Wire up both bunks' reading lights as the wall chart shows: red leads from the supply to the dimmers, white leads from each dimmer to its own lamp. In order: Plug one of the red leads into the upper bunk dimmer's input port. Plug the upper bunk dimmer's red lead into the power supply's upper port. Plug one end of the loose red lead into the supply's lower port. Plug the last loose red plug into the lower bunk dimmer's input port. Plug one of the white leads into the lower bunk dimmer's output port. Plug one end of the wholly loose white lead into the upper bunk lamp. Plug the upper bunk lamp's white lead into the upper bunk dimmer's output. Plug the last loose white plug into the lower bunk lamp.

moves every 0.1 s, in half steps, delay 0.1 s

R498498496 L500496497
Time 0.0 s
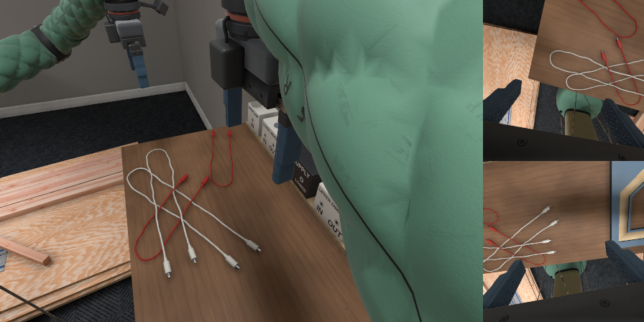C540 R507548314500600500543500410110e523537197 L442565408500600500543500410110e350565473

R498492496 L498492496
R500480497e502490507 L498480496e508488499
R500464497e502474507 L498464496e508472499
R498450496e502462507 L500450497e511462498
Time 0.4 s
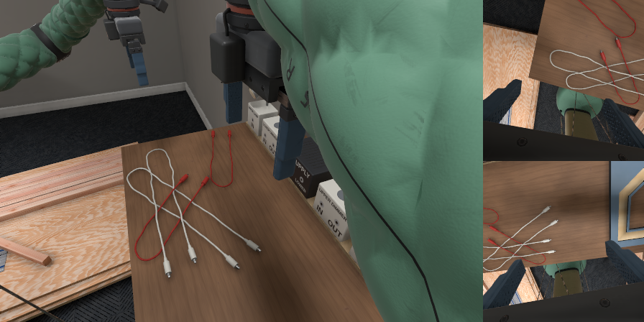C540 R507546314500600500543500410110e523536197 L442563408500600500543500410110e350564473

R498448496e502462507 L498448496e511462498
R500452497e502464507 L500452497e510464500
R500464497e502472507 L500462497e508470499
R500466497e502474507 L500464497e508472499
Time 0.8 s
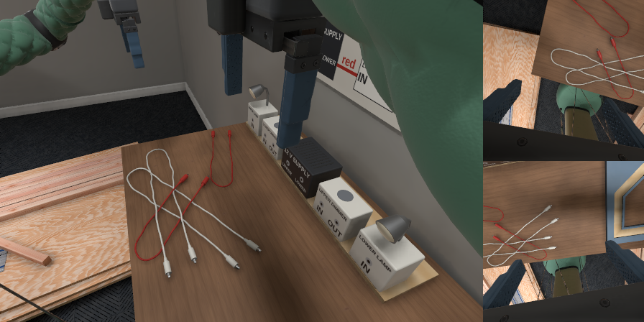C540 R507536314500600500543500410110e523526197 L442553408500600500543500410110e350554473

R497468498e504476505 L500466497e508476499
R497462498e504470505 L500462497e508470499
R498460496e504466505 L498458496e507464500
R498458496e504466505 L497458498e506462499
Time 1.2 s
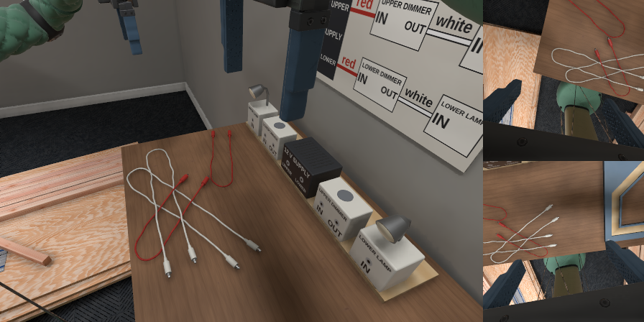C540 R507530314500600500543500410110e523519197 L442547408500600500543500410110e350547473

R498466496e504470505 L498466496e503466500
R500480497e504484505 L498480496e506482499
hold
hold
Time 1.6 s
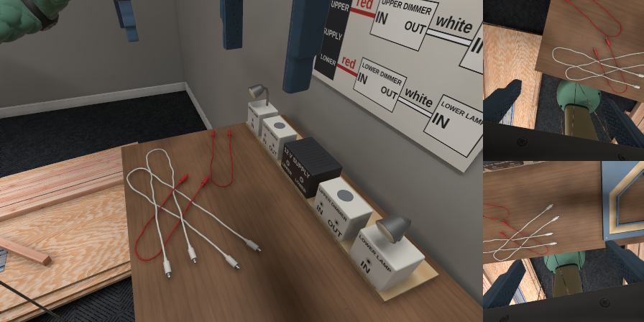C540 R507523314500600500543500410110e523512197 L442540408500600500543500410110e349540473

hold
hold
L512512501502492497460e499496502
L527530508505484494460e493488502
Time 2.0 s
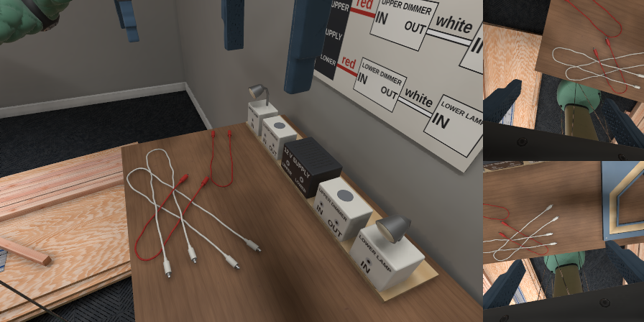C540 R507523314500600500543500410110e523512197 L442541408500600500544500410110e350540473

Re504508505 L542550514507474490460e492482501
L554566521508466486460e504498498
Re502504507 L568580526512458484468e518520499
L572588527515456484500e534536498
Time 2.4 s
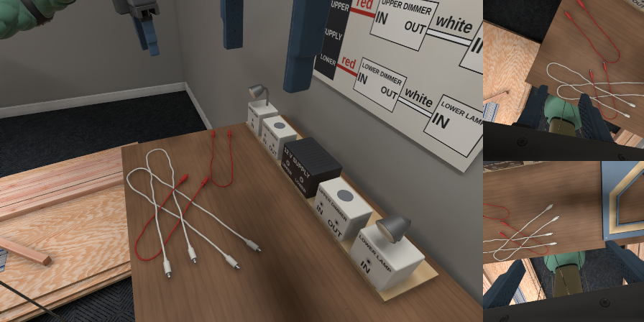C540 R507523314500600500543500410110e523512197 L452554412507600506562500422033e347537473

L577590527515454484500e546540495
R498498496 L576594529516454485500e553540492
L574590528520454487500e562542491
L574590528521454488500e572542487
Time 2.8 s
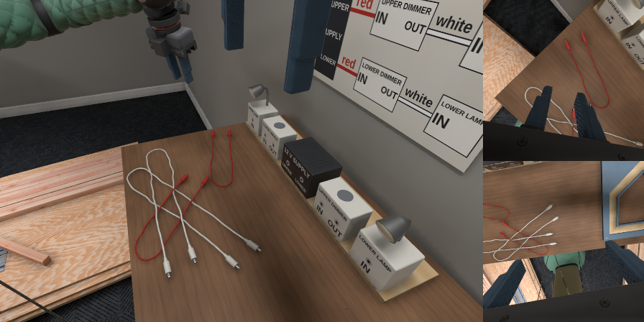C540 R507523314500600500543500410110e523512197 L468573419512597521584501446032e355544472

L575592526521452488500e582548481
L574590528522454491500e584548478
L574594528522454494500e589546474
L570592527522456494500
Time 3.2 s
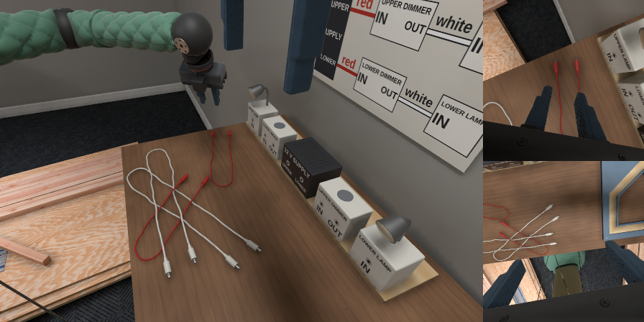C540 R507523314500600500543500410110e523512197 L484593426508592539598501478032e369552469

L556586525518464496500
L540580520514474498500
L519562514508486499500
L507542508e517520490
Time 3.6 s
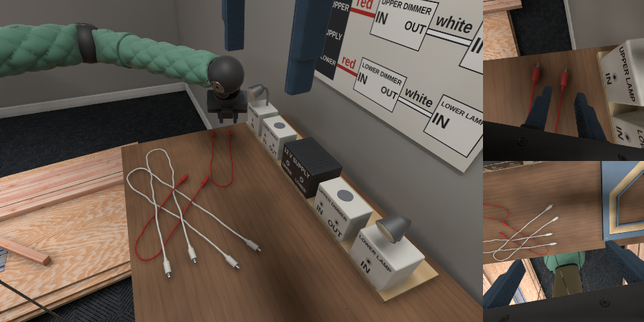C540 R507523314500600500543500410110e523512197 L495610431499587549600500501032e383561464

L499518504
hold
L500498497
L500498497
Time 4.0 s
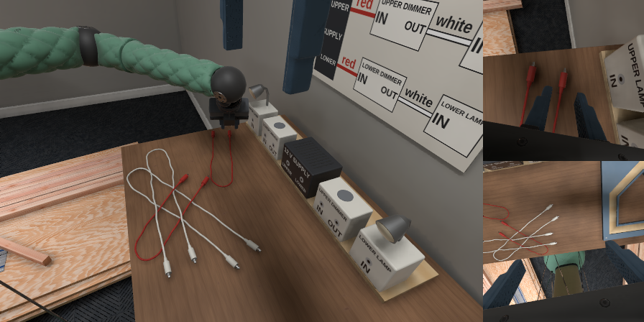C540 R507523313500600500543500410110e523512197 L496616433499586550600500503032e384563463

hold
hold
L497494498
L497492498
hold
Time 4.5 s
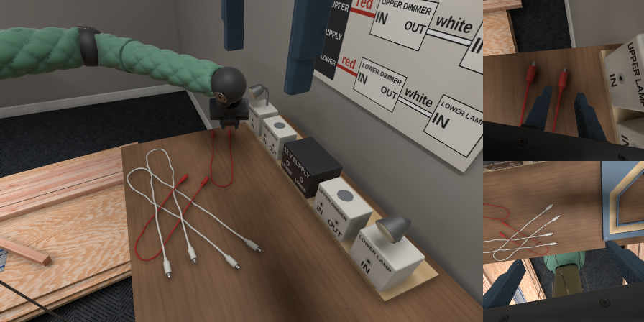C540 R507523314500600500543500410110e523512197 L496616433499586550600500503032e384563463

hold
hold
L498498499500500500494
L499502502
L498504503500498500500
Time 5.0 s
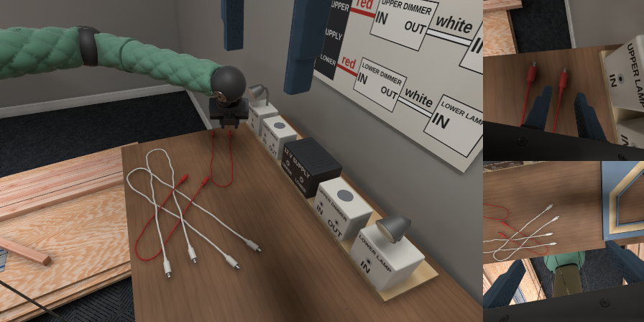C540 R507523314500600500543500410110e523512197 L496616433499586550600500503032e384563463

L498504506
L498504506
L498504506
L499504504
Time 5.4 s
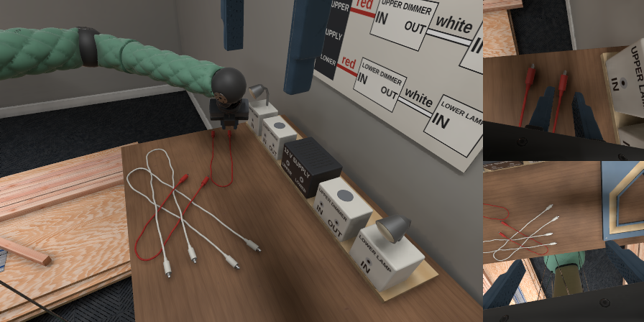C540 R507523314500600500543500410110e523512197 L495618434498587550600500504026e383564464

L499504504
L496504505500498500500
L498504506
L499506504
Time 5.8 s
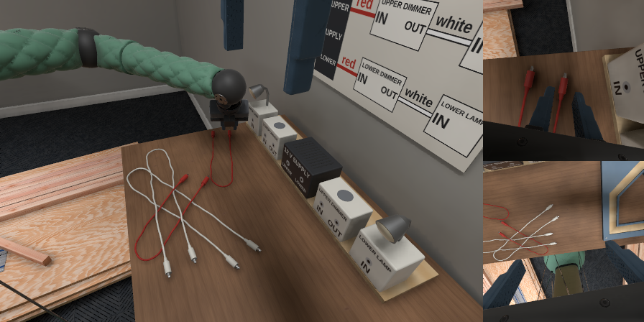C540 R507523314500600500543500410110e523512197 L495619436498587550600500504026e383564464

L499506504
L498504506
L498504506501498498500
L498504506
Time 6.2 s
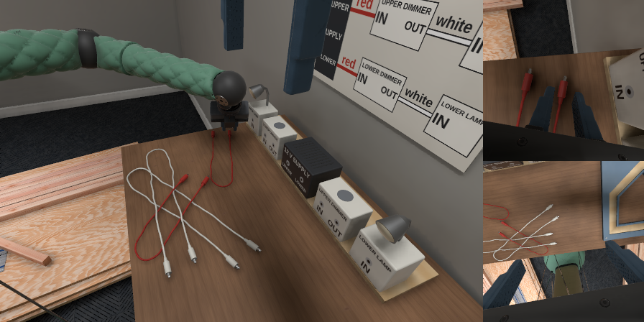C540 R507523314500600500543500410110e523512197 L495621438498587550600500505026e382565464

L498506503
L498506503
L498506503
L499504504500500500497
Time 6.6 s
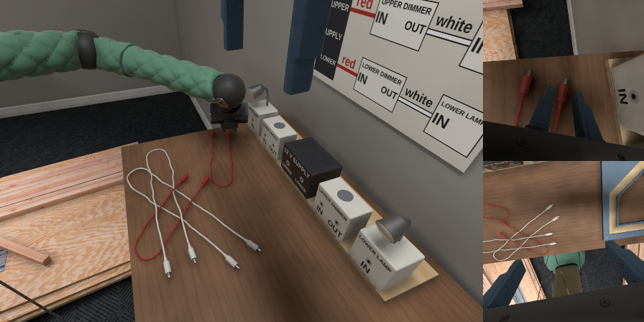C540 R507523314500600500543500410110e523512197 L495623439498586550600500505026e382566464

L499506502
L499506502500498500507
L499506502
L500506500
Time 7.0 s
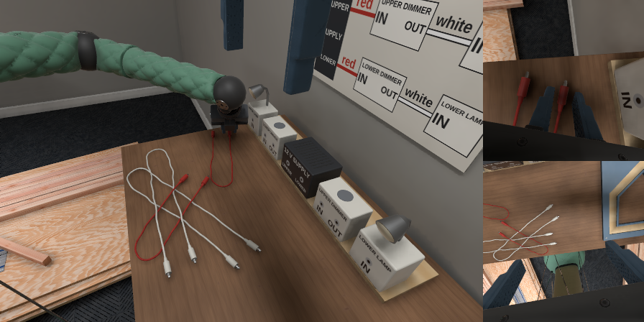C540 R507523314500600500543500410110e523512197 L495625440497586550600500506026e381567464

L498508499
L498508499e511502496
L498508499
L498508499
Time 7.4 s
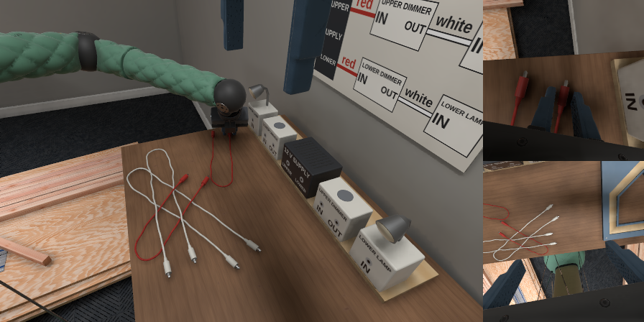C540 R507523314500600500543500410110e523512197 L495627440497586550600500506023e381567463

L497508498
L498496499
hold
hold
hold
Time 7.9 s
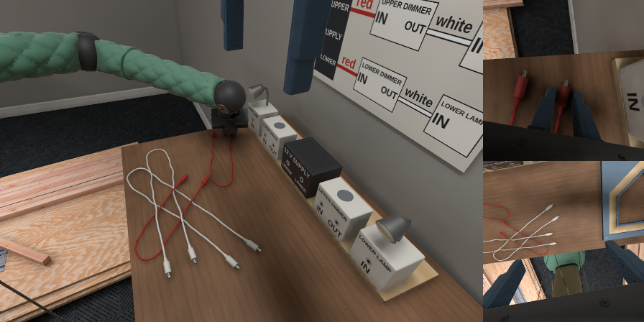C540 R507523313500600500543500410110e523512197 L495628440497586550600500506023e381567463

hold
hold
L500496497500500500477
hold
L498498499
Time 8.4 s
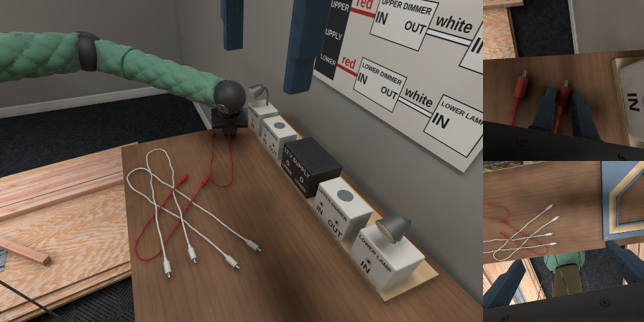C540 R507523314500600500543500410110e523512197 L495628440497586550600500506021e381567463

hold
hold
hold
L497476498
L498452496
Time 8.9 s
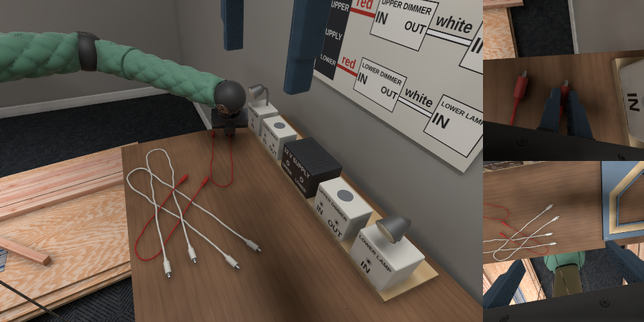C540 R507523314500600500543500410110e523512197 L495628440497586550600500506011e381567463

L503424490500504500500
L508412476500508500500e520470500
L523426442500520500500e539476491
L538454409500534500500e560488480
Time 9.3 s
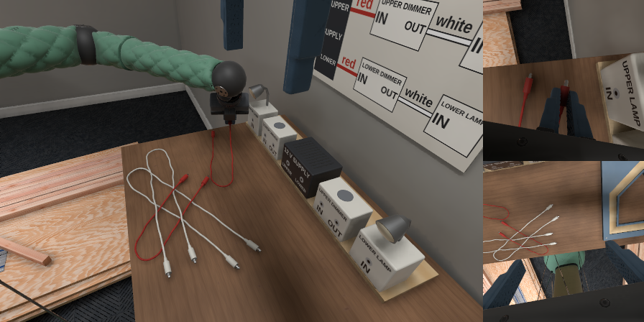C540 R507523314500600500543500410110e523512197 L496613437500586550600500502011e382562464

L548478386502542501500e570500473
L552488384500544500500e570504470
L549494384500544500500e569506467
L547494383500544500500e572504464
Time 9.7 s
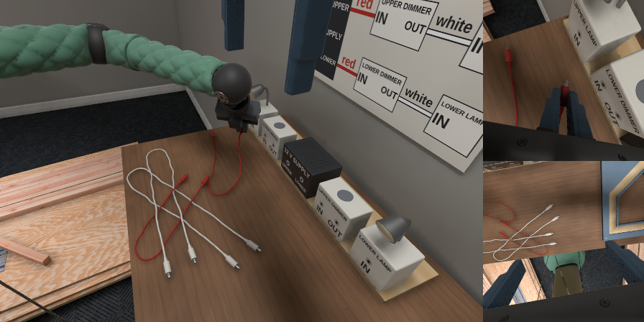C540 R507523313500600500543500410110e523512197 L507609414514586548596500472011e394560460

L547494383498544499500e571504461
L548492381498544499500
L548492386500544500500
L549494384500544500500e569506454
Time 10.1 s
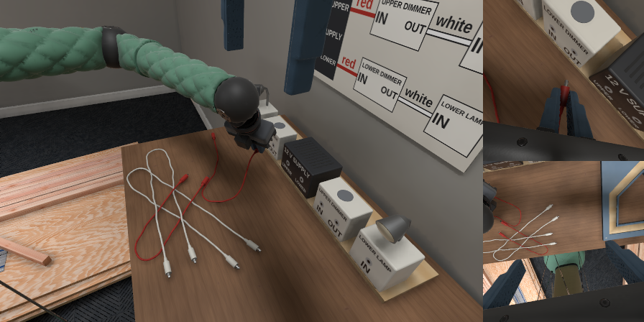C540 R507523313500600500543500410110e523512197 L517608392527586542584500446011e408560453

L548494386498544499500e567500453
L546494385498544499500e567500450
L545494386500544500500e561506451
L544494391500542500500e561502448
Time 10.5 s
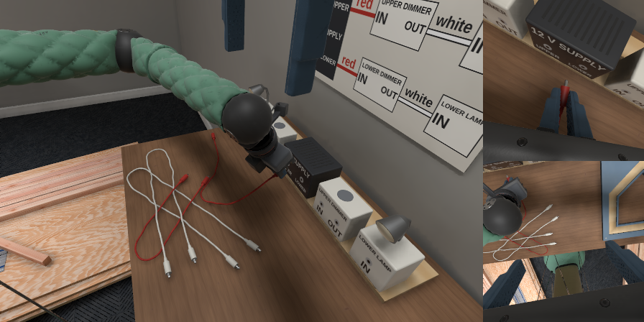C540 R507523313500600500543500410110e523512197 L529607365540587530559501419011e422560444

L543502409498536499500e549508454
L539510431498528499500e540512460
L532524464498518499500e523520472
L527532488e516522479
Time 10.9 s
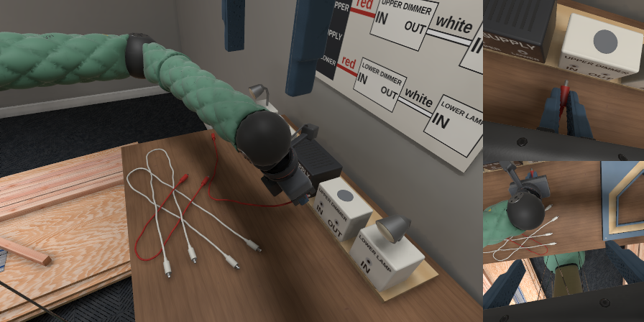C540 R507523313500600500543500410110e523512197 L537608348546587520540501408011e432560435

L522534504498502499500
L518530506
L509516504
hold
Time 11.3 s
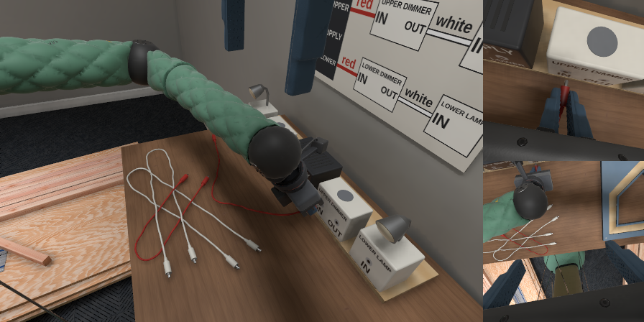C540 R507523313500600500543500410110e523512197 L544616347547587518536500407011e434564432

hold
hold
hold
hold
L498498503
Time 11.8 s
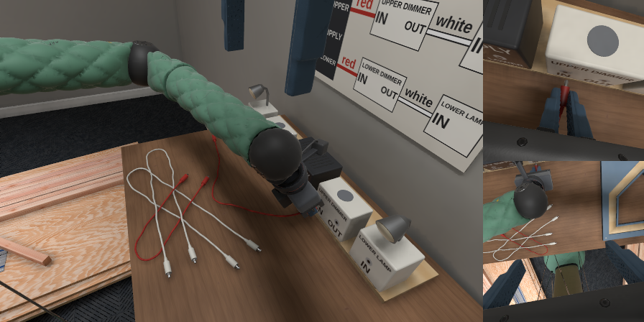C540 R507523313500600500543500410110e523512197 L544617347547587518536500407011e434564432

hold
L496498502
hold
hold
L497496500
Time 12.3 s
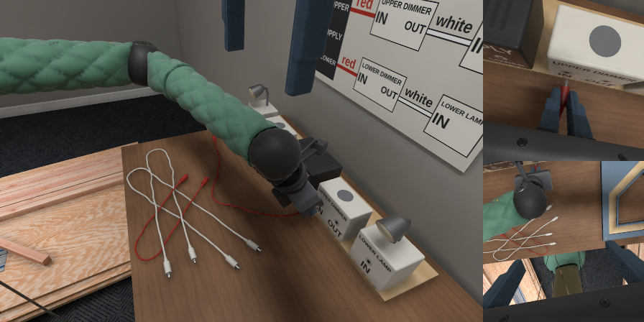C540 R507523313500600500543500410110e523512197 L543617348547587518536500407011e434565432

L499496502
L502494507
L504494508
L507496508
L509498504
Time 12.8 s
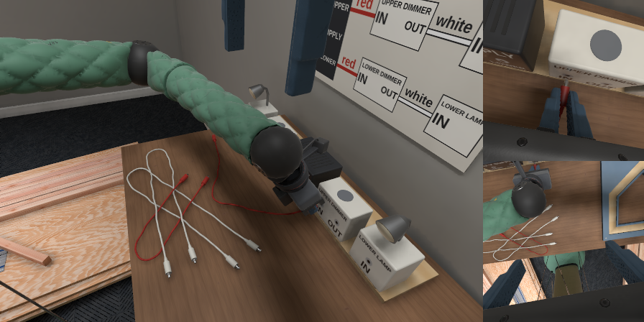C540 R507523313500600500543500410110e523512197 L544617348547587518536500407011e434564432

L509498504
L508496503
L509496504
L511496506501502498500
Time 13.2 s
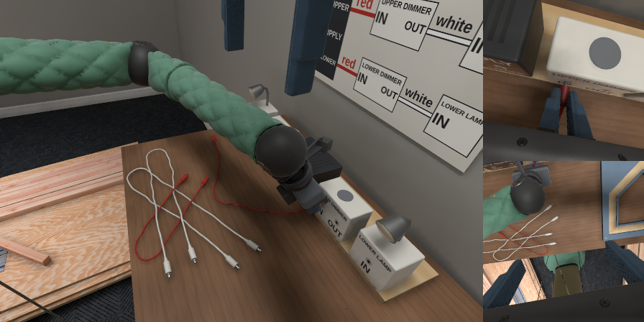C540 R507523313500600500543500410110e523512197 L546617349546587518536500407010e435564432

L514496508
L517496508
L515496506
L499498502500500497500
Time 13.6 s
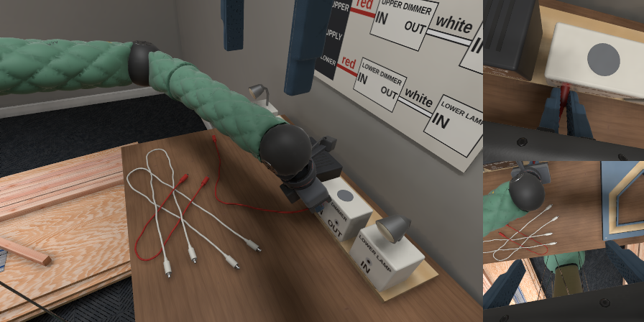C540 R507523313500600500543500410110e523512197 L548617350546587518535501406010e435564431

hold
hold
hold
hold
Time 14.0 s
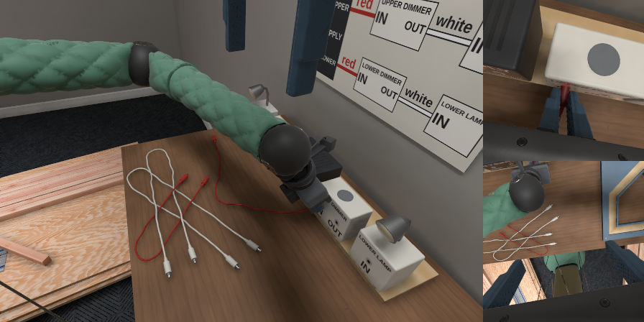C540 R508524313500600500543500410110e523512197 L548617350546587518536500407011e435565431

hold
L497496500
L496496499
hold
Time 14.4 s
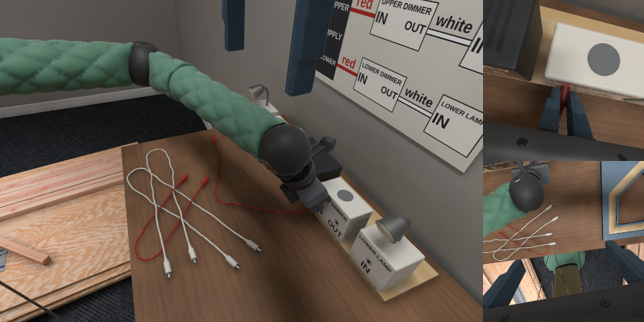C540 R507523313500600500543500410110e523512197 L548617350546587518536500407011e435565431

hold
hold
L496496499501500498515
hold
hold
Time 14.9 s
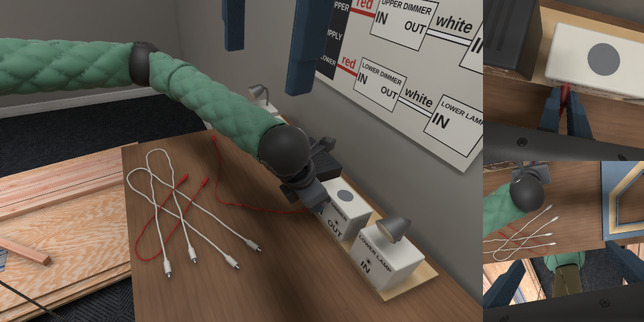C540 R507523313500600500543500410110e523512197 L548617350547586518536501407011e435565431

hold
L492490501
L484476498
L472462501500496500506
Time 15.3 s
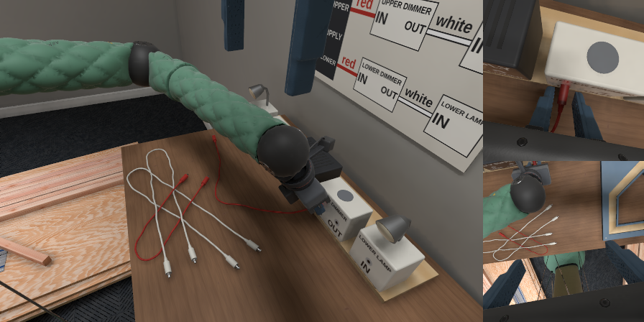C540 R507523313500600500543500410110e523512197 L547616350547586519536501407026e435564431

L455452514500488500500
L445458534499478502500e478484526
L442476554499470502500
L443490570500466500500
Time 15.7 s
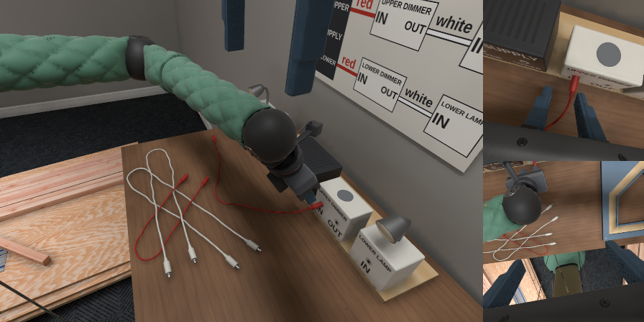C540 R507523313500600500543500410110e523512197 L539608352545586522543500410032e431561436

L443498573500464500500
L446498572500464500500e465506526
L443498573500462500500e460506530
L445498571500464500500e464506525
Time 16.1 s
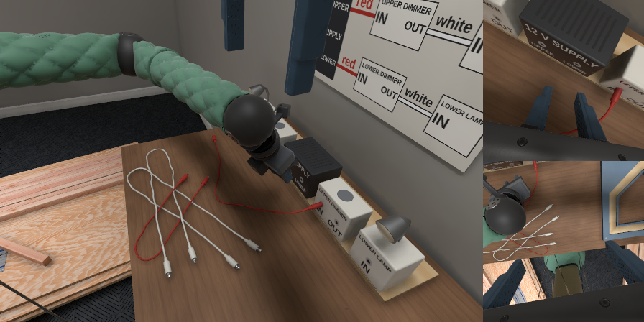C540 R507523313500600500543500410110e523512197 L529607365539586531563500422032e422562443

L445500571500464500500e461510526
L445498571500464500500e458510526
L445498571500464500500e459506525
L446498572502464501500
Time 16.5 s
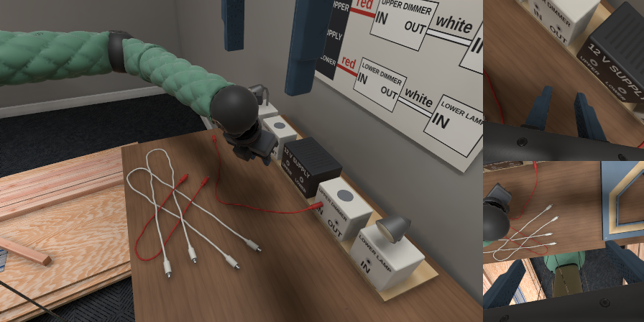C540 R507523313500600500543500410110e523512197 L516607382528586541583499444032e412563450

L443498573502462501500
L444498568500464500500e459492525
L445498571500464500500e457462531
L446496572500464500500e460444530
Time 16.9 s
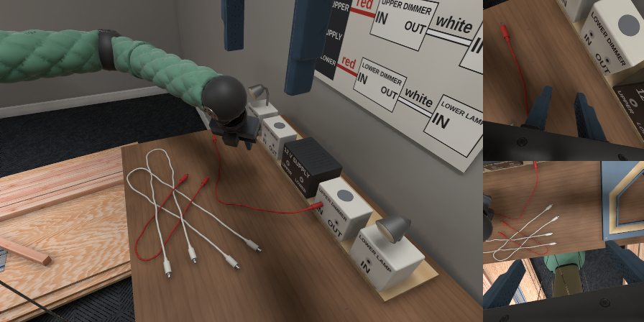C540 R507523313500600500543500410110e523512197 L504607397516586548595500468032e402562456

L446498569500464500500e461454526
L444498568500464500500e460458523
L445500571499464502500e461472519
L451508566499466502500e460492517
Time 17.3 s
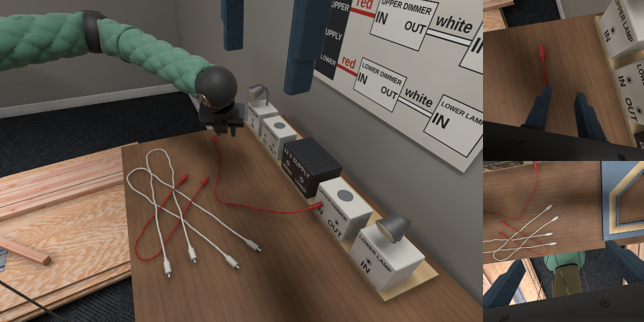C540 R507523313500600500543500410110e523512197 L492608412504586550600499494032e391551463

L458526556500472500500e467514510
L473532540502484501500e482520504
L487532520502494501500e494516501
L495522506500498500500
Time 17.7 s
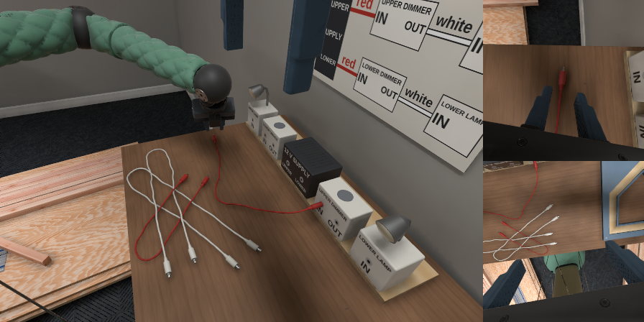C540 R507523314500600500543500410110e523512197 L484613425493586550599500514032e382551466

L498508499
hold
hold
hold
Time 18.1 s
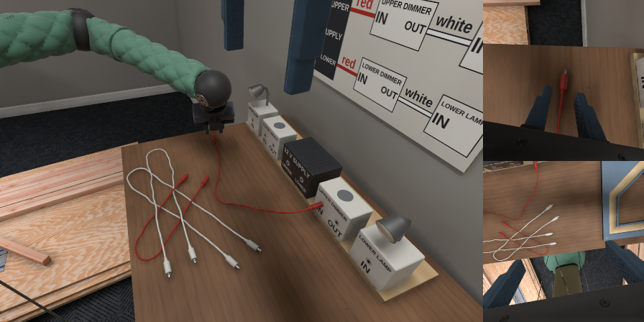C540 R507523314500600500543500410110e523512197 L483616426493587550599500515032e382552466

L498498499
hold
L501498496
hold
hold
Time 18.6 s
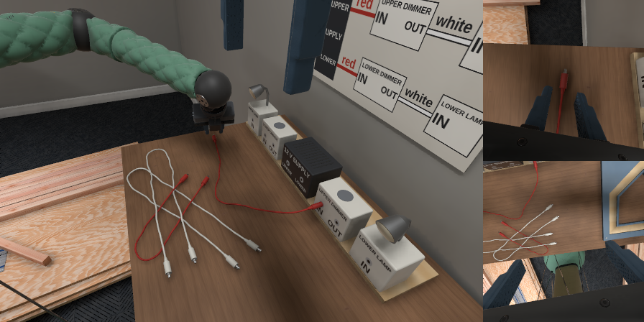C540 R507523314500600500543500410110e523512197 L484616426493587550599500515032e382552466

hold
L496512512500494500495
L496526525500488500491
L497534528500488500500
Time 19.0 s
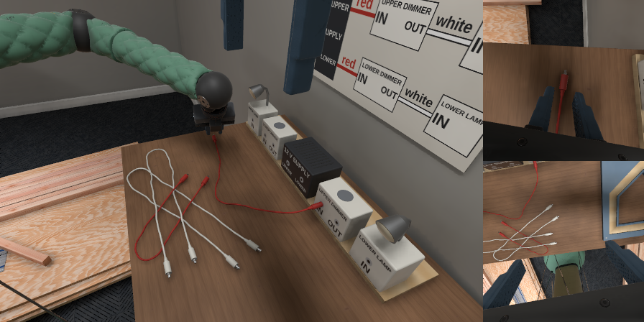C540 R507523313500600500543500410110e523512197 L483618427491587549598500518022e382553466

L497536520500492500500
L497532510501496498500
L498524503501498498500
L498514499
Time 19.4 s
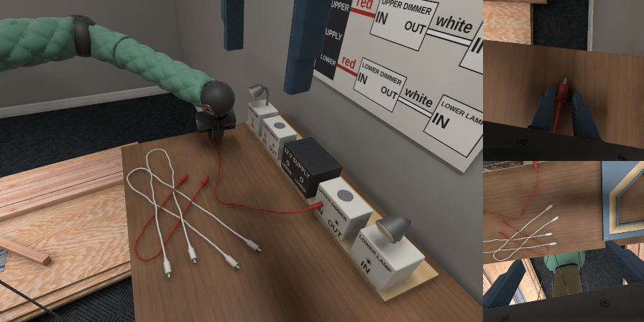C540 R507523314500600500543500410110e523512197 L483625431489587549597500523023e381556466

L500508497
hold
L498498499
L498496499500500500477
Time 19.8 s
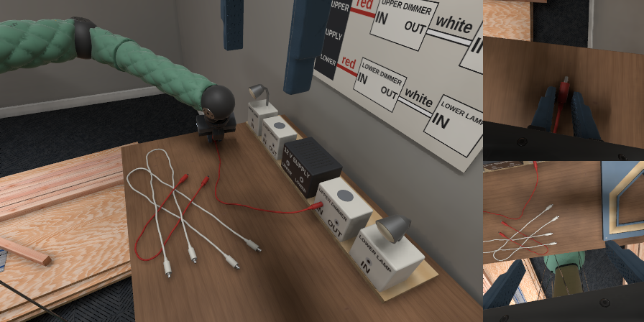C540 R507523314500600500543500410110e523512197 L483628431489586549597500523023e381558465

hold
hold
hold
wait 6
L497472498e511486498
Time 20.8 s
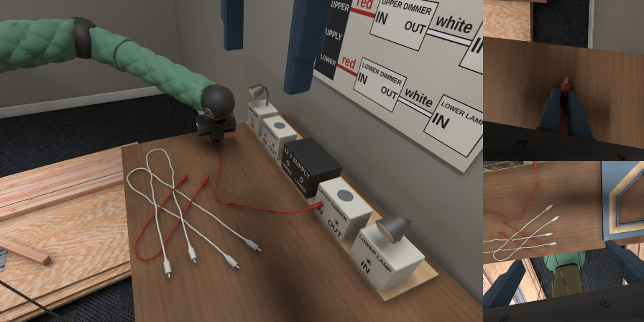C540 R507523314500600500543500410110e523512197 L483628432488587549597500523011e381558466

L498448496
L507422488500508500500
L516410475500518500500
L539426447500542500500e540466490
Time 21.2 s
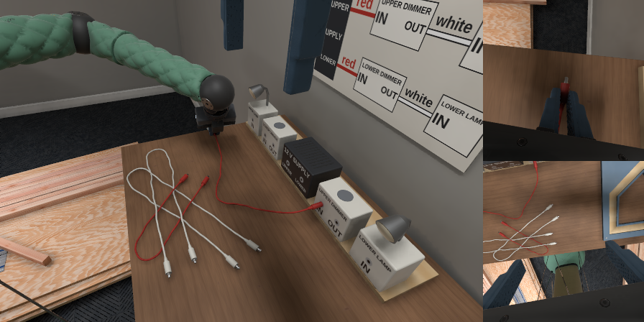C540 R507523314500600500543500410110e523512197 L483619431490587549598500521011e380553466

L560458420500564500500
L569480407502576501500
L573490402500580500500e557494477
L571492405500578500500e550494480
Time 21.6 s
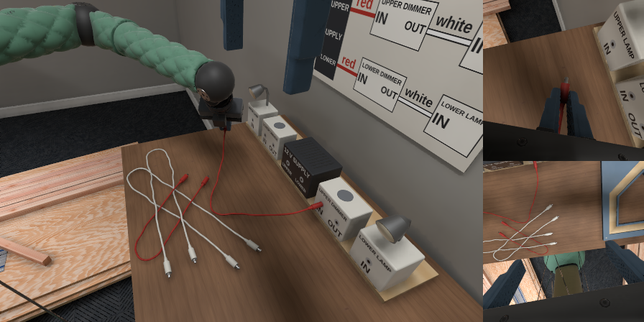C540 R507523313500600500543500410110e523512197 L495608416510586549598500479011e389548464

L573490402498580499500e547494480
L570492403498578499500e544496481
L568494406500576497500e543500479
L561500421500566497500e541502478
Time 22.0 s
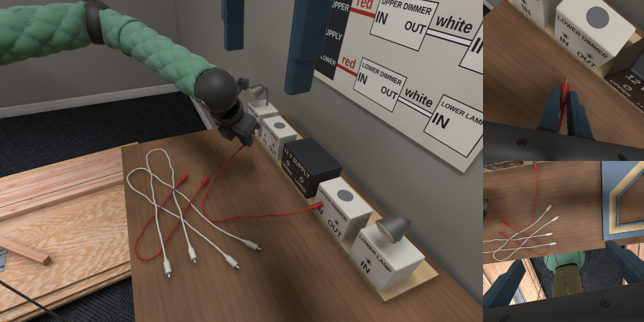C540 R507523313500600500543500410110e523512197 L511607396535587536571501430011e398545460

L555508439498554499500
L546520465498534499500
L537532487498518499500
L526536502500508500500
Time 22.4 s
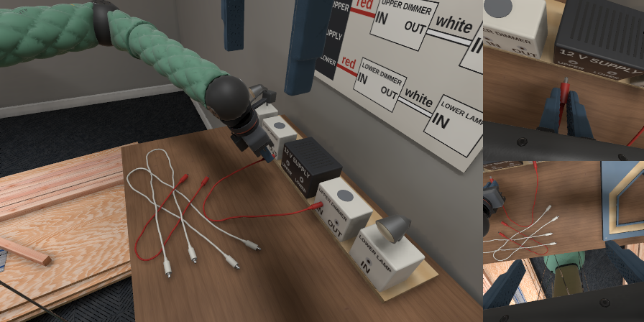C540 R507523313500600500543500410110e523512197 L523609383546586520539501408011e405546457

L518534506
L509518504
L502504501
hold
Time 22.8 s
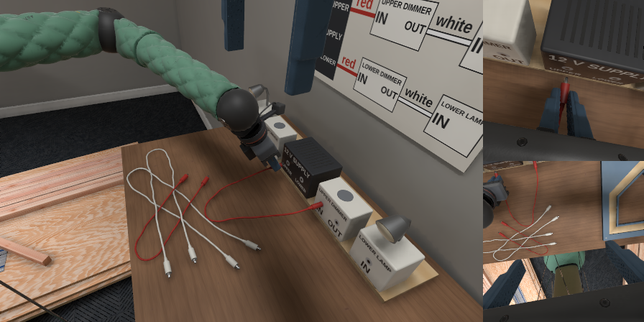C540 R507523313500600500543500410110e523512197 L528616384547587518535501406011e407550455

hold
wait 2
L499498502
hold
L497498500
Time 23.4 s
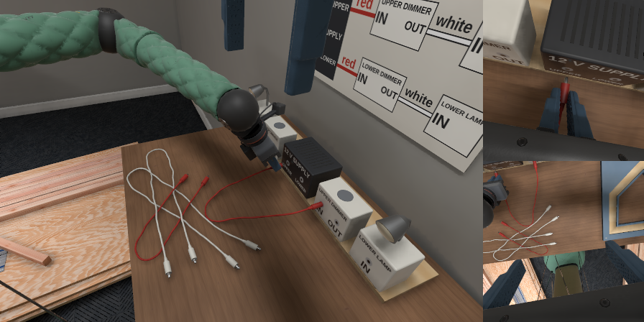C540 R507523313500600500543500410110e523512197 L528616384547586518535501406011e407550455

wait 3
L500496503
L505498506
L508498506
L508498503
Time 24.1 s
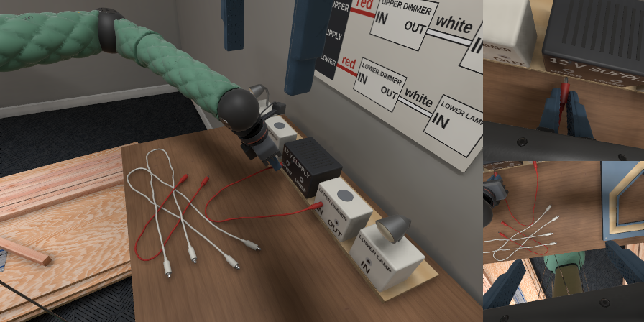C540 R507523313500600500543500410110e523512197 L529616385547587518535501407011e407550455

L509496502
L509496502
L508496503
L509496504e513500492
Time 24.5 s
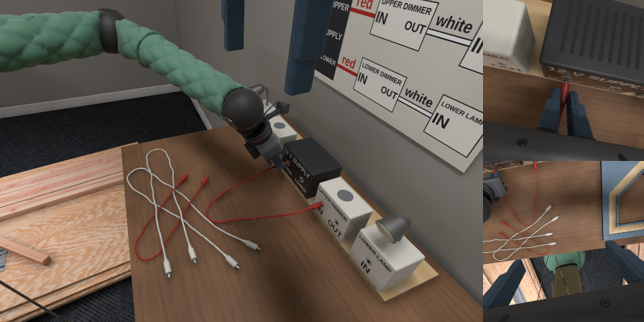C540 R507523313500600500543500410110e523512197 L531617385547587518535501406011e408550455

L512496507e513500492
L514498508e514504491
L514498508
L514498508
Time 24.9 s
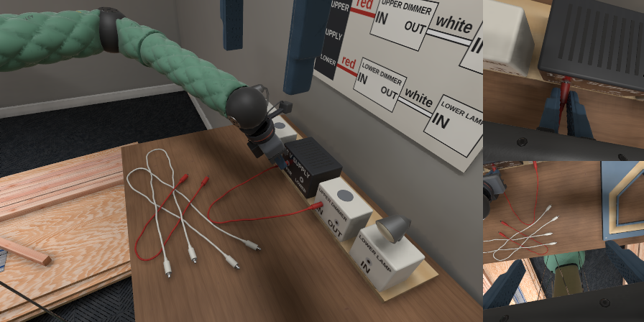C540 R507523313500600500543500410110e523512197 L532616386546587518535500406011e409549454

L518498509
L499498502501500498500
L499498502501500496500
hold
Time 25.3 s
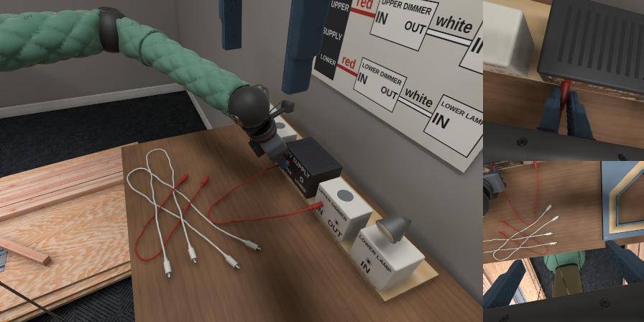C540 R507523313500600500543500410110e523512197 L533616386545588517535501406011e410549454

hold
hold
hold
L497498500501498498500
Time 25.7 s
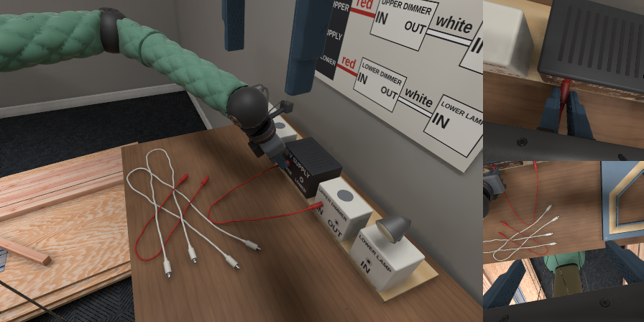C540 R507523313500600500543500410110e523512197 L533616386546587517535500406011e409549454

L496498499
hold
hold
L496498499500500500515
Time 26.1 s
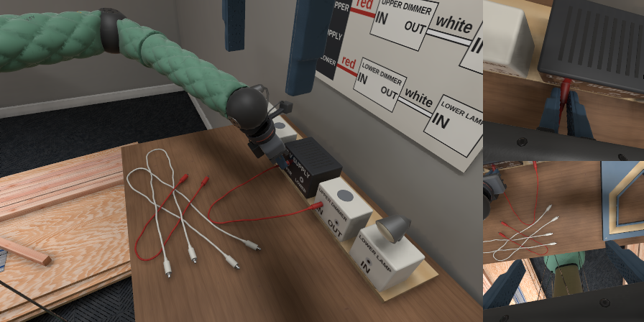C540 R507523313500600500543500410110e523512197 L533616386547587518536500407011e409550454

hold
hold
hold
L496494499
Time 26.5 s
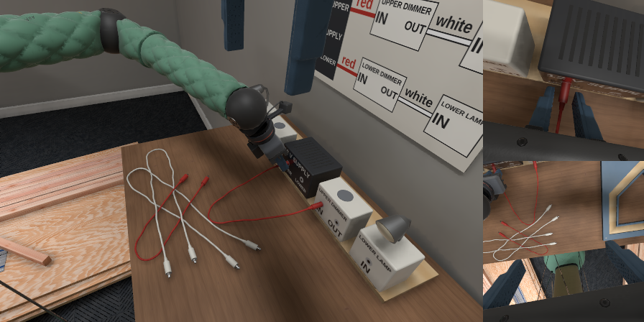C540 R507523313500600500543500410110e523512197 L532617386547587518536500407026e409550454

L490482497
L480468493500498500506
L461456489500492500500
L442454484500486500500e488482509
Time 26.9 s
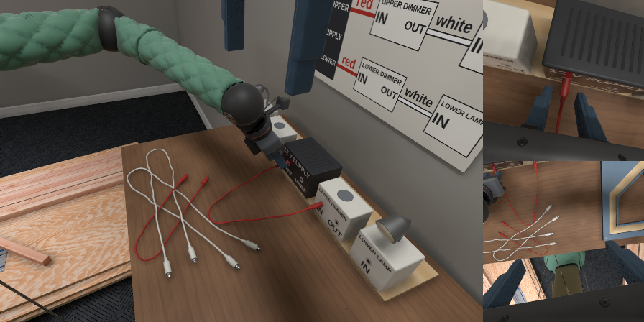C540 R507523313500600500543500410110e523512197 L530614385547587518536500407032e408548455

L428466483500476500500e490488507
L420484483500468500500e496500502
L420496483500464500500
L422500484500464500500
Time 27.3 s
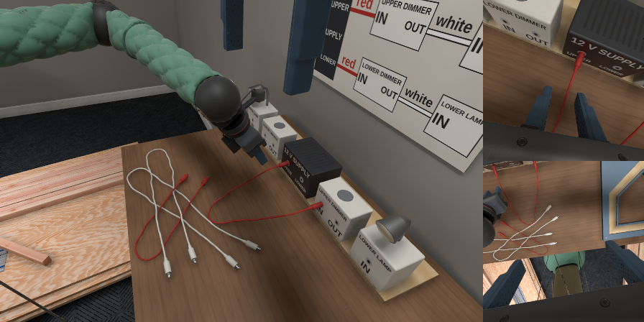C540 R507523313500600500543500410110e523512197 L516607382543586526551500414032e405545457

L420500483500464500500
L420500483500464500500e501516498
L418500483500462500500e506510495
L418500483502462501500
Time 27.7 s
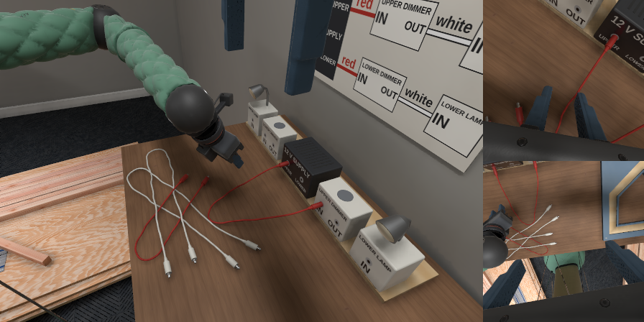C540 R507523313500600500543500410110e523512197 L498607378535586537574499432032e403548457

L418502483500464503500
L422504484499464502500e502522497
L434520491500470500500e508494496
L448536496500476500500e508490496
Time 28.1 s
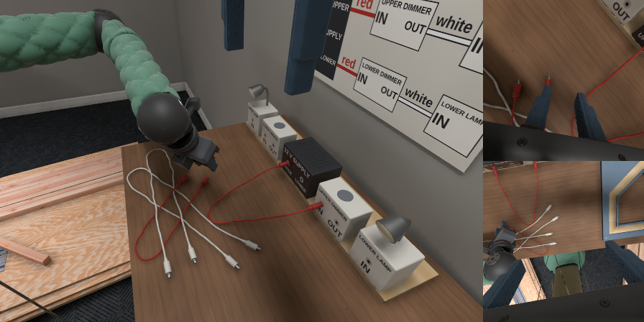C540 R507523313500600500543500410110e523512197 L482608374524586544589499454032e403551457

L473536502500486500500
L492530504499494502500
L498518503
hold
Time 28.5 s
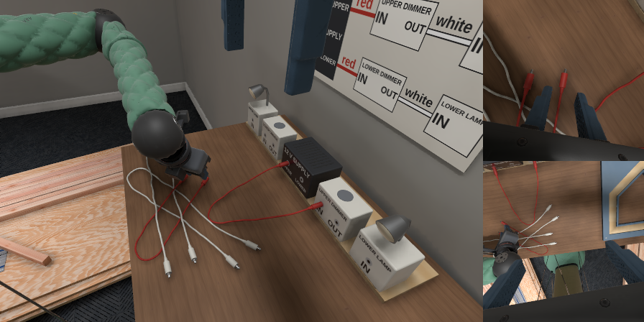C540 R507523313500600500543500410110e523512197 L477615375520586546592500462032e404551457

hold
hold
hold
L505512514500498500495
L511528526500496500491
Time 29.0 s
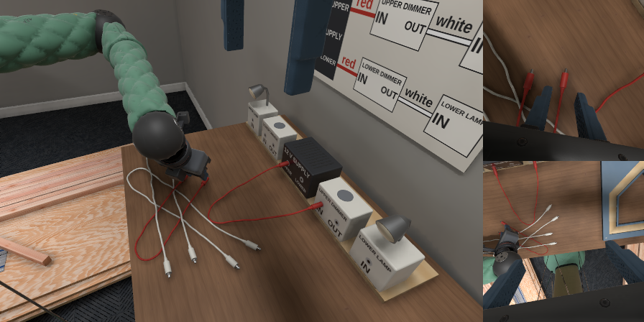C540 R507523313500600500543500410110e523512197 L477616375519587546592500462032e403551457

L511536528
L509534522500498500500e494512501
L503530512
L499526504
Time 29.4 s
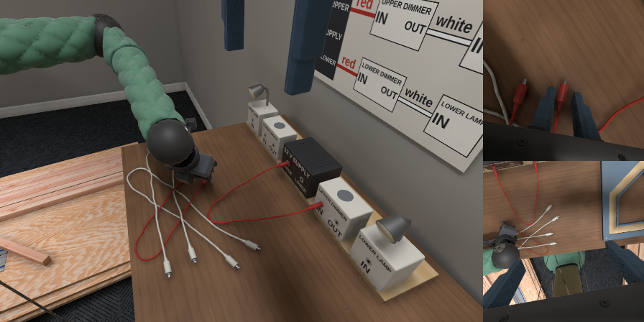C540 R507523313500600500543500410110e523512197 L480624381518587547593500464023e401554458

L498518499
L500508500501500498500
hold
hold
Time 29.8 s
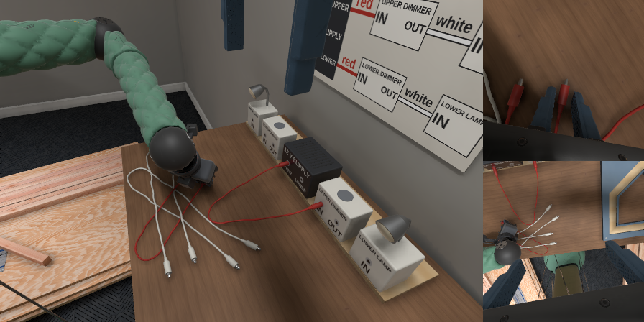C540 R507523313500600500543500410110e523512197 L480628381518586547593500464023e401556458

L497496498500500500477
hold
hold
hold
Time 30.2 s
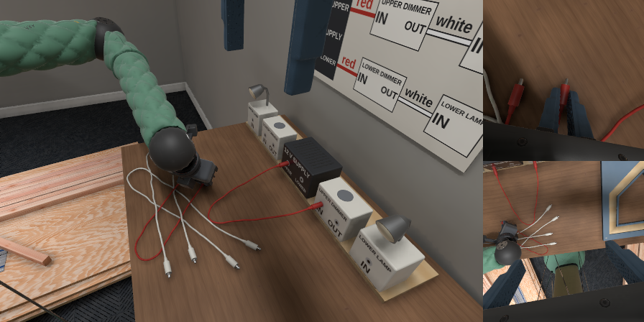C540 R507523313500600500543500410110e523512197 L480628381518586547593500464011e401556458

hold
hold
L498476499
L500450500
L508424496500504500500e505464504
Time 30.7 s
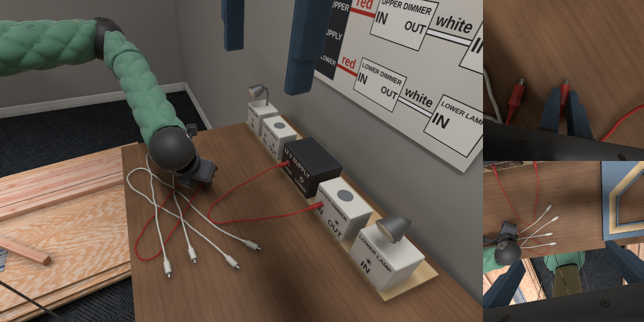C540 R507523313500600500543500410110e523512197 L480626381518586547593500464011e401556458

L524412491500512500500e517448498
L561430478500530500500
L597458467500548500500
L619476461500558500500
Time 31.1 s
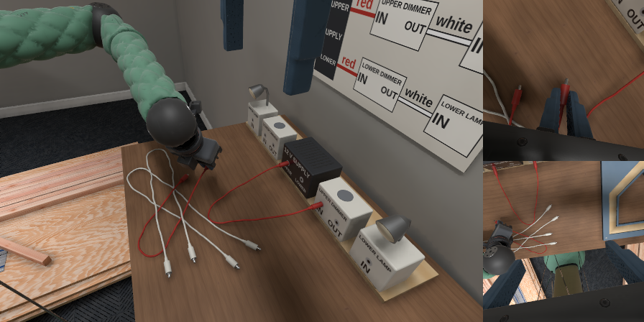C540 R507523313500600500543500410110e523512197 L486611379523586545589500454010e404546457

L621486461500562500500e548480473
L617490460500560497500e545482473
L613490462500558497500
L596498469498548499500
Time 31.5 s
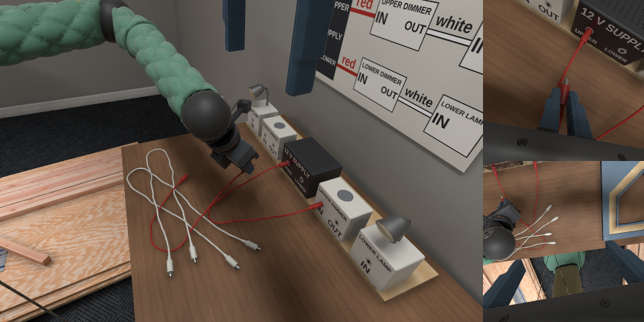C540 R508524313500600500543500410110e523512197 L509608372537587533566501425010e413541452

L577508480498536499500
L555524493500522497500
L540534503501512498500e519524484
L528536506e515524486
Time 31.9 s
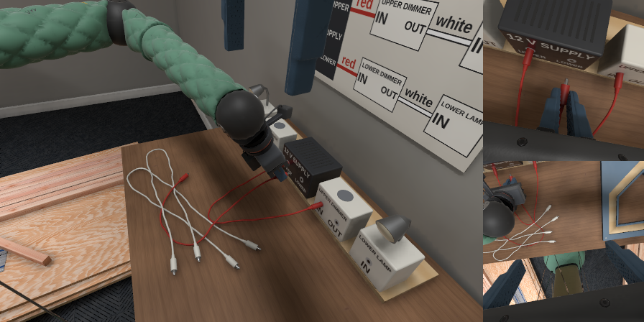C540 R507523313500600500543500410110e523512197 L529610367546587519538500407011e420543448

L520530507e514520488
L508520506e506516495
hold
hold
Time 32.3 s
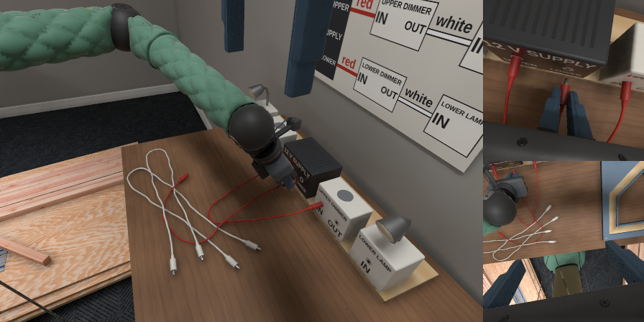C540 R507524313500600500543500410110e523512197 L534617368547586518536501407011e422546446

hold
hold
hold
L499498502
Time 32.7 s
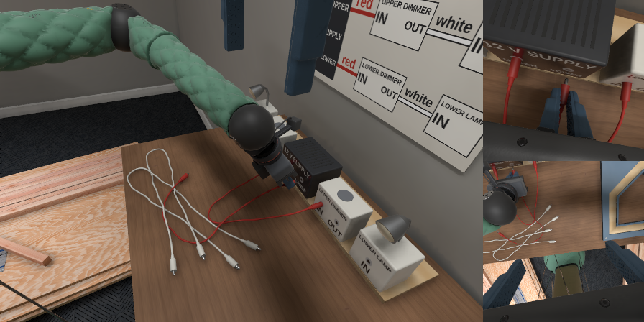C540 R507523313500600500543500410110e523512197 L534616368547586518536501407011e422546446

L503498502
L506496505
L509496504
L508496503
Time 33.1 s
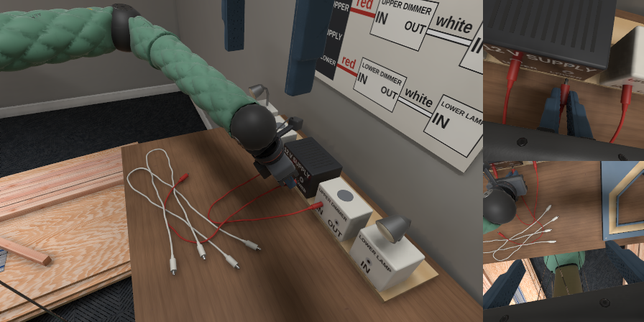C540 R507523313500600500543500410110e523512197 L535617368547586519536501407011e422546446

L508496503
L509496504
L509496504
L509498504
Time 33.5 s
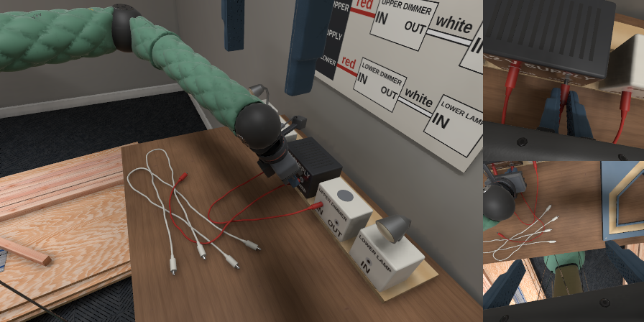C540 R507523313500600500543500410110e523512197 L538616369546587519536501407011e423546445

L511498506
L514498505500500497500
L517498508
L515498506
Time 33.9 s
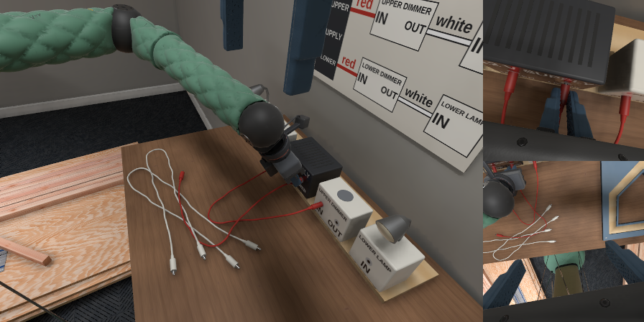C540 R507523313500600500543500410110e523512197 L539616370546587518536501407011e423546445

L499498502501500498500
hold
hold
hold
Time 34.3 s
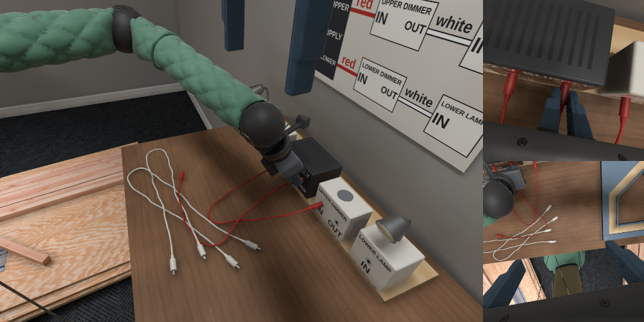C540 R508523313500600500543500410110e523512197 L539616370546587519536501407011e423546445

hold
hold
L497498500500500497500
L496498499
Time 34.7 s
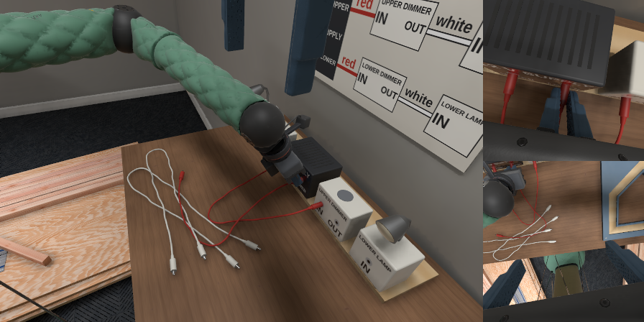C540 R507523313500600500543500410110e523512197 L539616370546587519536501407011e423546445

hold
hold
L496496499499500502515
hold
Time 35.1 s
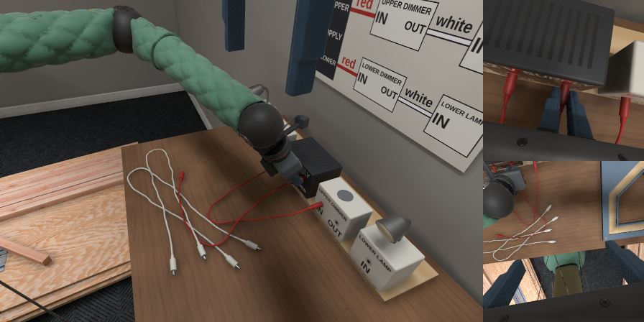C540 R507523313500600500543500410110e523512197 L539616370547586519536500407011e423547445

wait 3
L497498500
hold
L496496499
L494490498
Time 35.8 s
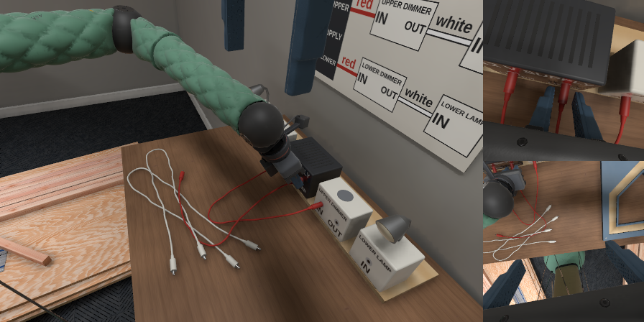C540 R507523313500600500543500410110e523512197 L539616370547587518536500407026e423547445

L485478496
L472464494500496500506
L444456498500486500500e486484512
L416456502500472500500e482482514
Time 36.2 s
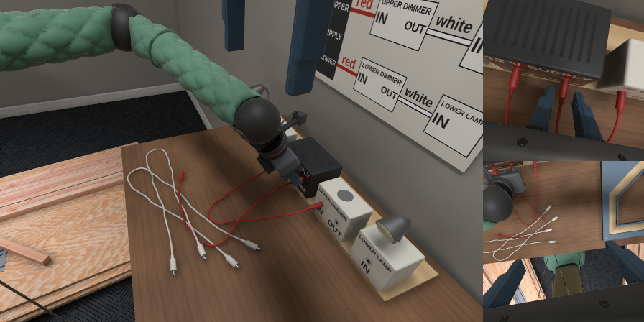C540 R507523313500600500543500410110e523512197 L536613369546587519537500407026e422545446

L392472511500456500500e474496518
L377488518500444500500e476510515
L369500522500438500500e474522515
L369504522500436500500e475528514
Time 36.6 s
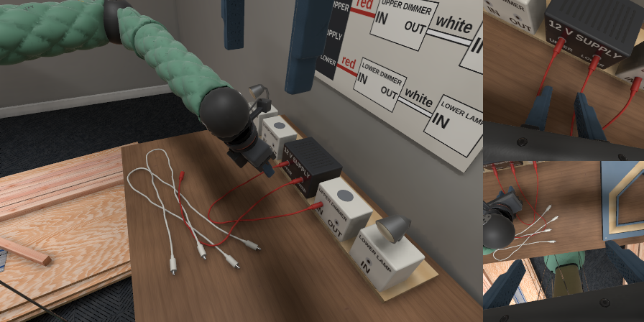C540 R507523313500600500543500410110e523511197 L519607370541586529557500418032e415542451

L372498522500436500500e475520514
L368504519500436503500e476504515
L370500520500438503500e484452511
L373502520502438501500e485430514
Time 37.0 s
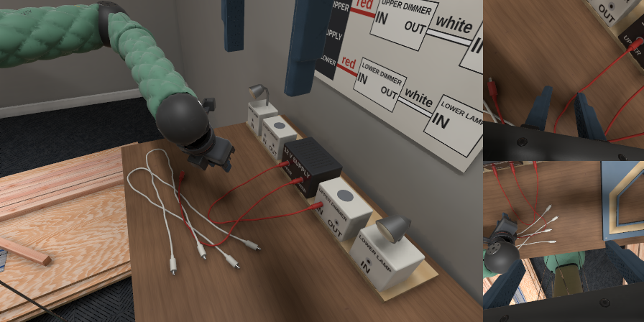C540 R507523313500600500543500410110e523512197 L489607374522587545590499457032e409545455

Re502506507 L387516521502446501500e480456513
L410526520499456502500e475494514
L445540517499472502500e484522508
Re504510508 L475538514e492526504
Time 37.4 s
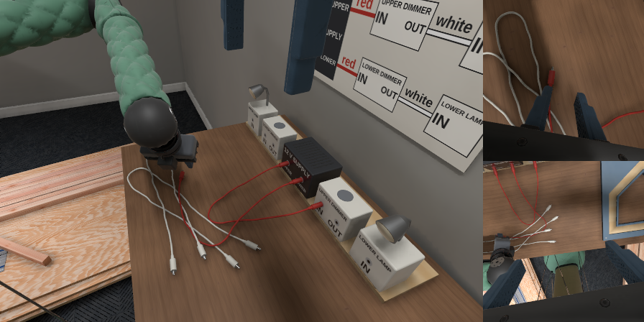C540 R507523313500600500543500410110e523512197 L465611378504586550600499494032e404535458

L494522508
hold
L497500498
hold
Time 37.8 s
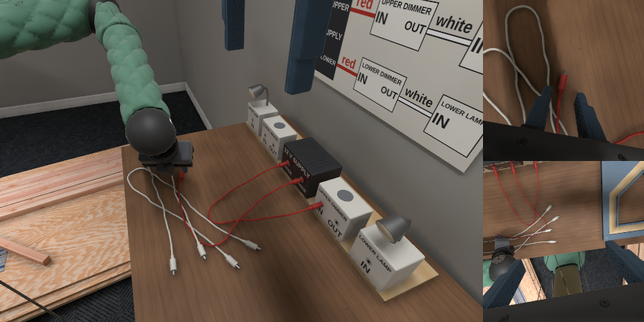C540 R507523314500600500543500410110e523512197 L463616381501586550600499499032e402538459

hold
hold
L500510510500498500486
L500522520500496500500
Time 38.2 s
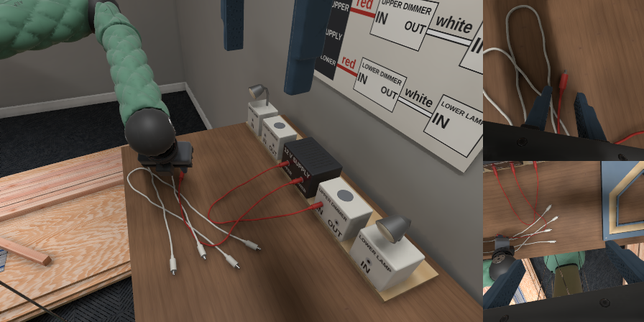C540 R507523313500600500543500410110e523512197 L463616380501586550600499499032e402538459

L498528526500496500500
L499528524
L498526516500498500500
L497520508
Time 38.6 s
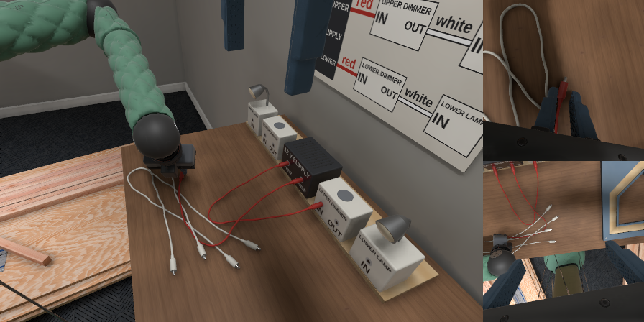C540 R507523313500600500543500410110e523512197 L463621385500587550600500501018e398542460

L498518503
L500516500
L498512499
L498506499
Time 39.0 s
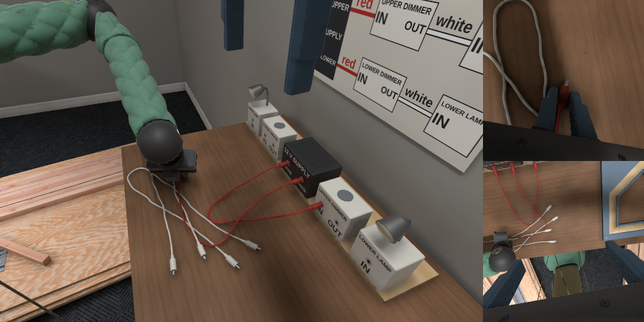C540 R507523313500600500543500410110e523512197 L463626386499587550600500502018e398544460

L498502499
Le508498496
L498498499500500500482
hold
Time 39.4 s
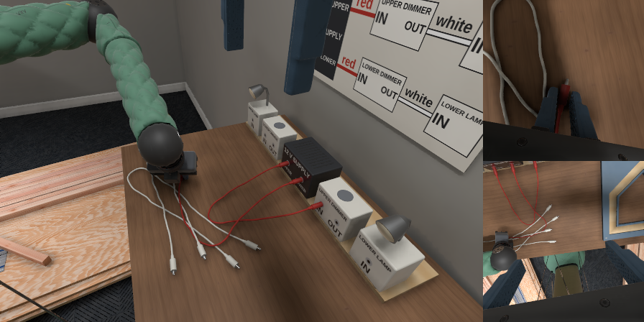C540 R507523313500600500543500410110e523512197 L463628386499587550600500502018e398544460

hold
hold
hold
hold
L498478499
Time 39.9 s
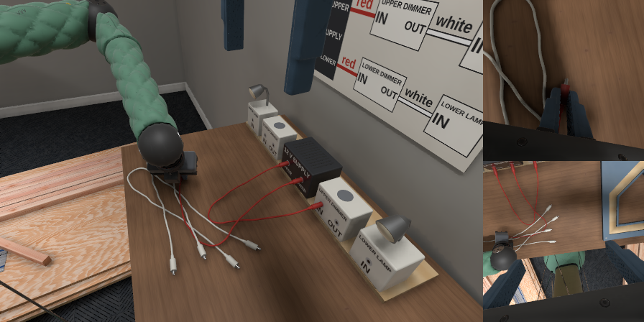C540 R507523313500600500543500410110e523512197 L463628386499587550600500502011e398544460

L498454499
L503428502500504500500e496464502
L514416508500512500500e491452506
L544428528500534500500e482448507
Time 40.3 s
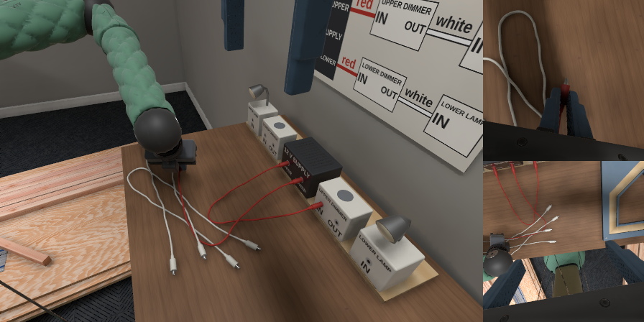C540 R507523313500600500543500410110e523512197 L464617387500587550600500499011e397540461

L574450545500556500500
L591472558501570498500
L597486560501574498500e459482515
L599492561501576498500e455488517
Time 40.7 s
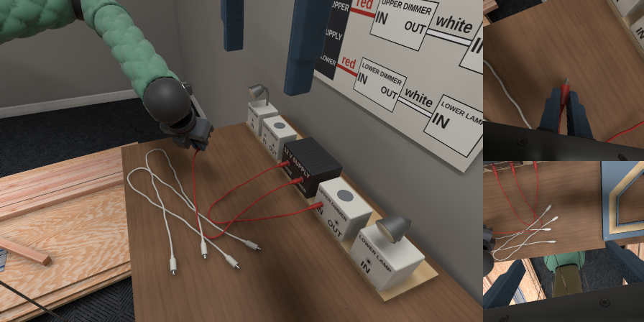C540 R507523313500600500543500410110e523511196 L480608397520587546591500459010e390530464

L594490558498574499500e462492511
L594488558498572499500e467492511
L588492553500566497500e481498506
L573504542501554498500
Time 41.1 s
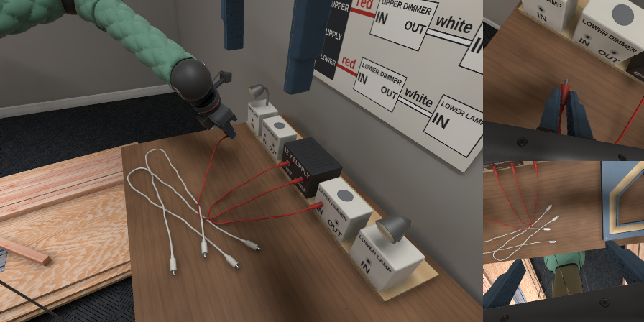C540 R507523314500600500543500410110e523512197 L500607410540587529558500419010e381527467

L558514533501538498500
L543526522500522497500
L534532515498512499500
L524534508
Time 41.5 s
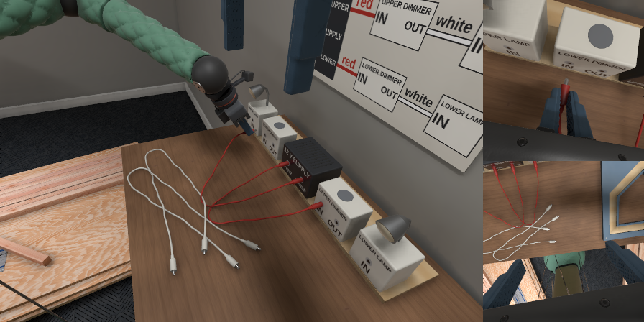C540 R507523314500600500543500410110e523512197 L511610416546586519538500407010e380528467

L518528503e533512490
L510516500e526508492
L503502500
hold
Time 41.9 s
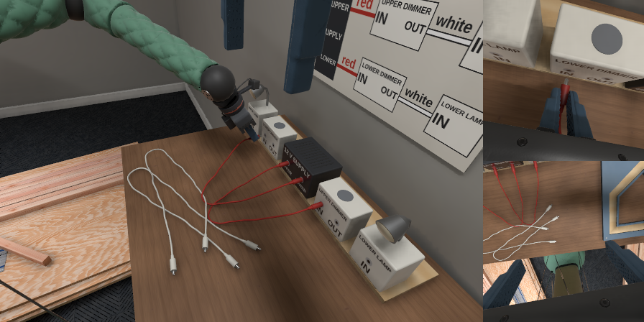C540 R507523314500600500543500410110e523511197 L515617418547587518536500407011e383531466

hold
hold
hold
L500496497
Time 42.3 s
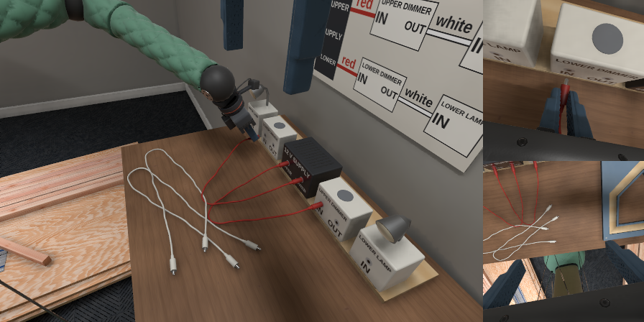C540 R507523314500600500543500410110e523511197 L515617418547587518536500407011e383531466

L499496494
hold
hold
L498496499
hold
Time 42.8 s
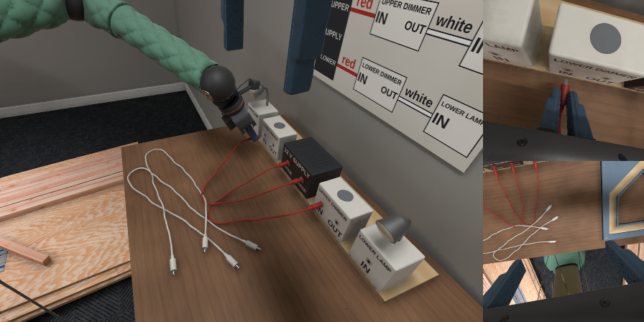C540 R507523314500600500543500410110e523511197 L515616417547587518536500407011e384531466

hold
L502496501
L506496502
L508498503
L510498503
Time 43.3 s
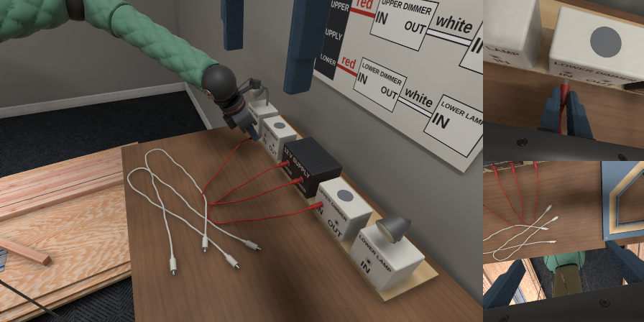C540 R507523314500600500543500410110e523511197 L516616418547587518536500407011e384531466

L510496503
L509496502
L509496502
L510496503
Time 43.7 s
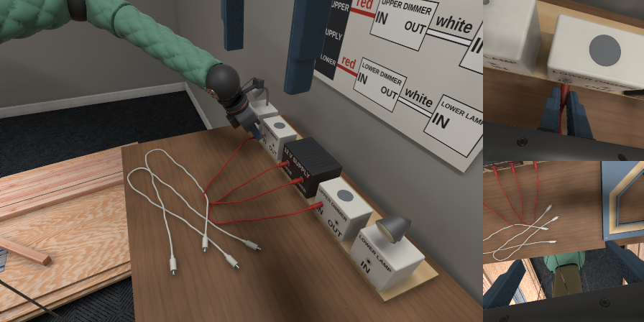C540 R507523313500600500543500410110e523511197 L518616419547587518536500407011e385531466

L512498504
L514498505
L516498505
L516498505
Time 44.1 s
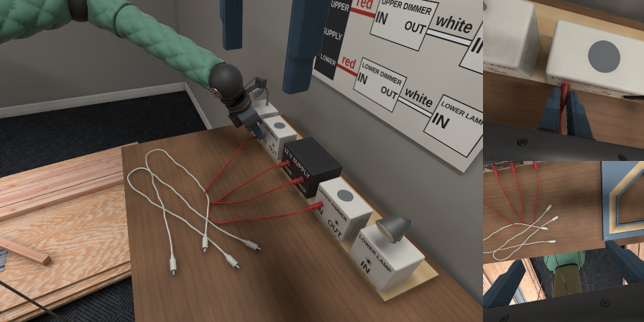C540 R507523313500600500543500410110e523511197 L520616420546587517536500407011e387531465

L498498499501500498500
hold
L498496499
hold
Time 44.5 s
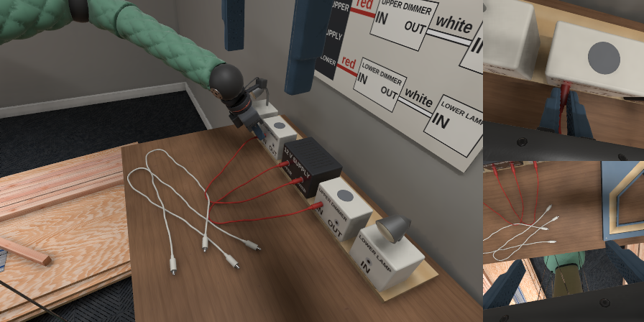C540 R507523314500600500543500410110e523512197 L520617420546587518536500407010e387532465

hold
hold
L498496499501500498500
L497496498
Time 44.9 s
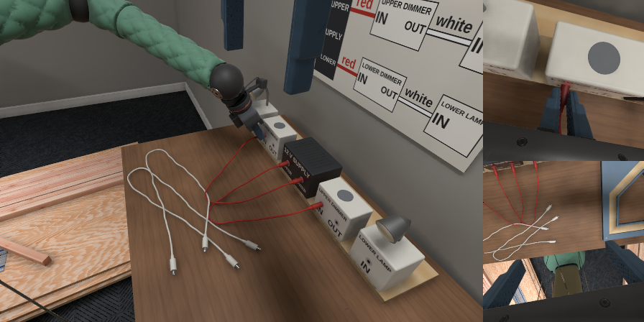C540 R507523313500600500543500410110e523511197 L520616420546587518536500407010e387531465

L497496498501500498500
hold
hold
hold
L497496498500500500515
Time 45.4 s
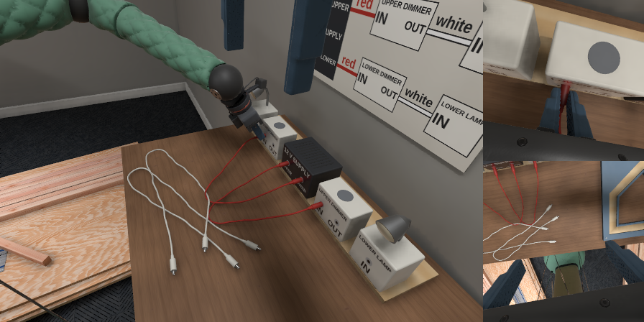C540 R507523314500600500543500410110e523511197 L520617420547587518536500407010e386532465

hold
hold
hold
hold
hold
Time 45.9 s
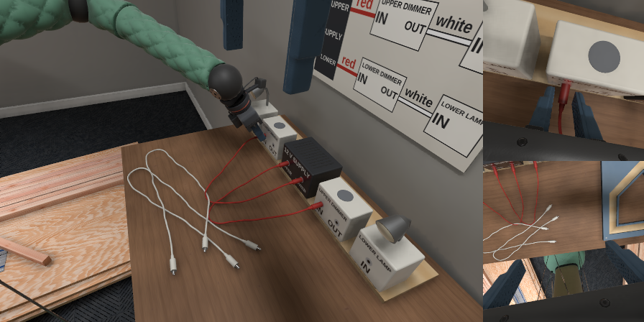C540 R507523314500600500543500410110e523511197 L520616420547587518536500407025e386532465

hold
L497494498
L494490495
L486476492
L478464483500504500506
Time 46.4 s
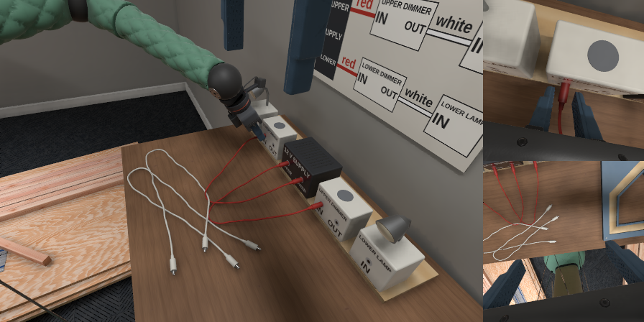C540 R507523314500600500543500410110e523511197 L520616419547587518536500407025e386531465

L463454460500522500500e481484506
L453456433500542500500e474480508
L451472409500560500500e481490506
L453488393500574500500e490494503
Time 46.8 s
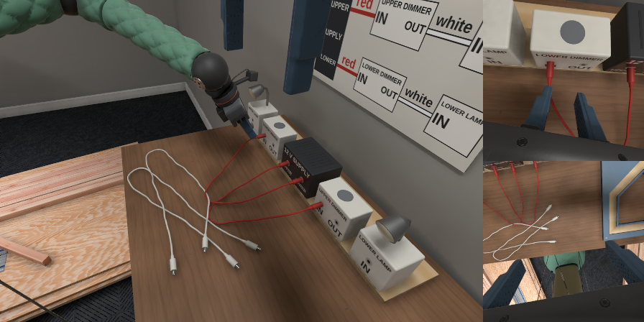C540 R507523314500600500543500410110e523511197 L513608411549586510521500402031e380528467

L452500387500580500500e500498500
L455502387500582500500e514498495
L455500387500582500500e522500494
L454500388499580502500e536504489
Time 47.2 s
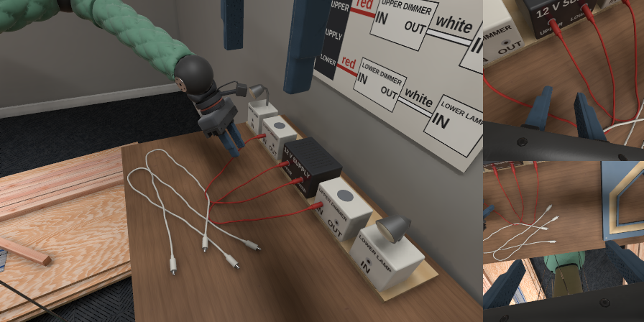C540 R507523314500600500543500410110e523511197 L502607386546587480458501409031e377526468

L452498387499578502500e545504486
L452500387500580500500
L452500387500580500500
L452502387499580502500
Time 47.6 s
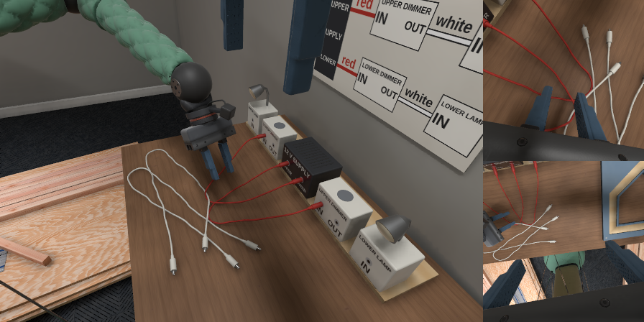C540 R507523313500600500543500410110e523511197 L493607362527587458415501447031e384526466

L459514397499570502500e577528470
L465528414500558500500
L477534443500534500500
L489534472499514502500
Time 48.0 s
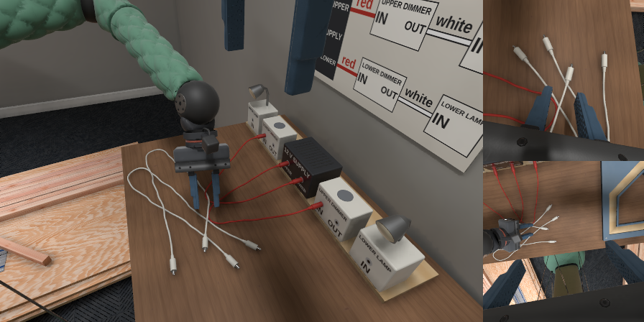C540 R507523313500600500543500410110e523511197 L485612342505587451400501491031e398530460

L496520492
hold
hold
L498498499
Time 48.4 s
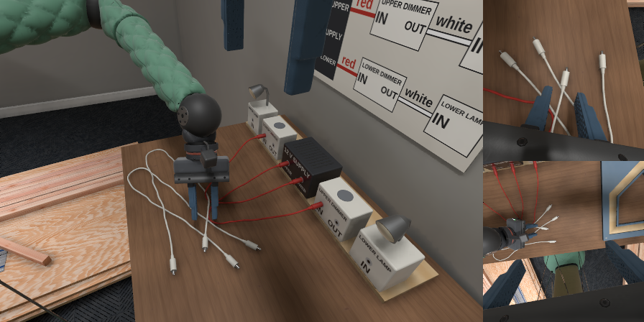C540 R507523313500600500543500410110e523511197 L484616340503587450400500494031e402534459

hold
hold
L499498502
hold
L497498500
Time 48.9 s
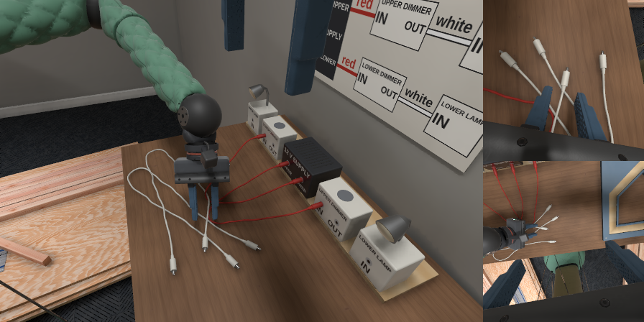C540 R507523313500600500543500410110e523511196 L485616341503587450400500494031e402534459

hold
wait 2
L498508486501498498486
L498518473501496498500
L496526465500496500500e533512482
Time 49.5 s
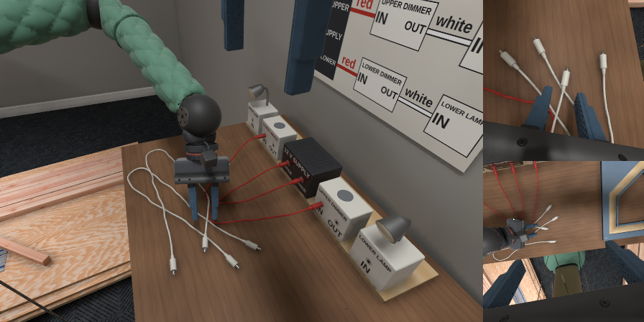C540 R507523313500600500543500410110e523511197 L485616341503587450400500494031e403535458

L497528468500496500500
L497524478500496500500
L497520490
L498518496
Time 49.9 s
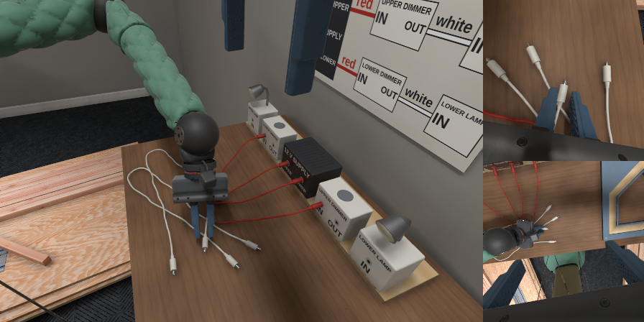C540 R507523313500600500543500410110e523511197 L484623333505587451400500490017e408536455

L497516498
L497512498
L498508499
hold
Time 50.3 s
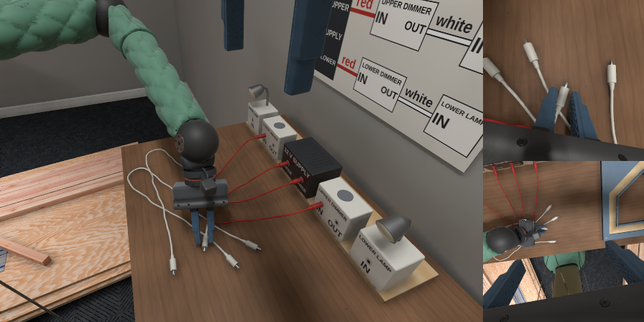C540 R507523313500600500543500410110e523511197 L484626333505587450401500490017e409539455

hold
L497500500500500500483
hold
hold
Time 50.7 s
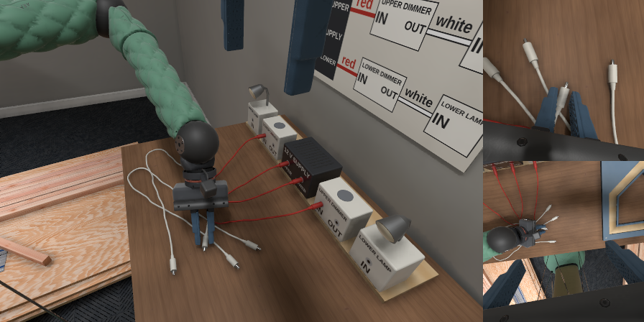C540 R507523313500600500543500410110e523511197 L484627333505587450401500490017e409539455

hold
hold
hold
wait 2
L497480500
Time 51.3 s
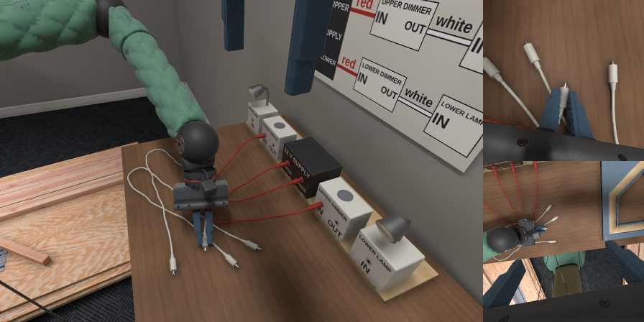C540 R507523313500600500543500410110e523511197 L484627333505587450401500490011e409539455

L497456500500498500500e500480500
Re502504507 L501428506501494498500e491464506
L507416518500486500500e479462512
L520428547500464500500e458460523
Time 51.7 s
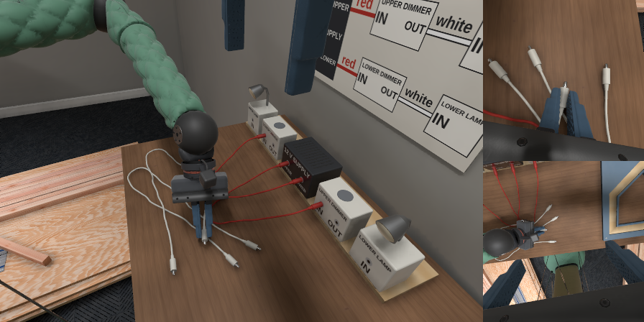C540 R507523313500600500543500410110e523511197 L485619333506587451401500488011e407534456

L534454578500440500500e444470528
L542474594500428500500e445478527
L541492595500428500500e456490519
L544492598501426498500e460490517
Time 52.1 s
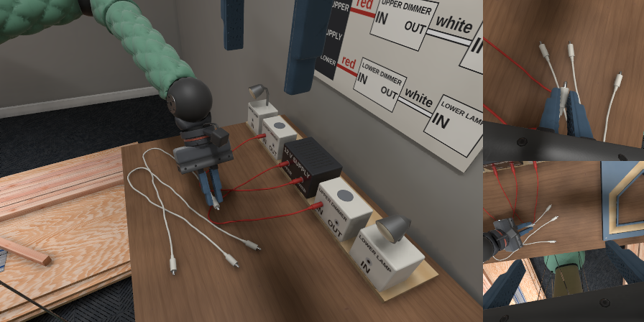C540 R507523313500600500543500410110e523511196 L491609348524587456412500452011e396526461

L544494598501426498500e468500513
L544492595500426500500e478506509
L544492595500426500500e488508506
L544492595501426498500e499510502
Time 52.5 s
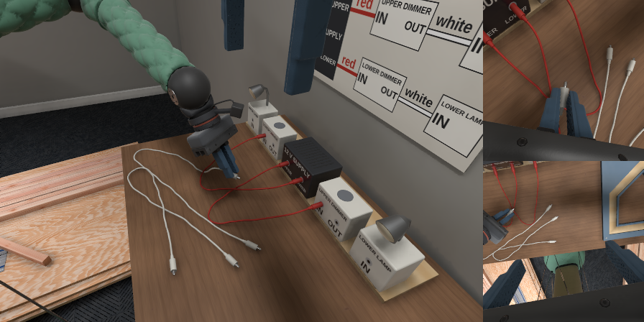C540 R507523313500600500543500410110e523511196 L501608369543587475450500413010e387525465

L544492595501426498500e510512497
L541494593503428500500e519510494
L539496589502430501500e526508492
L536502572500444500500e535510486
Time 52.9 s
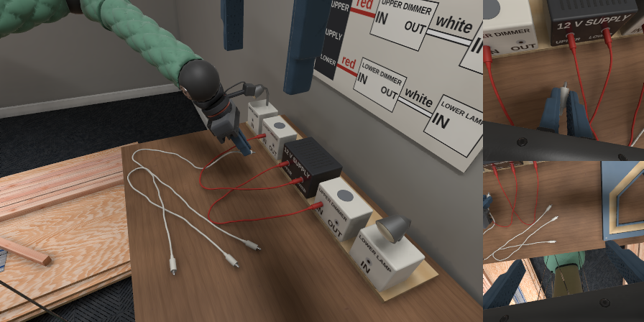C540 R507523314500600500543500410110e523511196 L510607390550586501502500400010e386526465

L534512555501460498500
L530524537503474500500
L526534522502486501500
L522534511
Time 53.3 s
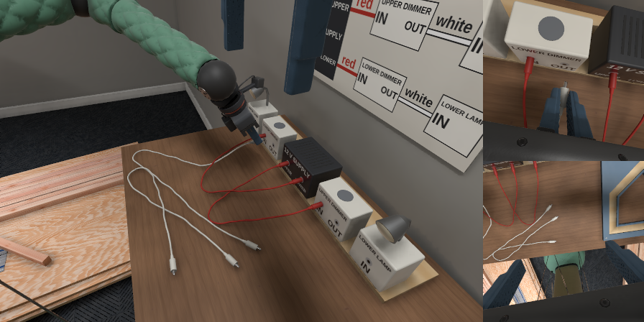C540 R507523313500600500543500410110e523511196 L517609403547586517534500406010e391528463

L518528506
L509516502
L501504498
hold
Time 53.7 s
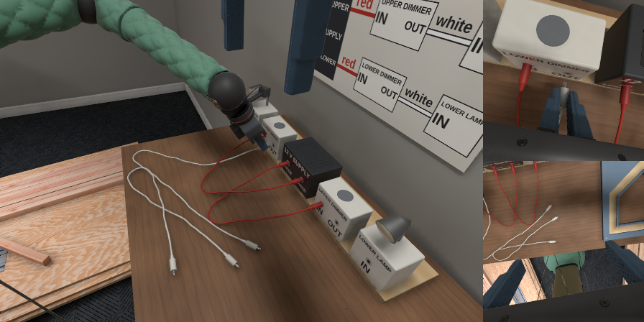C540 R507523313500600500543500410110e523511196 L521616405546587518536500407010e394532462

hold
hold
hold
L500496500
L504496501
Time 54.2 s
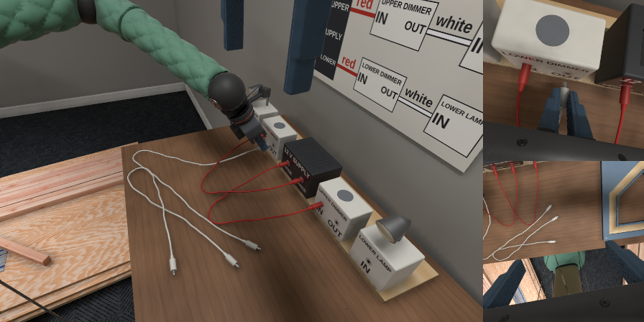C540 R507523313500600500543500410110e523511196 L521616405547587518536500407010e394532462

L508496503
L509496502e519498492
L509496502
L509496502
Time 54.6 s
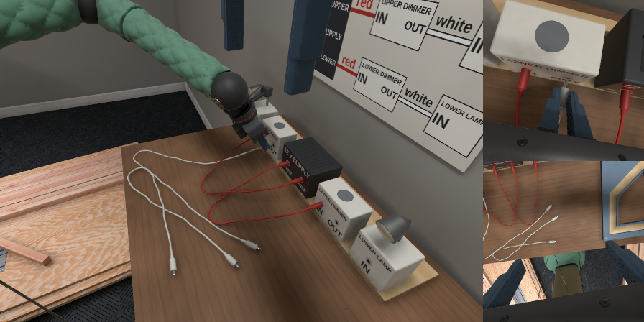C540 R507523313500600500543500410110e523511196 L523616406547587518536500407010e395531462

L508498503
L510498503
L512498504
L514498505
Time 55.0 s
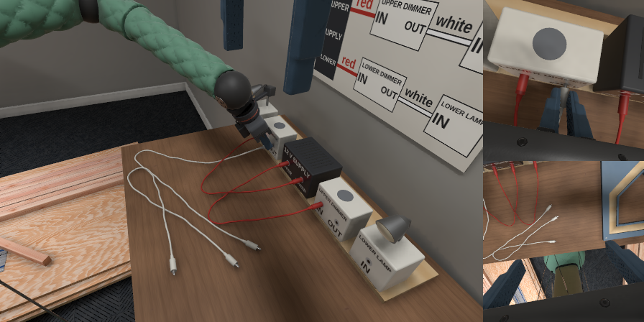C540 R507523313500600500543500410110e523511196 L525616406546587518536500407010e397531461

L515498506
L515498506
L498498499500500500500
L498498499501500498500
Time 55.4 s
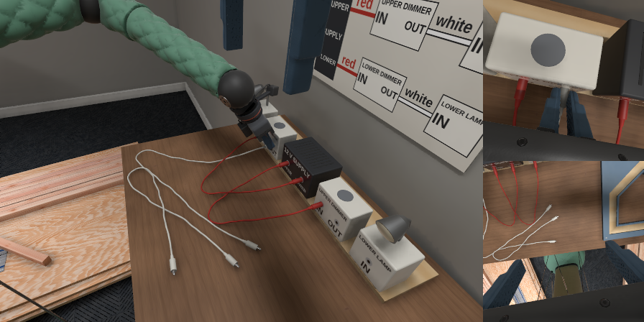C540 R507523313500600500543500410110e523511196 L526616407545587517536500407010e398531461

hold
hold
hold
hold
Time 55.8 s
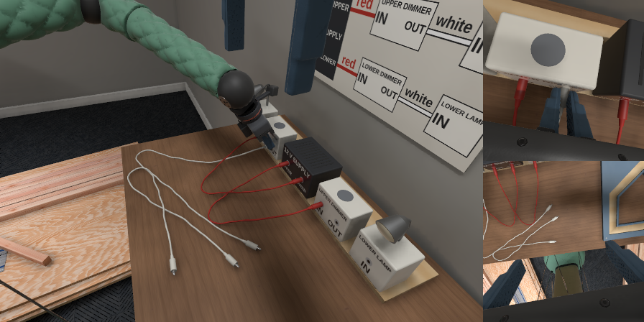C540 R507523313500600500543500410110e523511196 L526616407546587518536501407010e397531461

L498498499500500497500
L497498498
hold
hold
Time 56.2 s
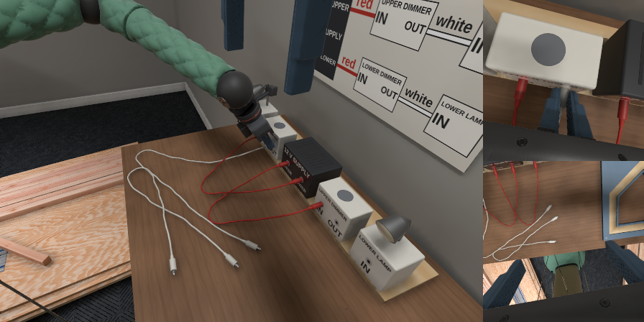C540 R507523313500600500543500410110e523511196 L526616407547586518535500407010e397532461

L497498498500500500515
hold
hold
hold
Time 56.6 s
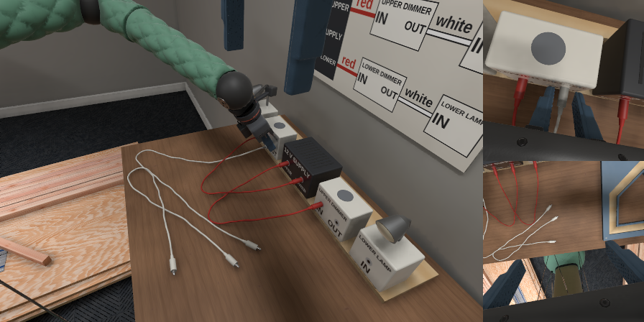C540 R507523313500600500543500410110e523511196 L526616407547586518536500407026e397532461

L492488497
L486476495
L478462483500502500506
L470454467500508500500
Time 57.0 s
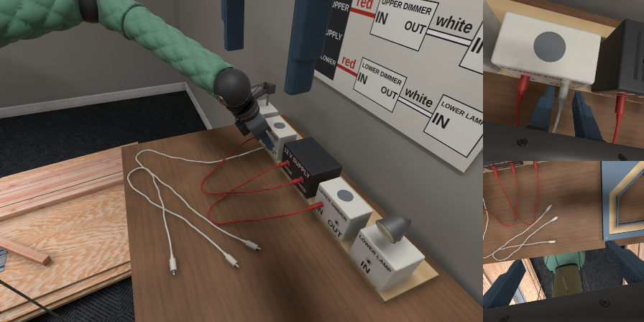C540 R507523313500600500543500410110e523511196 L524613406547586518536500407032e396531462

L463460445500516500500e501482498
L466476425502524501500e511488496
L470488410502532501500e519496492
L472498404500534500500e523504490
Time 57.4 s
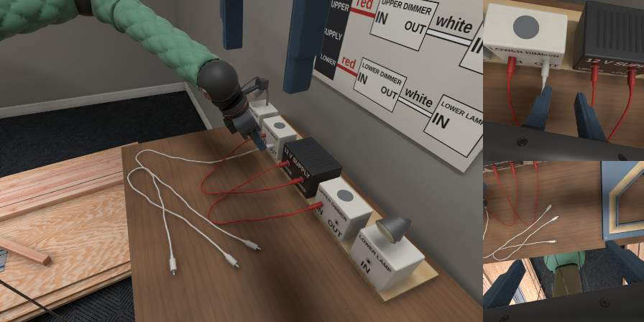C540 R507523313500600500543500410110e523510196 L517606393549586512522501402031e394527462

L473500405500534500500e526506489
L472498404500534500500e530504487
L471500406499534502500e535500483
L470502403499534502500e539504481
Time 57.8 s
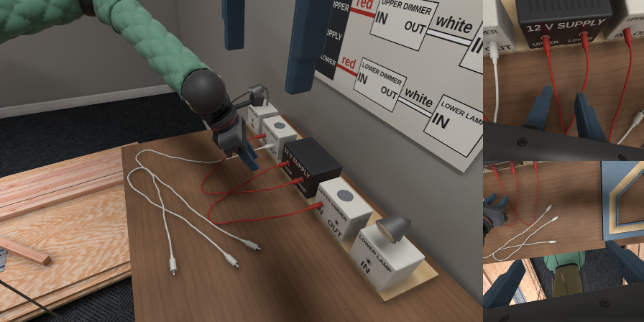C540 R507523313500600500543500410110e523511196 L513607376550586501500501400031e398527460

L472500404500534500500e540502480
L471502406500534500500e542504477
L471502406500534500500e544504475
L472502404498534499500
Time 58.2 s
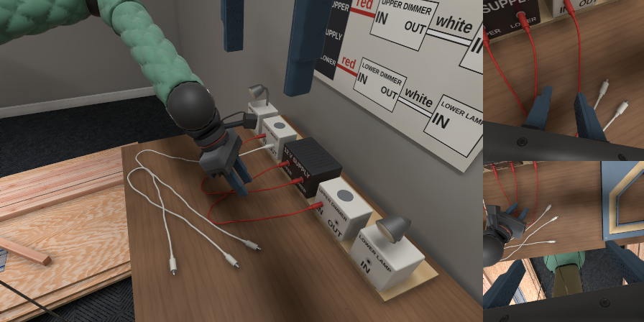C540 R507523313500600500543500410110e523511196 L507607353548587487472501404031e405526457

L476514415499530502500
L486524432499524502500
L493534455500514500500
L500534480498506499500e521524486
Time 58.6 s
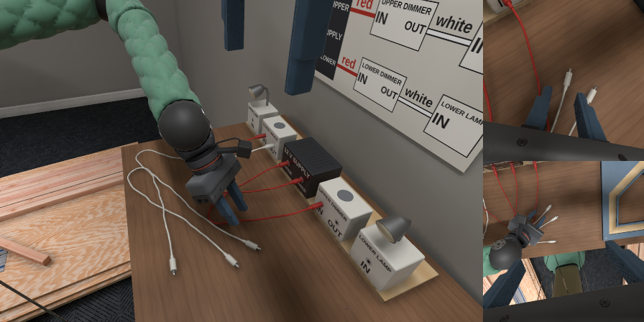C540 R507523313500600500543500410110e523511196 L503612336544587477454501411031e414528452

Re502508507 L500524493e513516492
Le506512495
hold
hold
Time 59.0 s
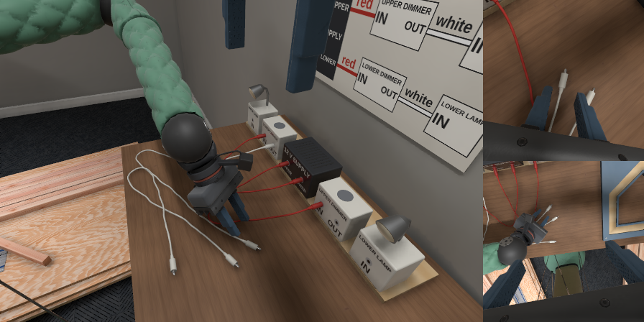C540 R507523313500600500543500410110e523511196 L504616335544586476453500412031e417531450

hold
L499498502
L500502500500500500495
L512512494500502500500
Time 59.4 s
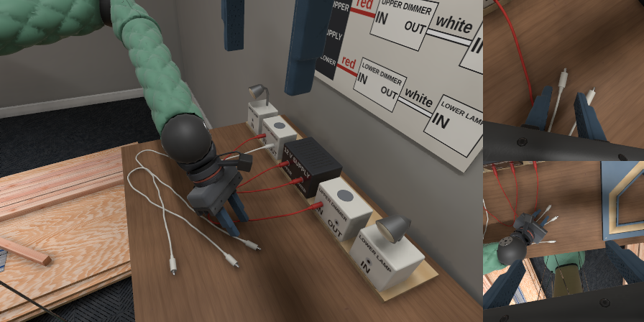C540 R507523313500600500543500410110e523511197 L504616335544587476453500412031e416531450

L524524485500504500495
L526534485500504500500
L524534488
L513532492
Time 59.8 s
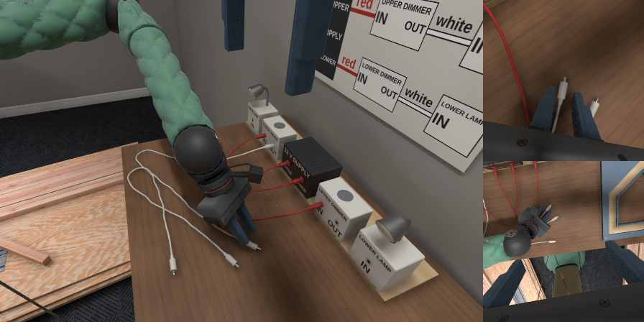C540 R507523313500600500543500410110e523511197 L509622332543587475451500413023e420534447

L502526497
L497516500e506512495
L497508500
L497502500500502500500
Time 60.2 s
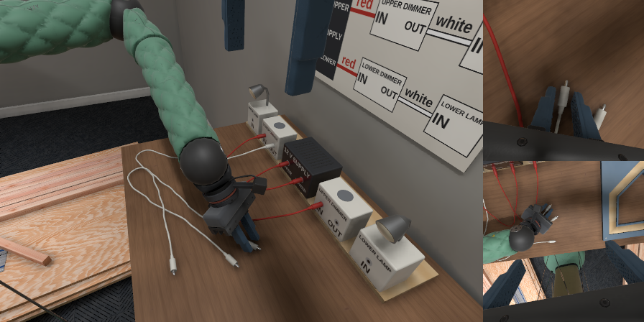C540 R507523313500600500543500410110e523511196 L510627332544587475451500413023e423538446

hold
hold
L497496500500500500477
L497496500
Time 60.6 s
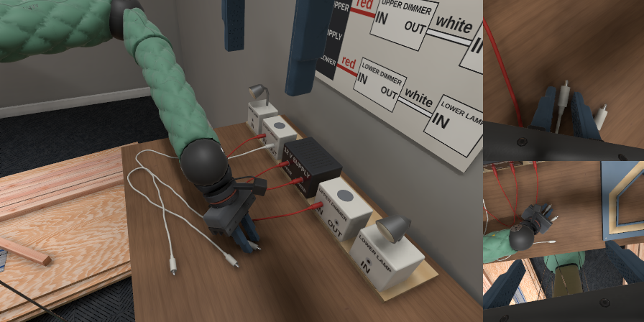C540 R507523313500600500543500410110e523511196 L510628331543587475450500414023e423538446

hold
hold
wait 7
L496498502
hold
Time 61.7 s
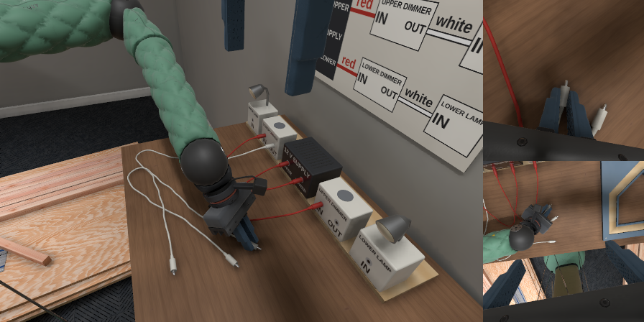C540 R507523313500600500543500410110e523511196 L510628332543587475450500414011e423538446

hold
hold
L497474500
L496450502
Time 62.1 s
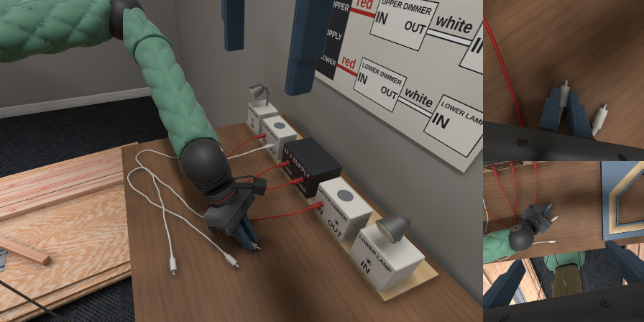C540 R507523313500600500543500410110e523511196 L510628332543587475450500414011e423538446

L497424510501496498500
L495412526500492500500e478446516
L491428566500484500500e454454531
L489456604500476500500e429478545
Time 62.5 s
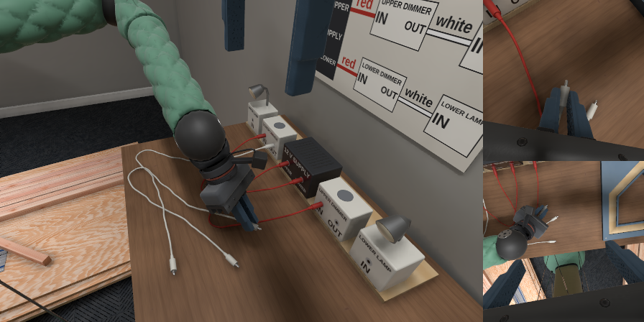C540 R507523313500600500543500410110e523510196 L510612336544587477454500411011e419530448

L488484623500472500500e421500549
L490492630500470500500e417506548
L492492628500470500500e422504541
L488500626500468500500e427506535
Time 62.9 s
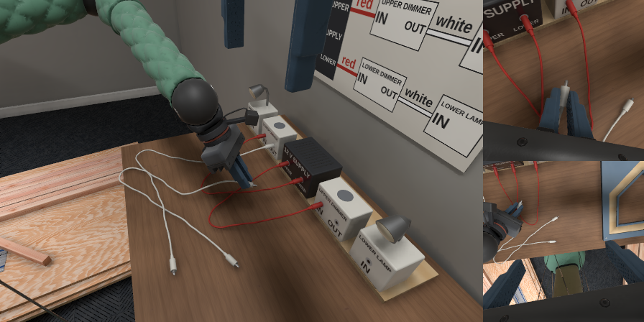C540 R507523313500600500543500410110e523510196 L507609362548587486473500404011e402526458

L490490627501468498500
L488494626503470500500
L490494627500470500500e436508522
L491494626500468500500e440500520
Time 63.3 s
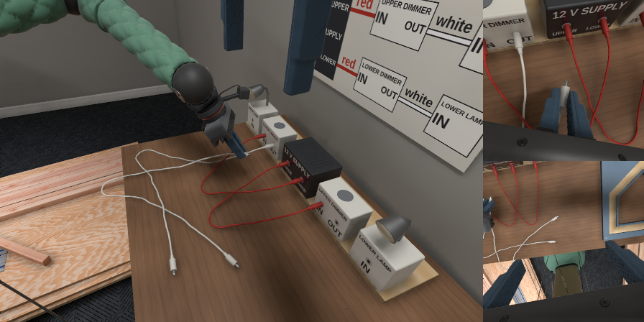C540 R507523313500600500543500410110e523511196 L505608386550586497492500400011e384527466

L490494624500470500500e446502515
L489494622502470501500e453504513
L490494627502468501500e457508511
L490492620501470498500e464506508
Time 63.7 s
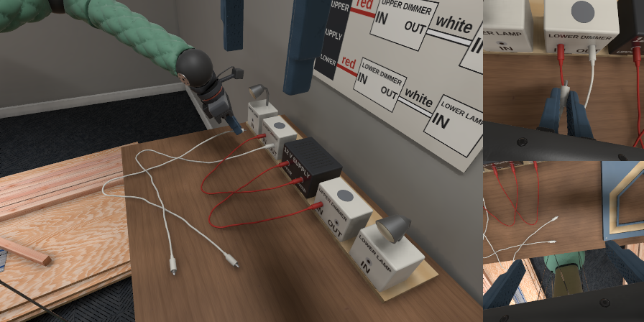C540 R507523314500600500543500410110e523511196 L503607417549587509518500402011e370527470

L495500601501476498500e479506504
L501510578502482501500
L512524551502488501500
L520532530
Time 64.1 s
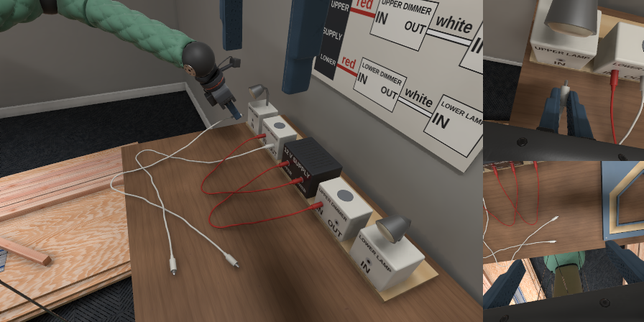C540 R507523314500600500543500410110e523511196 L502608436547587516533500406011e362528471

L522536514501496498500
L520528507
L510516500500500500500
hold
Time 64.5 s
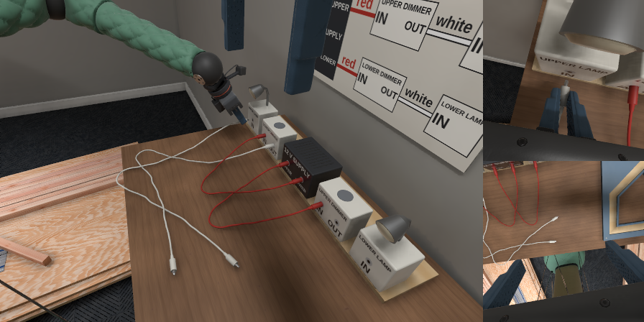C540 R507523314500600500543500410110e523511196 L507616441547586518536500407011e366531471

hold
hold
hold
hold
L500496497
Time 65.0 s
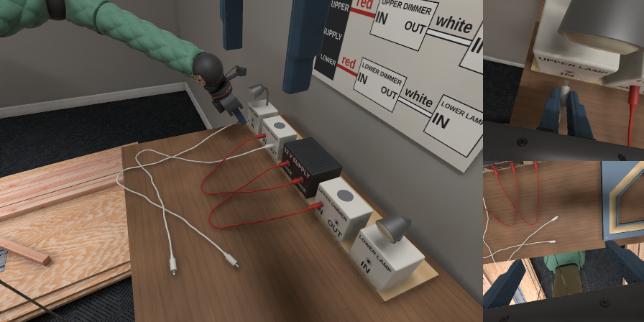C540 R507523314500600500543500410110e523511196 L507616441547586518536500407011e366532471

L501496496
hold
hold
L500496497
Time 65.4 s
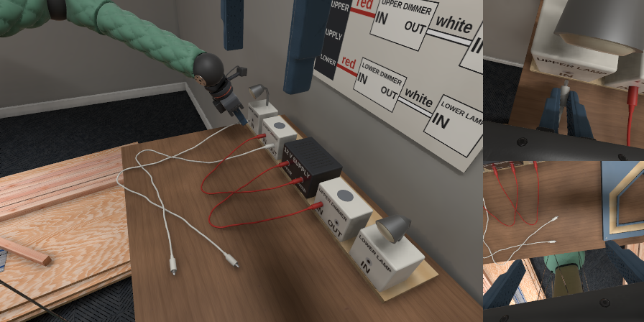C540 R507523314500600500543500410110e523511196 L507617441547587518536500407011e367532471

hold
L501496498
L504496501
L507496500
L509496502e521498496
L509496502e524498495
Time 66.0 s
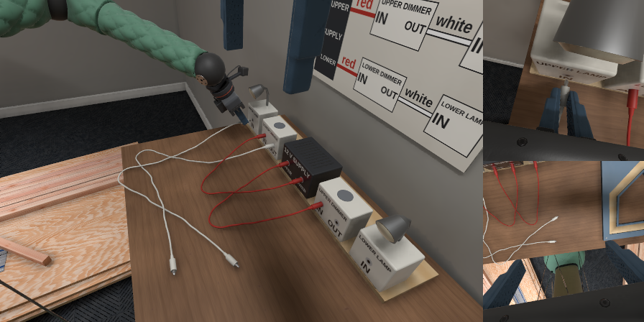C540 R507523314500600500543500410110e523511196 L508616441547587518536500407011e368532470

L510496500e524500495
L510496500
L512496501
L513496502
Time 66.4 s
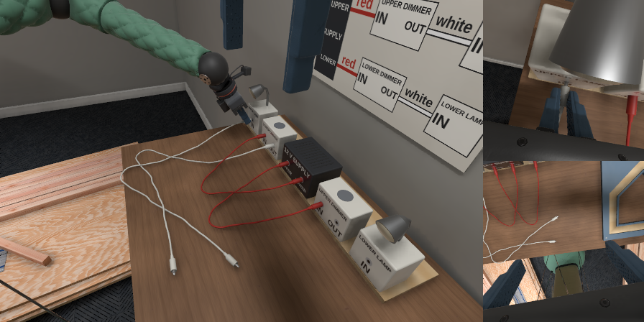C540 R507523314500600500543500410110e523510196 L510616442547587518536500407011e370531470

L515496504
L516496505
L516496505
L500496497501500498500
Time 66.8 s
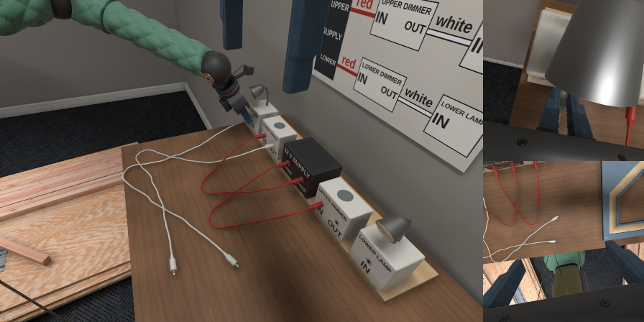C540 R507523314500600500543500410110e523510196 L512616442546587518536500407011e371531470

hold
hold
hold
hold
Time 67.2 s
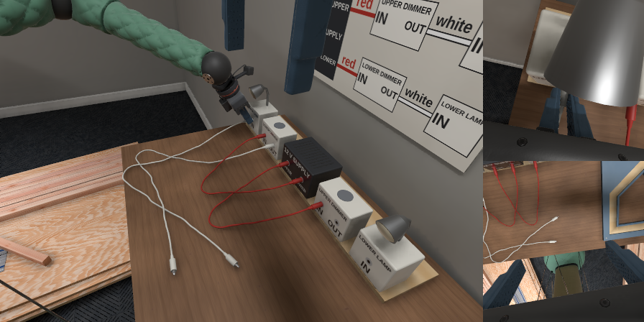C540 R507523314500600500543500410110e523510196 L512616442546587518536500407011e371531470

hold
L500496497
L498496496
hold
L496496495501500498500
hold
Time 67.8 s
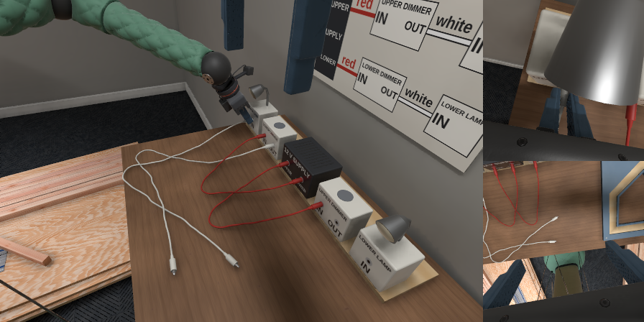C540 R507523314500600500543500410110e523510196 L512616442546587518536500407011e371531470

hold
L496496495500502500515
hold
L497496498
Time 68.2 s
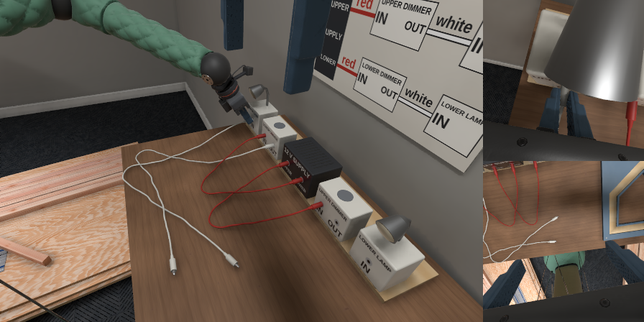C540 R507523314500600500543500410110e523510196 L512616442547586519536501407011e370531470

hold
L497496498
L490482493
L482466487500500500506
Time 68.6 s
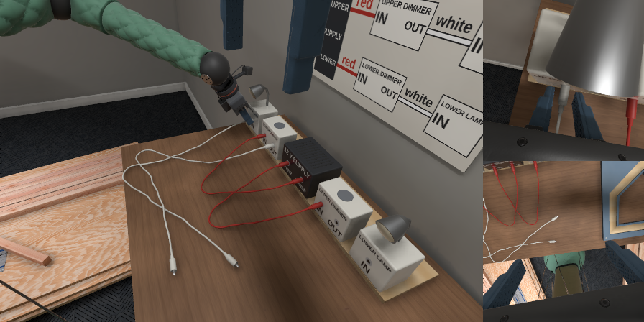C540 R507523314500600500543500410110e523510196 L511616442547586518535501407026e370531470

L474454468500506500500
L469452444500512500500e492484501
L473464420500520500500e507486498
L480484403500526500500e521494496
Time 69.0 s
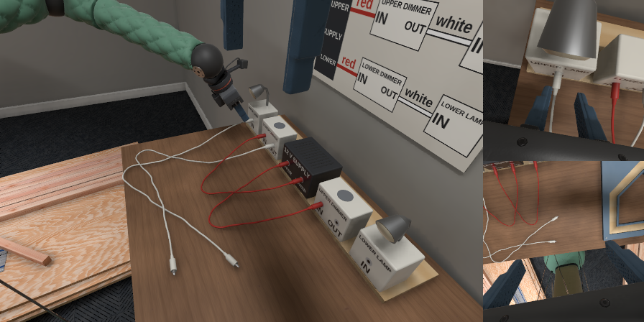C540 R507523314500600500543500410110e523510196 L507610438547586517533500406032e366528471

L486496398500530500500
L486500392500532500500
L486500395500530500500
L486498395499530502500e543502489
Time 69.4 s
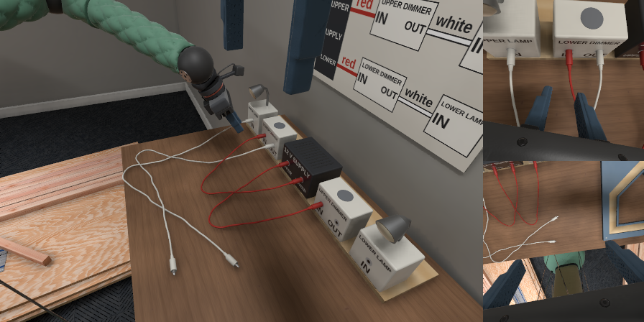C540 R507523313500600500543500410110e523510196 L504607418550586507514501401032e368527470

L484498394499530502500e547496487
L484496394500530500500e551498485
L485496394500530500500e550498487
L484498391500530500500e554502485
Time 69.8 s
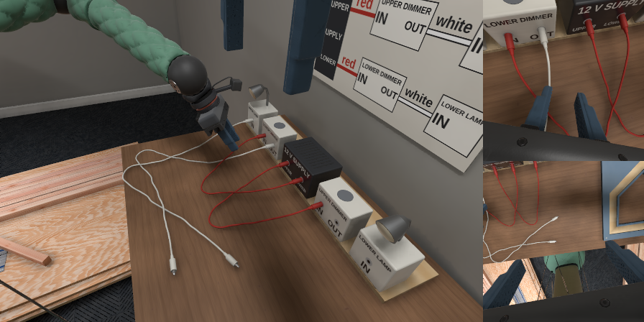C540 R507523314500600500543500410110e523510196 L501607393550587495489501401032e375527469

L486500395500530500500e560504480
L485498394500532500500e561504478
L485498396500530500500e561500478
L483500395499530502500e564504475
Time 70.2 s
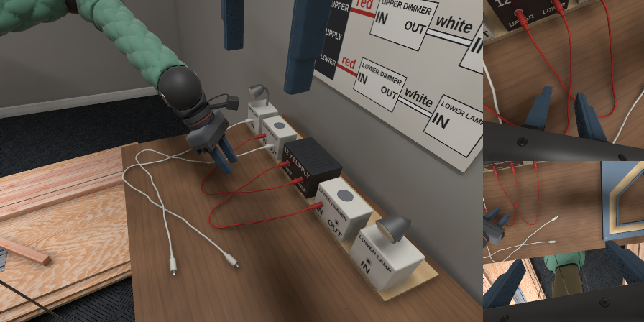C540 R507523314500600500543500410110e523510196 L498607370548587484467501406032e386526465

L485498396499530502500e569500471
L485498396500530500500e570500467
L485498396498530499500e572500464
L484508398500528500500e571510461
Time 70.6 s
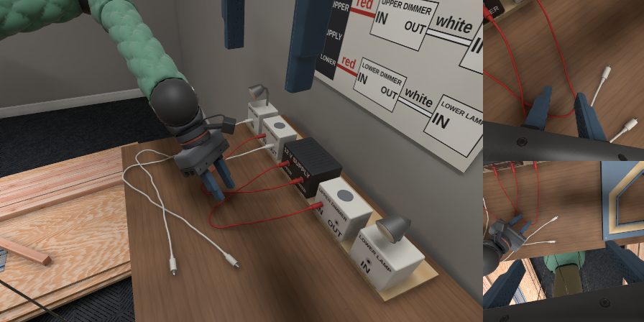C540 R507523313500600500543500410110e523510196 L496607348543587474447501415032e400525459

L491512411500524500500e570512460
L493534432499518502500e555530466
Re504500505 L499532457498512499500e536524475
L500532483
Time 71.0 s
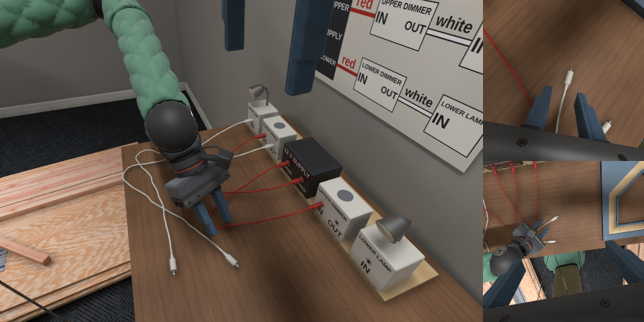C540 R507523313500600500543500410110e523511196 L494611329537587467433500426032e413528452

L500514497
hold
hold
hold
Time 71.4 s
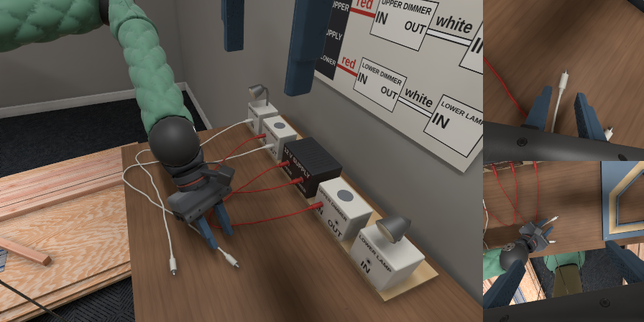C540 R507523313500600500543500410110e523510196 L494616327537587466431500427032e416531451

hold
hold
L496498502
L495498504
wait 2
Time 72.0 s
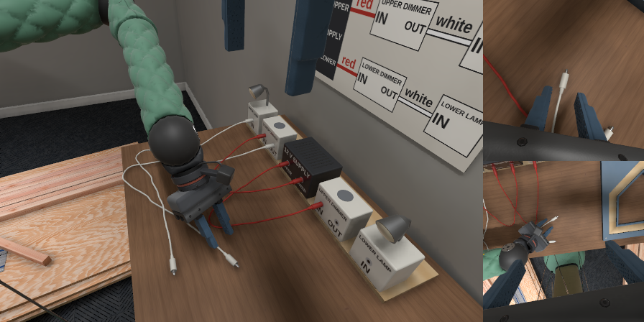C540 R507523313500600500543500410110e523510196 L494616327537587466431501427032e415531451

hold
Re503516510 L507512490500502500495
L517526480500506500491
L518536479500508500500
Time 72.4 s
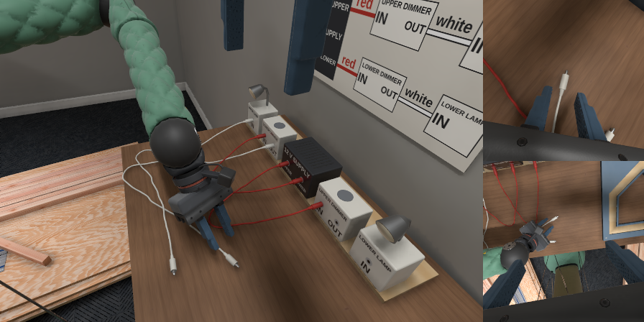C540 R507524313500600500543500410110e523511196 L495618326536587465430501428026e416532450

L515532484
L504534491500502500500
L499526494
L497516500
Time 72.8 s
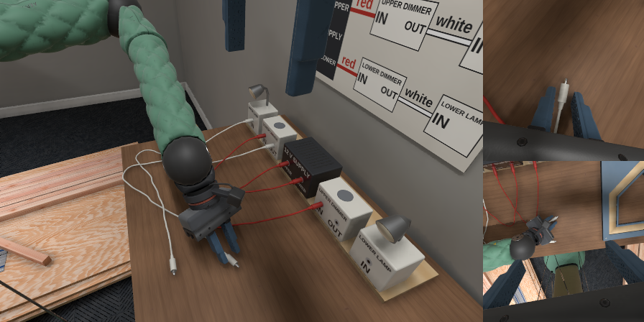C540 R508523313500600500543500410110e523511197 L498625323535587464428500431023e421537447

L497508500
hold
hold
L499496502500500500477
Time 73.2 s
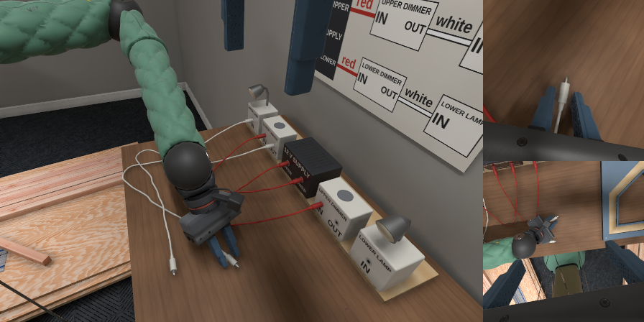C540 R507523313500600500543500410110e523511196 L498628323535587464428500431023e421539447

hold
hold
hold
hold
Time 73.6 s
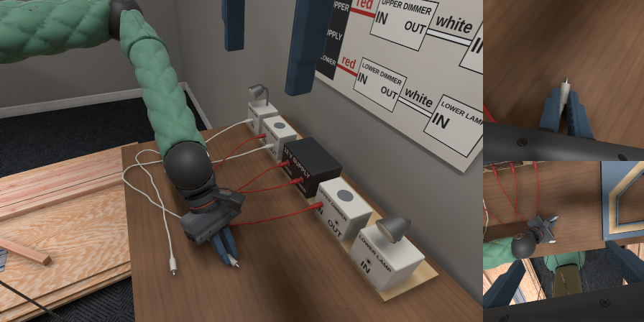C540 R507523313500600500543500410110e523511196 L499628323535587464428500431011e421539447

hold
Re502506507 L496474499e504482498
L498448499e502468501
L509422502500492500500e500456500
L524410505500480500500e505456494
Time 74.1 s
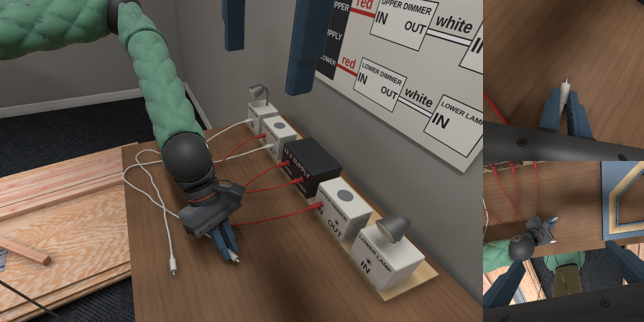C540 R507523313500600500543500410110e523511196 L499621323535587464429500430011e421535447

L553430509500456500500e523474482
L582458517500432500500e543502465
L598480518500422500500e559516451
L602494521500418500500e566524445
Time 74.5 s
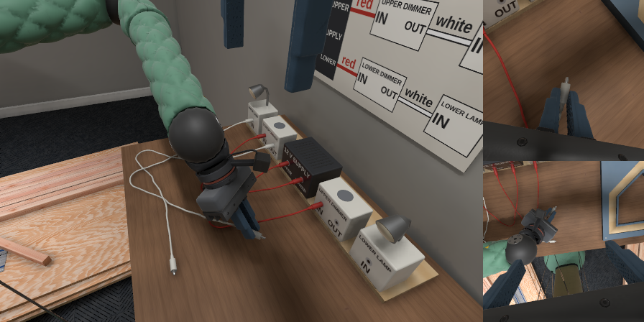C540 R507523313500600500543500410110e523510196 L510608325544587476452500412011e425528444

L602490521501418498500e568514439
L596492522502422497500e570514430
L581502518502434497500e562524437
L570504517501448498500e551524445
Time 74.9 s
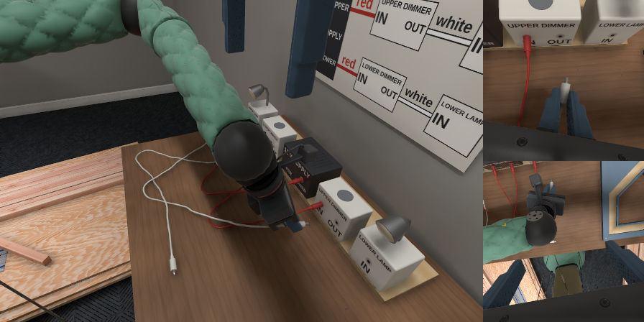C540 R507524313500600500543500410110e523511197 L531608330549587504509500400011e438531432

L555518516501466498500e538526459
L539538514500482500500e524534471
L529538512
L520530510
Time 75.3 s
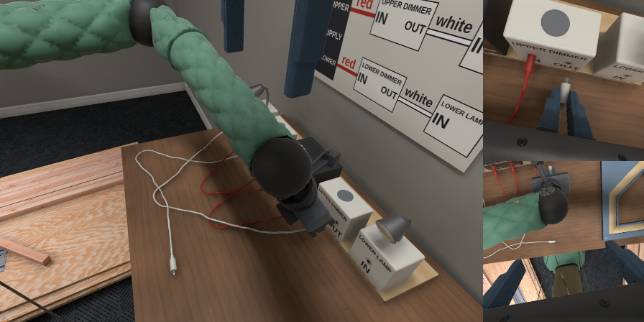C540 R507524313500600500543500410110e523511197 L545613334546587518535500406011e446535423

L508518506
hold
L497498500
hold
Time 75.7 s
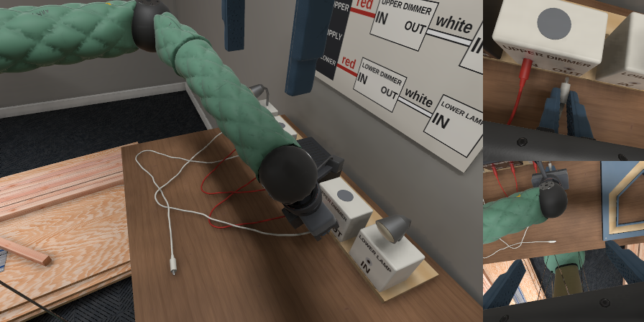C540 R507523313500600500543500410110e523511197 L547617335547587518535500406011e447538422

hold
L502496501
L506496502
L509496504
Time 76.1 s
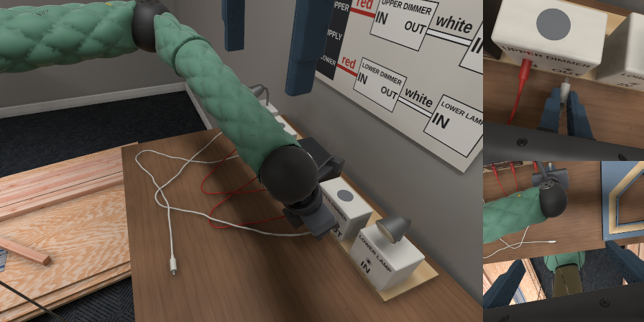C540 R507523313500600500543500410110e523511197 L547617335547587518535500406011e447538422

L508496506
L506496505
L508496503
L509496504
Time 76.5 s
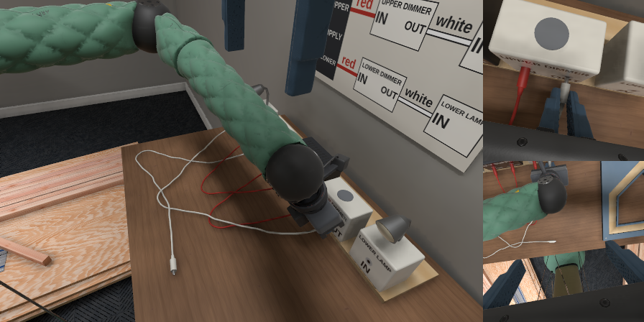C540 R507523313500600500543500410110e523511197 L550617336546587518535500406011e447538422

L509498504
L511498506500500497500
L514498505
L517498508e508504489
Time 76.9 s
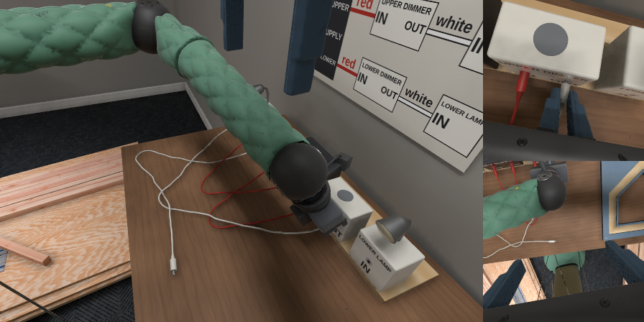C540 R507523313500600500543500410110e523511197 L551616336546587518536500407011e448539421

L517498508
L499498502500500500500
L499498502501500496500
hold
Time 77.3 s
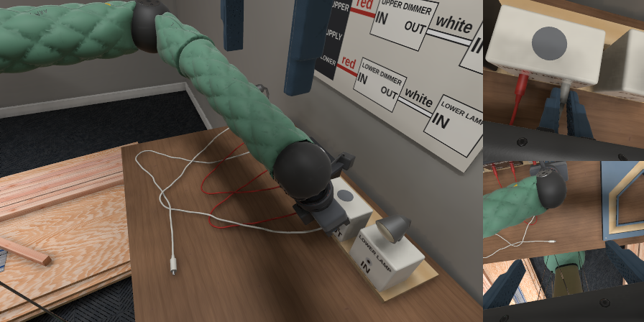C540 R507523313500600500543500410110e523511197 L552616336546587518536500407011e448538421

hold
hold
hold
L497498500
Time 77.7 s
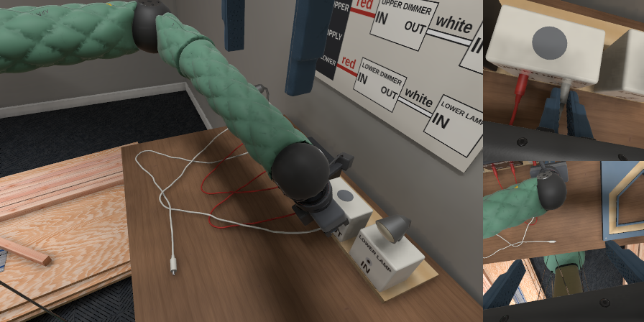C540 R507523313500600500543500410110e523511197 L552616336546587518536500407011e448538421

L494498501
hold
hold
hold
L496498499500500500515
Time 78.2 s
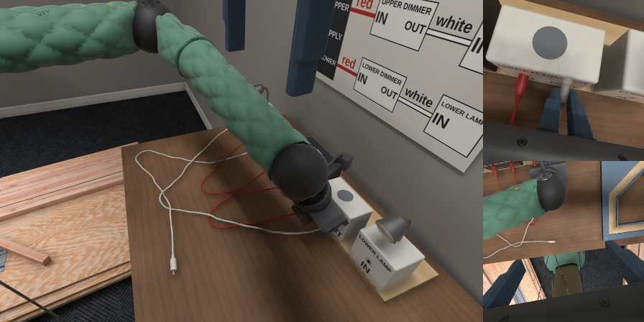C540 R507523313500600500543500410110e523511197 L552617336547586518536500407011e448538421

hold
hold
hold
hold
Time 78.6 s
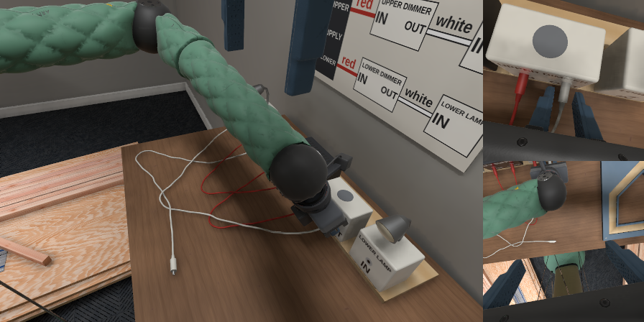C540 R507523313500600500543500410110e523511197 L552617336547586518536500407026e448538421

L497496500
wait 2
L496494502
L494492501
L490486497
L482474494
L465462494500508500506
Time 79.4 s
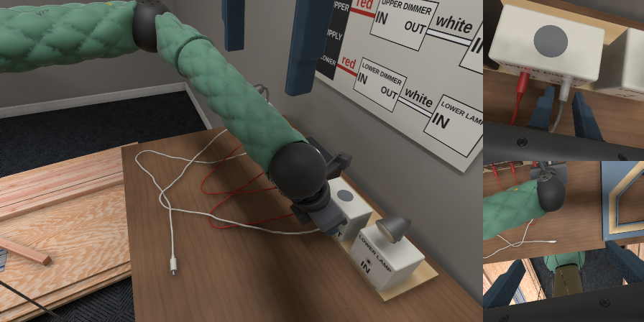C540 R507523313500600500543500410110e523511197 L551616336547586518536500407026e447538422

L439454492500522500500
Re502508507 L412460491500540500500e454482555
L390478493500558500500e438488566
L381494496500568500500e424492575
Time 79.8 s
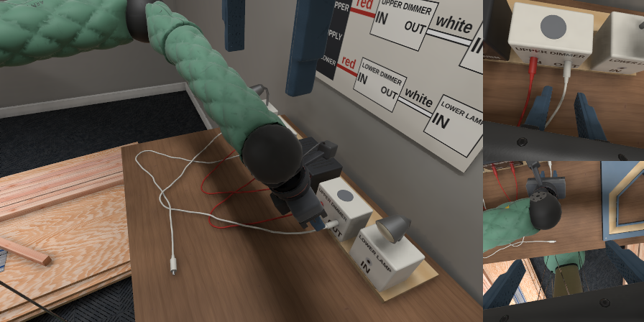C540 R507523313500600500543500410110e523511197 L542608334549586513525500403032e441533429

L378500496499572502500e421496573
L378500494500574503500e420496567
L378498494500574500500e423488560
L373506493499576502500
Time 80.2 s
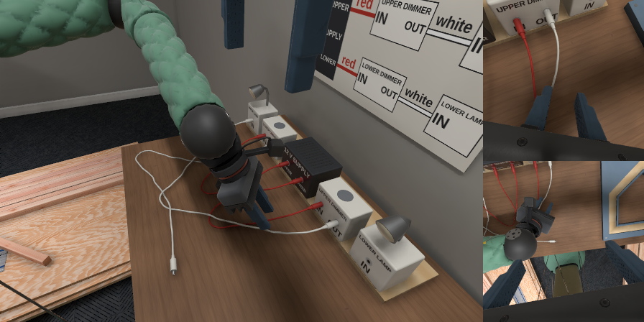C540 R507523313500600500543500410110e523511197 L514606332548586485470501405032e424530445

L378494494499574502500
L375504494500574503500
L376502495500574500500e441484533
L385510494499570502500e452498524
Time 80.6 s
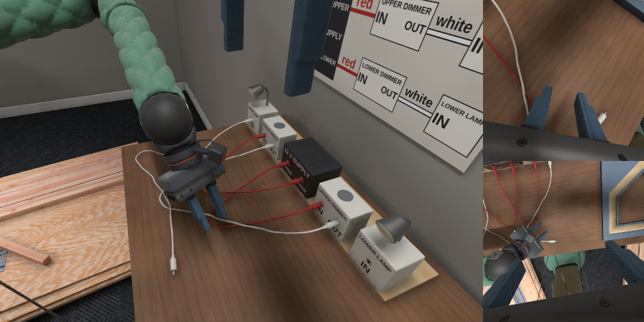C540 R507523313500600500543500410110e523511196 L488607331533587463425501434032e408527455

L407524491499556502500e474512515
L437536488499540502500e494526505
L471536488500520500500
L490532493
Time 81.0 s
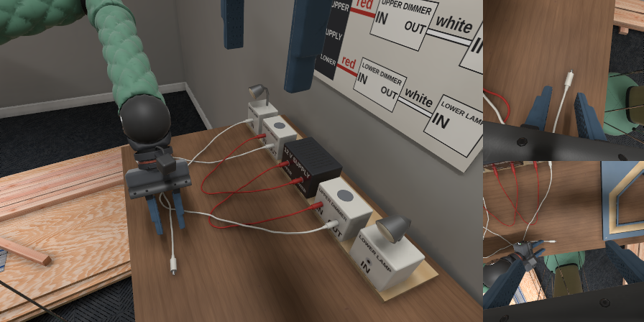C540 R507523313500600500543500410110e523511196 L468612329516586452405501470032e400527459

L498510496
hold
hold
L498498499
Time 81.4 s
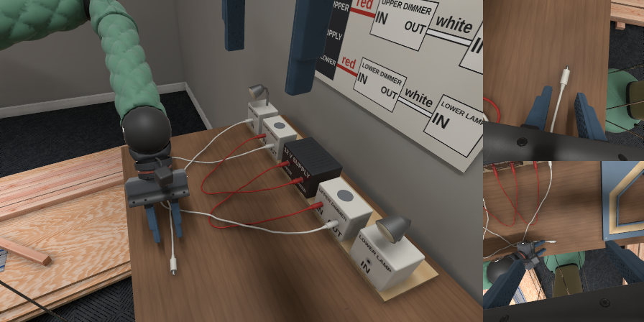C540 R507523313500600500543500410110e523511197 L467616328514587452404501473032e401530459

hold
hold
L500498497
L500498497
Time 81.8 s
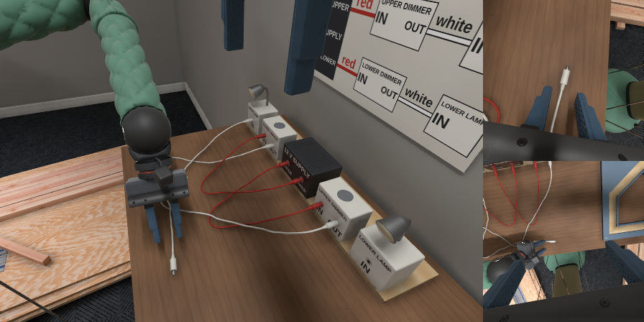C540 R507523313500600500543500410110e523511197 L468616328514587452404501473032e401530459

hold
L498498499
hold
L498500496500502500495
L500512483
L504524471500504500491
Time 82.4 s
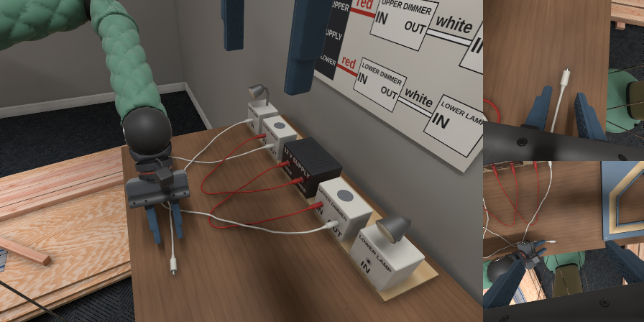C540 R507523313500600500543500410110e523511196 L468617328514587452404501473032e402530459

L505532466500506500500
L503536470
L502534481500502500500e529520484
L498526493e516514489
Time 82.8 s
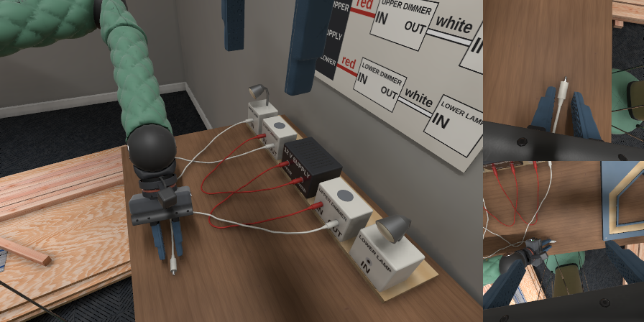C540 R507523313500600500543500410110e523511197 L469623321512587451403500476023e409535455

L496516499e508514493
L497510500e506516499
hold
hold
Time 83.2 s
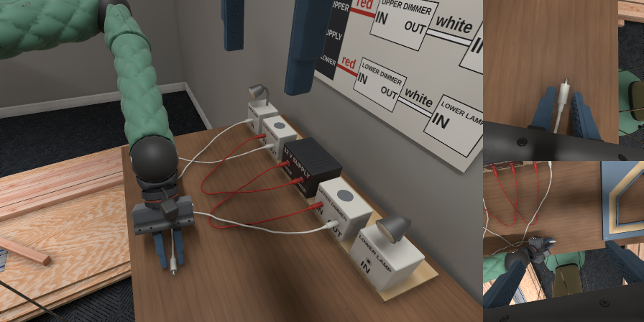C540 R507523313500600500543500410110e523511196 L469628321512587451403500477023e411537453

hold
L496498499500500500477
hold
hold
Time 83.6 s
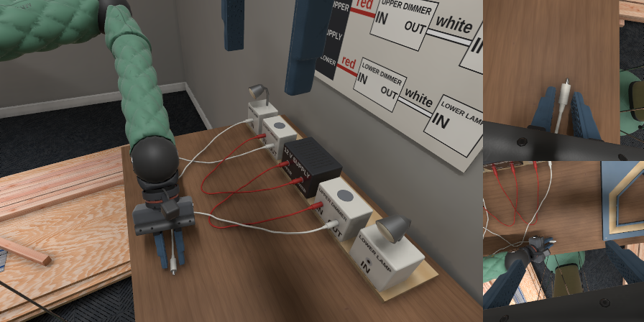C540 R507523313500600500543500410110e523512197 L469628321512587451403500477019e411537453

hold
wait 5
L496496499
hold
L497498500
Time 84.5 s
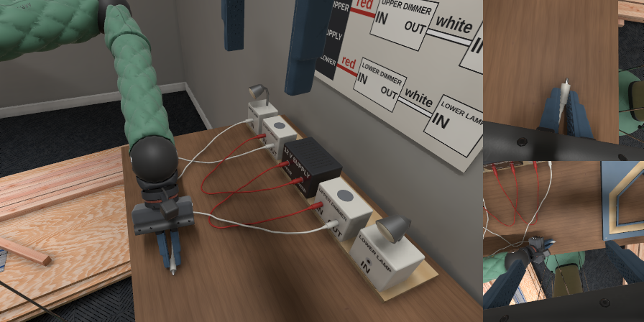C540 R507523313500600500543500410110e523512197 L469628321512587451403500477011e411537454

hold
L497494500
L497474500
L498452499
L510426497500492500500
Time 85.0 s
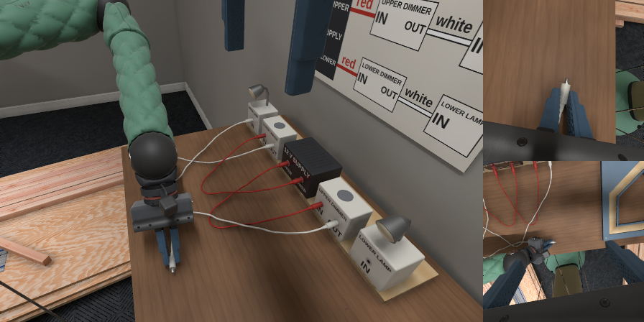C540 R507523313500600500543500410110e523512197 L469624321512587451403500477011e411536454

L529410494500480500500e505450494
L567430487500458500500
L604460480500436500500
L626484479500426500500
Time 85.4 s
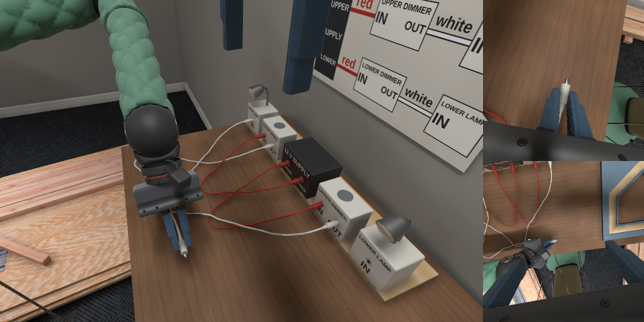C540 R507523313500600500543500410110e523512197 L479610319522587455410500456011e412527452

L630490480501422498500
L630494480501420498500e587526430
L630494480500418497500e590524423
L630492480500418497500e592526414
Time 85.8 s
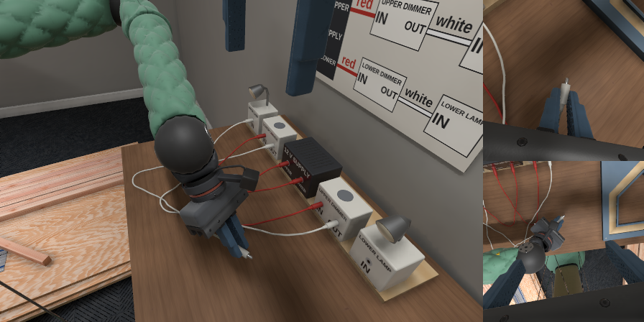C540 R507524313500600500543500410110e523512197 L507608315542587474448500414011e428529441

L629490481501420496500e591518405
L626496482501420498500e591520391
L623494482501422498500
L605500486501436498500
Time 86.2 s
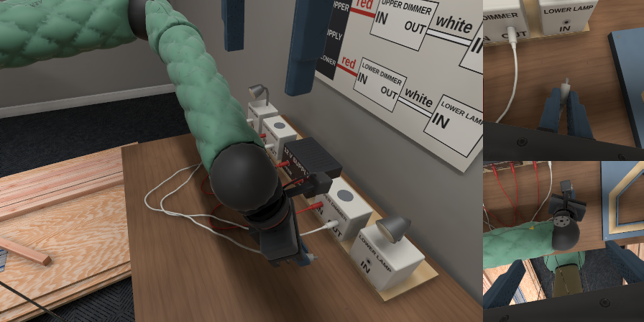C540 R507524313500600500543500410110e523512197 L535607312549587502504500400011e447531422

L583506492501452498500
L559522501501468498500e536530442
L540534507500484497500e522528464
Re503508502 L527536510e511532478
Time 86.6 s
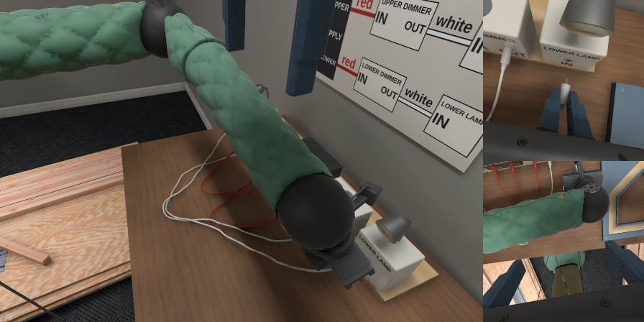C540 R507523313500600500543500410110e523512198 L552610310547587518535501406011e458536405

L518534509
L512516504500500500500
L502506501
hold
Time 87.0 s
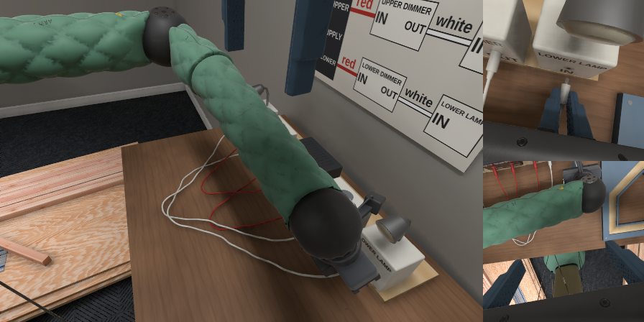C540 R507523313500600500543500410110e523512197 L556616312547587518536500407010e460540403

hold
hold
L497498500
L499498502
L503498502
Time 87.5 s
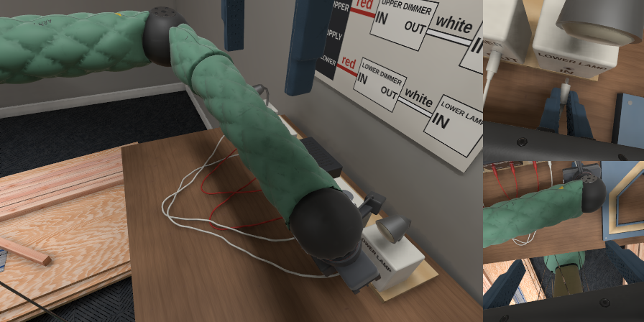C540 R507523313500600500543500410110e523512197 L556616312547586518536500407010e460540403

L506496505
L506496505
L508496506
L509496504
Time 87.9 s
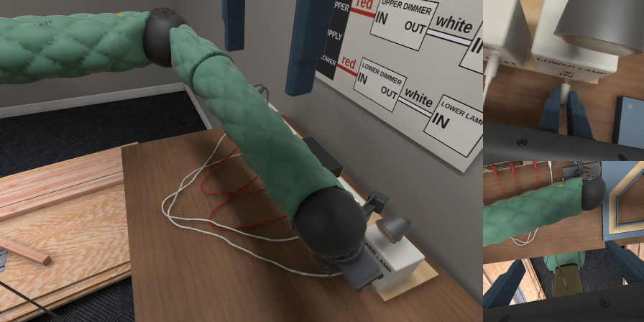C540 R507523313500600500543500410110e523512197 L557616313547587518536500407010e460540403

L509496504
L508496503
L509496504
L511496506
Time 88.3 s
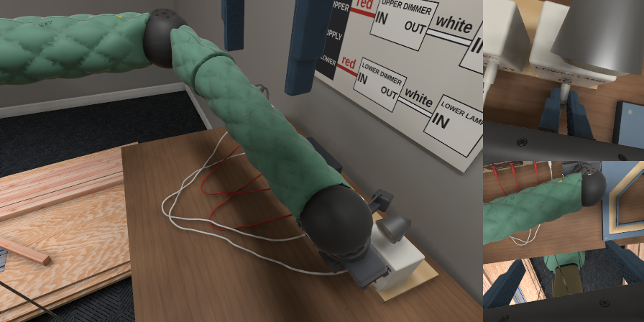C540 R507523313500600500543500410110e523512197 L559616313546587518536500407011e460540402

L512496507
L515496506
L517496508e506504489
L515496506
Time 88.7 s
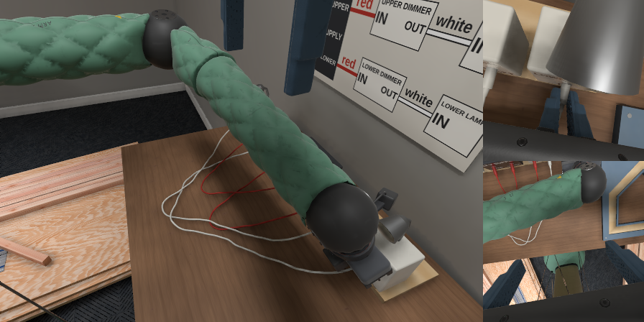C540 R507523313500600500543500410110e523512197 L561616314546587518536501407011e460541402

L499496502500500497500
hold
hold
hold
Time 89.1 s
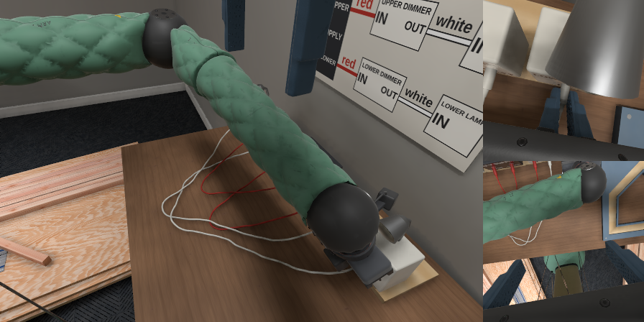C540 R508524313500600500543500410110e523512197 L561616314546587518536500407011e460540402

L499496502
hold
L497496500
L496496499500500497500
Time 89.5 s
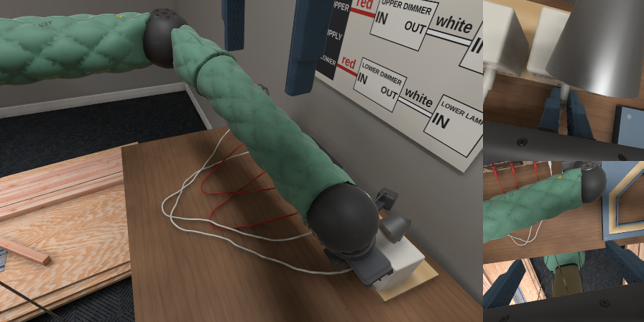C540 R507523313500600500543500410110e523512197 L561616314546587518536500407011e460540402

hold
hold
hold
hold
L494496501500500500515
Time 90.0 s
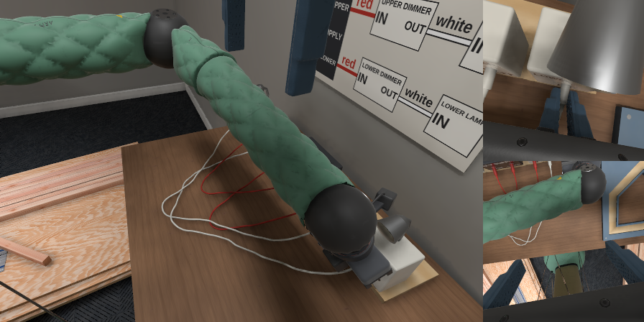C540 R507523313500600500543500410110e523512197 L561617314547586518536500407011e460540402

hold
hold
hold
hold
hold
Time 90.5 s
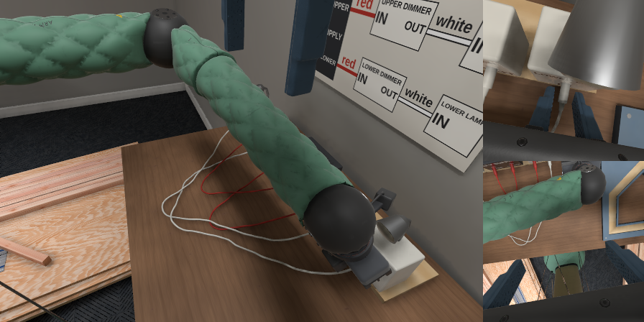C540 R507523313500600500543500410110e523512197 L561616314547586518536500407026e460540402

L494490498
R497498500 L484474495
L484470495e498514503
L490482497e497556500
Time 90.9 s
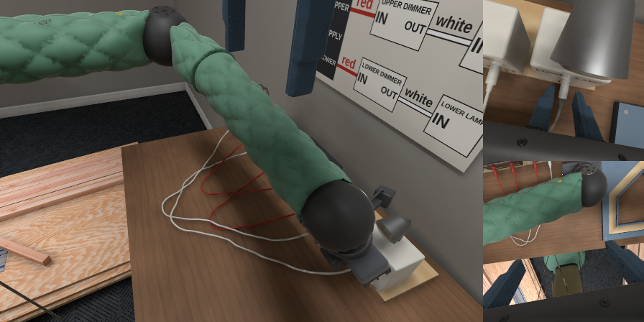C540 R508524313500600500543500410110e523512197 L559614313547586518536500407026e460539403

Le494580501
Le495590494
Le492588494
Le491588488
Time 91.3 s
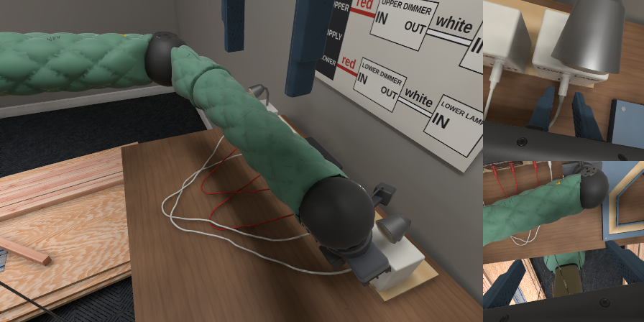C540 R507524313500600500543500410110e523512197 L558613313546587518536500407026e458552404

L496496502e491588486
Le490582483
Le490582477
Le489578474
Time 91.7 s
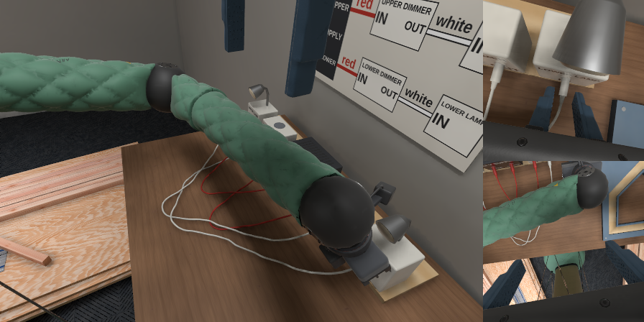C540 R507523313500600500543500410110e523512197 L558612313547587518536500407026e456568403

Le488580469
Le488578466
Le487576463
Le487572460
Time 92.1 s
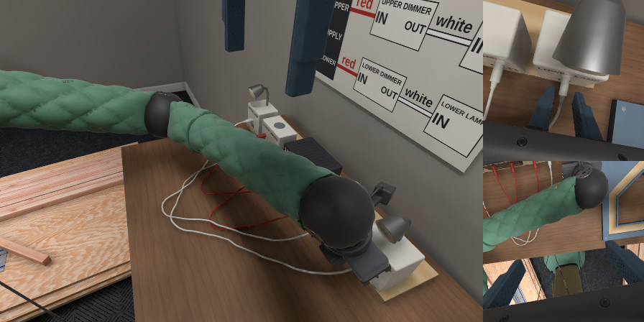C540 R507523313500600500543500410110e523512197 L558612313546587518536500407026e452585398

Le487568458
Le486566455
Le487562453
Le487560450
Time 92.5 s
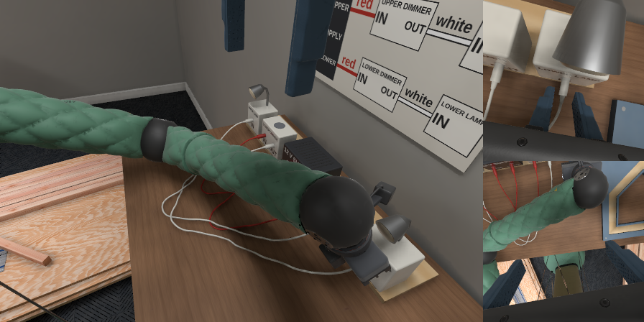C540 R507523313500600500543500410110e523512197 L558612313547587518536500407026e449599391

Le485560446
Le486554445
L497500500500500500540
L501498506500500500540
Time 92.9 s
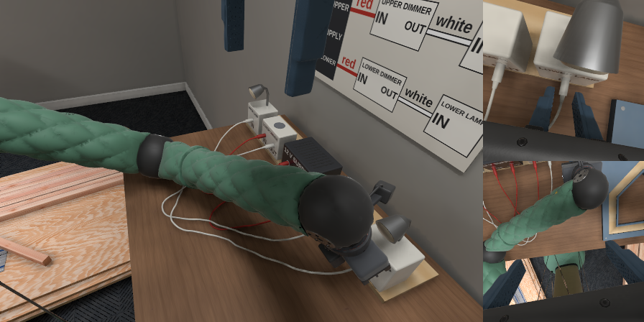C540 R507524313500600500543500410110e523512197 L558612313547586518536500407026e447608385

L498496503500500500540
L496496502500500500540
L499496502500500500540
L499498502500500500538
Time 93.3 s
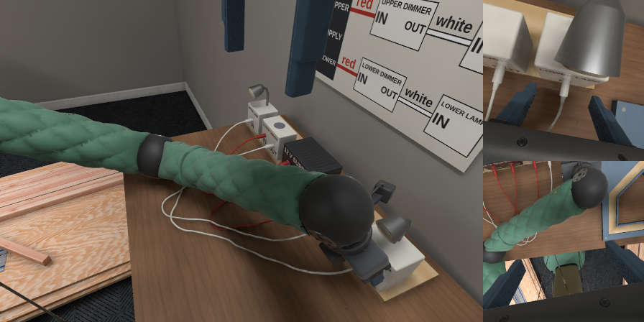C540 R507523313500600500543500410110e523512197 L558612313547587518536500407082e447608385

hold
hold
Le506486505
Le513462522
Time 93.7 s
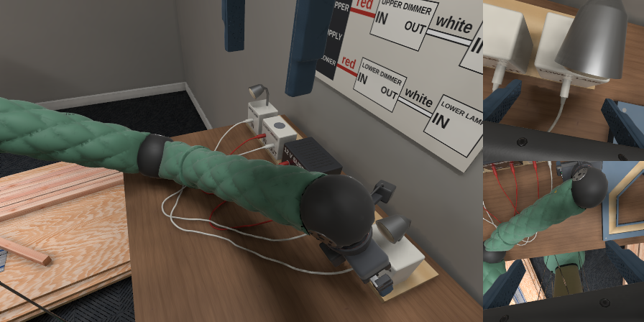C540 R507523313500600500543500410110e523512197 L558612313546587518536500407110e447608385

L497494500e518442536
Le520436537
Le519434534
Le519432532
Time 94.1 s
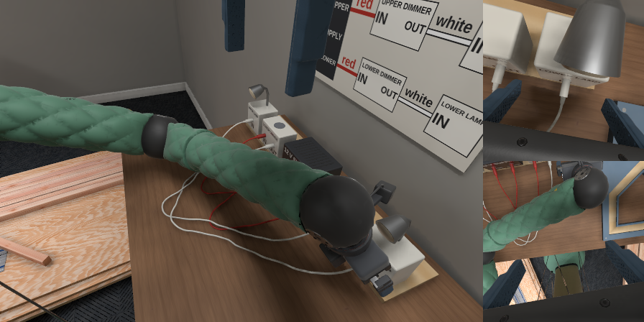C540 R507524313500600500543500410110e523512197 L558612313547586518536500407110e450597392

Le517432528
Le518430523
Le517428520
Le515430516
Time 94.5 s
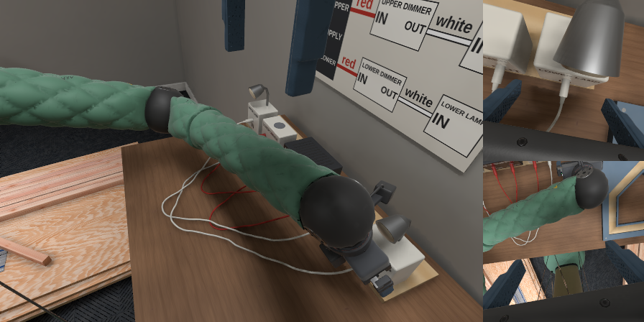C540 R507523313500600500543500410110e523512197 L558612313547586519536500407110e453582399

Le516428512
Le515430506
Le515428504
Le514426501
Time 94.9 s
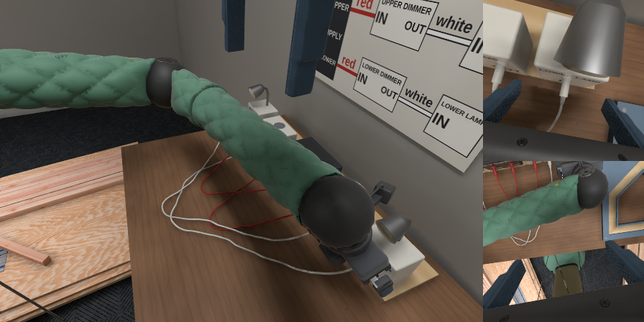C540 R507524313500600500543500410110e523512197 L558612313547586518536500407110e456566404

Le513424500
Le512452491
hold
hold
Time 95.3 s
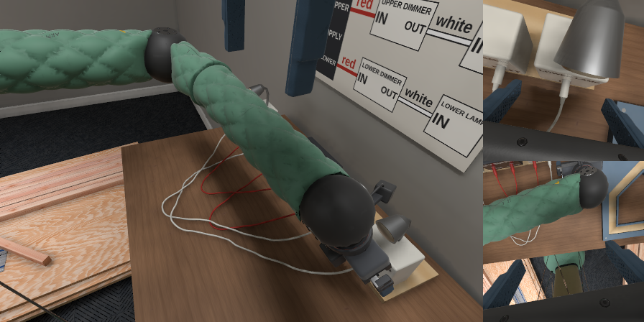C540 R507523313500600500543500410110e523512197 L559612313547586518536500407110e458550405

hold
hold
hold
Le501518496
Le498550493
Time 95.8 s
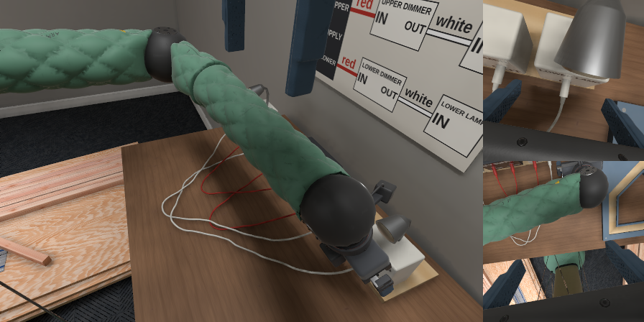C540 R507524313500600500543500410110e523512197 L559612314547587518536500407110e458549404

Le493574492
Le491584488
Le491582486
Le490584480
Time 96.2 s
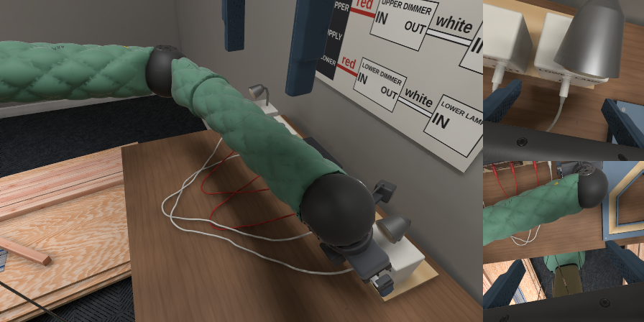C540 R507523313500600500543500410110e523512197 L558612313546587518536500407110e457561404

Le490580477
Le488582473
Le487580470
Le487574468
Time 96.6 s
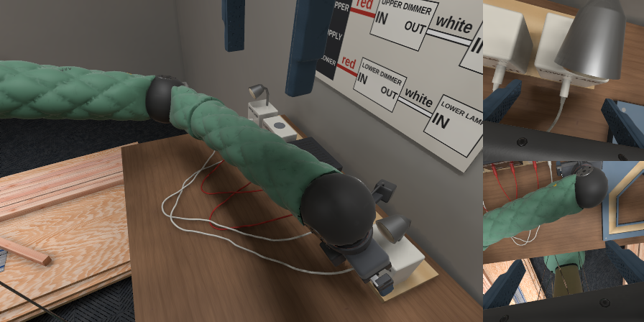C540 R507523313500600500543500410110e523512197 L558612314546587518536500407110e454578401

Le488570466
Le487568463
Le487568458
Le486564455
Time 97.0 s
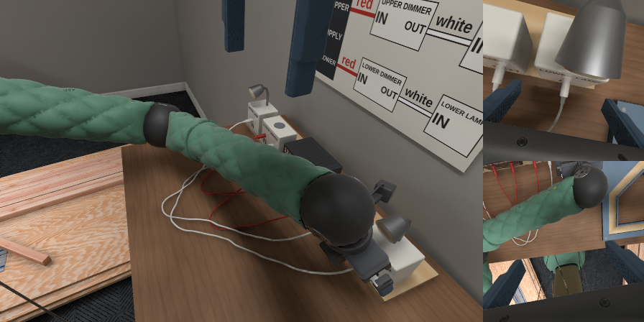C540 R507524313500600500543500410110e523512197 L558612314546587518536500407110e451593395

Le486564452
Le486560452
Le487556448
Le485554446
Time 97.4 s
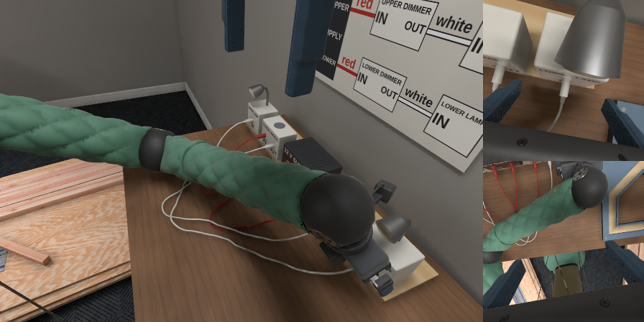C540 R507524313500600500543500410110e523512197 L558612313546587518536500407110e447606386

L499500502
hold
hold
hold
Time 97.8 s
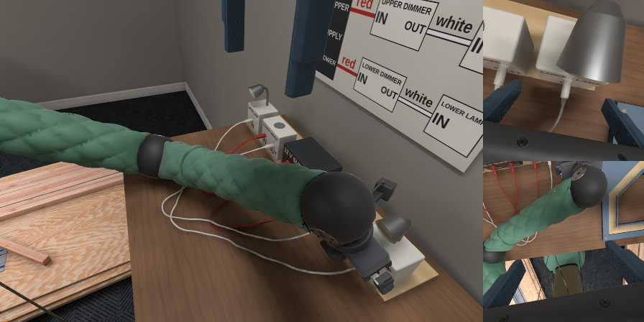C540 R507524313500600500543500410110e523512197 L559611314546587518536500407110e447608385

hold
hold
R497492500 L496492499
R497484500e503496500 L496482499e502486494
R494472501e503482500 L497470500e502474494
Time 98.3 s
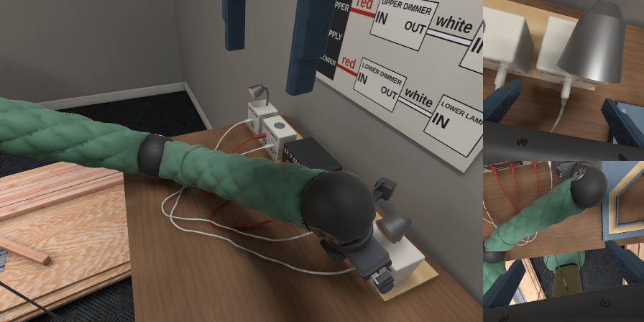C540 R508523313500600500543500410110e523512197 L559611314546587518536500407110e447608385

R494460501e502472501 L497458500e502462494
R494452501e503468502 L496452499e504458495
R496444502e502464504 L497444500e506452495
R496450502e502466504 L497448500e505454494
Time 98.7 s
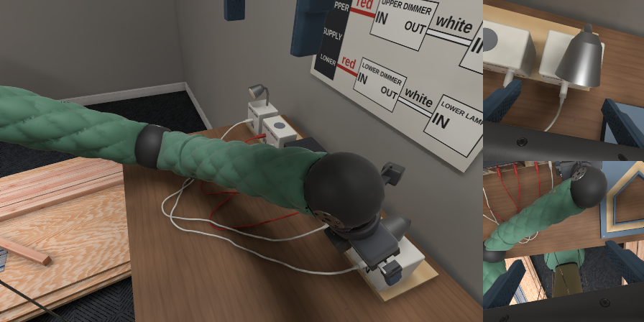C540 R507514313500600500543500410110e523504197 L559602314547587518536500407110e447601385

R496452502e503466502 L499452502e505456494
R497458500e502468501 L497458500e502458494
R497458500e502470501 L497458500e502458494
R496456502e503468502 L497454500e502456494
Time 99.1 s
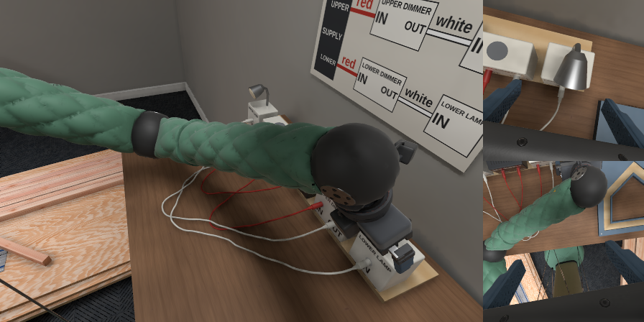C540 R508505313500600500543500410110e523495197 L559593314546587518536500407110e447591385

R496454502e503466502 L496452502e504456495
R496454502e503466502 L496452502e504458495
R496454502e503468502 L497454500e504458495
R494460501e503472502 L497460500e502460494
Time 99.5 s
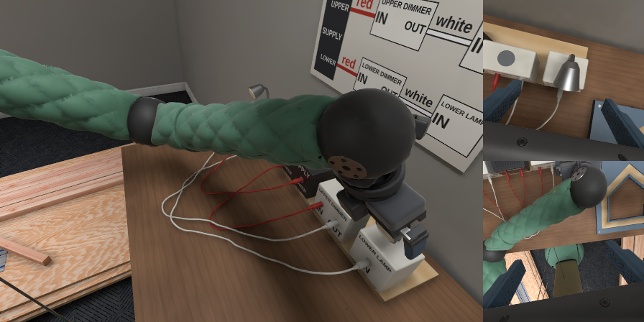C540 R508495313500600500543500410110e523486197 L559583314547587518536500407110e447582385

R496456502e503468502 L497456500e502456494
R496452502e503464502 L497452500e504454495
R496454502e503466502 L497454500e504456495
R494456501e503468502 L496456502e504458495
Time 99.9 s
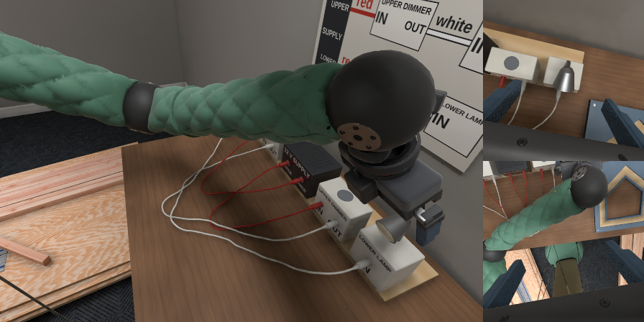C540 R508488313500600500543500410110e523477198 L559575314547587518536500407110e447573385

R494456501e503470502 L496456502e502458494
R496454502e503466502 L497454500e503456492
R496456502e503466502 L497454500e503454492
R496462502e503470500 L497462500e502456494
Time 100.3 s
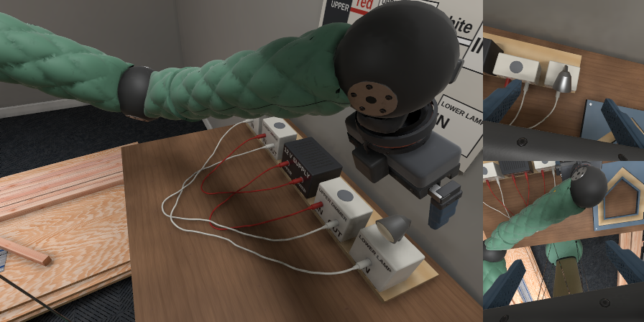C540 R508478313500600500543500410110e523468197 L559565314547587518536500407110e447564385

R496474502e503482500 L496474502e501468496
R496486502 L496486502
hold
hold
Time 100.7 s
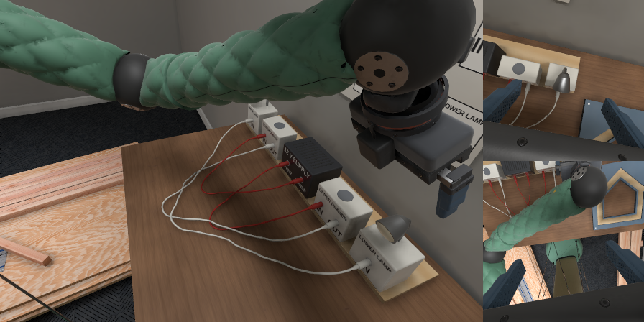C540 R507474313500600500543500410110e523462197 L559561314547587518536500407110e447558385

hold
hold
hold
hold
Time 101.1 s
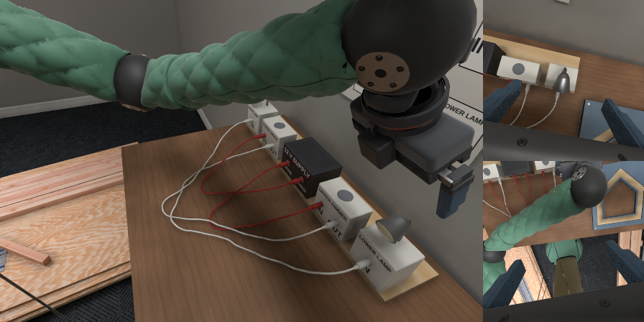C540 R508474313500600500543500410110e523462197 L559561314547587518536500407110e447558385

hold
L497496500
hold
hold
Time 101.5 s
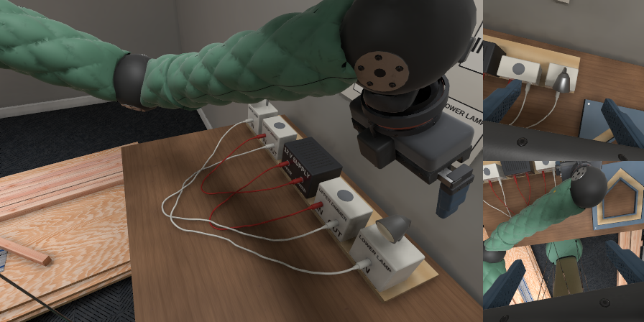C540 R507474313500600500543500410110e523462197 L559561314547587518536500407110e447558385

hold
R494496501
hold
hold
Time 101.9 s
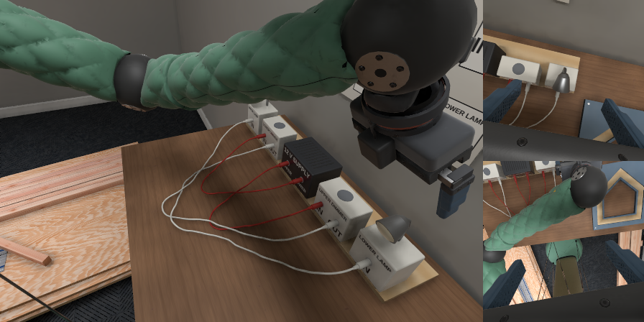C540 R507474313500600500543500410110e523462197 L559561314547587518536500407110e447558385

done
